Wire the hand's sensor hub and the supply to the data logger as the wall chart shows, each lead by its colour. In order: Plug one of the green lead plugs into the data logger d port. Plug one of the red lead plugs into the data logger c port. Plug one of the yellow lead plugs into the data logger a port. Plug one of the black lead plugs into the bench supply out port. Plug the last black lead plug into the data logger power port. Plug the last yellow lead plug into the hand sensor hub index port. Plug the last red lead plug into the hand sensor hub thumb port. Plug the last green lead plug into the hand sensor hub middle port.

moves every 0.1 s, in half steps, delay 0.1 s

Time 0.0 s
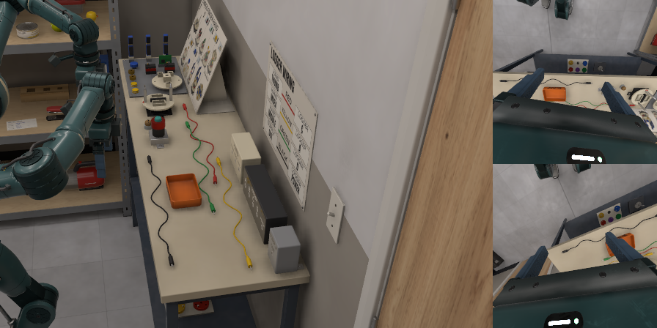C536 R420740575500600501497499600110e403697503 L399736640499600500497500600110e339676685

hold
B501501501
B503505502
B507509504
B510514506
B513519508
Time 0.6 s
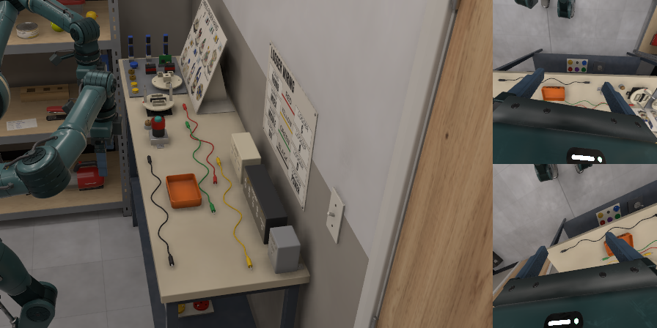C536 R421740578500600501497499600110e405697505 L399736642499600501496499600110e340676687

B516523509
B519526511
B521529512
B523532514
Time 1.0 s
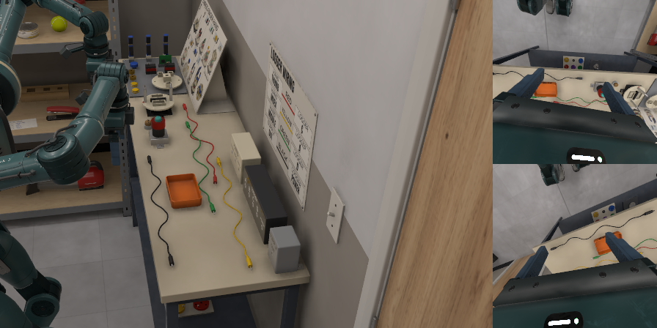C536 R427740591500600501494499600110e413697518 L404736655499600501493499600110e343676698

B524534515
B525535515
B526537515
B526537515
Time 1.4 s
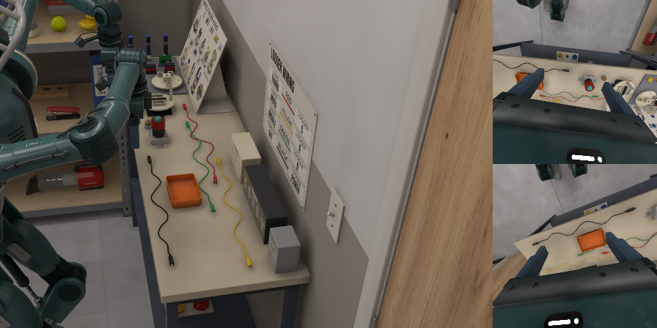C536 R436740611500600501489499599110e425697538 L410736674499600500489500599110e347676714

B526537516
B525536516
B524534515
B523532513
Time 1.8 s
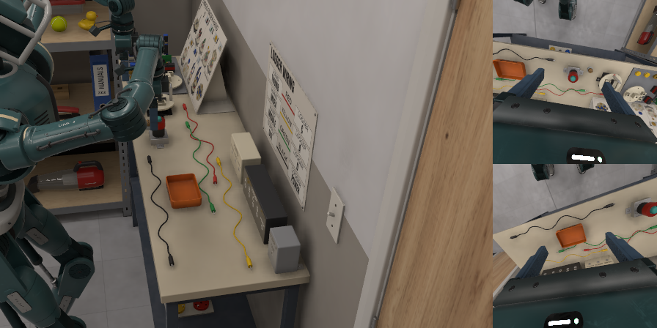C536 R444740634500600501484500599110e437697560 L415737696499600500484500599110e350676733

B521530512
B519527512
B517523510
B514519508
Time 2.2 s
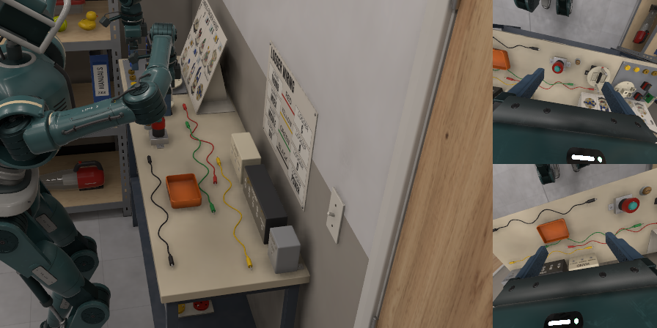C536 R450740653500600500480500598110e446697579 L419737713499600500480500598110e353676748

B511516507
B508511505
B505506503
hold
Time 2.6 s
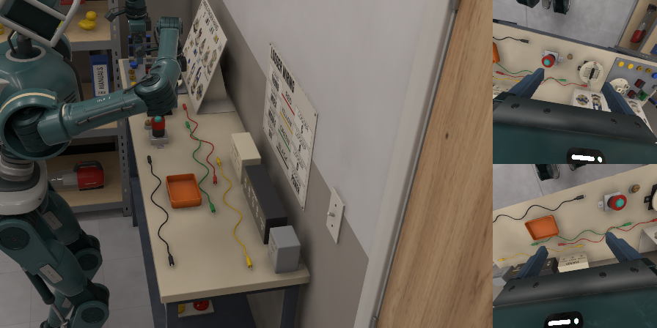C536 R453740664500600500478500598110e451697589 L421737723499600500478500597110e354676756

hold
hold
hold
hold
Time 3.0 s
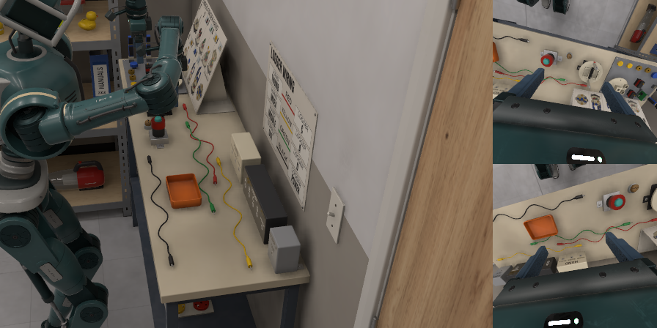C536 R454740664500600501478499598110e451697590 L421736723499600500478500597110e354676756

hold
R514520479500518496490
R530540456502536490476
R541554439502550486500
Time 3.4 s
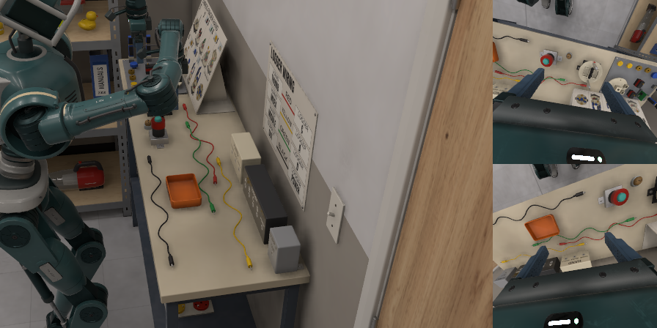C536 R456743661503600500488500599103e452697588 L421736724499600500478500597110e354676756

R548562431498560483472
R550568426496564482500
R550568421494564483474
R549568420492564484500
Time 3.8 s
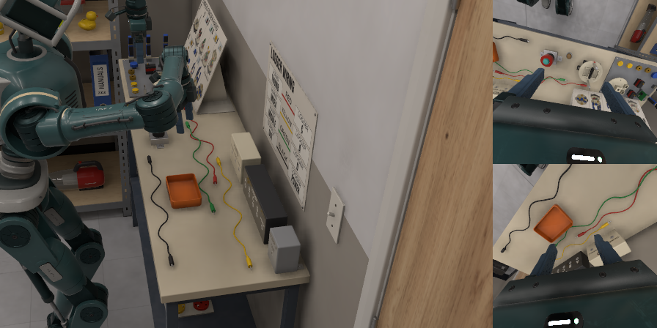C536 R466757645515599495533500595067e453701575 L421736724499600500478500597110e354676756

R549568420491566482477
R549568420487564484500
R549568420487564487484
R546572421486564489500
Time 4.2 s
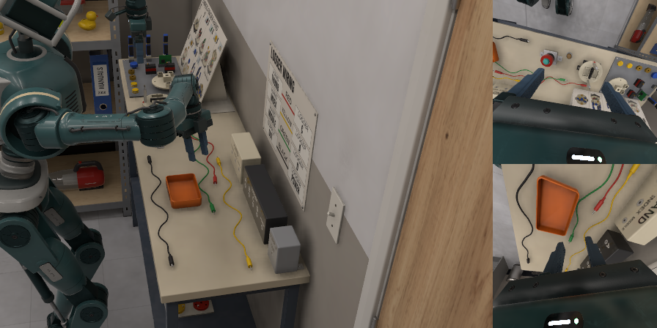C536 R477773627520596478574500567035e453707567 L421736724499600500478500597110e354676756

R542576423485562492500
R533568437487550493500
R525558452488538495500
R514532475494522496500
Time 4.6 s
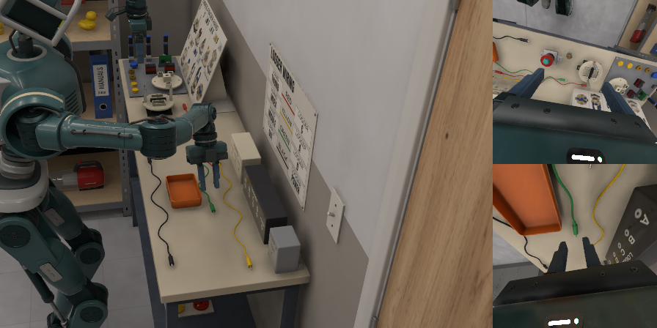C536 R486789612512591461595500530030e454715566 L421736723499600500478500597110e354676756

R505510493
Re500490504
hold
hold
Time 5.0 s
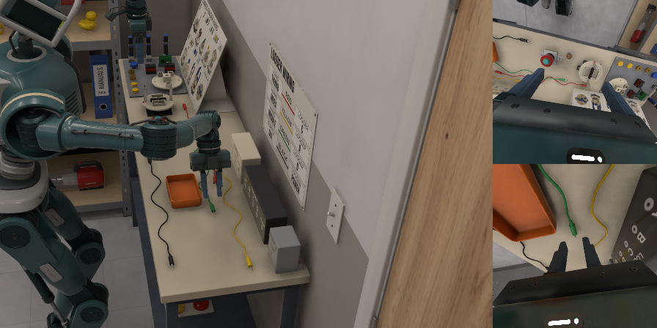C536 R487791610511591459597499524030e454716567 L421737723499600500478500597110e354676756

R501518497501502502497
R502540495
R503548496500502500500
R502544499
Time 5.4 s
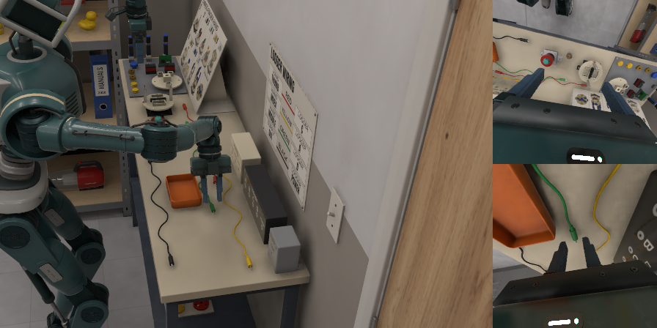C536 R487797609509591459597500523030e454718568 L421736723499600500478500597110e353676756

R500534500
R500520500
R500512500
R500510500
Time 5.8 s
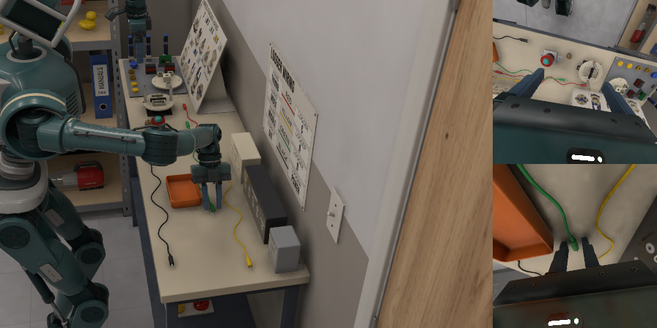C536 R487802609510591459597500523026e454722569 L420736724499600500478500597110e354676756

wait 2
R499506498501500502491
R497502499501500502474
R497500499
hold
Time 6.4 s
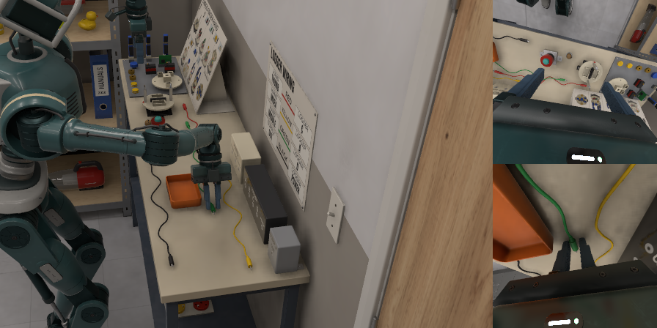C536 R488802609510591459597500523013e454722569 L421737724499600500478500597110e353676756

hold
R500496500
R502478499500498500500
R505454497500492500500
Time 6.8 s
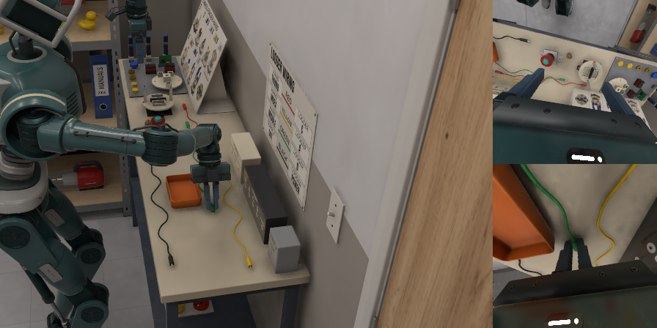C536 R487801609509591459597500523011e454722569 L421736724499600500478500597110e353676756

R513434489500472500500
R522428482500450500500
R530450479500436500500
R530480479500432500500
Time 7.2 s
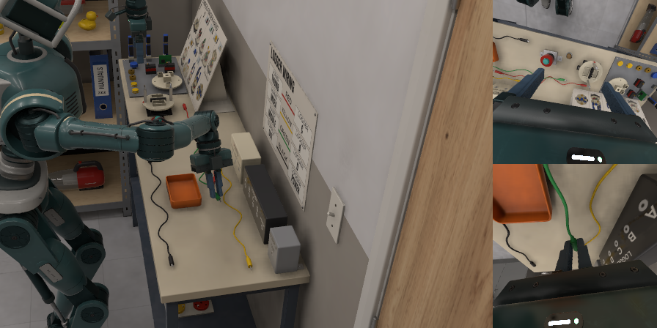C536 R492787606523591465584500554011e452713560 L421736724499600500478500597110e353676756

R530498479500432500500
R530502480500430500500
R528504479500430500500
R526504480500432500500e473496446
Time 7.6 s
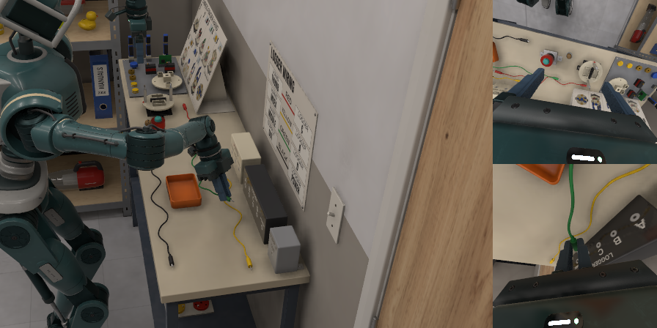C536 R497787602536591479550500586011e448712551 L421736724499600500478500597110e353676756

R526504480500430500500e473498451
R527506482500430500500e471504452
R527514478502434499500e471510456
R529520477502442499500
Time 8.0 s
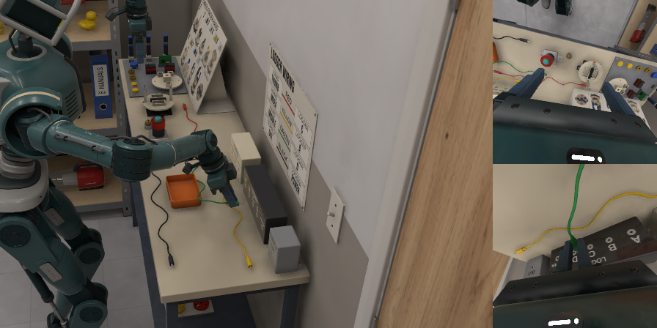C536 R503788597542591500500500600011e442712540 L421737724499600500478500597110e354675757

R525524479500464500500
R518528482500486500500
R511518490
R503506496
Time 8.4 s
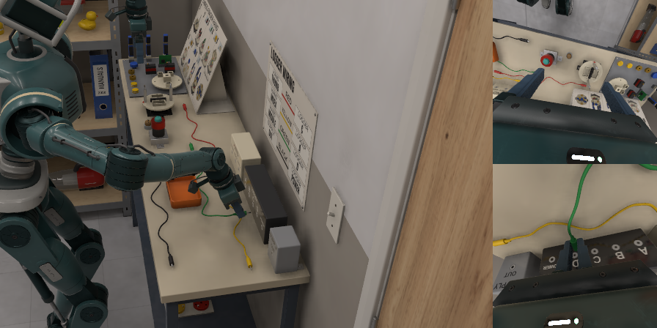C536 R508793593541591510477500597011e439715535 L421736724499600500478500597110e354676756

hold
hold
R506498495
R510498488
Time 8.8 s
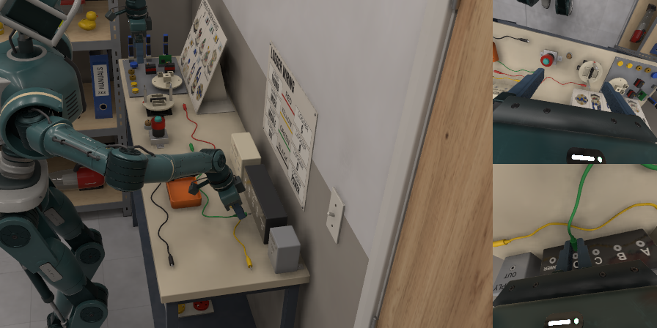C536 R508794592541591510478500597011e440716535 L421736724499600500478500597110e354676756

R507498492
R503500496
hold
hold
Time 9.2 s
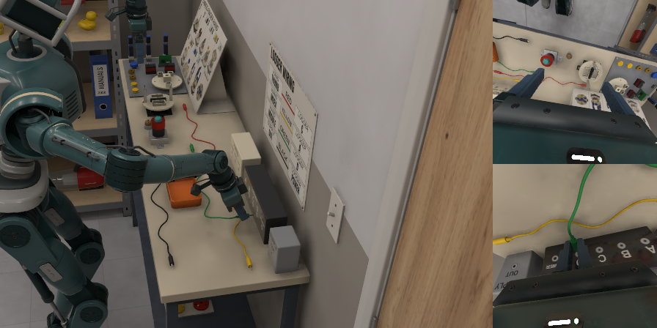C536 R510793591541591510478500597011e439716535 L421736724499600500478500597110e354676756

R504498503
R506496504
R508498503
R508502503
R510504502
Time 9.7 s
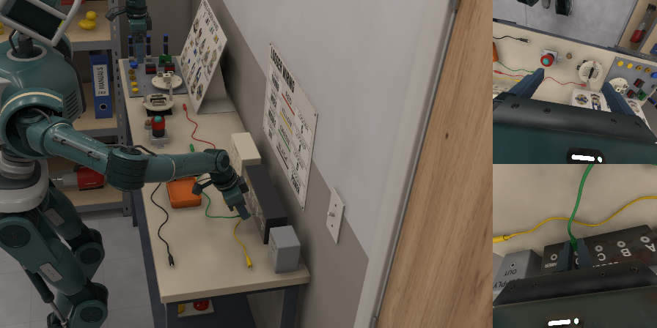C536 R511793591541591510478500597011e440716536 L421736724499600500478500597110e354676756

R510504502
R510500502
R513498503
R518500504
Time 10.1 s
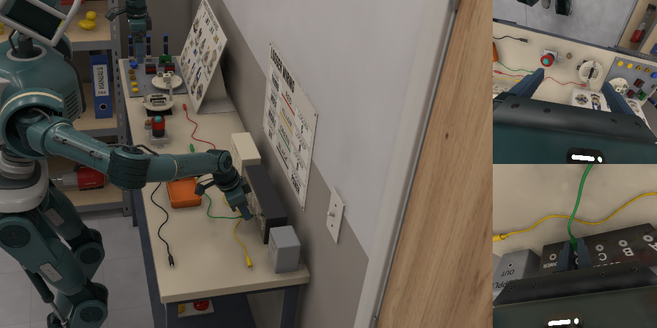C536 R512794591541591509478500597011e441716537 L421736723499600500478500597110e354676756

R521500505499500498500
R523500506
R528500506
hold
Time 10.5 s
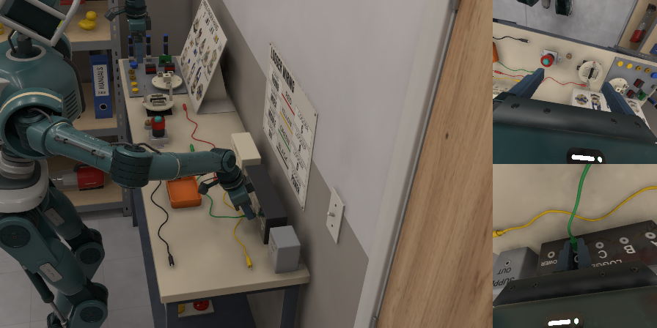C536 R515793592540591509478501597011e442716539 L420736723499600500478500597110e354676756

hold
hold
R513500503
R508500503
R503500501
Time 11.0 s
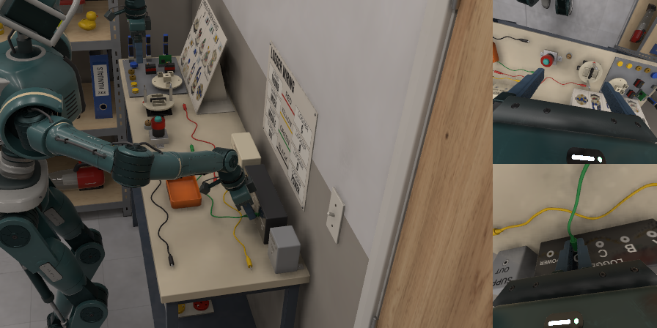C536 R515794592540591509478501597011e443717540 L420736723499600500478500597110e354676756

R497500499
hold
hold
hold
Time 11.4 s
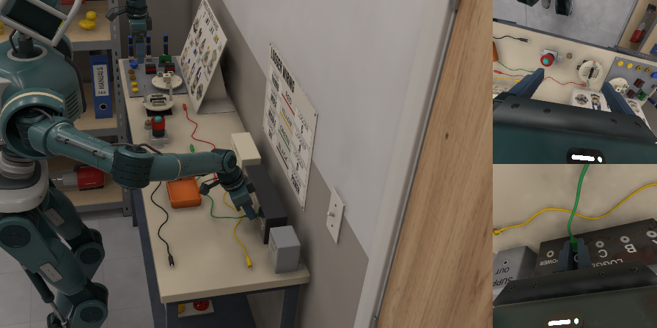C536 R515794592542590509478500597011e442717539 L421736724499600500478500597110e354676757

R496498500500500500517
hold
hold
hold
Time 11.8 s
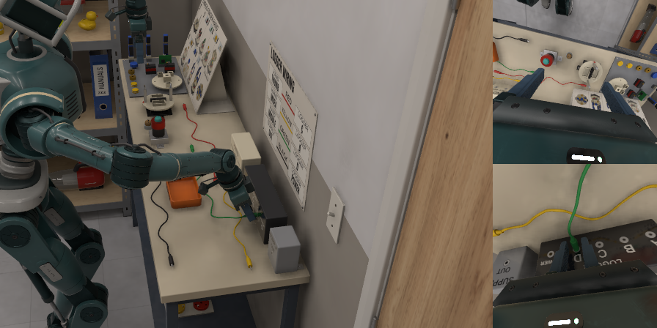C536 R515793592542590509478500597028e442717538 L421736724499600500478500597110e354676756

R497490499
R490472498
R483460511500512500500
R473458536498536501500
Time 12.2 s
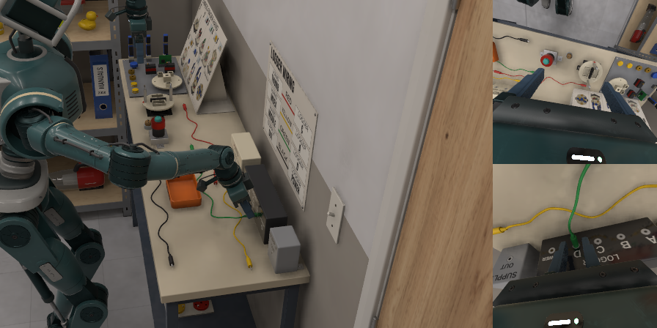C536 R513789592542590509479500598028e441715537 L421736723499600500478500597110e354676756

R469468558498556501500e530472552
R467482568500566500500e539474574
R466494571500568500500
R464500572498570501500
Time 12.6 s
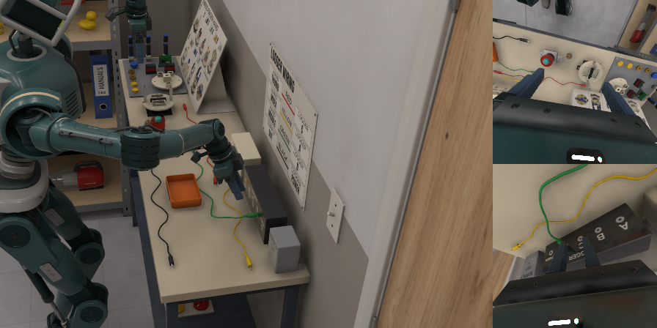C536 R505783607541590488527500596028e448709552 L421737724499600500478499597110e354676756

R463500574500572500500
R462500575500570500500
R462500575500570500500
R462500575500570500500
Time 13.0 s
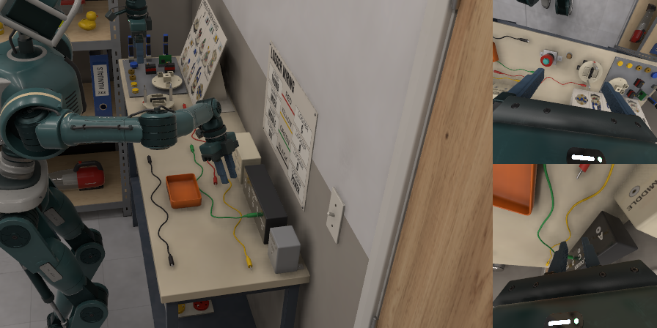C536 R498783622531591471568501573028e454710569 L421736724499600500478499597110e354676756

R462506575500568500500
R462516575500566500500
R465528569502562499500
R470536560501552497500
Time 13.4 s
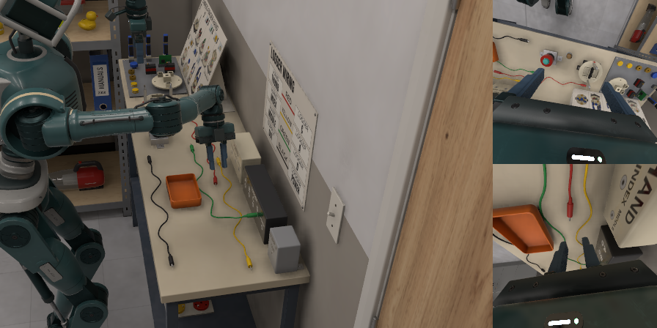C536 R489786638511591459596501529028e455715592 L421736724499600500478499597110e354676756

R479530539499534498500
R491514518500514500500
hold
hold
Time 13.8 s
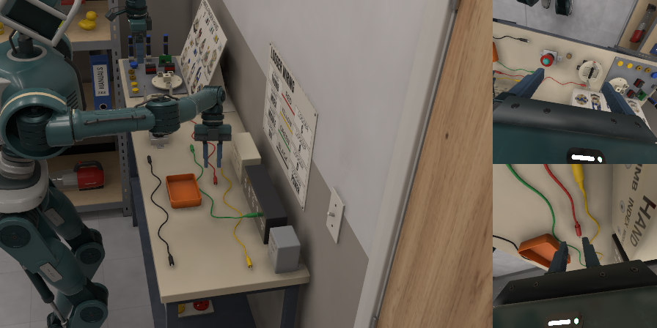C536 R485791645503591458600501508028e453722603 L421736724499600500478499597110e354676756

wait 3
R502500499
hold
R502500499
hold
hold
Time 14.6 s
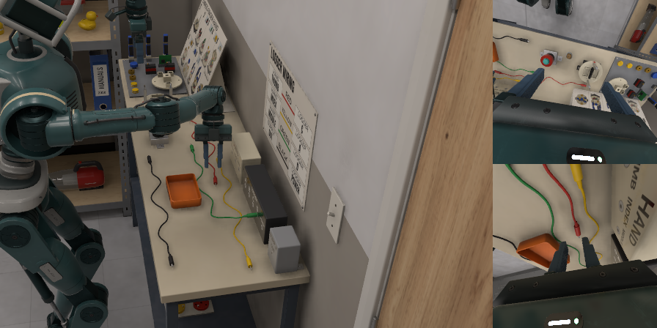C536 R486791645503591458600500509028e453721603 L421736724499600500478500597110e354676756

R508518494500504500500
R514536488500508500500
R511544490
R504544496
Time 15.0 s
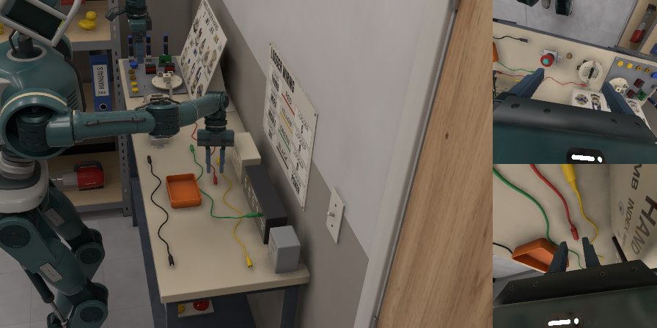C536 R488796643502591458600501505028e452724603 L421736724499600500478500597110e354676756

R500534500
R500522500
R500510500
hold
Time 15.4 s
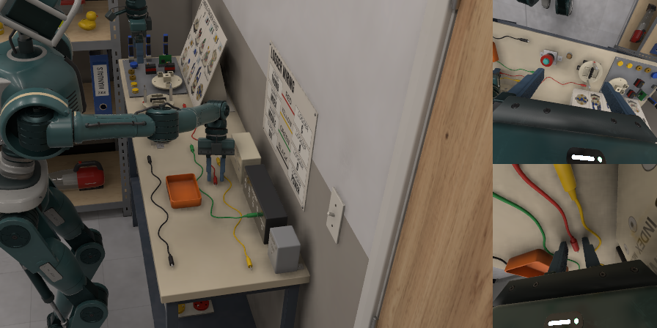C536 R488802643502591458600500505028e452728605 L421736724499600500478500597110e354676756

hold
R500502500500500500489
R500500500500500500472
hold
hold
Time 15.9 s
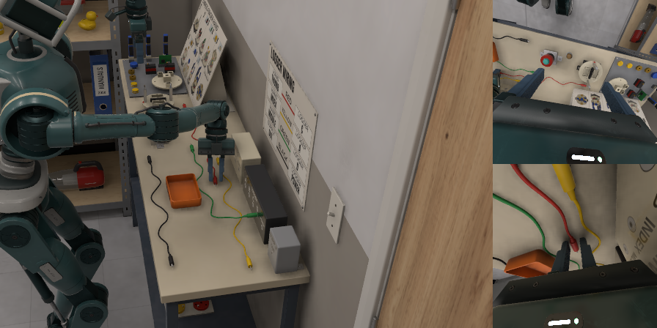C536 R488802643502591458600500505016e452728605 L421737724499600500478500597110e354676756

hold
R500498500
R501480497
R504456494500494500500
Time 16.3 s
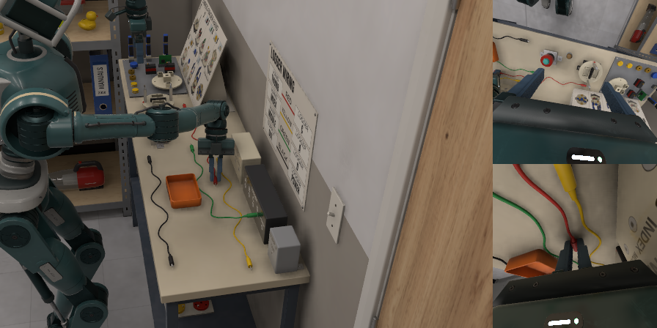C536 R488802643502591458600500505011e452728605 L421736724499600500478500597110e354676756

R511436477500472500500
R518430460500450500500
R521448449500440500500
R521476447501436502500
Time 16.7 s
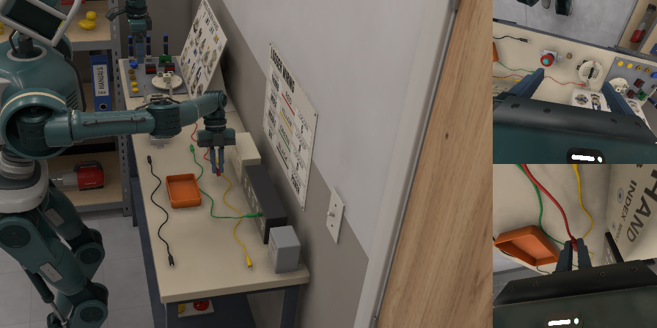C536 R490790638511591459597500526011e454719595 L421736724499600500478500597110e354676756

R521494449501434502500
R521500449498436501500
R521502449498436501500e491480419
R521504452500434500500e487480419
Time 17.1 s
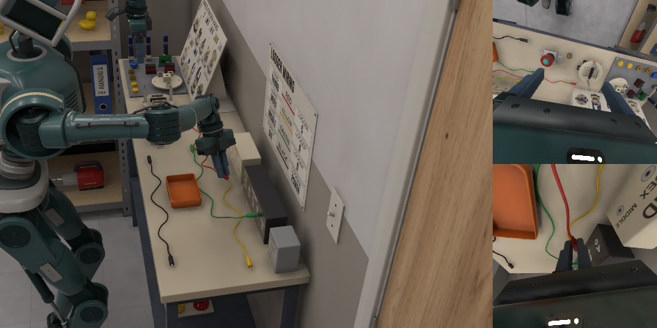C536 R495786627529591469572500569011e455713577 L421736724499600500478500597110e354676756

R521504452501434502500e480490411
R519504453501434502500e476498411
R519504453502434499500e471500416
R519504453500434500500
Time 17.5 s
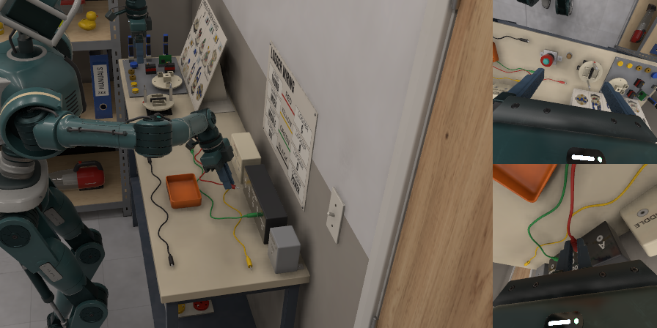C536 R500787616540591488529500596011e451710558 L421736724499600500478500597110e354676757

R521510452500438500500
R521520453500448500500
R520528463500468500500
R516528479500488500500
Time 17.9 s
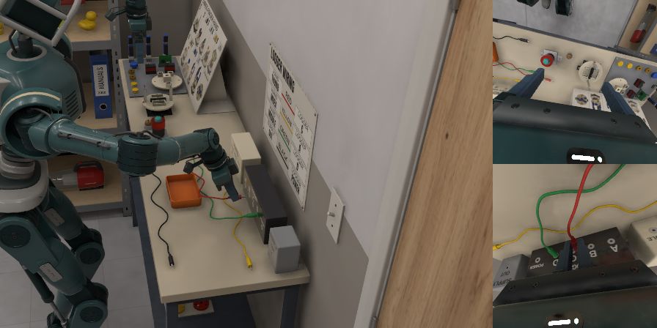C536 R504790605542591507484500599011e444712543 L421736723499600500478500597110e354676757

R509518491
hold
R502498499500498500500
hold
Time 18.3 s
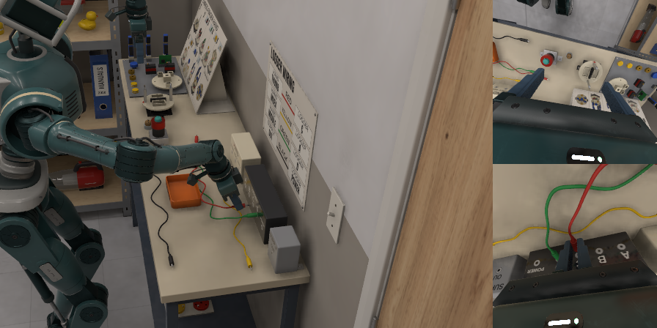C536 R507794602541591509478500598011e444714541 L421736724499600500478500597110e354676757

R500500500
hold
hold
R498500501
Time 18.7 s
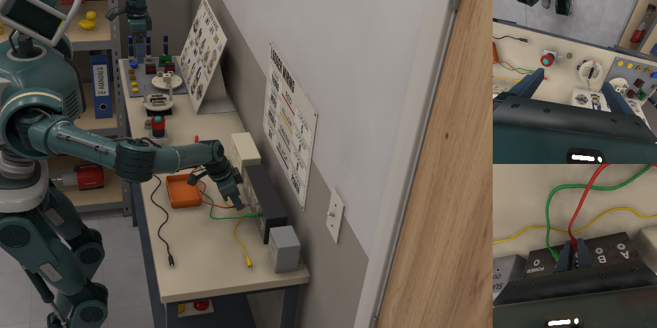C536 R507794602541591509477500597011e444714541 L421736724499600500478500597110e354676756

hold
R498500501
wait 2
R506496499
R511494499
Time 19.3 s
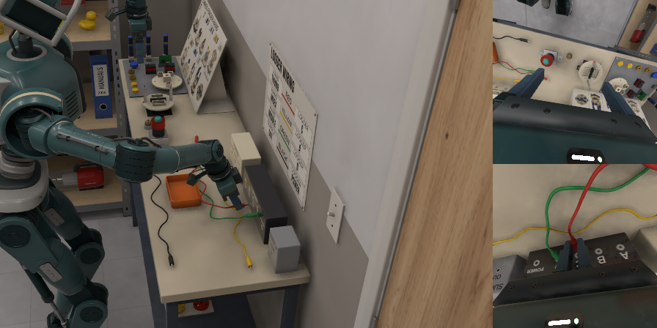C536 R506794602541591509478500597011e444714541 L421736724499600500478500597110e354676756

R512496501
R509502500499500498500
R507504501
R507504501
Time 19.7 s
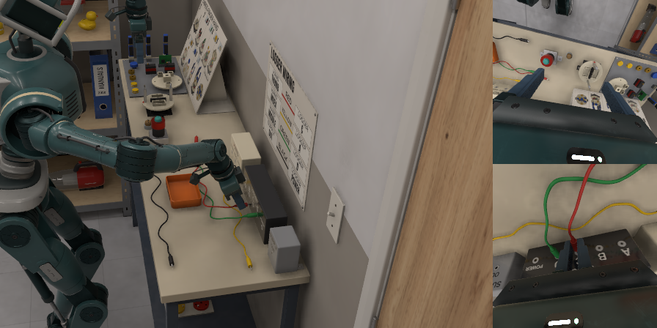C536 R508793602541591509478500597011e444714542 L421736724499600500478500597110e354676756

R510502502
R513500503
R517500503
R522500504
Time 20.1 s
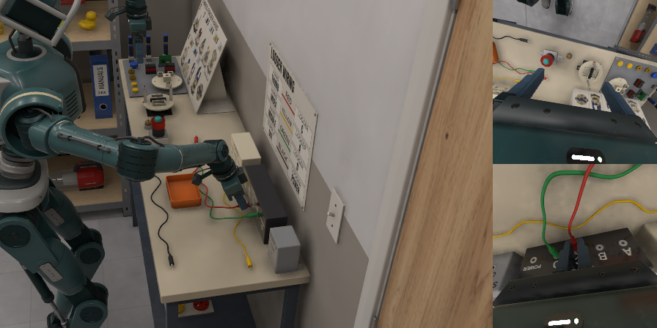C536 R510793603541591509477500597011e445715543 L421736724499600500478500597110e354676756

R524500504
R527498504
R527498504
hold
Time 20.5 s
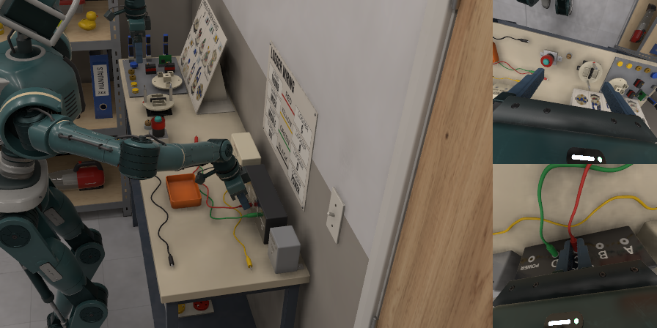C536 R512794603540591509477501597011e446715546 L420736723499600500478500597110e354676756

hold
R514498502
R509498500
R502498499
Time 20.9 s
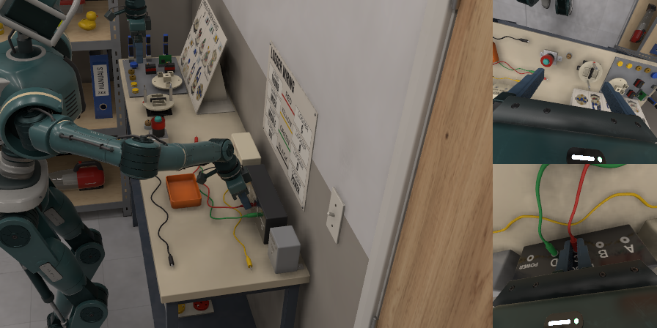C536 R512794603540591509478501597011e446715546 L420736723499600500478500597110e354676756

R497498499
R497500499
hold
hold
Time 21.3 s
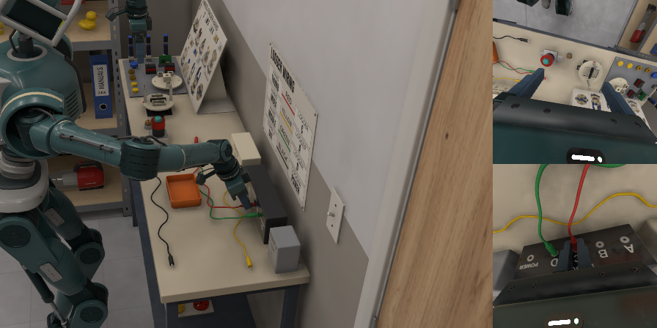C536 R512793603542590509478500597011e446715545 L421736724499600500478500597110e354676756

R497500499500500500517
hold
hold
hold
hold
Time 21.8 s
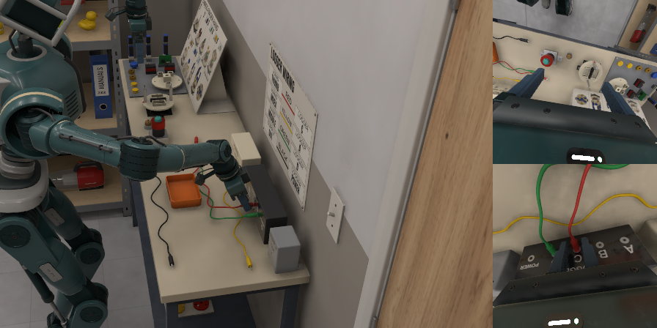C536 R512793603542590509478500597028e446715544 L421736723499600500478500597110e354676756

hold
R496490497
R489474496
R490466485501512502500e488476486
R495468462501532502500
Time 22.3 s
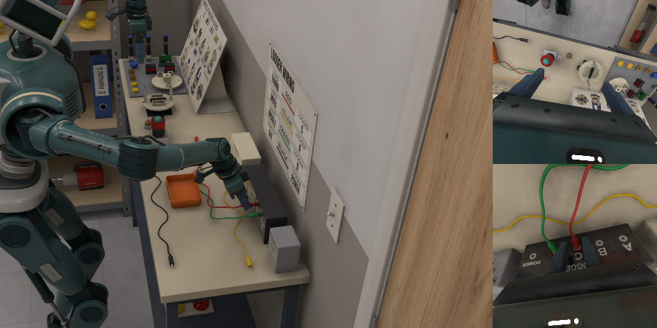C536 R511791603542590509478500597028e445714543 L421736724499600500478500597110e354676756

R499478445501548502500
R504490436500556504500
R508494431502560504500
R507494429502562504500
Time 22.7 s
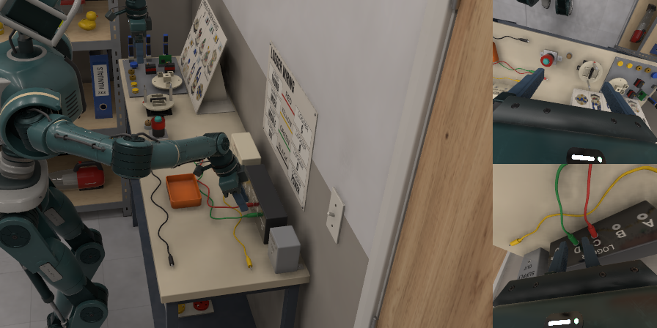C536 R511786592541591496510499599028e442711540 L421736723499600500478500597110e354676756

R505496430502562504500
R504496433502562504500
R504496433504562503500
R504496431503562501500e500496500
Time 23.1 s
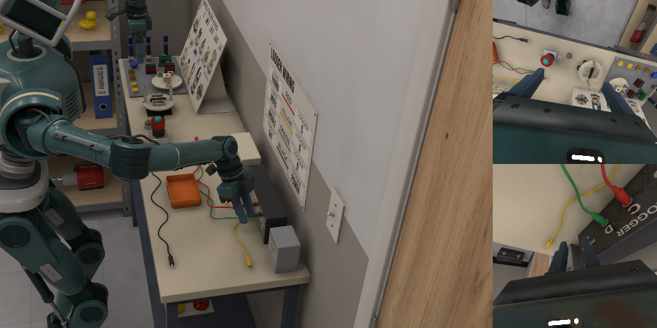C536 R512785576533592480555498584028e441711539 L421736724499600500478500597110e354676756

R502504432503562501497
R504512437503560501500
R503524443503554501500
R501532453503544501500
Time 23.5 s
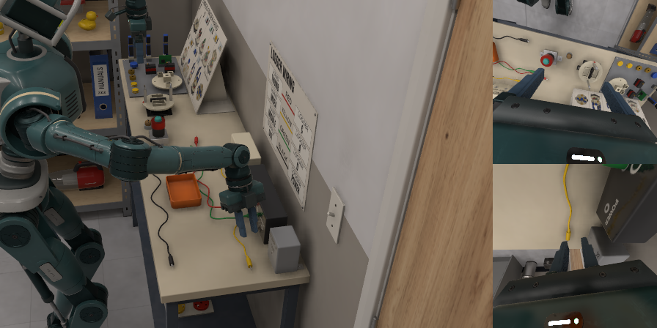C536 R512786561520593470587497549025e442712539 L421736724499600500478499597110e354675757

R502528468502530499500
R502514486500514500500
hold
hold
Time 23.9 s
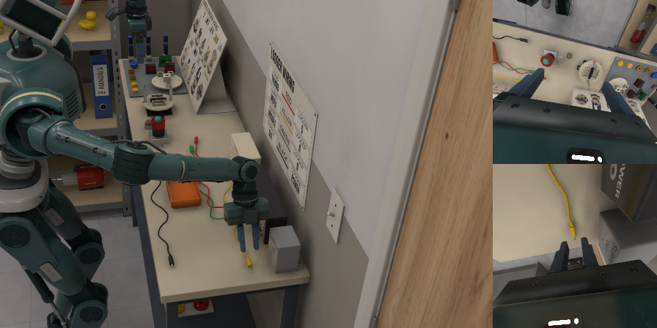C536 R513791554512594468596497526025e443715540 L421736723499600500478499597110e354675757

hold
hold
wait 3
R500518496500508500500
R501538493500514500500
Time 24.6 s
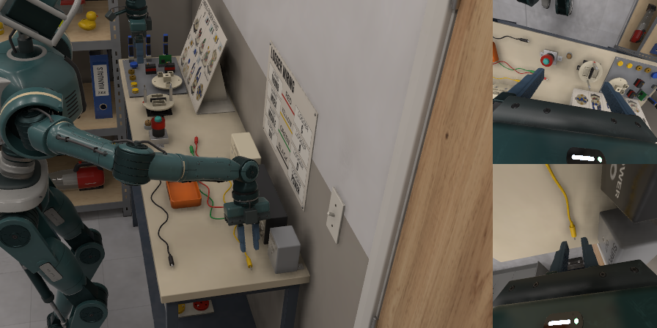C536 R513791554512594468597497526025e443715540 L421736724499600500478500597110e354675757

R503546496500512500500
R502542499
R500532500
R500520500
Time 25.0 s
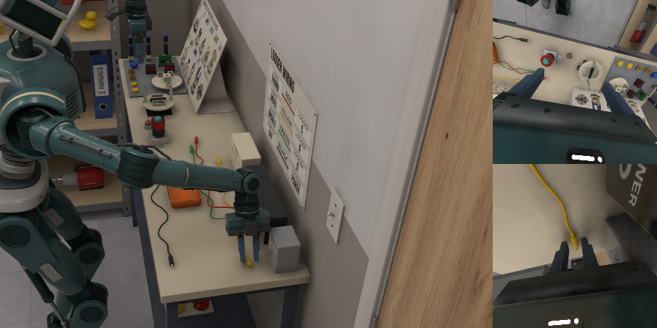C536 R513801553509594467598497519025e445720543 L421736724499600500478500597110e354675756

R500510500
hold
hold
R500502500500500500492
R500502500500500500475
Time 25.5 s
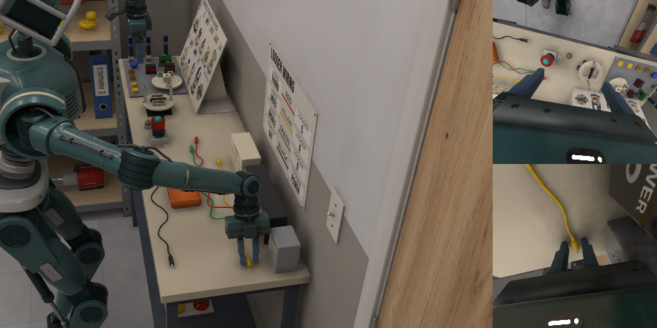C536 R513802553510594467598497519025e445721543 L421736724499600500478500597110e354675757

hold
hold
R502500499
R502498499
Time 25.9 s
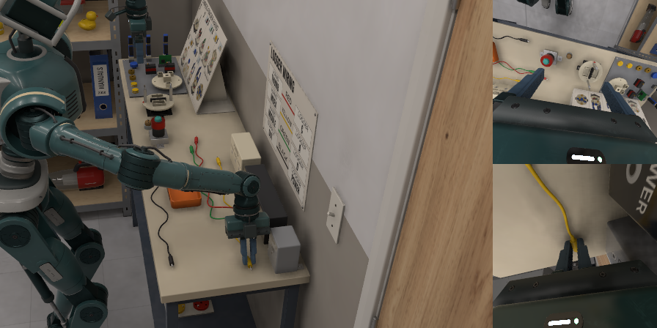C536 R513802553509594467598497519011e445721543 L421736724499600500478500597110e354675757

R498480501
R496458506500494500500
R494438532500478500500
R489432559500460500500
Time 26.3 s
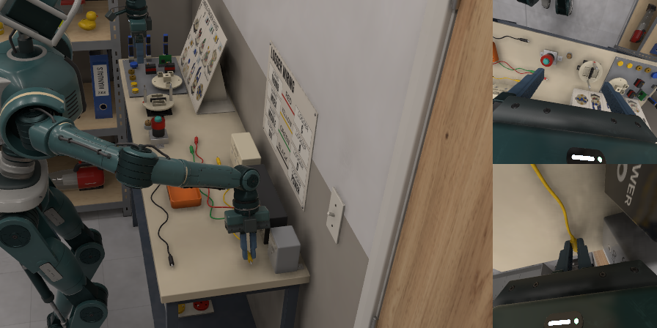C536 R513796554511594467597497523011e444719542 L421736723499600500478500597110e354675756

R486448579499446503500e494464496
R483474587499438503500e500474504
R483492591501436502500
R484500593501438502500
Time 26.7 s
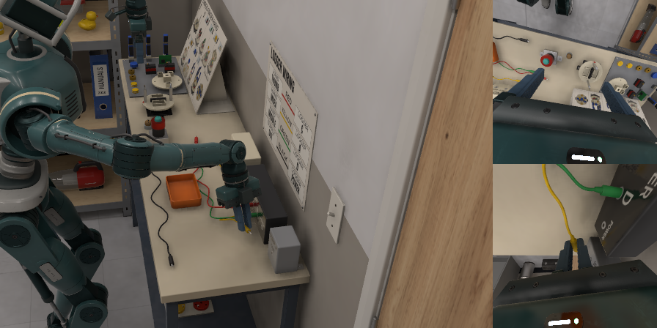C536 R509786572523594474579497561011e443711540 L421736724499600500478500597110e354675756

R482502594498438501500
R482504594498436501500
R482504594500436500500
R482504594501436502500
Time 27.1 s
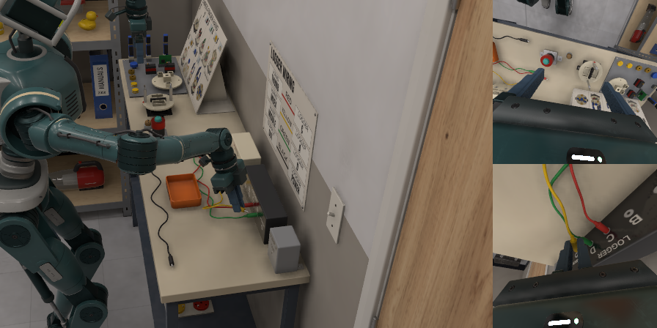C536 R506787593532594487541499591011e445711544 L421736724499600500478500597110e354675756

R481502592500438500500e514496529
R481504592500438500500e514492533
R484512589500444500500e518502540
R490520579500456500500e519512542
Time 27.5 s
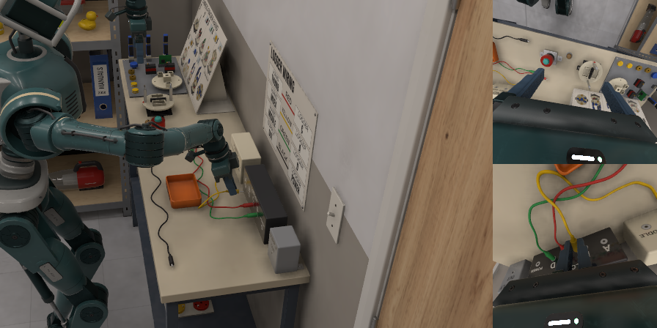C536 R501788616534594504489500599011e449710553 L421737724499600500478500597110e354676756

R499526556500474500500e516516537
R503526532e511514526
R502516513500498500500e506512513
R502504504
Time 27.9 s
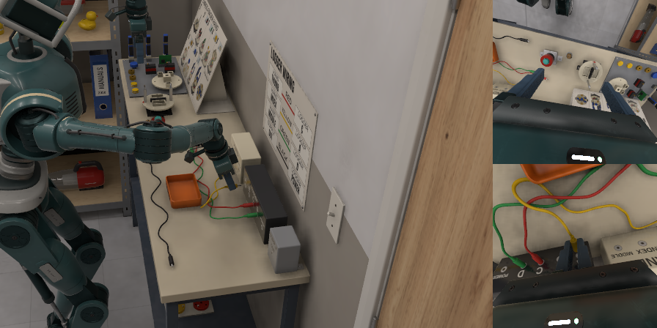C536 R501793625534594508478500597011e451713558 L421736724499600500478500597110e354676756

hold
hold
R504496500
R509494500
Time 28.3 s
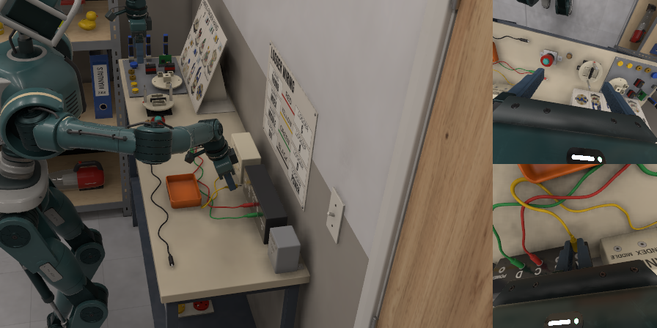C536 R501793625534594508477500597011e452714559 L421737724499600500478499597110e354676756

R510498502
R509504500
R509506500
R510504502
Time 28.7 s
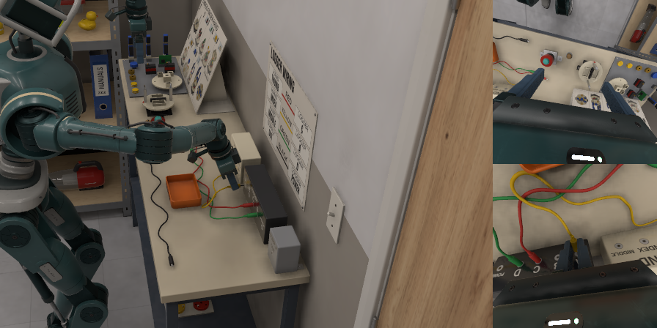C536 R504793625534594507477500597011e452714560 L421736724499600500478500597110e354676756

R510500502
R513498503
R517498503
R522498504
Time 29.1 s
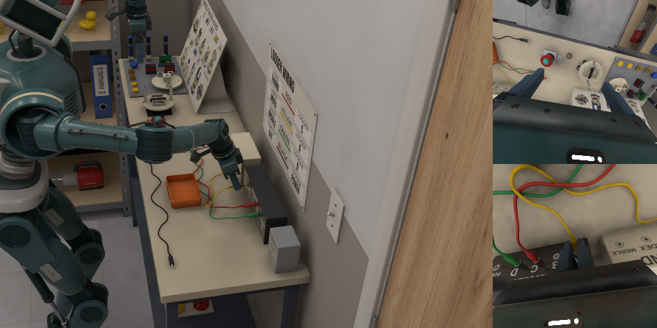C536 R505794626533594508477500597011e452715561 L421736724499600500478500597110e354676756

R524498504
R527500504
R525500505
hold
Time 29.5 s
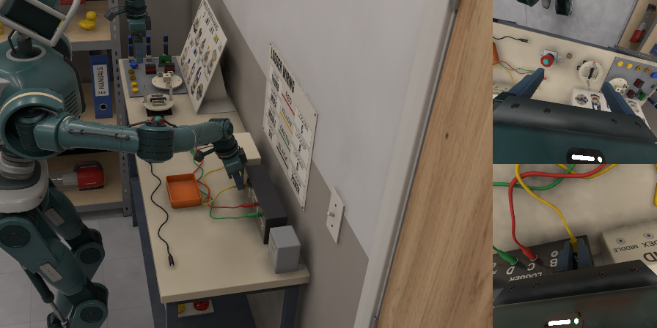C536 R507794626531595507477500597011e453716563 L420736723499600500478500597110e354676756

hold
R520498504504500494500
hold
hold
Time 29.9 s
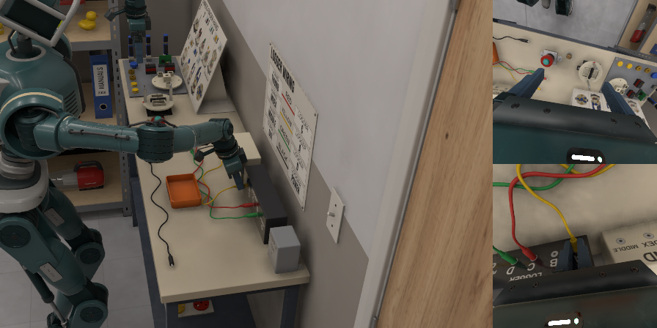C536 R507794626532595507477500597011e453716563 L420736723499600500478500597110e354676756

R514498502
R509498500502500495500
R502498499
R497498499
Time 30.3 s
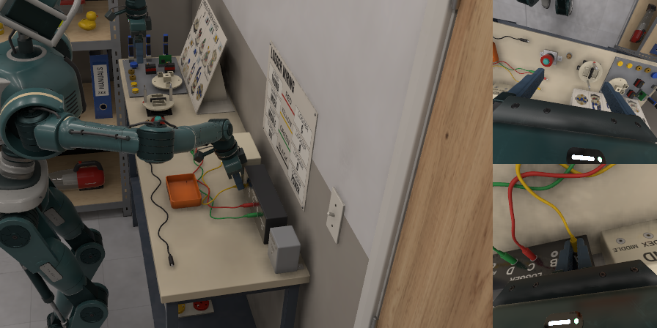C536 R507794626532594508477500597011e453715562 L421736724499600500478500597110e354676756

hold
R497498499
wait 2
R496498497500500500517
hold
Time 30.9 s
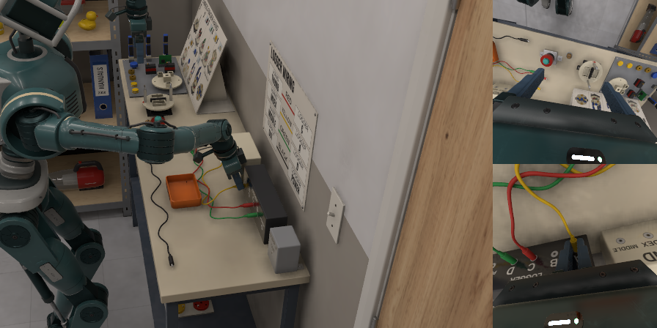C536 R507794626534594508477500597011e453715562 L421736724499600500478500597110e354676756

hold
hold
R498492501
R490474498
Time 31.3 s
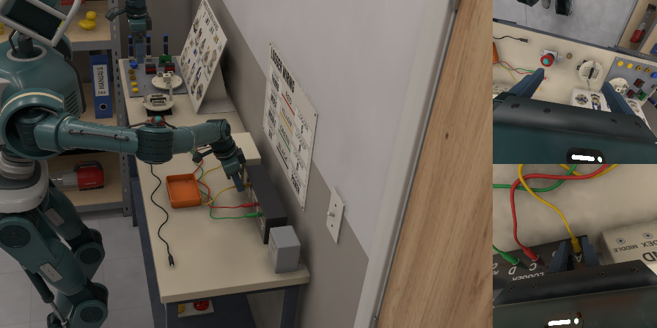C536 R507793626534594508477500597028e452715561 L421736724499600500478500597110e354676756

R474462497500512500500
R449460496499532498500
R431464496499548498500
R423472498499558498500e498464514
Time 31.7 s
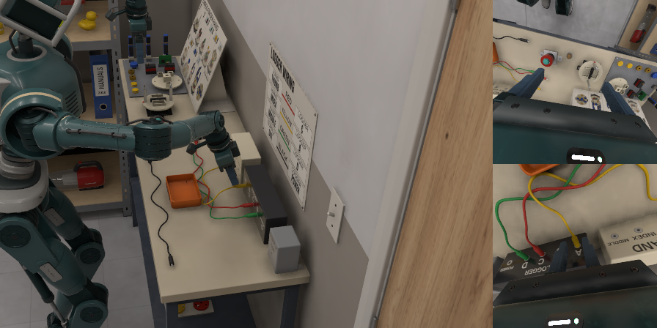C536 R501786625535593504488500599028e451710559 L421736723499600500478500597110e354676756

R421476499498564496500e501468524
R419476498498566496500
R414476498497564499500
R414476498497564499500
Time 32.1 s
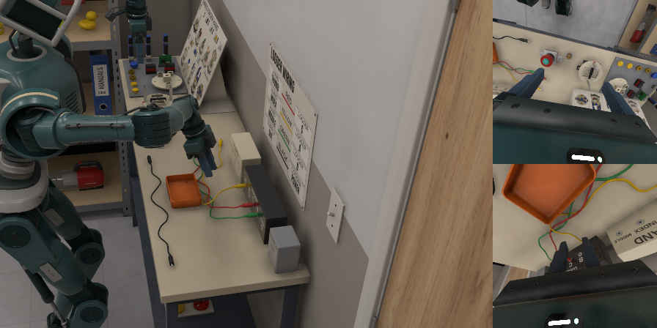C536 R483780625536593488534499594028e451704563 L421737724499600500478500597110e354676756

R415478500496566497500
R415478500496566497500
R413476501496564500500
R414476503496562500500e501482538
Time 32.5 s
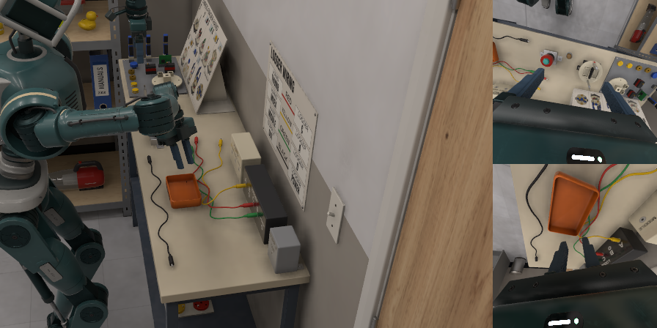C536 R465775625527592471575499566028e452700570 L421736724499600500478500597110e354676756

R422480501497556499500
R434482502497548499500
R453488501498534501500
R479496502498516501500
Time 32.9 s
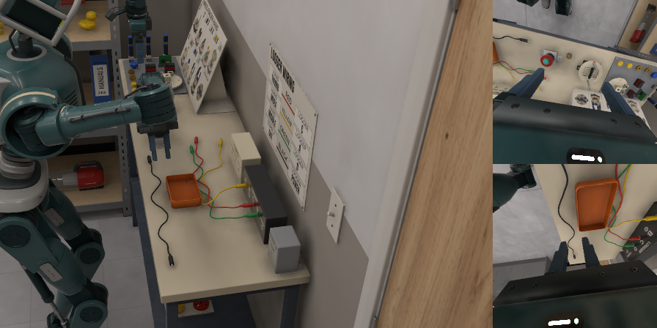C536 R448770625513591460595499530028e452697577 L421736724499600500478499597110e354676756

hold
hold
hold
B500499500
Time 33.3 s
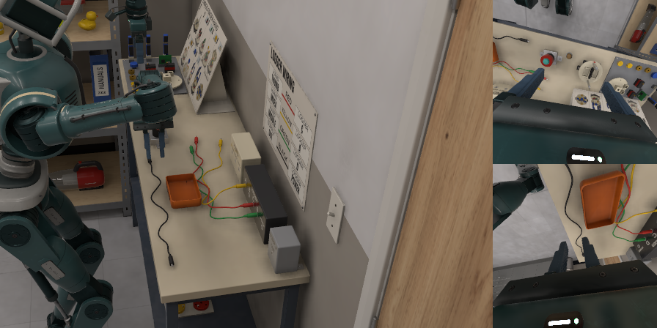C536 R445770625510591459597500523028e452697578 L421736724499600500478500597110e354676756

B500496500
B500492500
B500488500
B500484500
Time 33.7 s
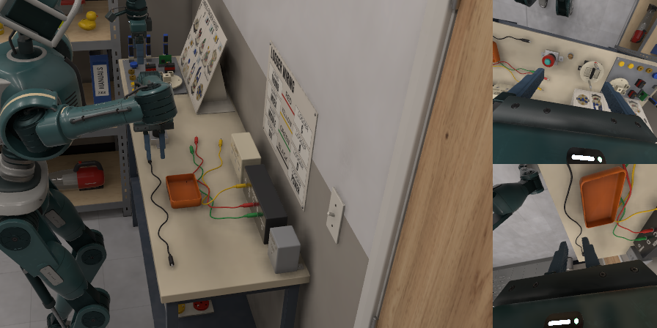C536 R446770623510591459597500523028e452697576 L421737721499600500478500597110e354676755

B500480500
B500476500
B499473500
B499471500
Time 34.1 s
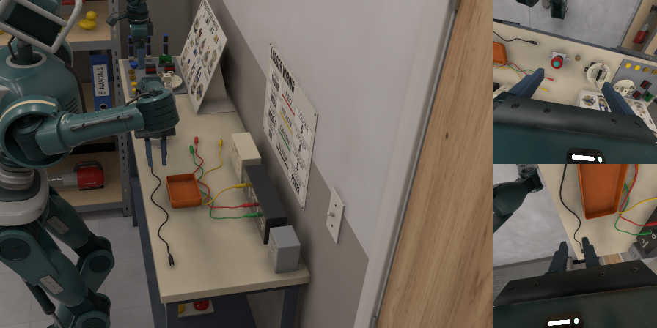C536 R448770614510591459597500523028e454697568 L423737712499600500478500597110e356676746

B500468500
B500466500
B500465500
B500464500
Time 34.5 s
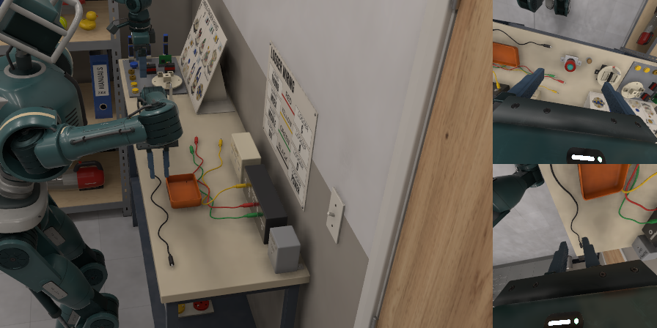C536 R451770600510591459597500523028e457697554 L427737698499600500478500597110e359676733

B500463500
B500463500
B500463500
B499464500
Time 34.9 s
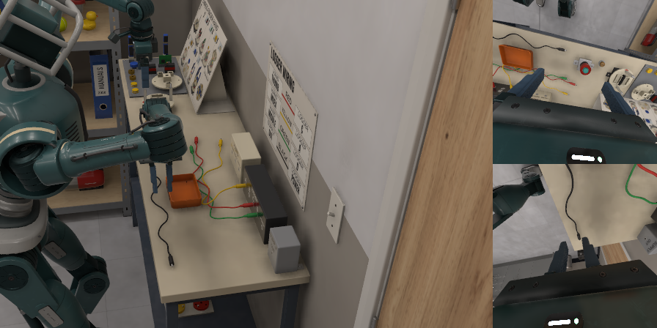C536 R455770584510591459597500523028e461697538 L430736682499600500478499597110e363676717

B499465499
B500467499
B500469500
B500471500
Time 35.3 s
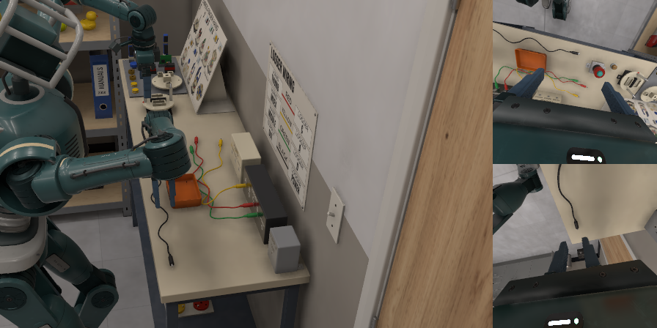C536 R458770567510591459597500523028e465697519 L434736665499600500478499597110e367676698

B500474500
B500477500
B500481500
B500485500
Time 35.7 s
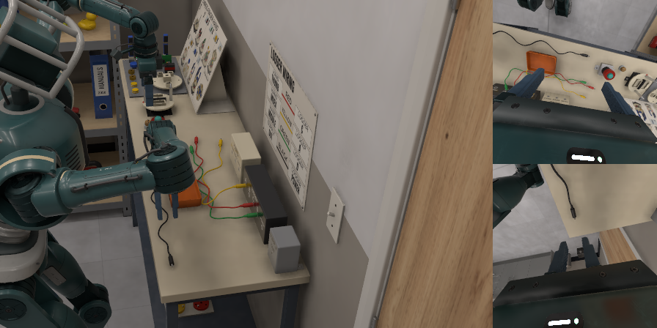C536 R460770558510591459597500523028e467697511 L436736656499600500478499597110e369676690

B500489500
B500492500
hold
hold
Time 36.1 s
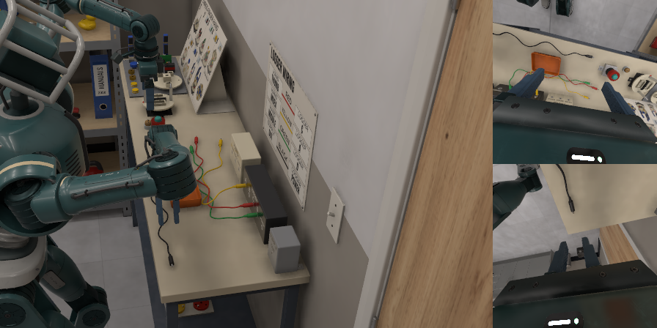C536 R461770553510591459597500523028e468697506 L437736651499600500478499597110e370676685

hold
hold
hold
R500524500
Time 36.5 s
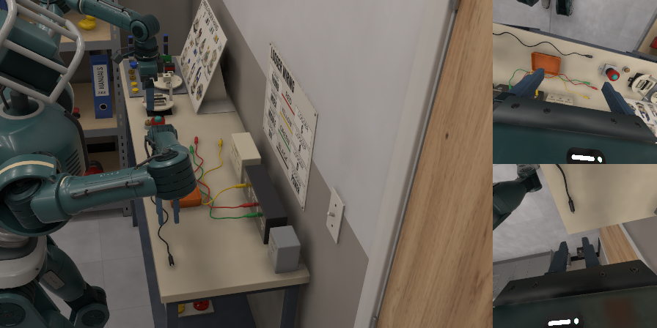C536 R461770554510591459597500523028e468697506 L437736652499600500478500597110e370676685

R500548500
R503566501
R503574501
R502568499
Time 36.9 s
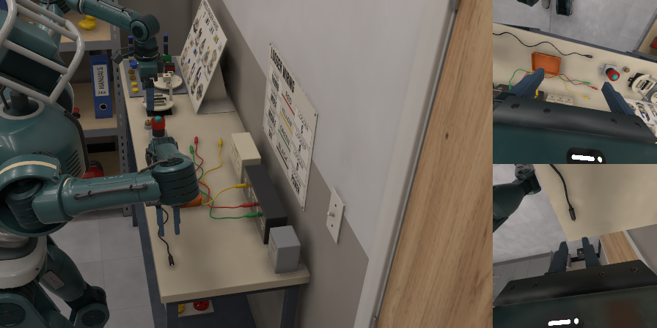C536 R462781554510590459597500523028e469702508 L437736652499600500478500597110e370676685

R502556499
R500530500
R500510500
hold
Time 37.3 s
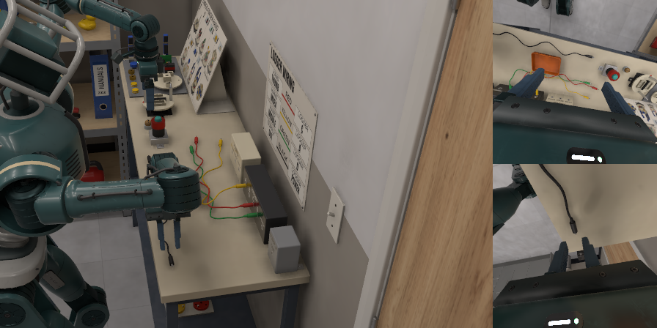C536 R462791553510590458597500523028e471709510 L437736652499600500478500597110e370676685

hold
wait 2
R501498502
hold
hold
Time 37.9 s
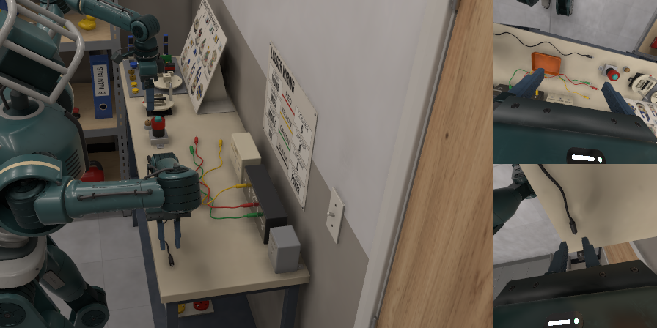C536 R462791554510591459597500523028e471709510 L437736652499600500478500597110e370676685

hold
R501520502501500502500
R502540504
R501546502
R500542500
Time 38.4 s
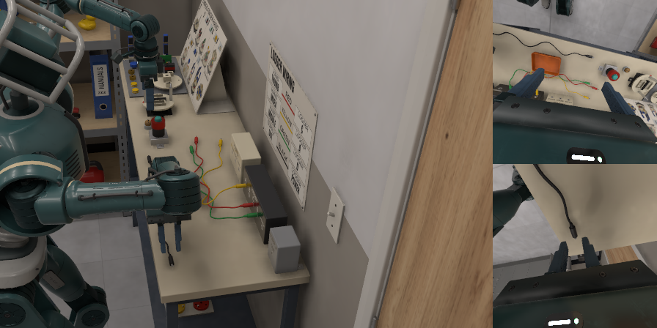C536 R462795554509591459597500523028e471712511 L437736652499600500478500597110e370676685

R500532500
R500520500
R500510500
R500504500
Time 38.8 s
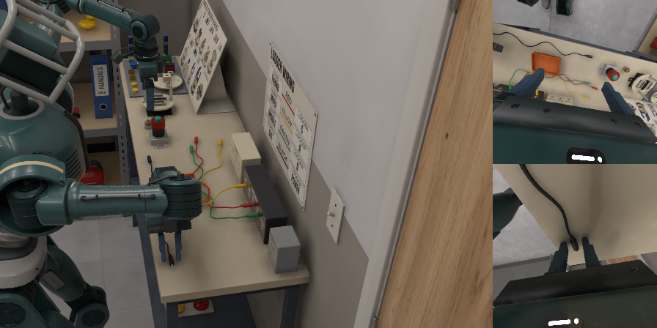C536 R462802554509591459597500523028e471717512 L437736652499600500478500597110e370676685

hold
hold
R500502500500500500489
R500502500500500500472
hold
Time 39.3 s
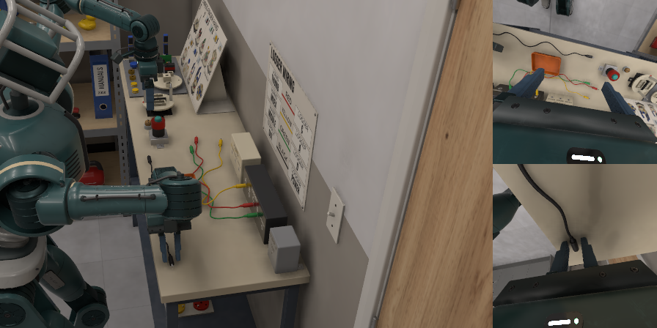C536 R463802554510591459597500523019e471717513 L437737652499600500478500597110e370676685

hold
hold
R500498500
R502478499501498502500
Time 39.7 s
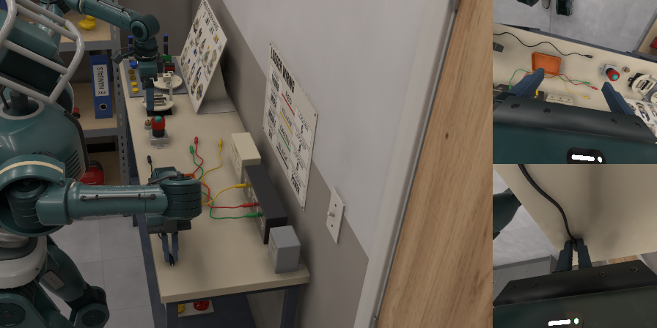C536 R462802554510591459597500523011e472717513 L437736652499600500478500597110e370676685

R509454500500492500500
R535436498500472500500e494448483
R562430498500452500500
R578450499500438500500
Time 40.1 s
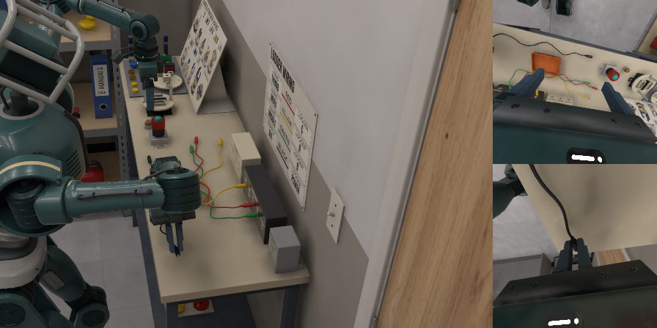C536 R468791554516591461593500537011e471710510 L437737652499600500478500597110e370676685

R585478500500432500500
R589494500500430500500
R586502502500430500500
R583504501500430500500
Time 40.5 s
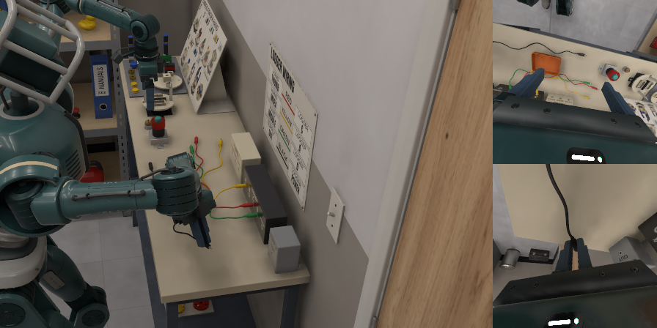C536 R486786554533591474562500578011e469704502 L437736652499600500478500597110e370676685

R583504501502430499500e492498457
R582502504502430499500e491498460
R580504504500430500500
R579512501500434500500
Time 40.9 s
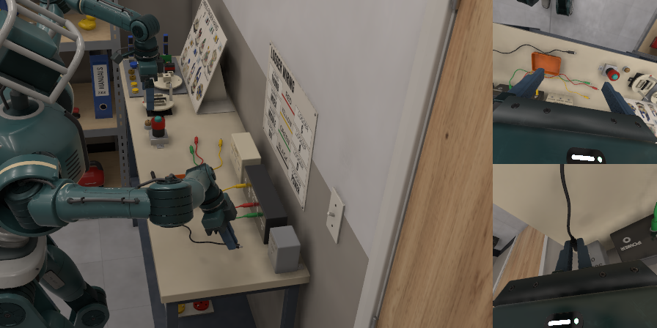C536 R505787554542591494514500599011e468704493 L437736652499600500478500597110e370676685

R572520497502442499500
R553526494502462499500
R529528490500484500500
R513520494
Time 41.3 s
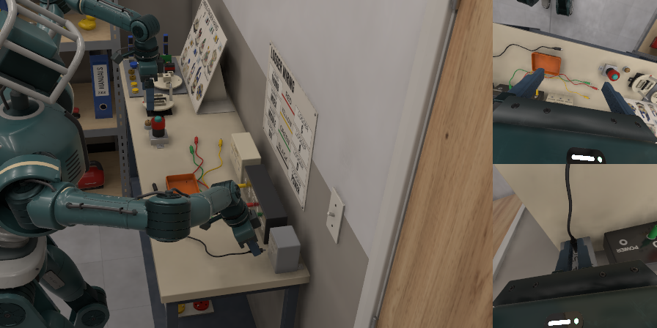C536 R519792553541591509478500598011e467709487 L437736652499600500478500597110e370676685

hold
hold
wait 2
R505496502
R511492504
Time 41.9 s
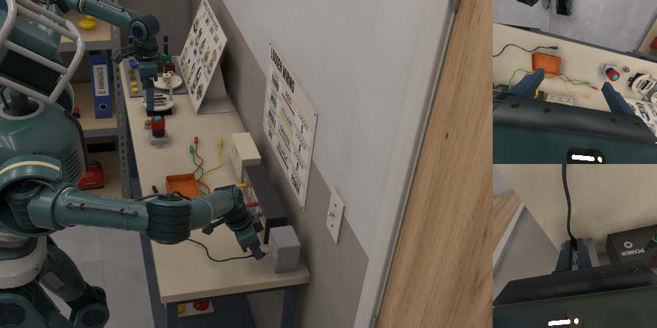C536 R520794553541591509477500597011e467710487 L437736652499600500478500597110e370676685

R513496503
R509502500
R507506501
R510504502
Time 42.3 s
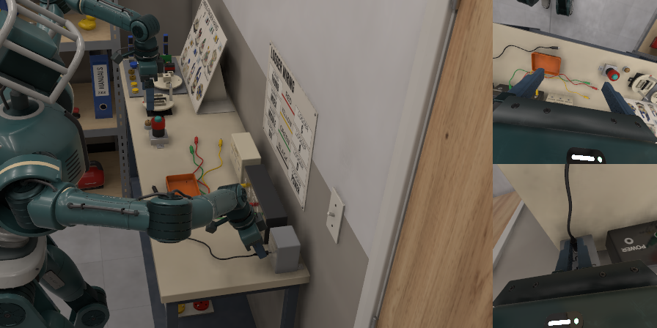C536 R522793553541591509478500597011e468711488 L437736652499600500478500597110e370676685

R511500504
R513500504
R518500504502500499500
R521500505
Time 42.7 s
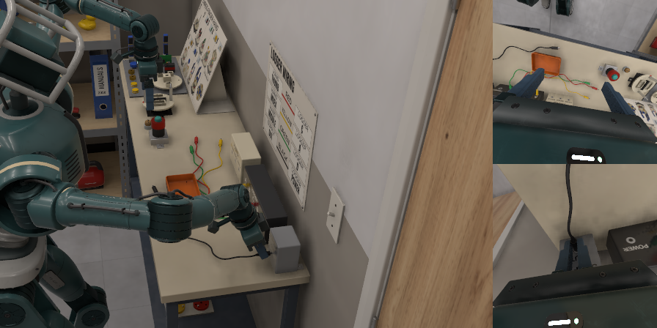C536 R523793553541591509478501597011e468711490 L437736652499600500478499598110e370676685

R525500505
R526500507
R521498505
hold
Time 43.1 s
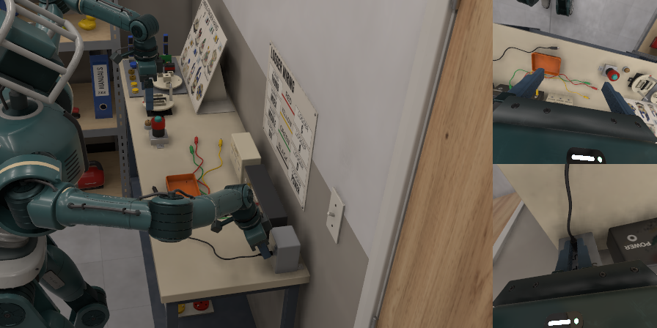C536 R525793554539592509478500598011e468712491 L437736652499600500478499598110e370676685

hold
R515498504
R508498503
R503498501
R497498499
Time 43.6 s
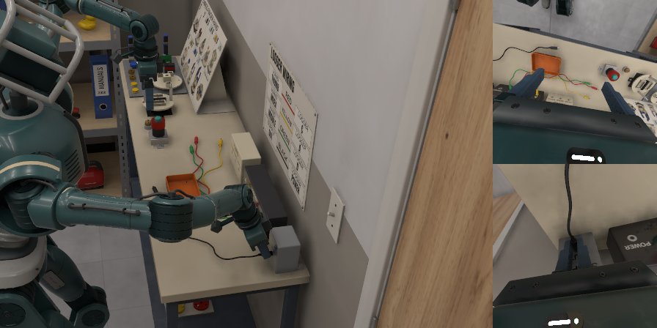C536 R525793554540591509478500598011e468712490 L437736652499600500478500597110e370676685

R496498500
hold
hold
hold
L497500504500498500500
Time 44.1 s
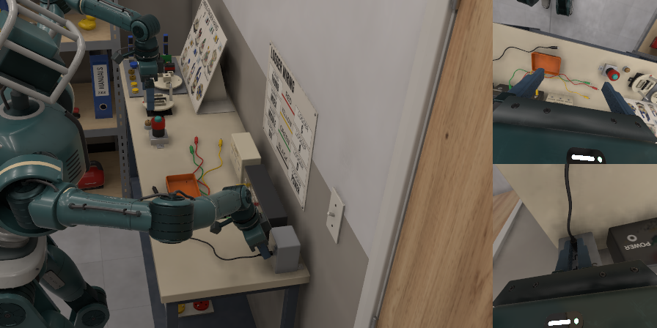C536 R525793554541591510478500597011e468712489 L437736652499600500478500597110e370676685

L495500507499494498500
L495498512499488498500
L493498517496484497500
L490498521496480497500e475512508
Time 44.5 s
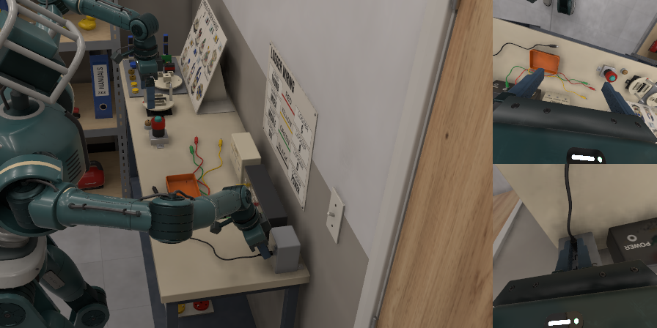C536 R525793554541591510478500597011e468712489 L437736654500600500471500596110e368677686

L486500525496478497500e470512506
L485502528494474496500e467518510
L485504528492470497500e464526513
L483508529492468497500e464530513
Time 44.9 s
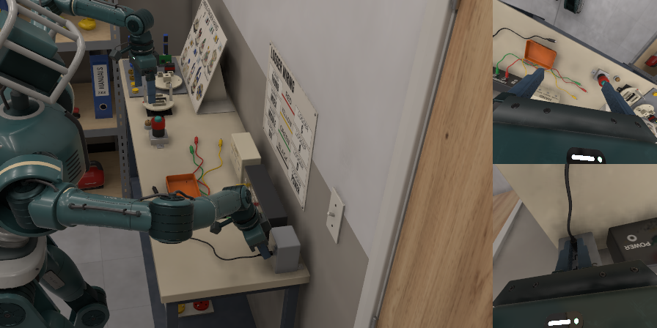C536 R525793554541591510478500597011e468712489 L434737659503600495454506589110e362680688

L484510526489466496500e463538516
L484512521487464497500e466544517
L482518518486464498500e468548516
L486522512484464499500e472554516
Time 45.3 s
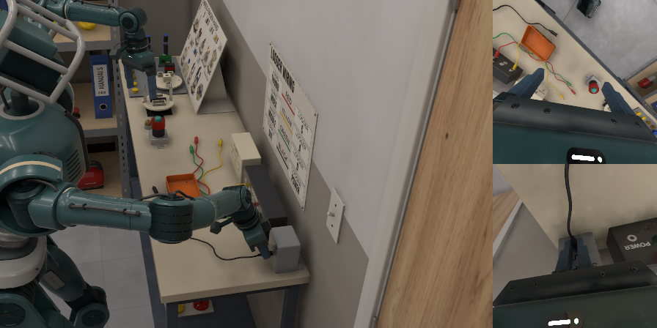C536 R525793554541591510478500597011e468712489 L430739665508599488432514572110e354689691

L489524505480466501500e481558516
L493528499479468504500e486562516
L500528491479470504500e496564515
L504530480480472505500e507564514
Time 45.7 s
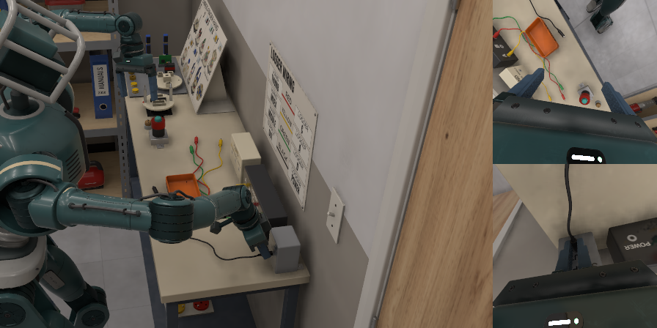C536 R525793554541591510478500597011e468712489 L428745666511596476416523550110e349702695

L508530471479474508500e519568515
L513528464480478510500e530566514
L516524456483482511500e539558512
Re497498499 L520522450486486512500e549552509
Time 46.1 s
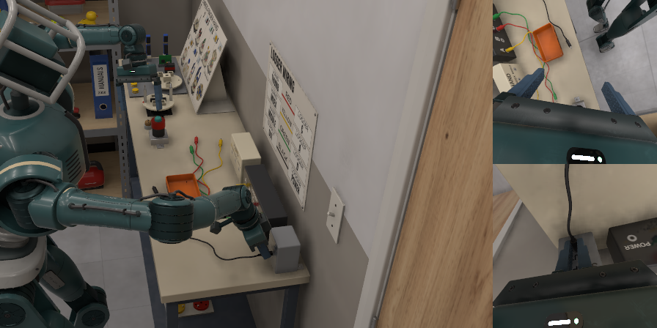C536 R525793554541590510478500597011e468712489 L431752659511592463407523529110e353716698

L521518445490490512500e555542508
L521512440495492512500e563534504
L520510441498492514500e572522500
L520508441503494514500e575510498
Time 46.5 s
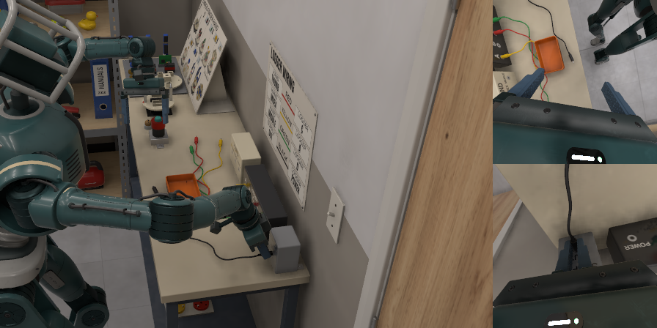C536 R525793554541591510478500597011e468712489 L436756646505591458403515520110e365726699

Re499492503 L516504443506496513500e572500493
L512502447510496511500e572492488
L510504453514496511500e572480487
L508502458518494509500e565474487
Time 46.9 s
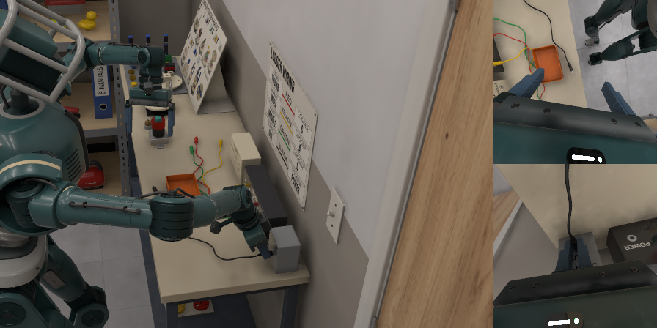C536 R525793554541591510478500597011e468711490 L440757634497593464402504517110e382727698

L506500463521494507500e564466484
Re499496498 L504500471524494504500e557458480
L504500478526494503500e552452479
L504500487525492501500e546452475
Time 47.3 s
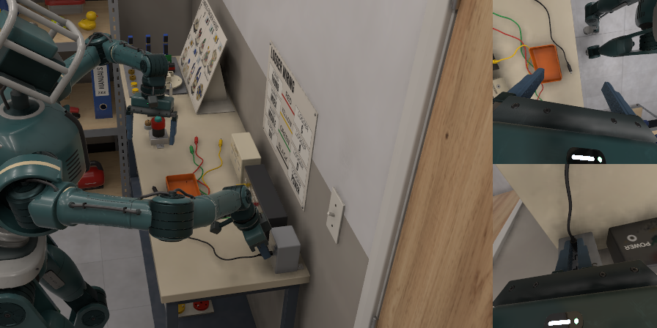C536 R525793554541591510478500597011e468711490 L441757627494598481401497513110e396719694

L504498494524490499500e534454479
L503498496526490498500e531452478
L503498501525490496500e528452475
L503496505522492496500e519458479
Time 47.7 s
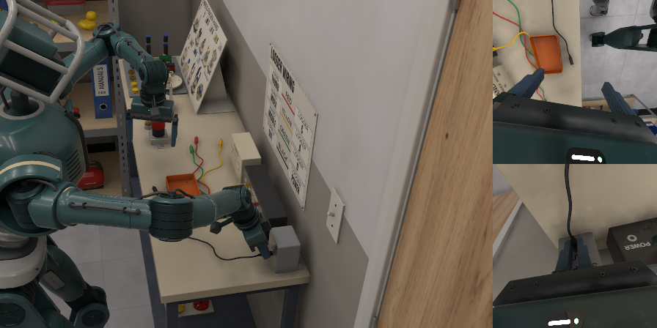C536 R525793554541591510478500597011e468711490 L443757625495600500400495504110e405709689

L504496507521492496500e515462481
L504496507518492496500e513464480
L504494507513492496500e508472485
L501496506512494496500e507478487
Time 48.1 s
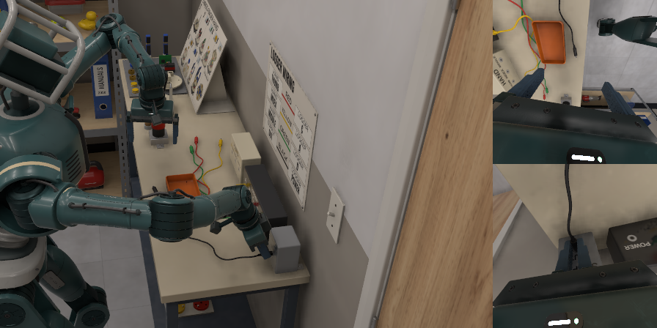C536 R525793554541591510478500597011e468711490 L444756627498599515400498497110e409700685

L500498504510496497500
L499498503
L499498503502500499500
hold
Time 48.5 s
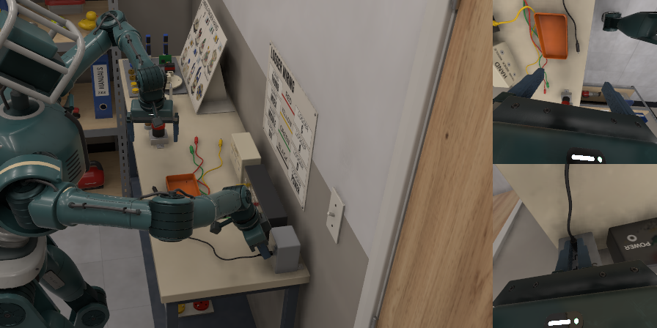C536 R525793554541591510478500597011e468711490 L444755628499598521400500495110e410697683

hold
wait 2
R496498500500500500517 L498526501504500500484
R495494498 L496556502509502500460e522512487
R489480496 L496578502513504500462e533518481
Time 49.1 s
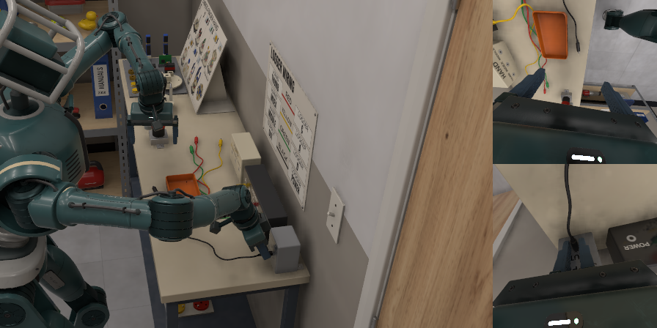C536 R524793554541590510477500597021e468711490 L444760628499597523400500495103e411698683

R482462491499502503500 L497590504516504501460
R460446473497504508500 L497594504518504500460
R434438453496508515500 L497592504518504500460
R417436436496514520500 L496580502515502499460
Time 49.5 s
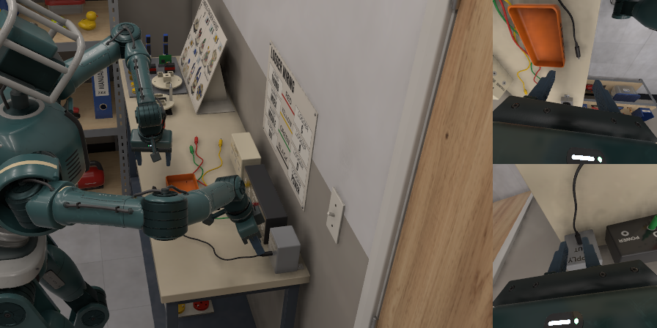C536 R517784549538592508480500598028e466706485 L443780629499593536400500498067e419704678

R411438428497516521500 L496564502511502499466
R408438428497516521500 L498536501
R406436428496516522500e443476430
R407436430496516524500e440482434 Le500492496
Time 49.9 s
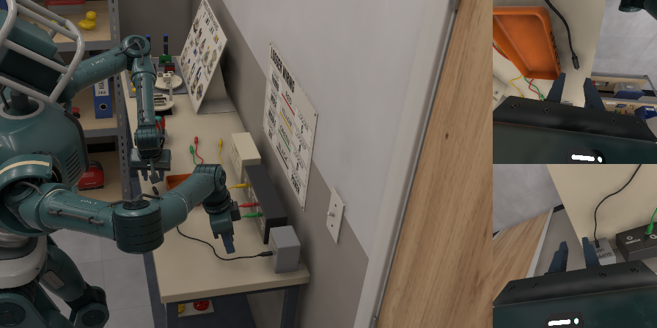C536 R498770534525597503491499600028e456699468 L442791629500591542400500500031e426711673

R411440433498516523500e439494436
R424450442499512521500e445500447
R438458453499510516500e454506458
R464476473498506510500
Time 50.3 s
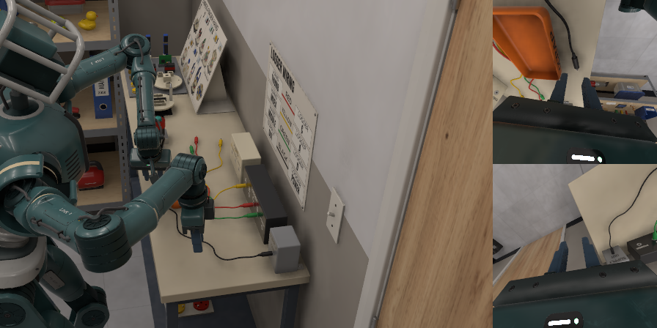C536 R480757521510599501502499600028e442697455 L442791629500591542400500500029e426710673

hold
hold
R500500500
L502504499
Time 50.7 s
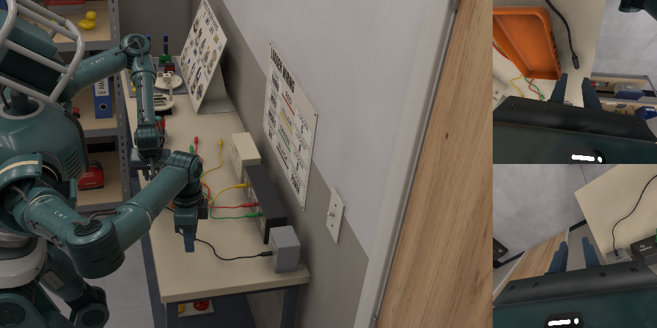C536 R477755518507600500503500600028e439698452 L442791629500591542400500500029e426710673

L504520496
L507538492502502499500
L505546493
L503544496
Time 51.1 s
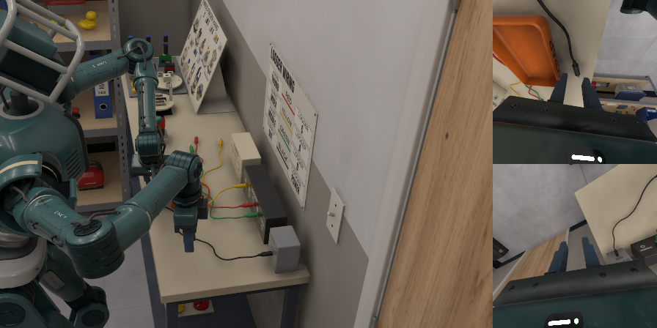C536 R477755518507600500503500600028e439698452 L443797628501590543400500501029e428713671

L502534499
L500522500
hold
hold
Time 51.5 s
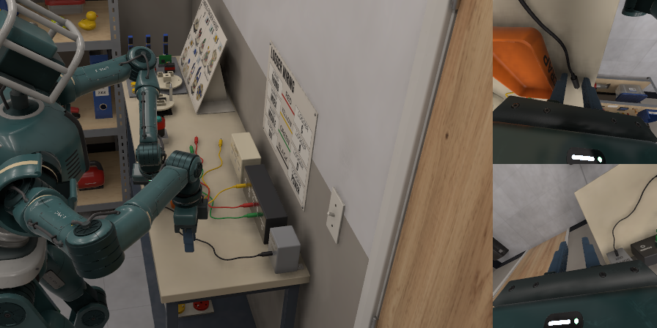C536 R477755518507600500503500600028e439698452 L444803628501590543400501501029e429718670

L500502500498500501489
hold
hold
hold
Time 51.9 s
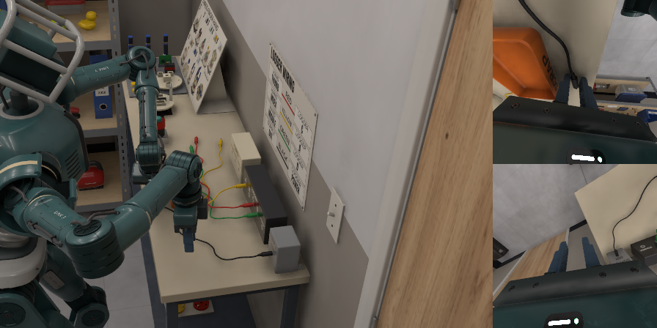C536 R477755518507600500503500600028e439698452 L443803628500591542400500501018e429718670

L503502501500500500497
hold
L501502502500500500492
L501502502500500500492
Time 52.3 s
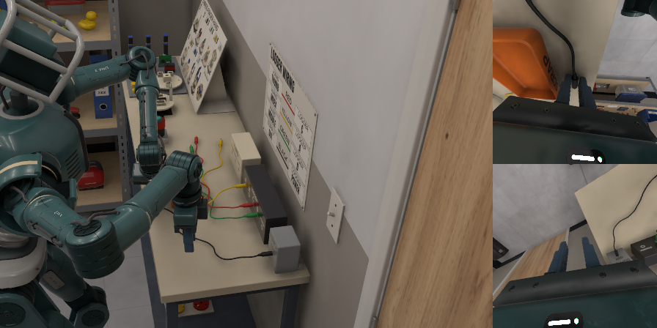C536 R477755518507600500503500600028e439698452 L444803628500591542400500501012e429718670

L500502500500500500494
L500502500500500500494
L500498500500500500494
L502480499
L511456495500506500500
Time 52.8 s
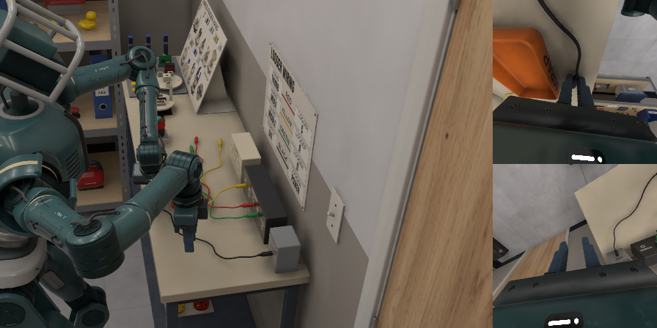C536 R477755518507600500503500600028e439698452 L444802628500591542400500501011e429718670

L535436476501522497500
L563430455502538499500
L589450437502550499500
L602476427500560500500
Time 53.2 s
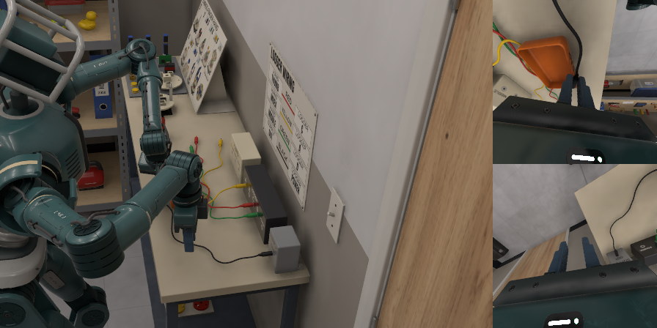C536 R477755518507600500503500600028e439698452 L454789621509590542402500521011e431711667

L608494421500564500500e535494436
L607502420499564498500e531502437
L609504419498566496500e526504440
L609504419499566498500
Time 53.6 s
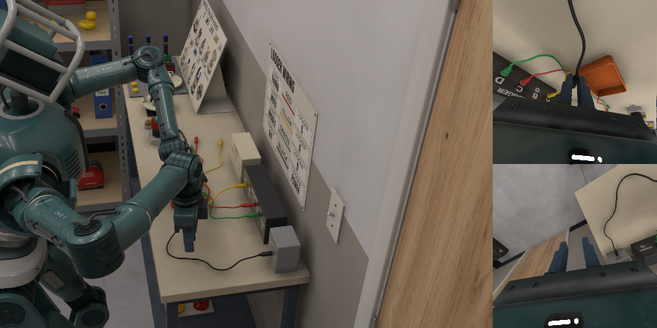C536 R477755518507600500503500600028e439698452 L478788604527591533423499564011e438710653

L608504417499566498500
L606506416498564496500
L595512426500556496500
L580520436499544498500e513528442
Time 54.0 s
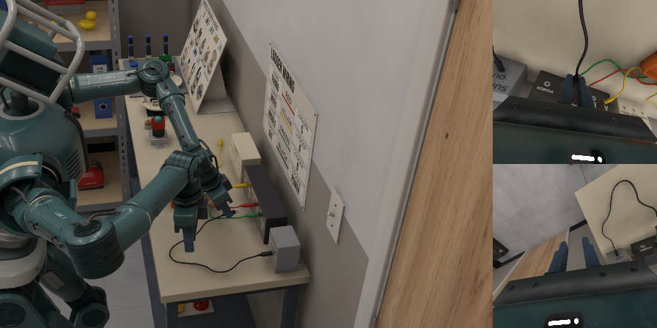C536 R477755518507600500503500600028e439698452 L501789586539590517461500592011e443714640

L554528455499526498500
L530528476
L513520489499502498500
hold
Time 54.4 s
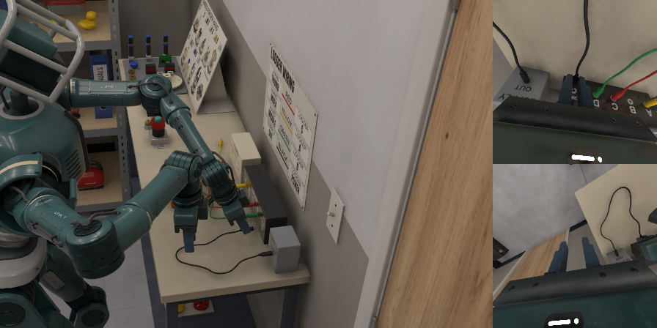C536 R477755518507600500503500600028e439698452 L511794578542590510477500597011e445720630

hold
hold
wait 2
L504500509
L509500518
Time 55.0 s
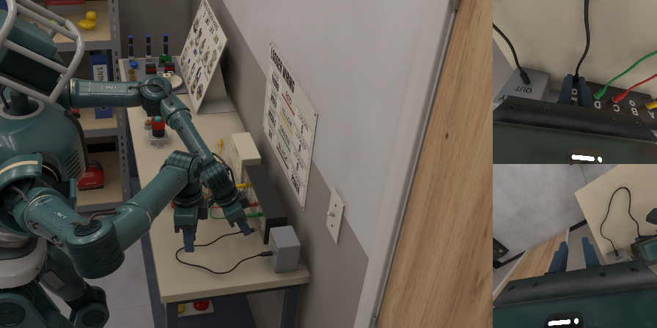C536 R477755518507600500503500600028e439698452 L511794577542590510477500597011e446720629

L507500514
hold
hold
L502496499
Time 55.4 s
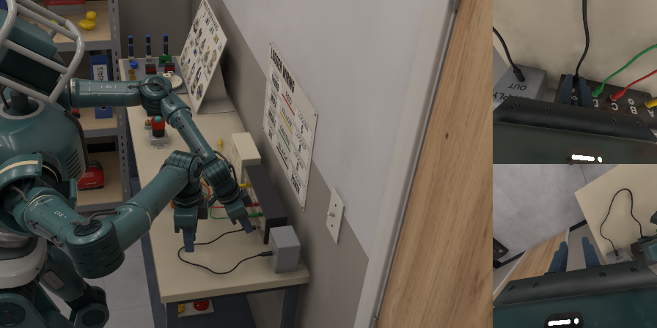C536 R477755518507600500503500600028e439698452 L513794580542590510477500597011e445721631

L505494497500502500500
L506496499
L507502501
L508504503
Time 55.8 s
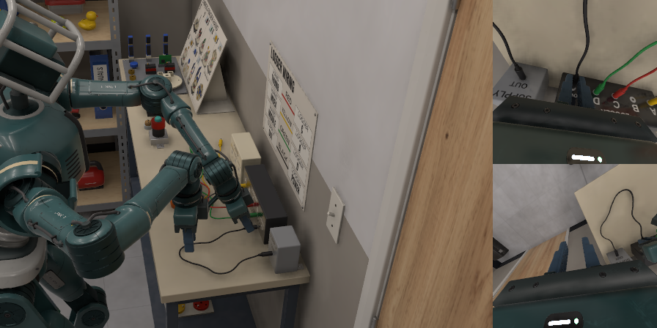C536 R477755518507600500503500600028e439698452 L514794580542590510478500598011e445721630

L510504502
L510502502
L512498501
L517498503
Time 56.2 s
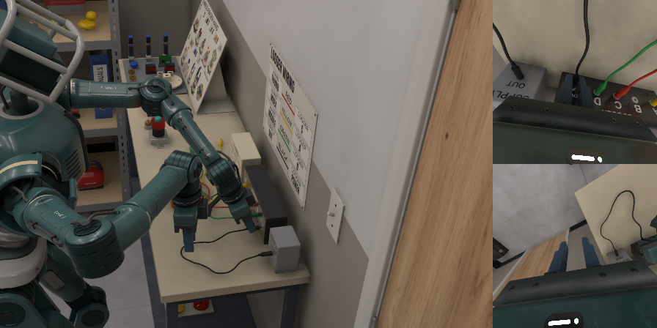C536 R477755518507600500503500600028e439698452 L515794581542590510478500597011e445722629

L520498504
L522498504
L527498504
hold
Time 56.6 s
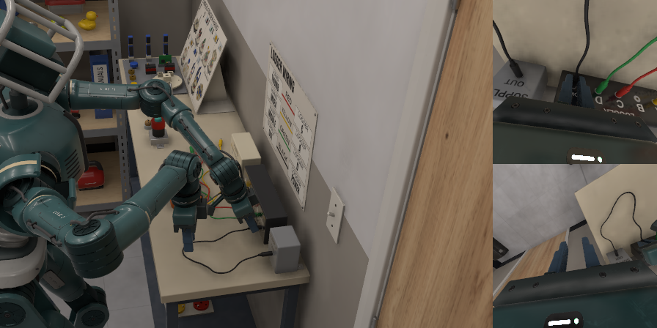C536 R476755518507600500503500600028e439698452 L517795581540591510478500597011e446723628

hold
hold
L513496503
L507498501
L502496499
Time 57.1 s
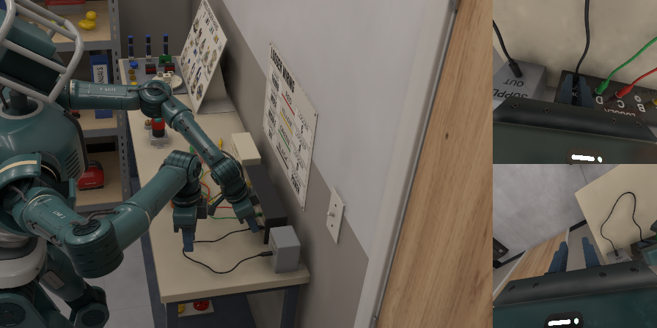C536 R477755518507600500503500600028e439698452 L517795581540591510478499597011e446723628

L496496497
hold
L496496497
hold
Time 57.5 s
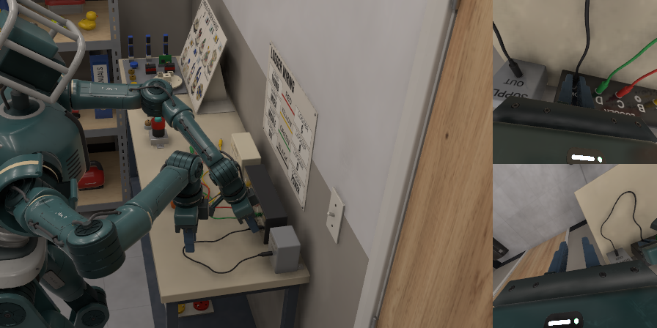C536 R477755518507600500503500600028e439698452 L517795581542590510478500597011e446722629

hold
L496496497500500500517
hold
hold
hold
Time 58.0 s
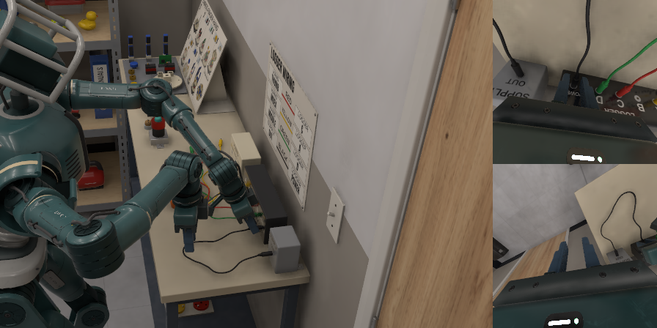C536 R477755518507600500503500600028e439698452 L516794580542590510478500598025e446722629

L496492500
L488472499
L484448513498496501500e496460524
L482428540499486503500e491446540
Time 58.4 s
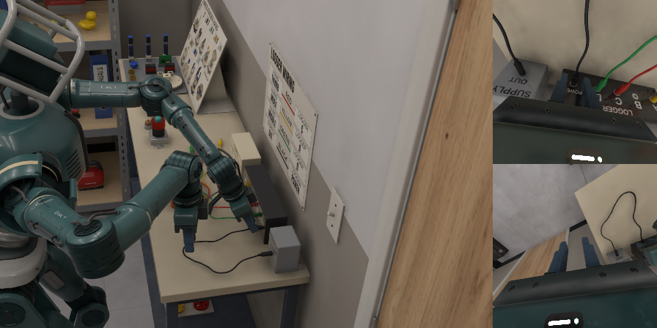C536 R477755518507600500503500600028e439698452 L515790581542590510477500597028e445718632

L482422572500478504500e486448556
L482428594498470505500e479454569
L479448611498464505500e474464573
L478472621498462505500e470476575
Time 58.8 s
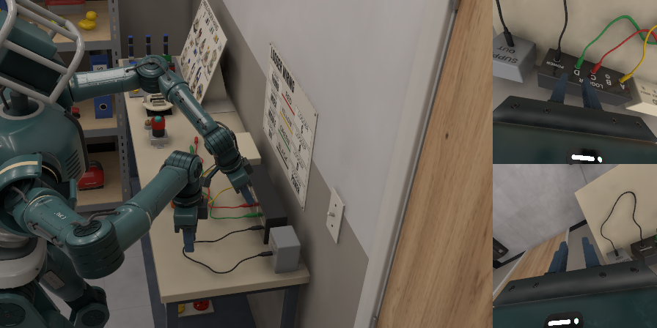C536 R477755518507600500503500600028e439698452 L511775594538591515463500593028e442709642

L477490628498460505500e468488574
L477498628496458506500e464496572
L477500628496458506500e463498565
L477500628496460504500e461500564
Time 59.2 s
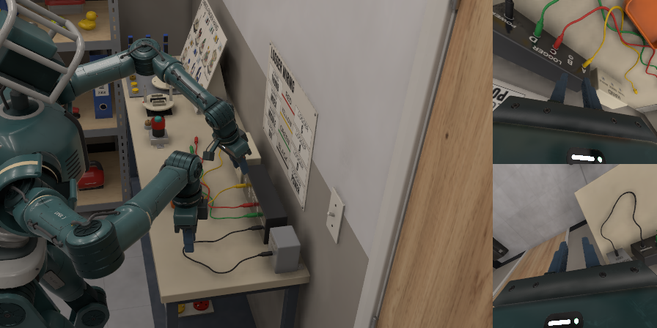C536 R477755518507600500503500600028e439698452 L506772622529593523437501578028e435706658

R500500500 L478500625496460504500e460502558
L478502625497460504500e461504551
L478502625497460504500e461506546
L477500623495460503500e462508544
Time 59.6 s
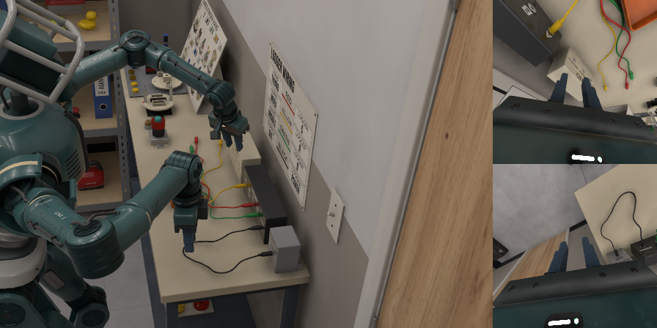C536 R477755518507600500503500600028e439698452 L500772650518594527416500554028e426706672

L477506623495460503500e465510538
L478520621495460503500e472516530
L481542610496464502500e479524521
L483566596496470502500
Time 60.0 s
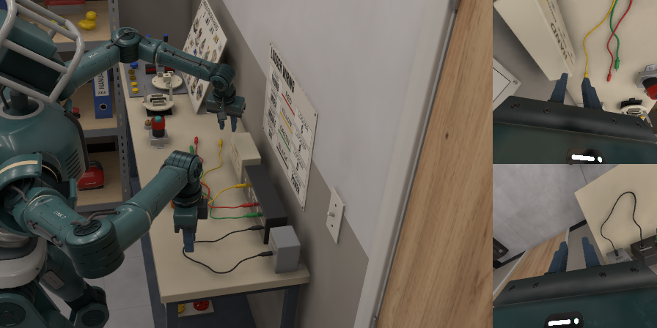C536 R477755518507600500503500600028e439698452 L494775680507596527403500523028e417710681

L487576576498476501500
L489572559497480499500
L495550538499488498500
L497522517500496500500
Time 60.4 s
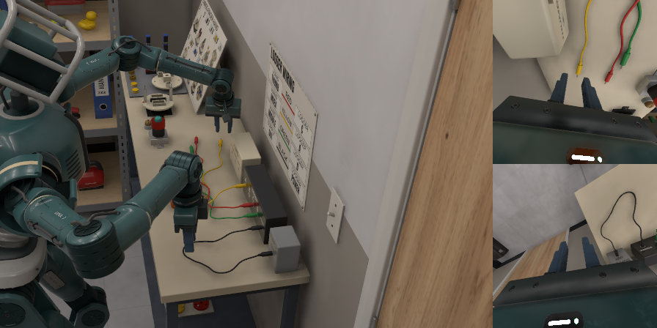C536 R477755518507600500503500600028e439698452 L491789695502597526400500506028e417717682

hold
hold
hold
L496518500509498500500
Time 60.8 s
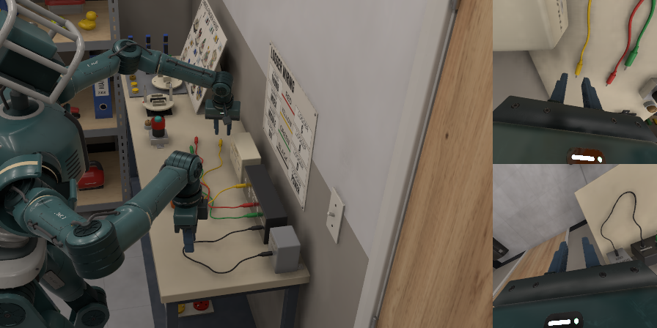C536 R477755518507600500503500600028e439698452 L491792697501597526400500505028e417719682

L490538503517498498500
L492546502513498498500
L495542503
L498532501502500499500
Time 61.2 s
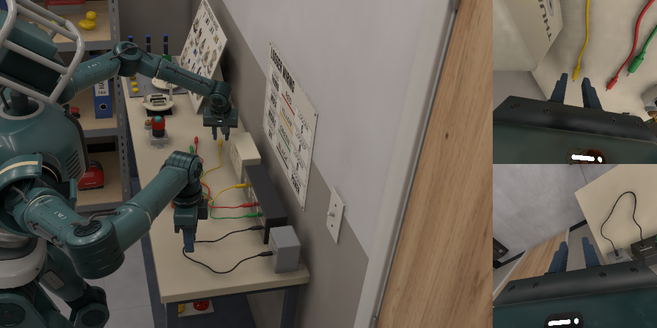C536 R477755518507600500503500600028e439698452 L489798697501594533400500503028e417721682

L500520500e509504496
L502510499
hold
hold
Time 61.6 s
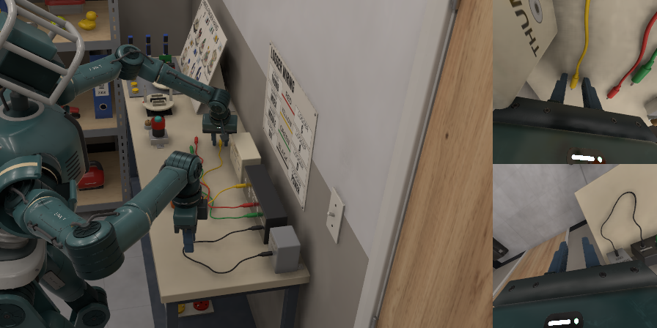C536 R477755518507600500503500600028e439699452 L489803697502594534400501503028e419723681

hold
L500502500500500500489
hold
hold
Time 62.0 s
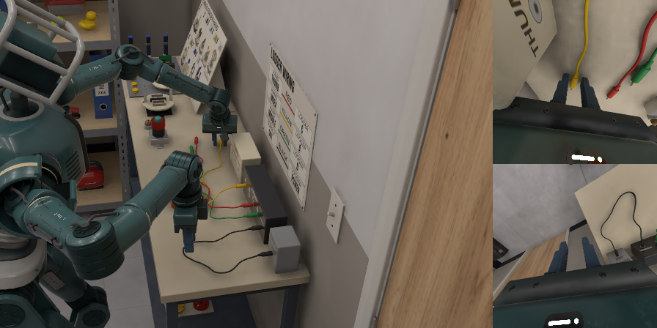C536 R477755518507600500503500600028e439699452 L488803697501594534400500503019e419723681

hold
L503500501500500500483
hold
hold
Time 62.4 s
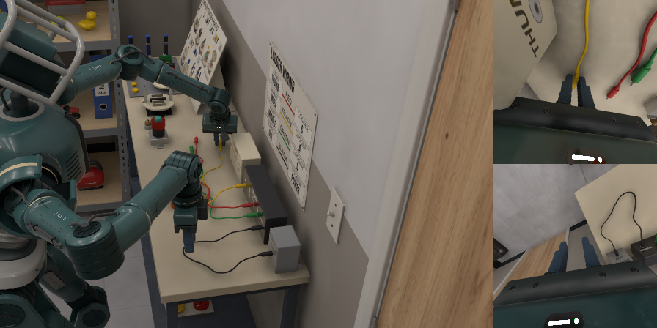C536 R477755518507600500503500600028e439699452 L489803697501594534400500503011e419723681

hold
L500496500
L499478498500502500500
L501454493500508500500
L501434475500528500500
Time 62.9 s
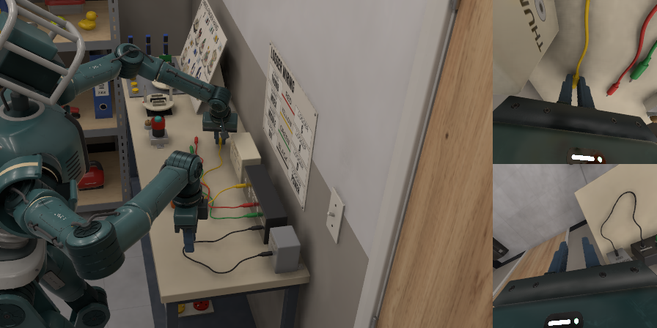C536 R477755518507600500503500600028e439699452 L489800697502594534400500505011e418722681

L500426455500548500500
L500450442500562500500e468466521
L501480435500568500500e474478515
L500500433500570500500
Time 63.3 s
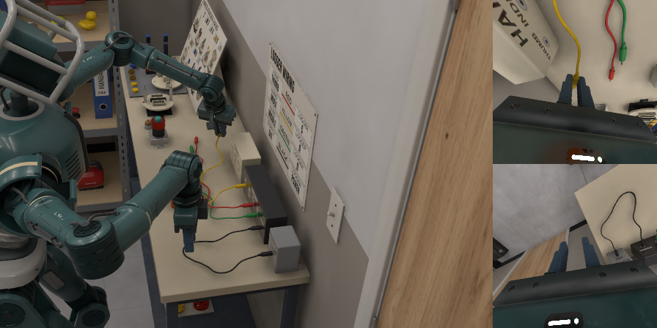C536 R477755518507600500503500600028e439698452 L489787687515594531409500542011e412714686

L499504431500570500500
L501504430502570499500
L501506430500570500500
L503514429500566500500e500500500
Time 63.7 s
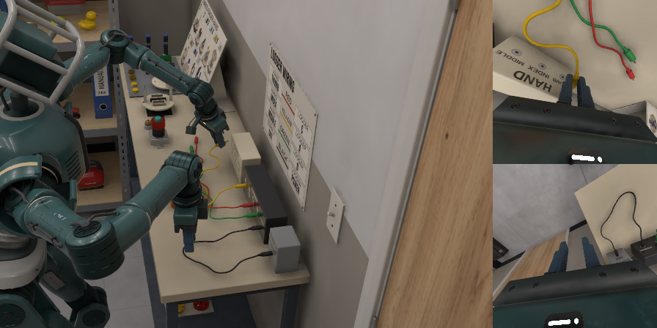C536 R477755518507600500503500600028e439699452 L490788671529594520444500583011e408714688

L505520435500558500500
L511526450500538500500
L514528470499516498500
L510520488
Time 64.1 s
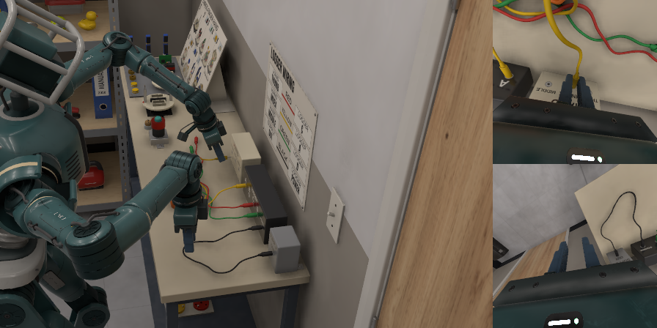C536 R477755518507600500503500600028e439698452 L492793659533594508477500597011e410715687

hold
hold
hold
hold
L504498503501498502500
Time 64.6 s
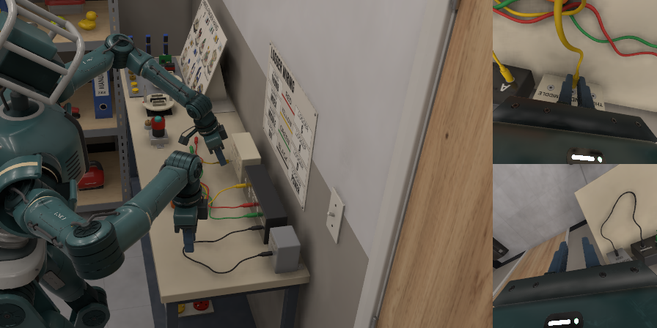C536 R477755518507600500503500600028e439698452 L493795658534594507478500598011e411717686

L508496507
L510498506500498500500
L506504504
L508506503
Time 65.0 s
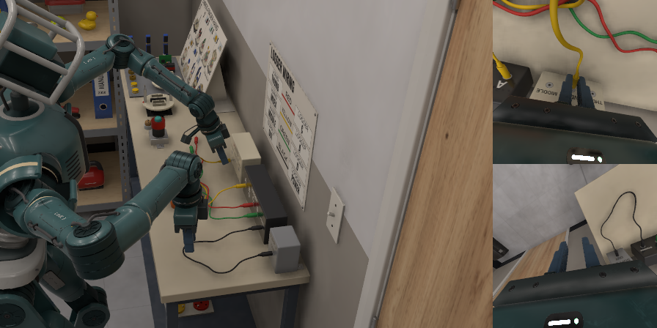C536 R477755518507600500503500600028e439698452 L494794659533594508476500597011e412717686

L509506504
L510502502
L513498503
L518498504
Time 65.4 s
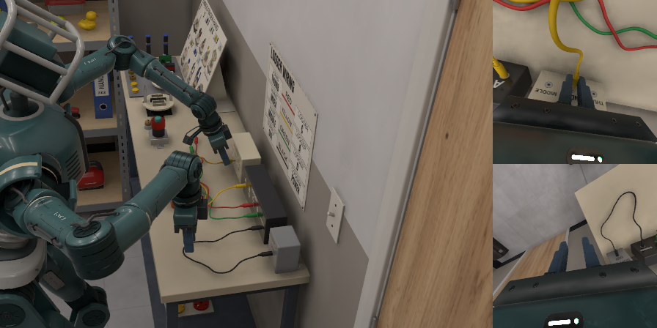C536 R477755518507600500503500600028e439698452 L496795660533594508476500597011e414717685

L523498506
L526498507
L529498508
L526500507
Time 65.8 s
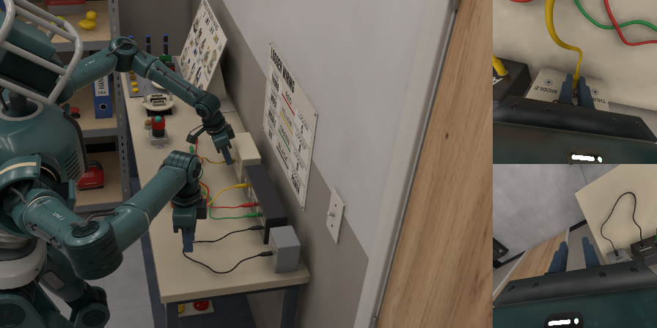C536 R476755518507600500503500600028e439698452 L498795660532595508476500597011e415718684

hold
hold
hold
L513500504
L508500503
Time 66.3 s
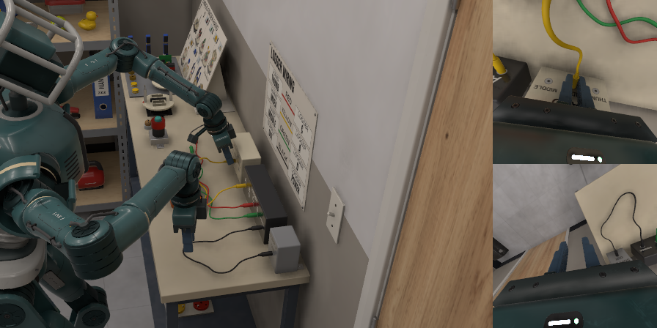C536 R476755518507600500503500600028e439698452 L498795660531595508476500597011e416718683

L503500501
L497500499
L497500499
hold
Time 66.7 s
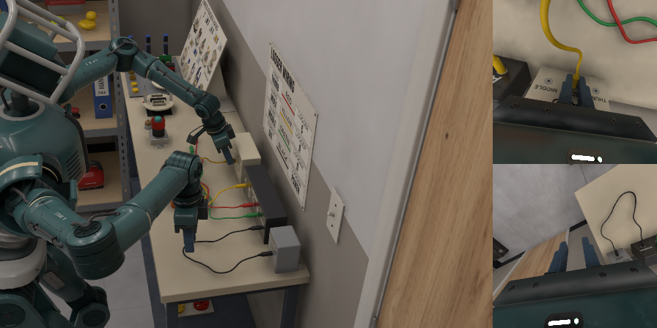C536 R477755518507600500503500600028e439699452 L498795660534594508476500597011e415718684

hold
L497500499500500500517
hold
hold
L498500501
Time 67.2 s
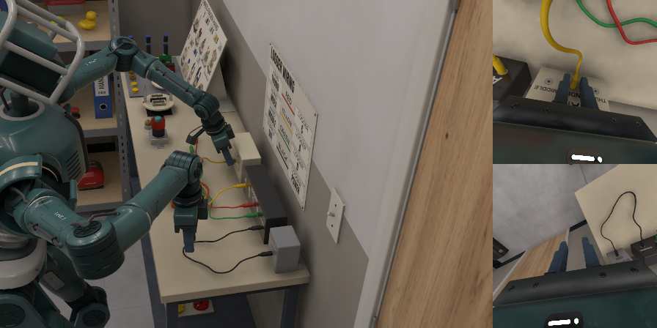C536 R477755518507600500503500600028e439698452 L498795660534594508477500597024e414718684

hold
hold
L497490499
L490472498e491478504
L480458510500488500500
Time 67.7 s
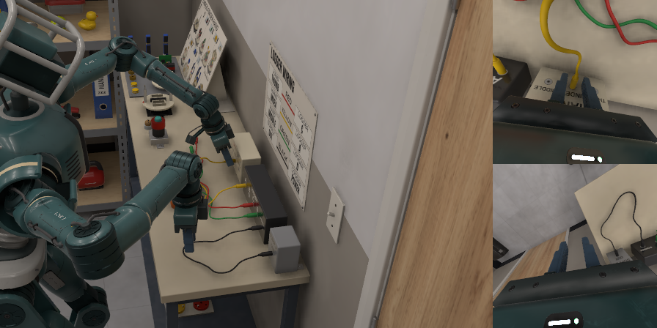C536 R477755518507600500503500600028e439699452 L497794660534594508477500597028e413716685

L471454532500466500500
L464464554499450498500
L461480564501440497500
L461492569504436498500
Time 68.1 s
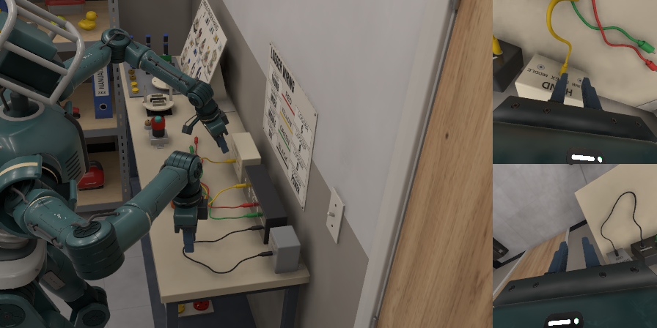C536 R477755518507600500503500600028e439699452 L491785667532593516455500589028e408713688

L461498569504434498500e480492510
L461502569502434499500
L461500569502434499500
L460506567504434498500
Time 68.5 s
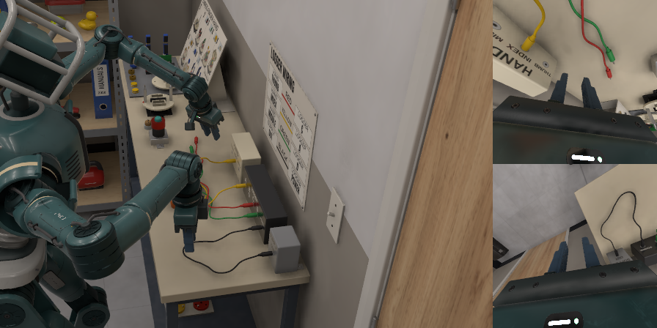C536 R477755518507600500503500600028e439698452 L482784682522592532418500557028e403712691

L459514565504436498500
L462526559504442500500
L468538547503450501500e508512498
L479534533502466499500e508510498
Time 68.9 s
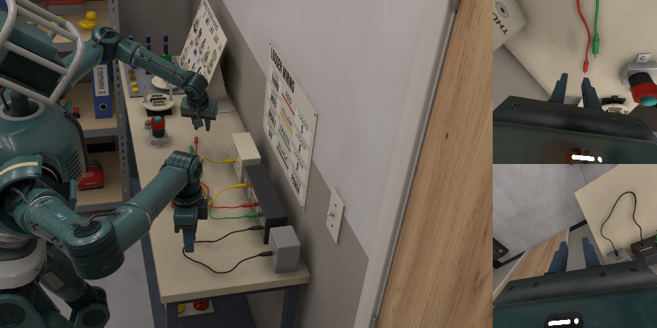C536 R477755518507600500503500600028e439698452 L473787696505591541401500512028e401714692

L491516513502486499500e500504500
hold
hold
hold
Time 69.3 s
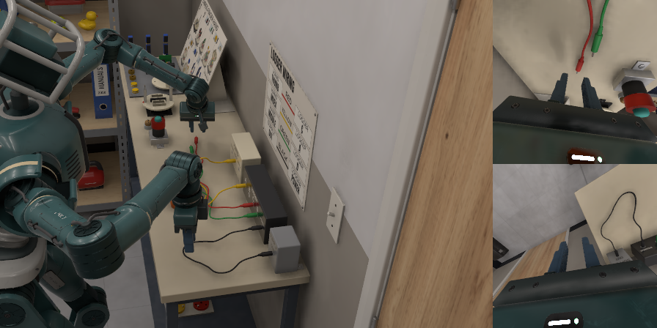C536 R477755518507600500503500600028e439698452 L470792700499591542400500496028e402715692

L495518503
L490538503498498501500
L492546502
L497542499
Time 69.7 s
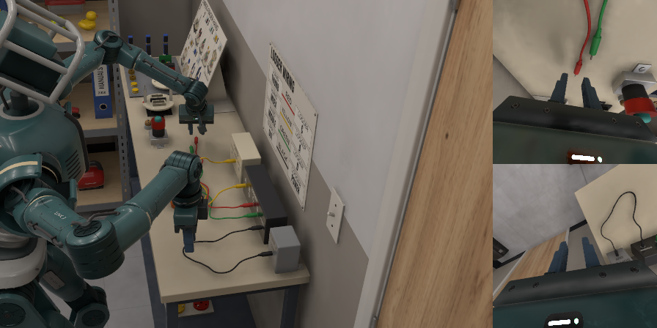C536 R477755518507600500503500600028e439698452 L469796700498591542400500496028e402717692

L500532500
L500520500
L500510500
hold
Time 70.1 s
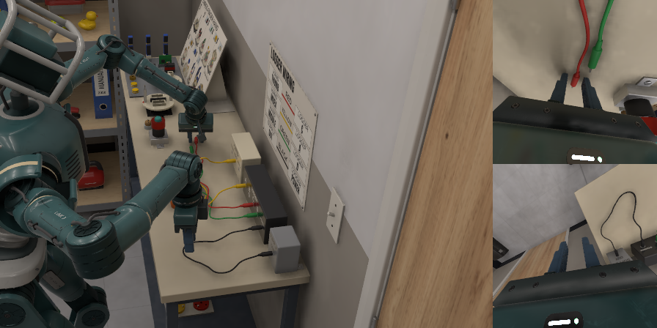C536 R477755518507600500503500600028e439698452 L468803701498591542400500495028e403720691

hold
L500502500500500500489
L500500500500500500472
hold
hold
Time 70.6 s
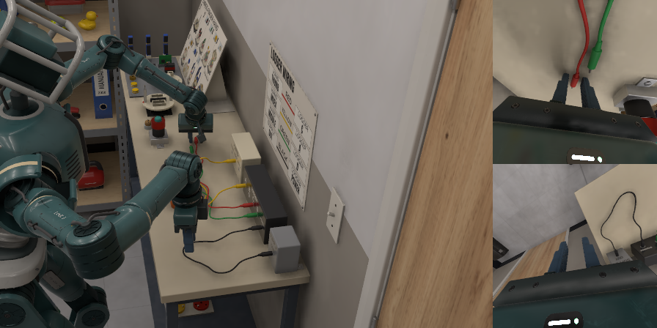C536 R477755518507600500503500600028e439698452 L468803700498591542400500495019e403720691

hold
L498496501
L500480500500502500500
L503458496500506500500e493480504
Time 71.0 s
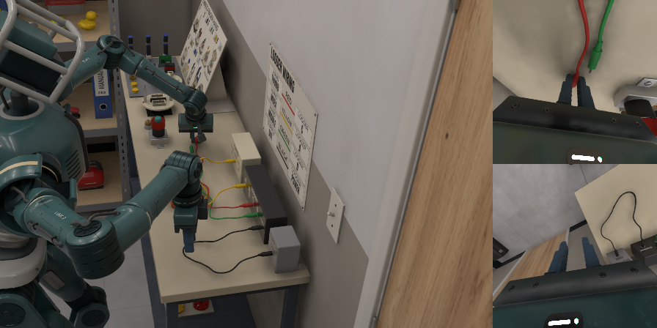C536 R477755518507600500503500600028e439698452 L468803701498591542400500495011e403720691

L510438484500522500500e485466505
L518428473500542500500
L525448465501554502500
L530474461502560499500
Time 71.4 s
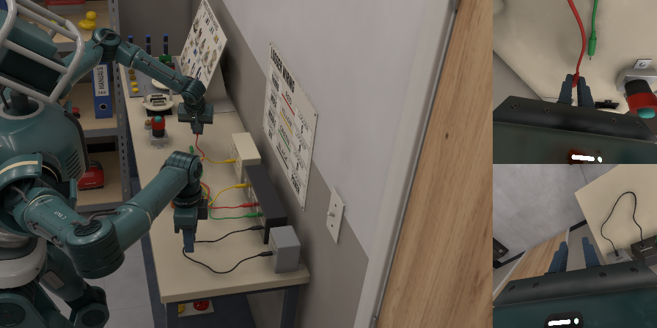C536 R477756518507600500503500600028e439698452 L471790697506591541401500513011e399714693

L530494458502562499500
L530502456500564500500
L529504454500564500500e498500501
L529504454499562498500e500498500
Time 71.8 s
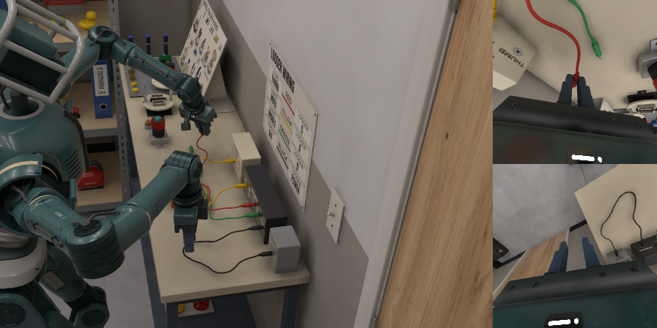C536 R477755518507600500503500600028e439698452 L477787688523591535418499557011e397714693

L529504454499562498500e500500500
L526506453500562500500e502502499
L528514453500558500500e509502496
L529522454500550500500
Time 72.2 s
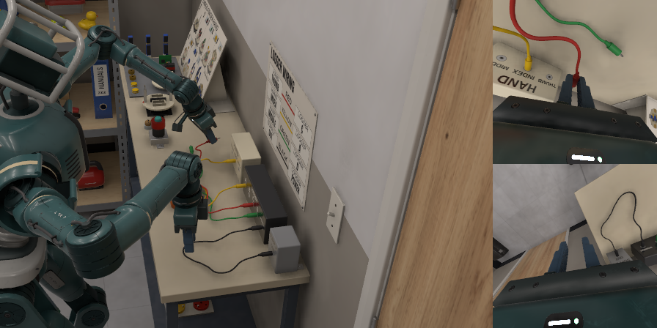C536 R477755518507600500503500600028e439698452 L484789678537591520454500589011e397714693

L526526467500530500500
L518526478
L509516491
hold
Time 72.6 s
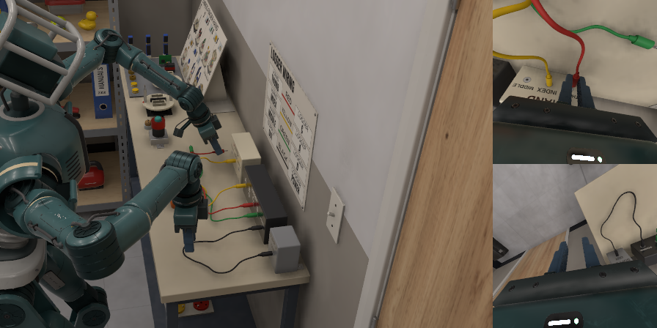C536 R477755518507600500503500600028e439699452 L489794671540591510476500597011e403715691

L500500500500500500500
hold
hold
L505498502
L510496506
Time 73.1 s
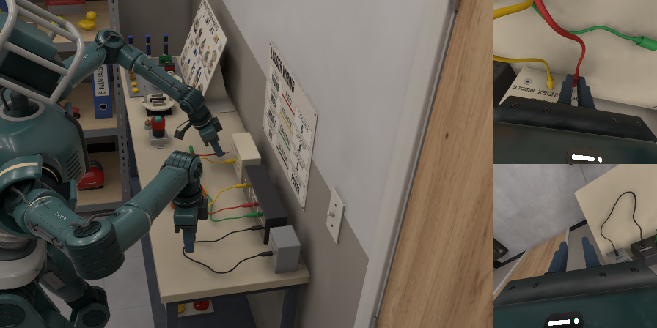C536 R477755518507600500503500600028e439699452 L490795670540591510477500597011e403716691

L512498505
L509502504
L508506503
L508504503
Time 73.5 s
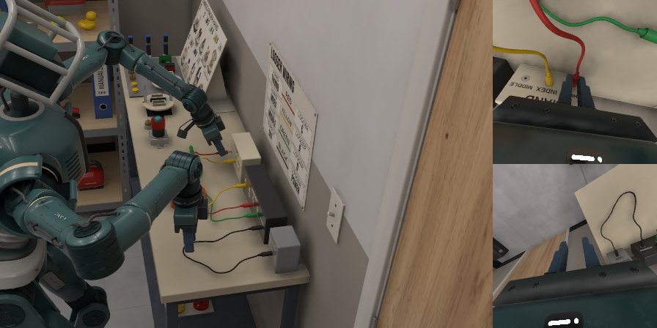C536 R477755518507600500503500600028e439699452 L492795671540591510476500597011e404716690

L510502502501502497500
L513500504
L518500504500500500500
L522500504
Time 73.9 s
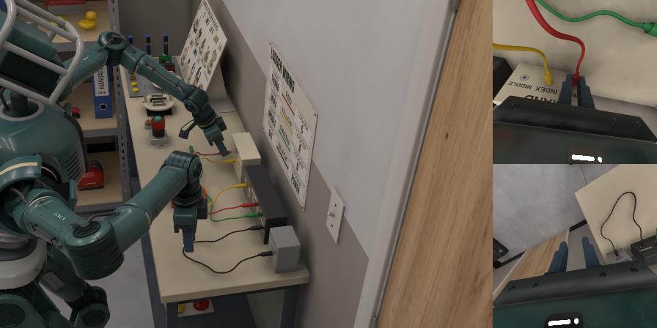C536 R477755518507600500503500600028e439699452 L494795672541591510477500597011e405717690

L523500506
L528500506
L523500506
hold
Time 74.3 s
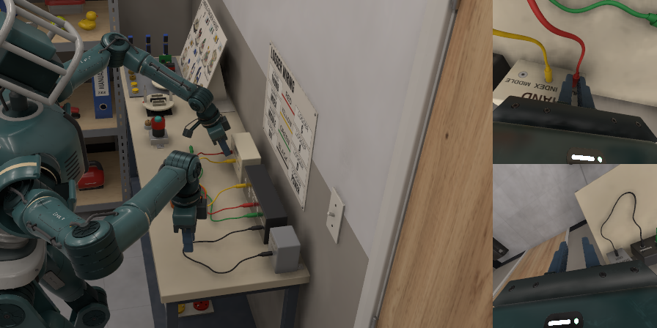C536 R476755518507600500503500600028e439699452 L496795672539592509477500597011e408717688

L521500505
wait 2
L515500504
L508500503
L503500501
L497500499
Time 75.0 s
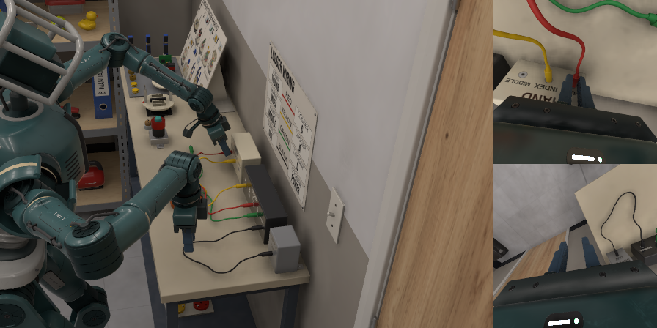C536 R477755518507600500503500600028e439699452 L496795672539591510477500597011e408717689

L497500499
hold
hold
L497500499500500500517
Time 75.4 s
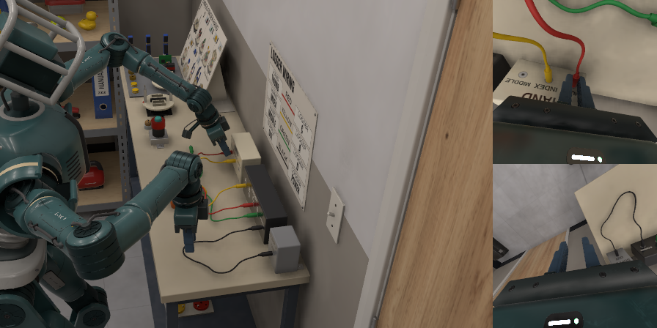C536 R477755518507600500503500600028e439699452 L496795672541591510477500597011e407717689

hold
hold
hold
L497490499
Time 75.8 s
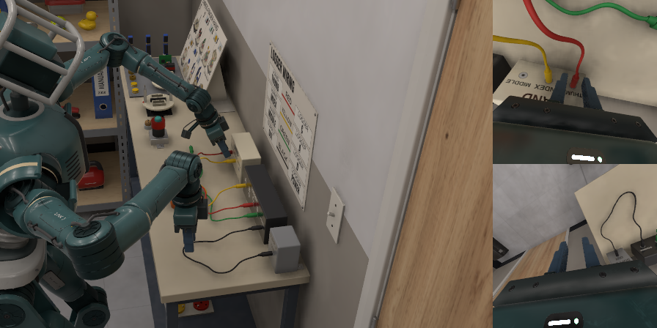C536 R477755518507600500503500600028e439699452 L495795672541591510477500597028e406717689

L490474498
L481460503500490500500e482478509
L471454510500470500500e481470507
L466462517500454500500
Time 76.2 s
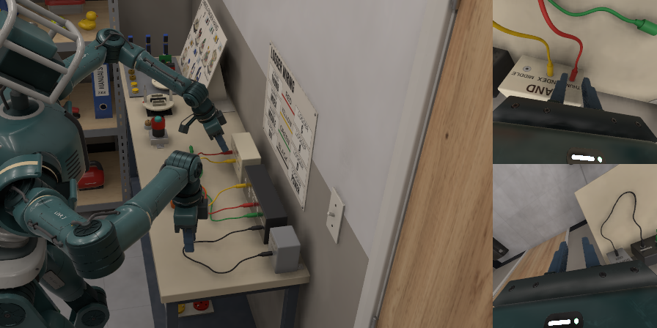C536 R477755518507600500503500600028e439698452 L492788672540591512471500596028e404715690

L464480522498444501500
L463492525498438501500
L462500523499438503500
L462500523501438502500
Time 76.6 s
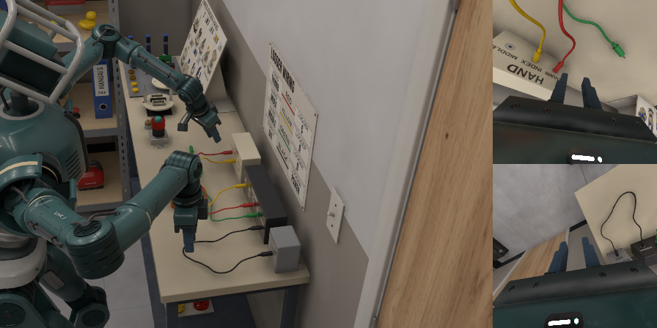C536 R477755518507600500503500600028e439698452 L484784677532591528433500574028e401711691

L462502521500438500500e505496497
L460502522500438500500e505494497
L460502522498438501500e507498496
L462508521498438501500e507502496
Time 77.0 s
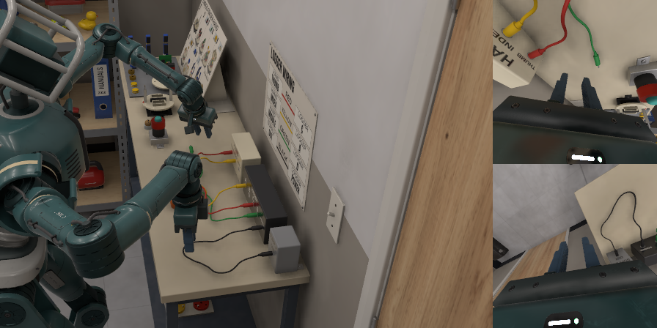C536 R477755518507600500503500600028e439698452 L475784682515591540406500535028e402711691

L463518521501438502500e509504496
L464528518501444502500
L469534513500454500500
L479530508500470500500
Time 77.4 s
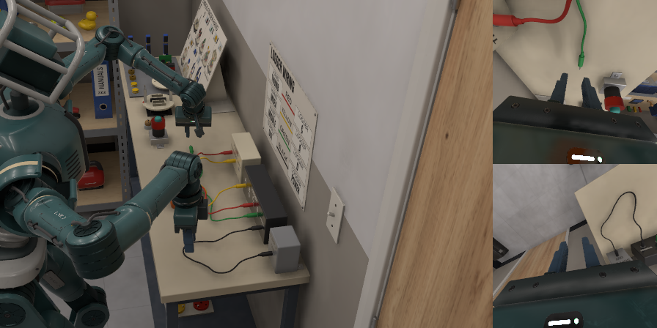C536 R477755518507600500503500600028e439698452 L467789686496590542400500492028e404712690

L493514504500486500500
hold
hold
L500500500
L500510500
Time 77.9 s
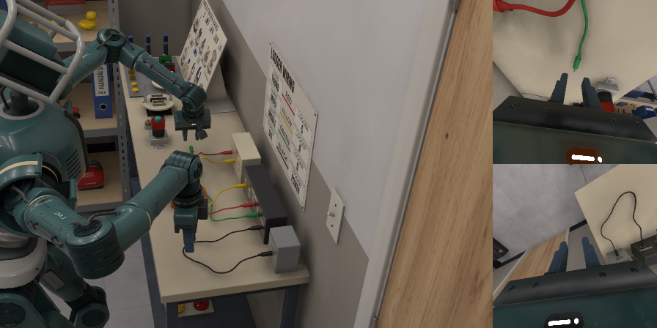C536 R477755518507600500503500600028e439698452 L465792687492590542402500482028e404714690

L501530497498500501500
L502542495
L503546496
L500538500
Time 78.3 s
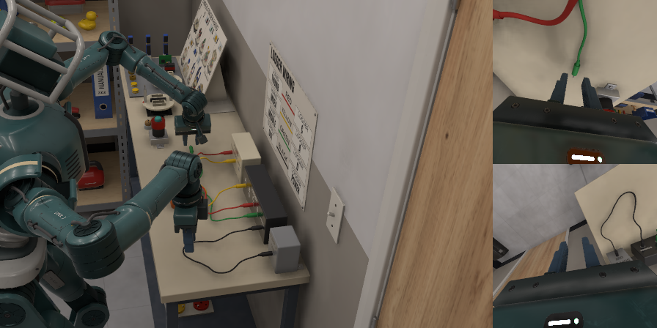C536 R477755518507600500503500600028e439698452 L465797686492591541402499482028e406717690

L499526498
L500514500
hold
hold
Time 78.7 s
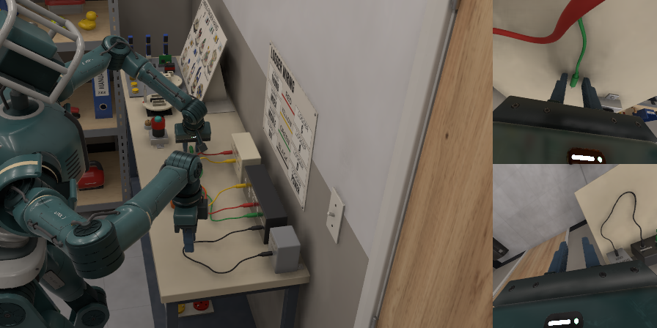C536 R477755518507600500503500600028e439698452 L465803686492591541402499482028e407719689

hold
L500504500499500498489
L500502500499500498472
L503502501
hold
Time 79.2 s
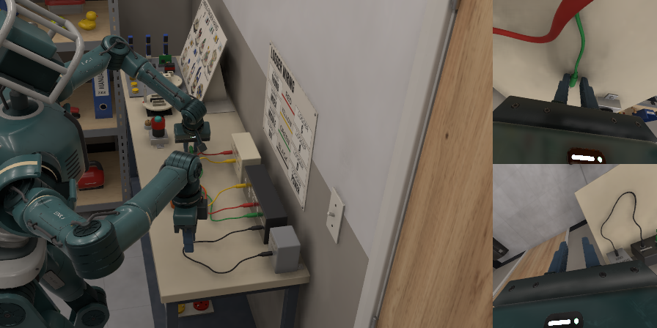C536 R477755518507600500503500600028e439698452 L465803686492591541402499482016e407719689

hold
L501498502
L502482499e496488502
L501460493500506500500e495478503
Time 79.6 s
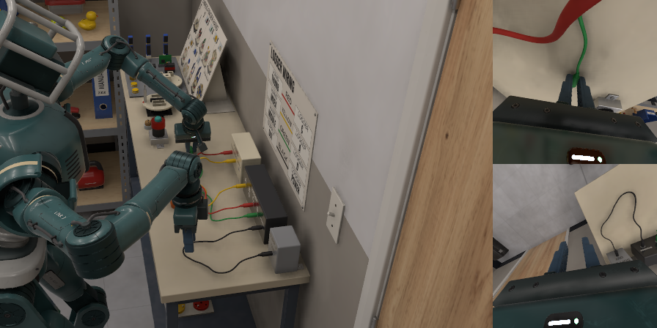C536 R477755518507600500503500600028e439698452 L465803686492591541402500482011e407719689

L501442470502522499500e492466502
L503434447503536501500e488470504
L507430434501546502500e495468498
L511434428500554500500
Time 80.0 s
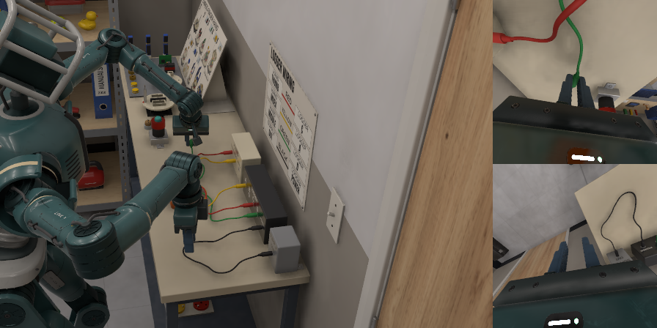C536 R477756518507600500503500600028e439698452 L466791680499591542400500497011e405714690

L518448424500560500500
L528462426500564500500
L535480431500566500500
L538490434500566500500e517492489
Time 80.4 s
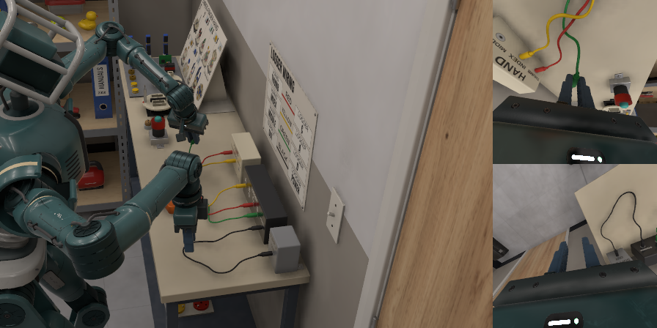C536 R477755518507600500503500600028e439698452 L470779664517591539409500541011e406708689

L541500439500566500500e517494489
L544508445500566500500e517500489
L552526465500564500500e514510493
L559542484499562498500
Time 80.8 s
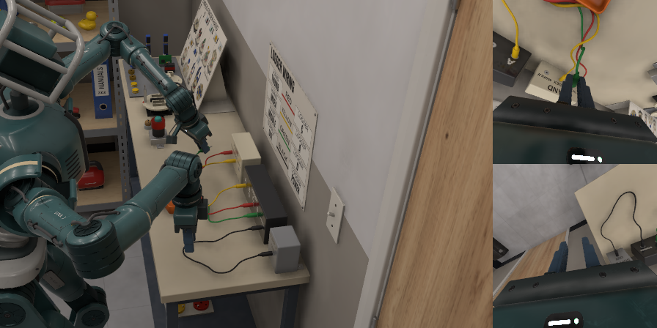C536 R477755518507600500503500600028e439698452 L480779650533591526440499580011e410707686

L556554496499548498500
L547558501499534498500
L534550496500518500500
L521536492500506500500
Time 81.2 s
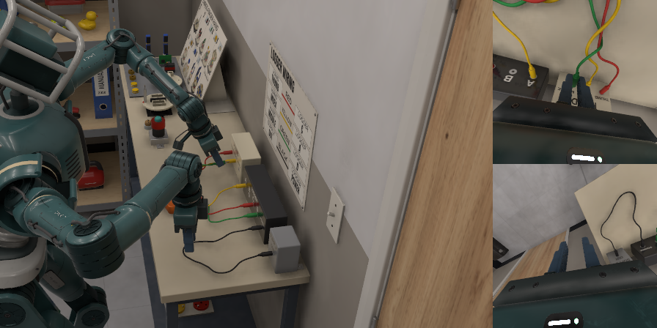C536 R477755518507600500503500600028e439698452 L492790648540591511474500597011e414713684

L510518493
hold
hold
hold
hold
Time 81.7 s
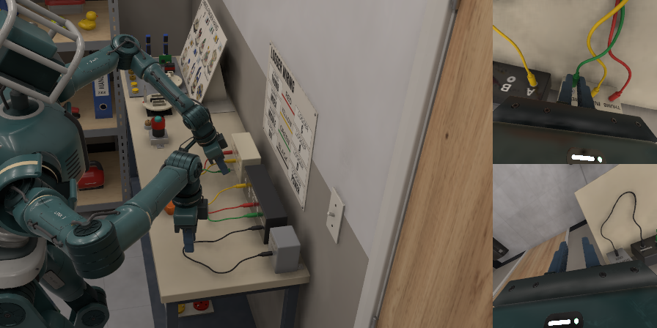C536 R477755518507600500503500600028e439698452 L495795647541591510477500597011e416715683

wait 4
L508498503
L518496504
L518500504
L512504505
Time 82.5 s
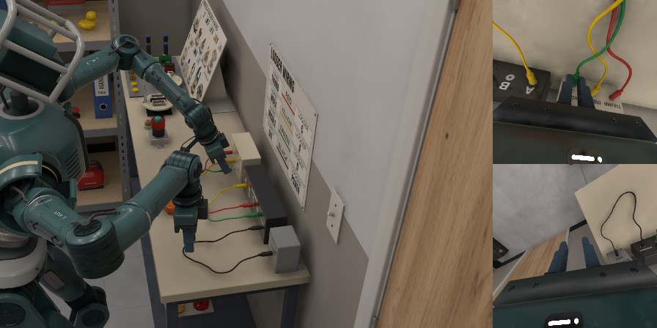C536 R477755518507600500503500600028e439698452 L496794647541591510477500597011e417715682

L509504504
L508502503
L510500502
L513500504
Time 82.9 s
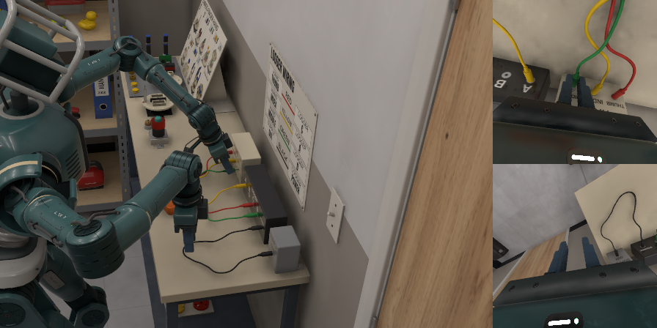C536 R477755518507600500503500600028e439698452 L498795648541591510477500597011e418716681

L521500505501500497500e511494490
L523500506e511496490
L523500506
L529500508
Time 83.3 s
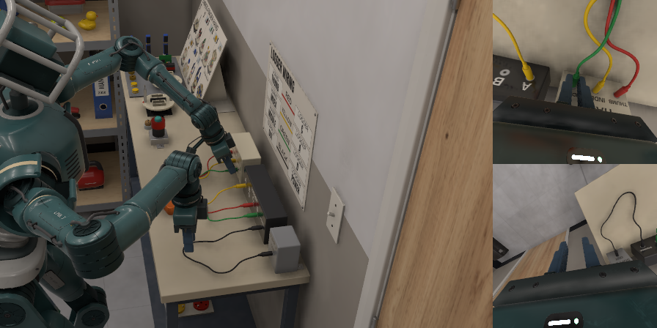C536 R476755518507600500503500600028e439698452 L500795649540591510477500597011e420716680

hold
hold
hold
L513500504
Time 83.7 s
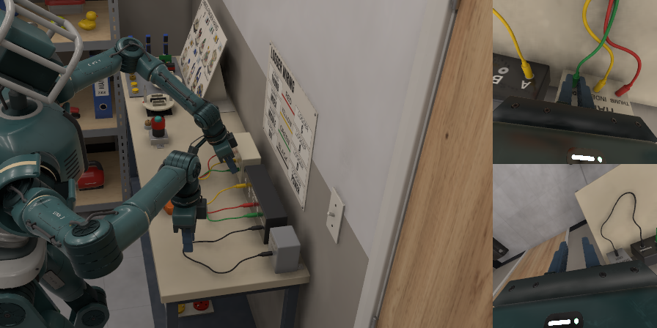C536 R476755518507600500503500600028e439698452 L501795649539592510477500597011e421716679

L508500503
L503500501
L497500499
L497500499
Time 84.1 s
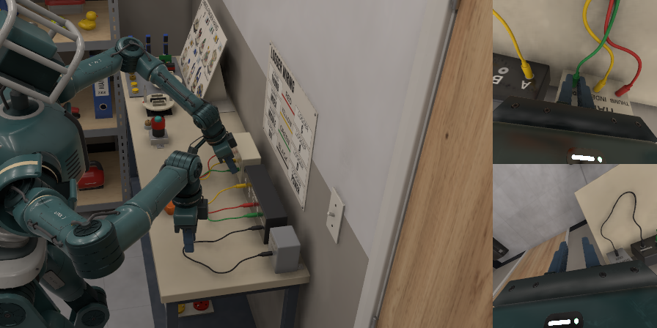C536 R477755518507600500503500600028e439698452 L501795649541591510477500597011e420716680

L497500499
hold
hold
L496500500500500500517
hold
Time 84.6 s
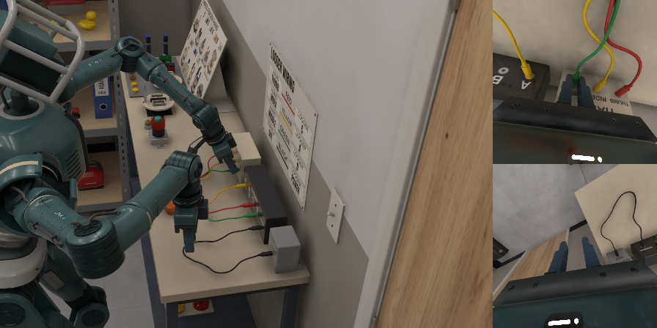C536 R477755518507600500503500600028e439698452 L501795649541590510477500597012e420716680

hold
hold
L497492499
L492476497
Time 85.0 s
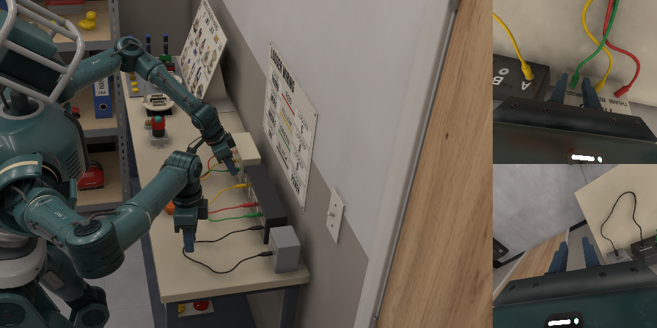C536 R477755518507600500503500600028e439698452 L501795649541591510477500597028e419716680

L482456496
L468438494e476462514
L455422491
L447416488
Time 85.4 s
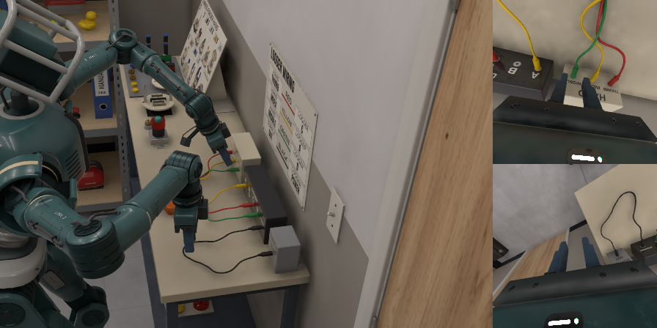C536 R477755518507600500503500600028e439698452 L496783648542590510477500597028e415711683

L445414489
L447414488
L452420488
L457432490e470470506
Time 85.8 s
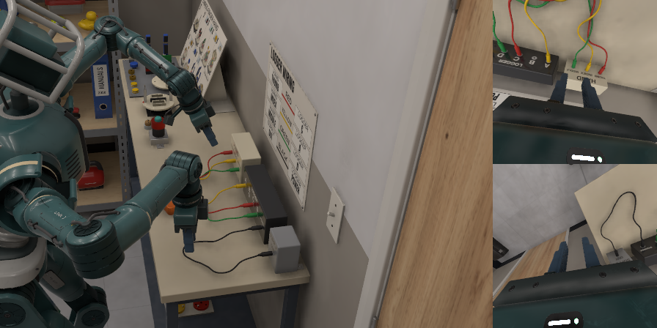C536 R477755518507600500503500600028e439698452 L484764645542590510477500597028e406703687

L470454495
L487482497
hold
L500502500
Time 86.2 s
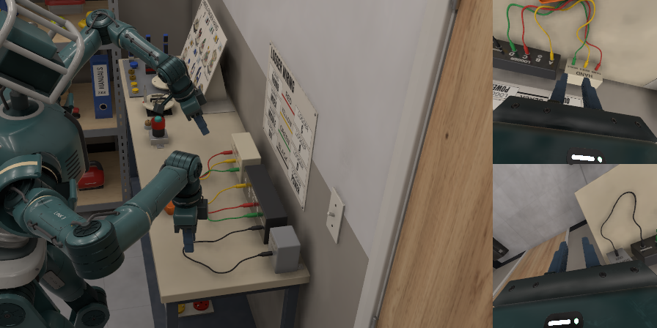C536 R477755518507600500503500600028e439698452 L479756644542590510477500597028e401699689

hold
hold
hold
hold
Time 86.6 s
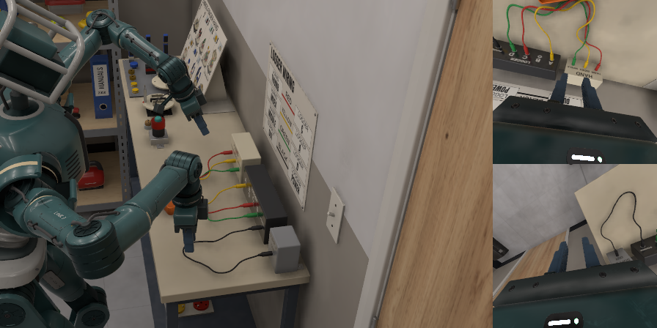C536 R477755518507600500503500600028e439698452 L479756644541591510477500597028e401699689

hold
hold
hold
hold
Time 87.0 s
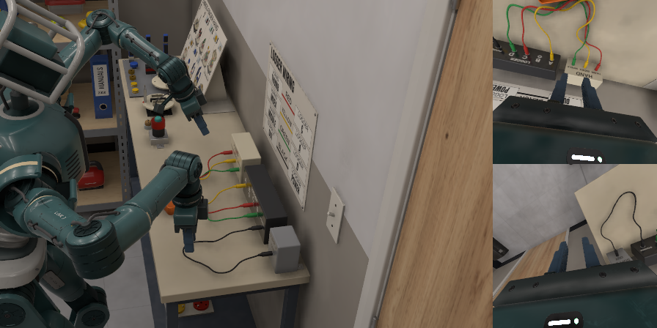C536 R477755518507600500503500600028e439698452 L479756644541591510477500597028e401699689

done
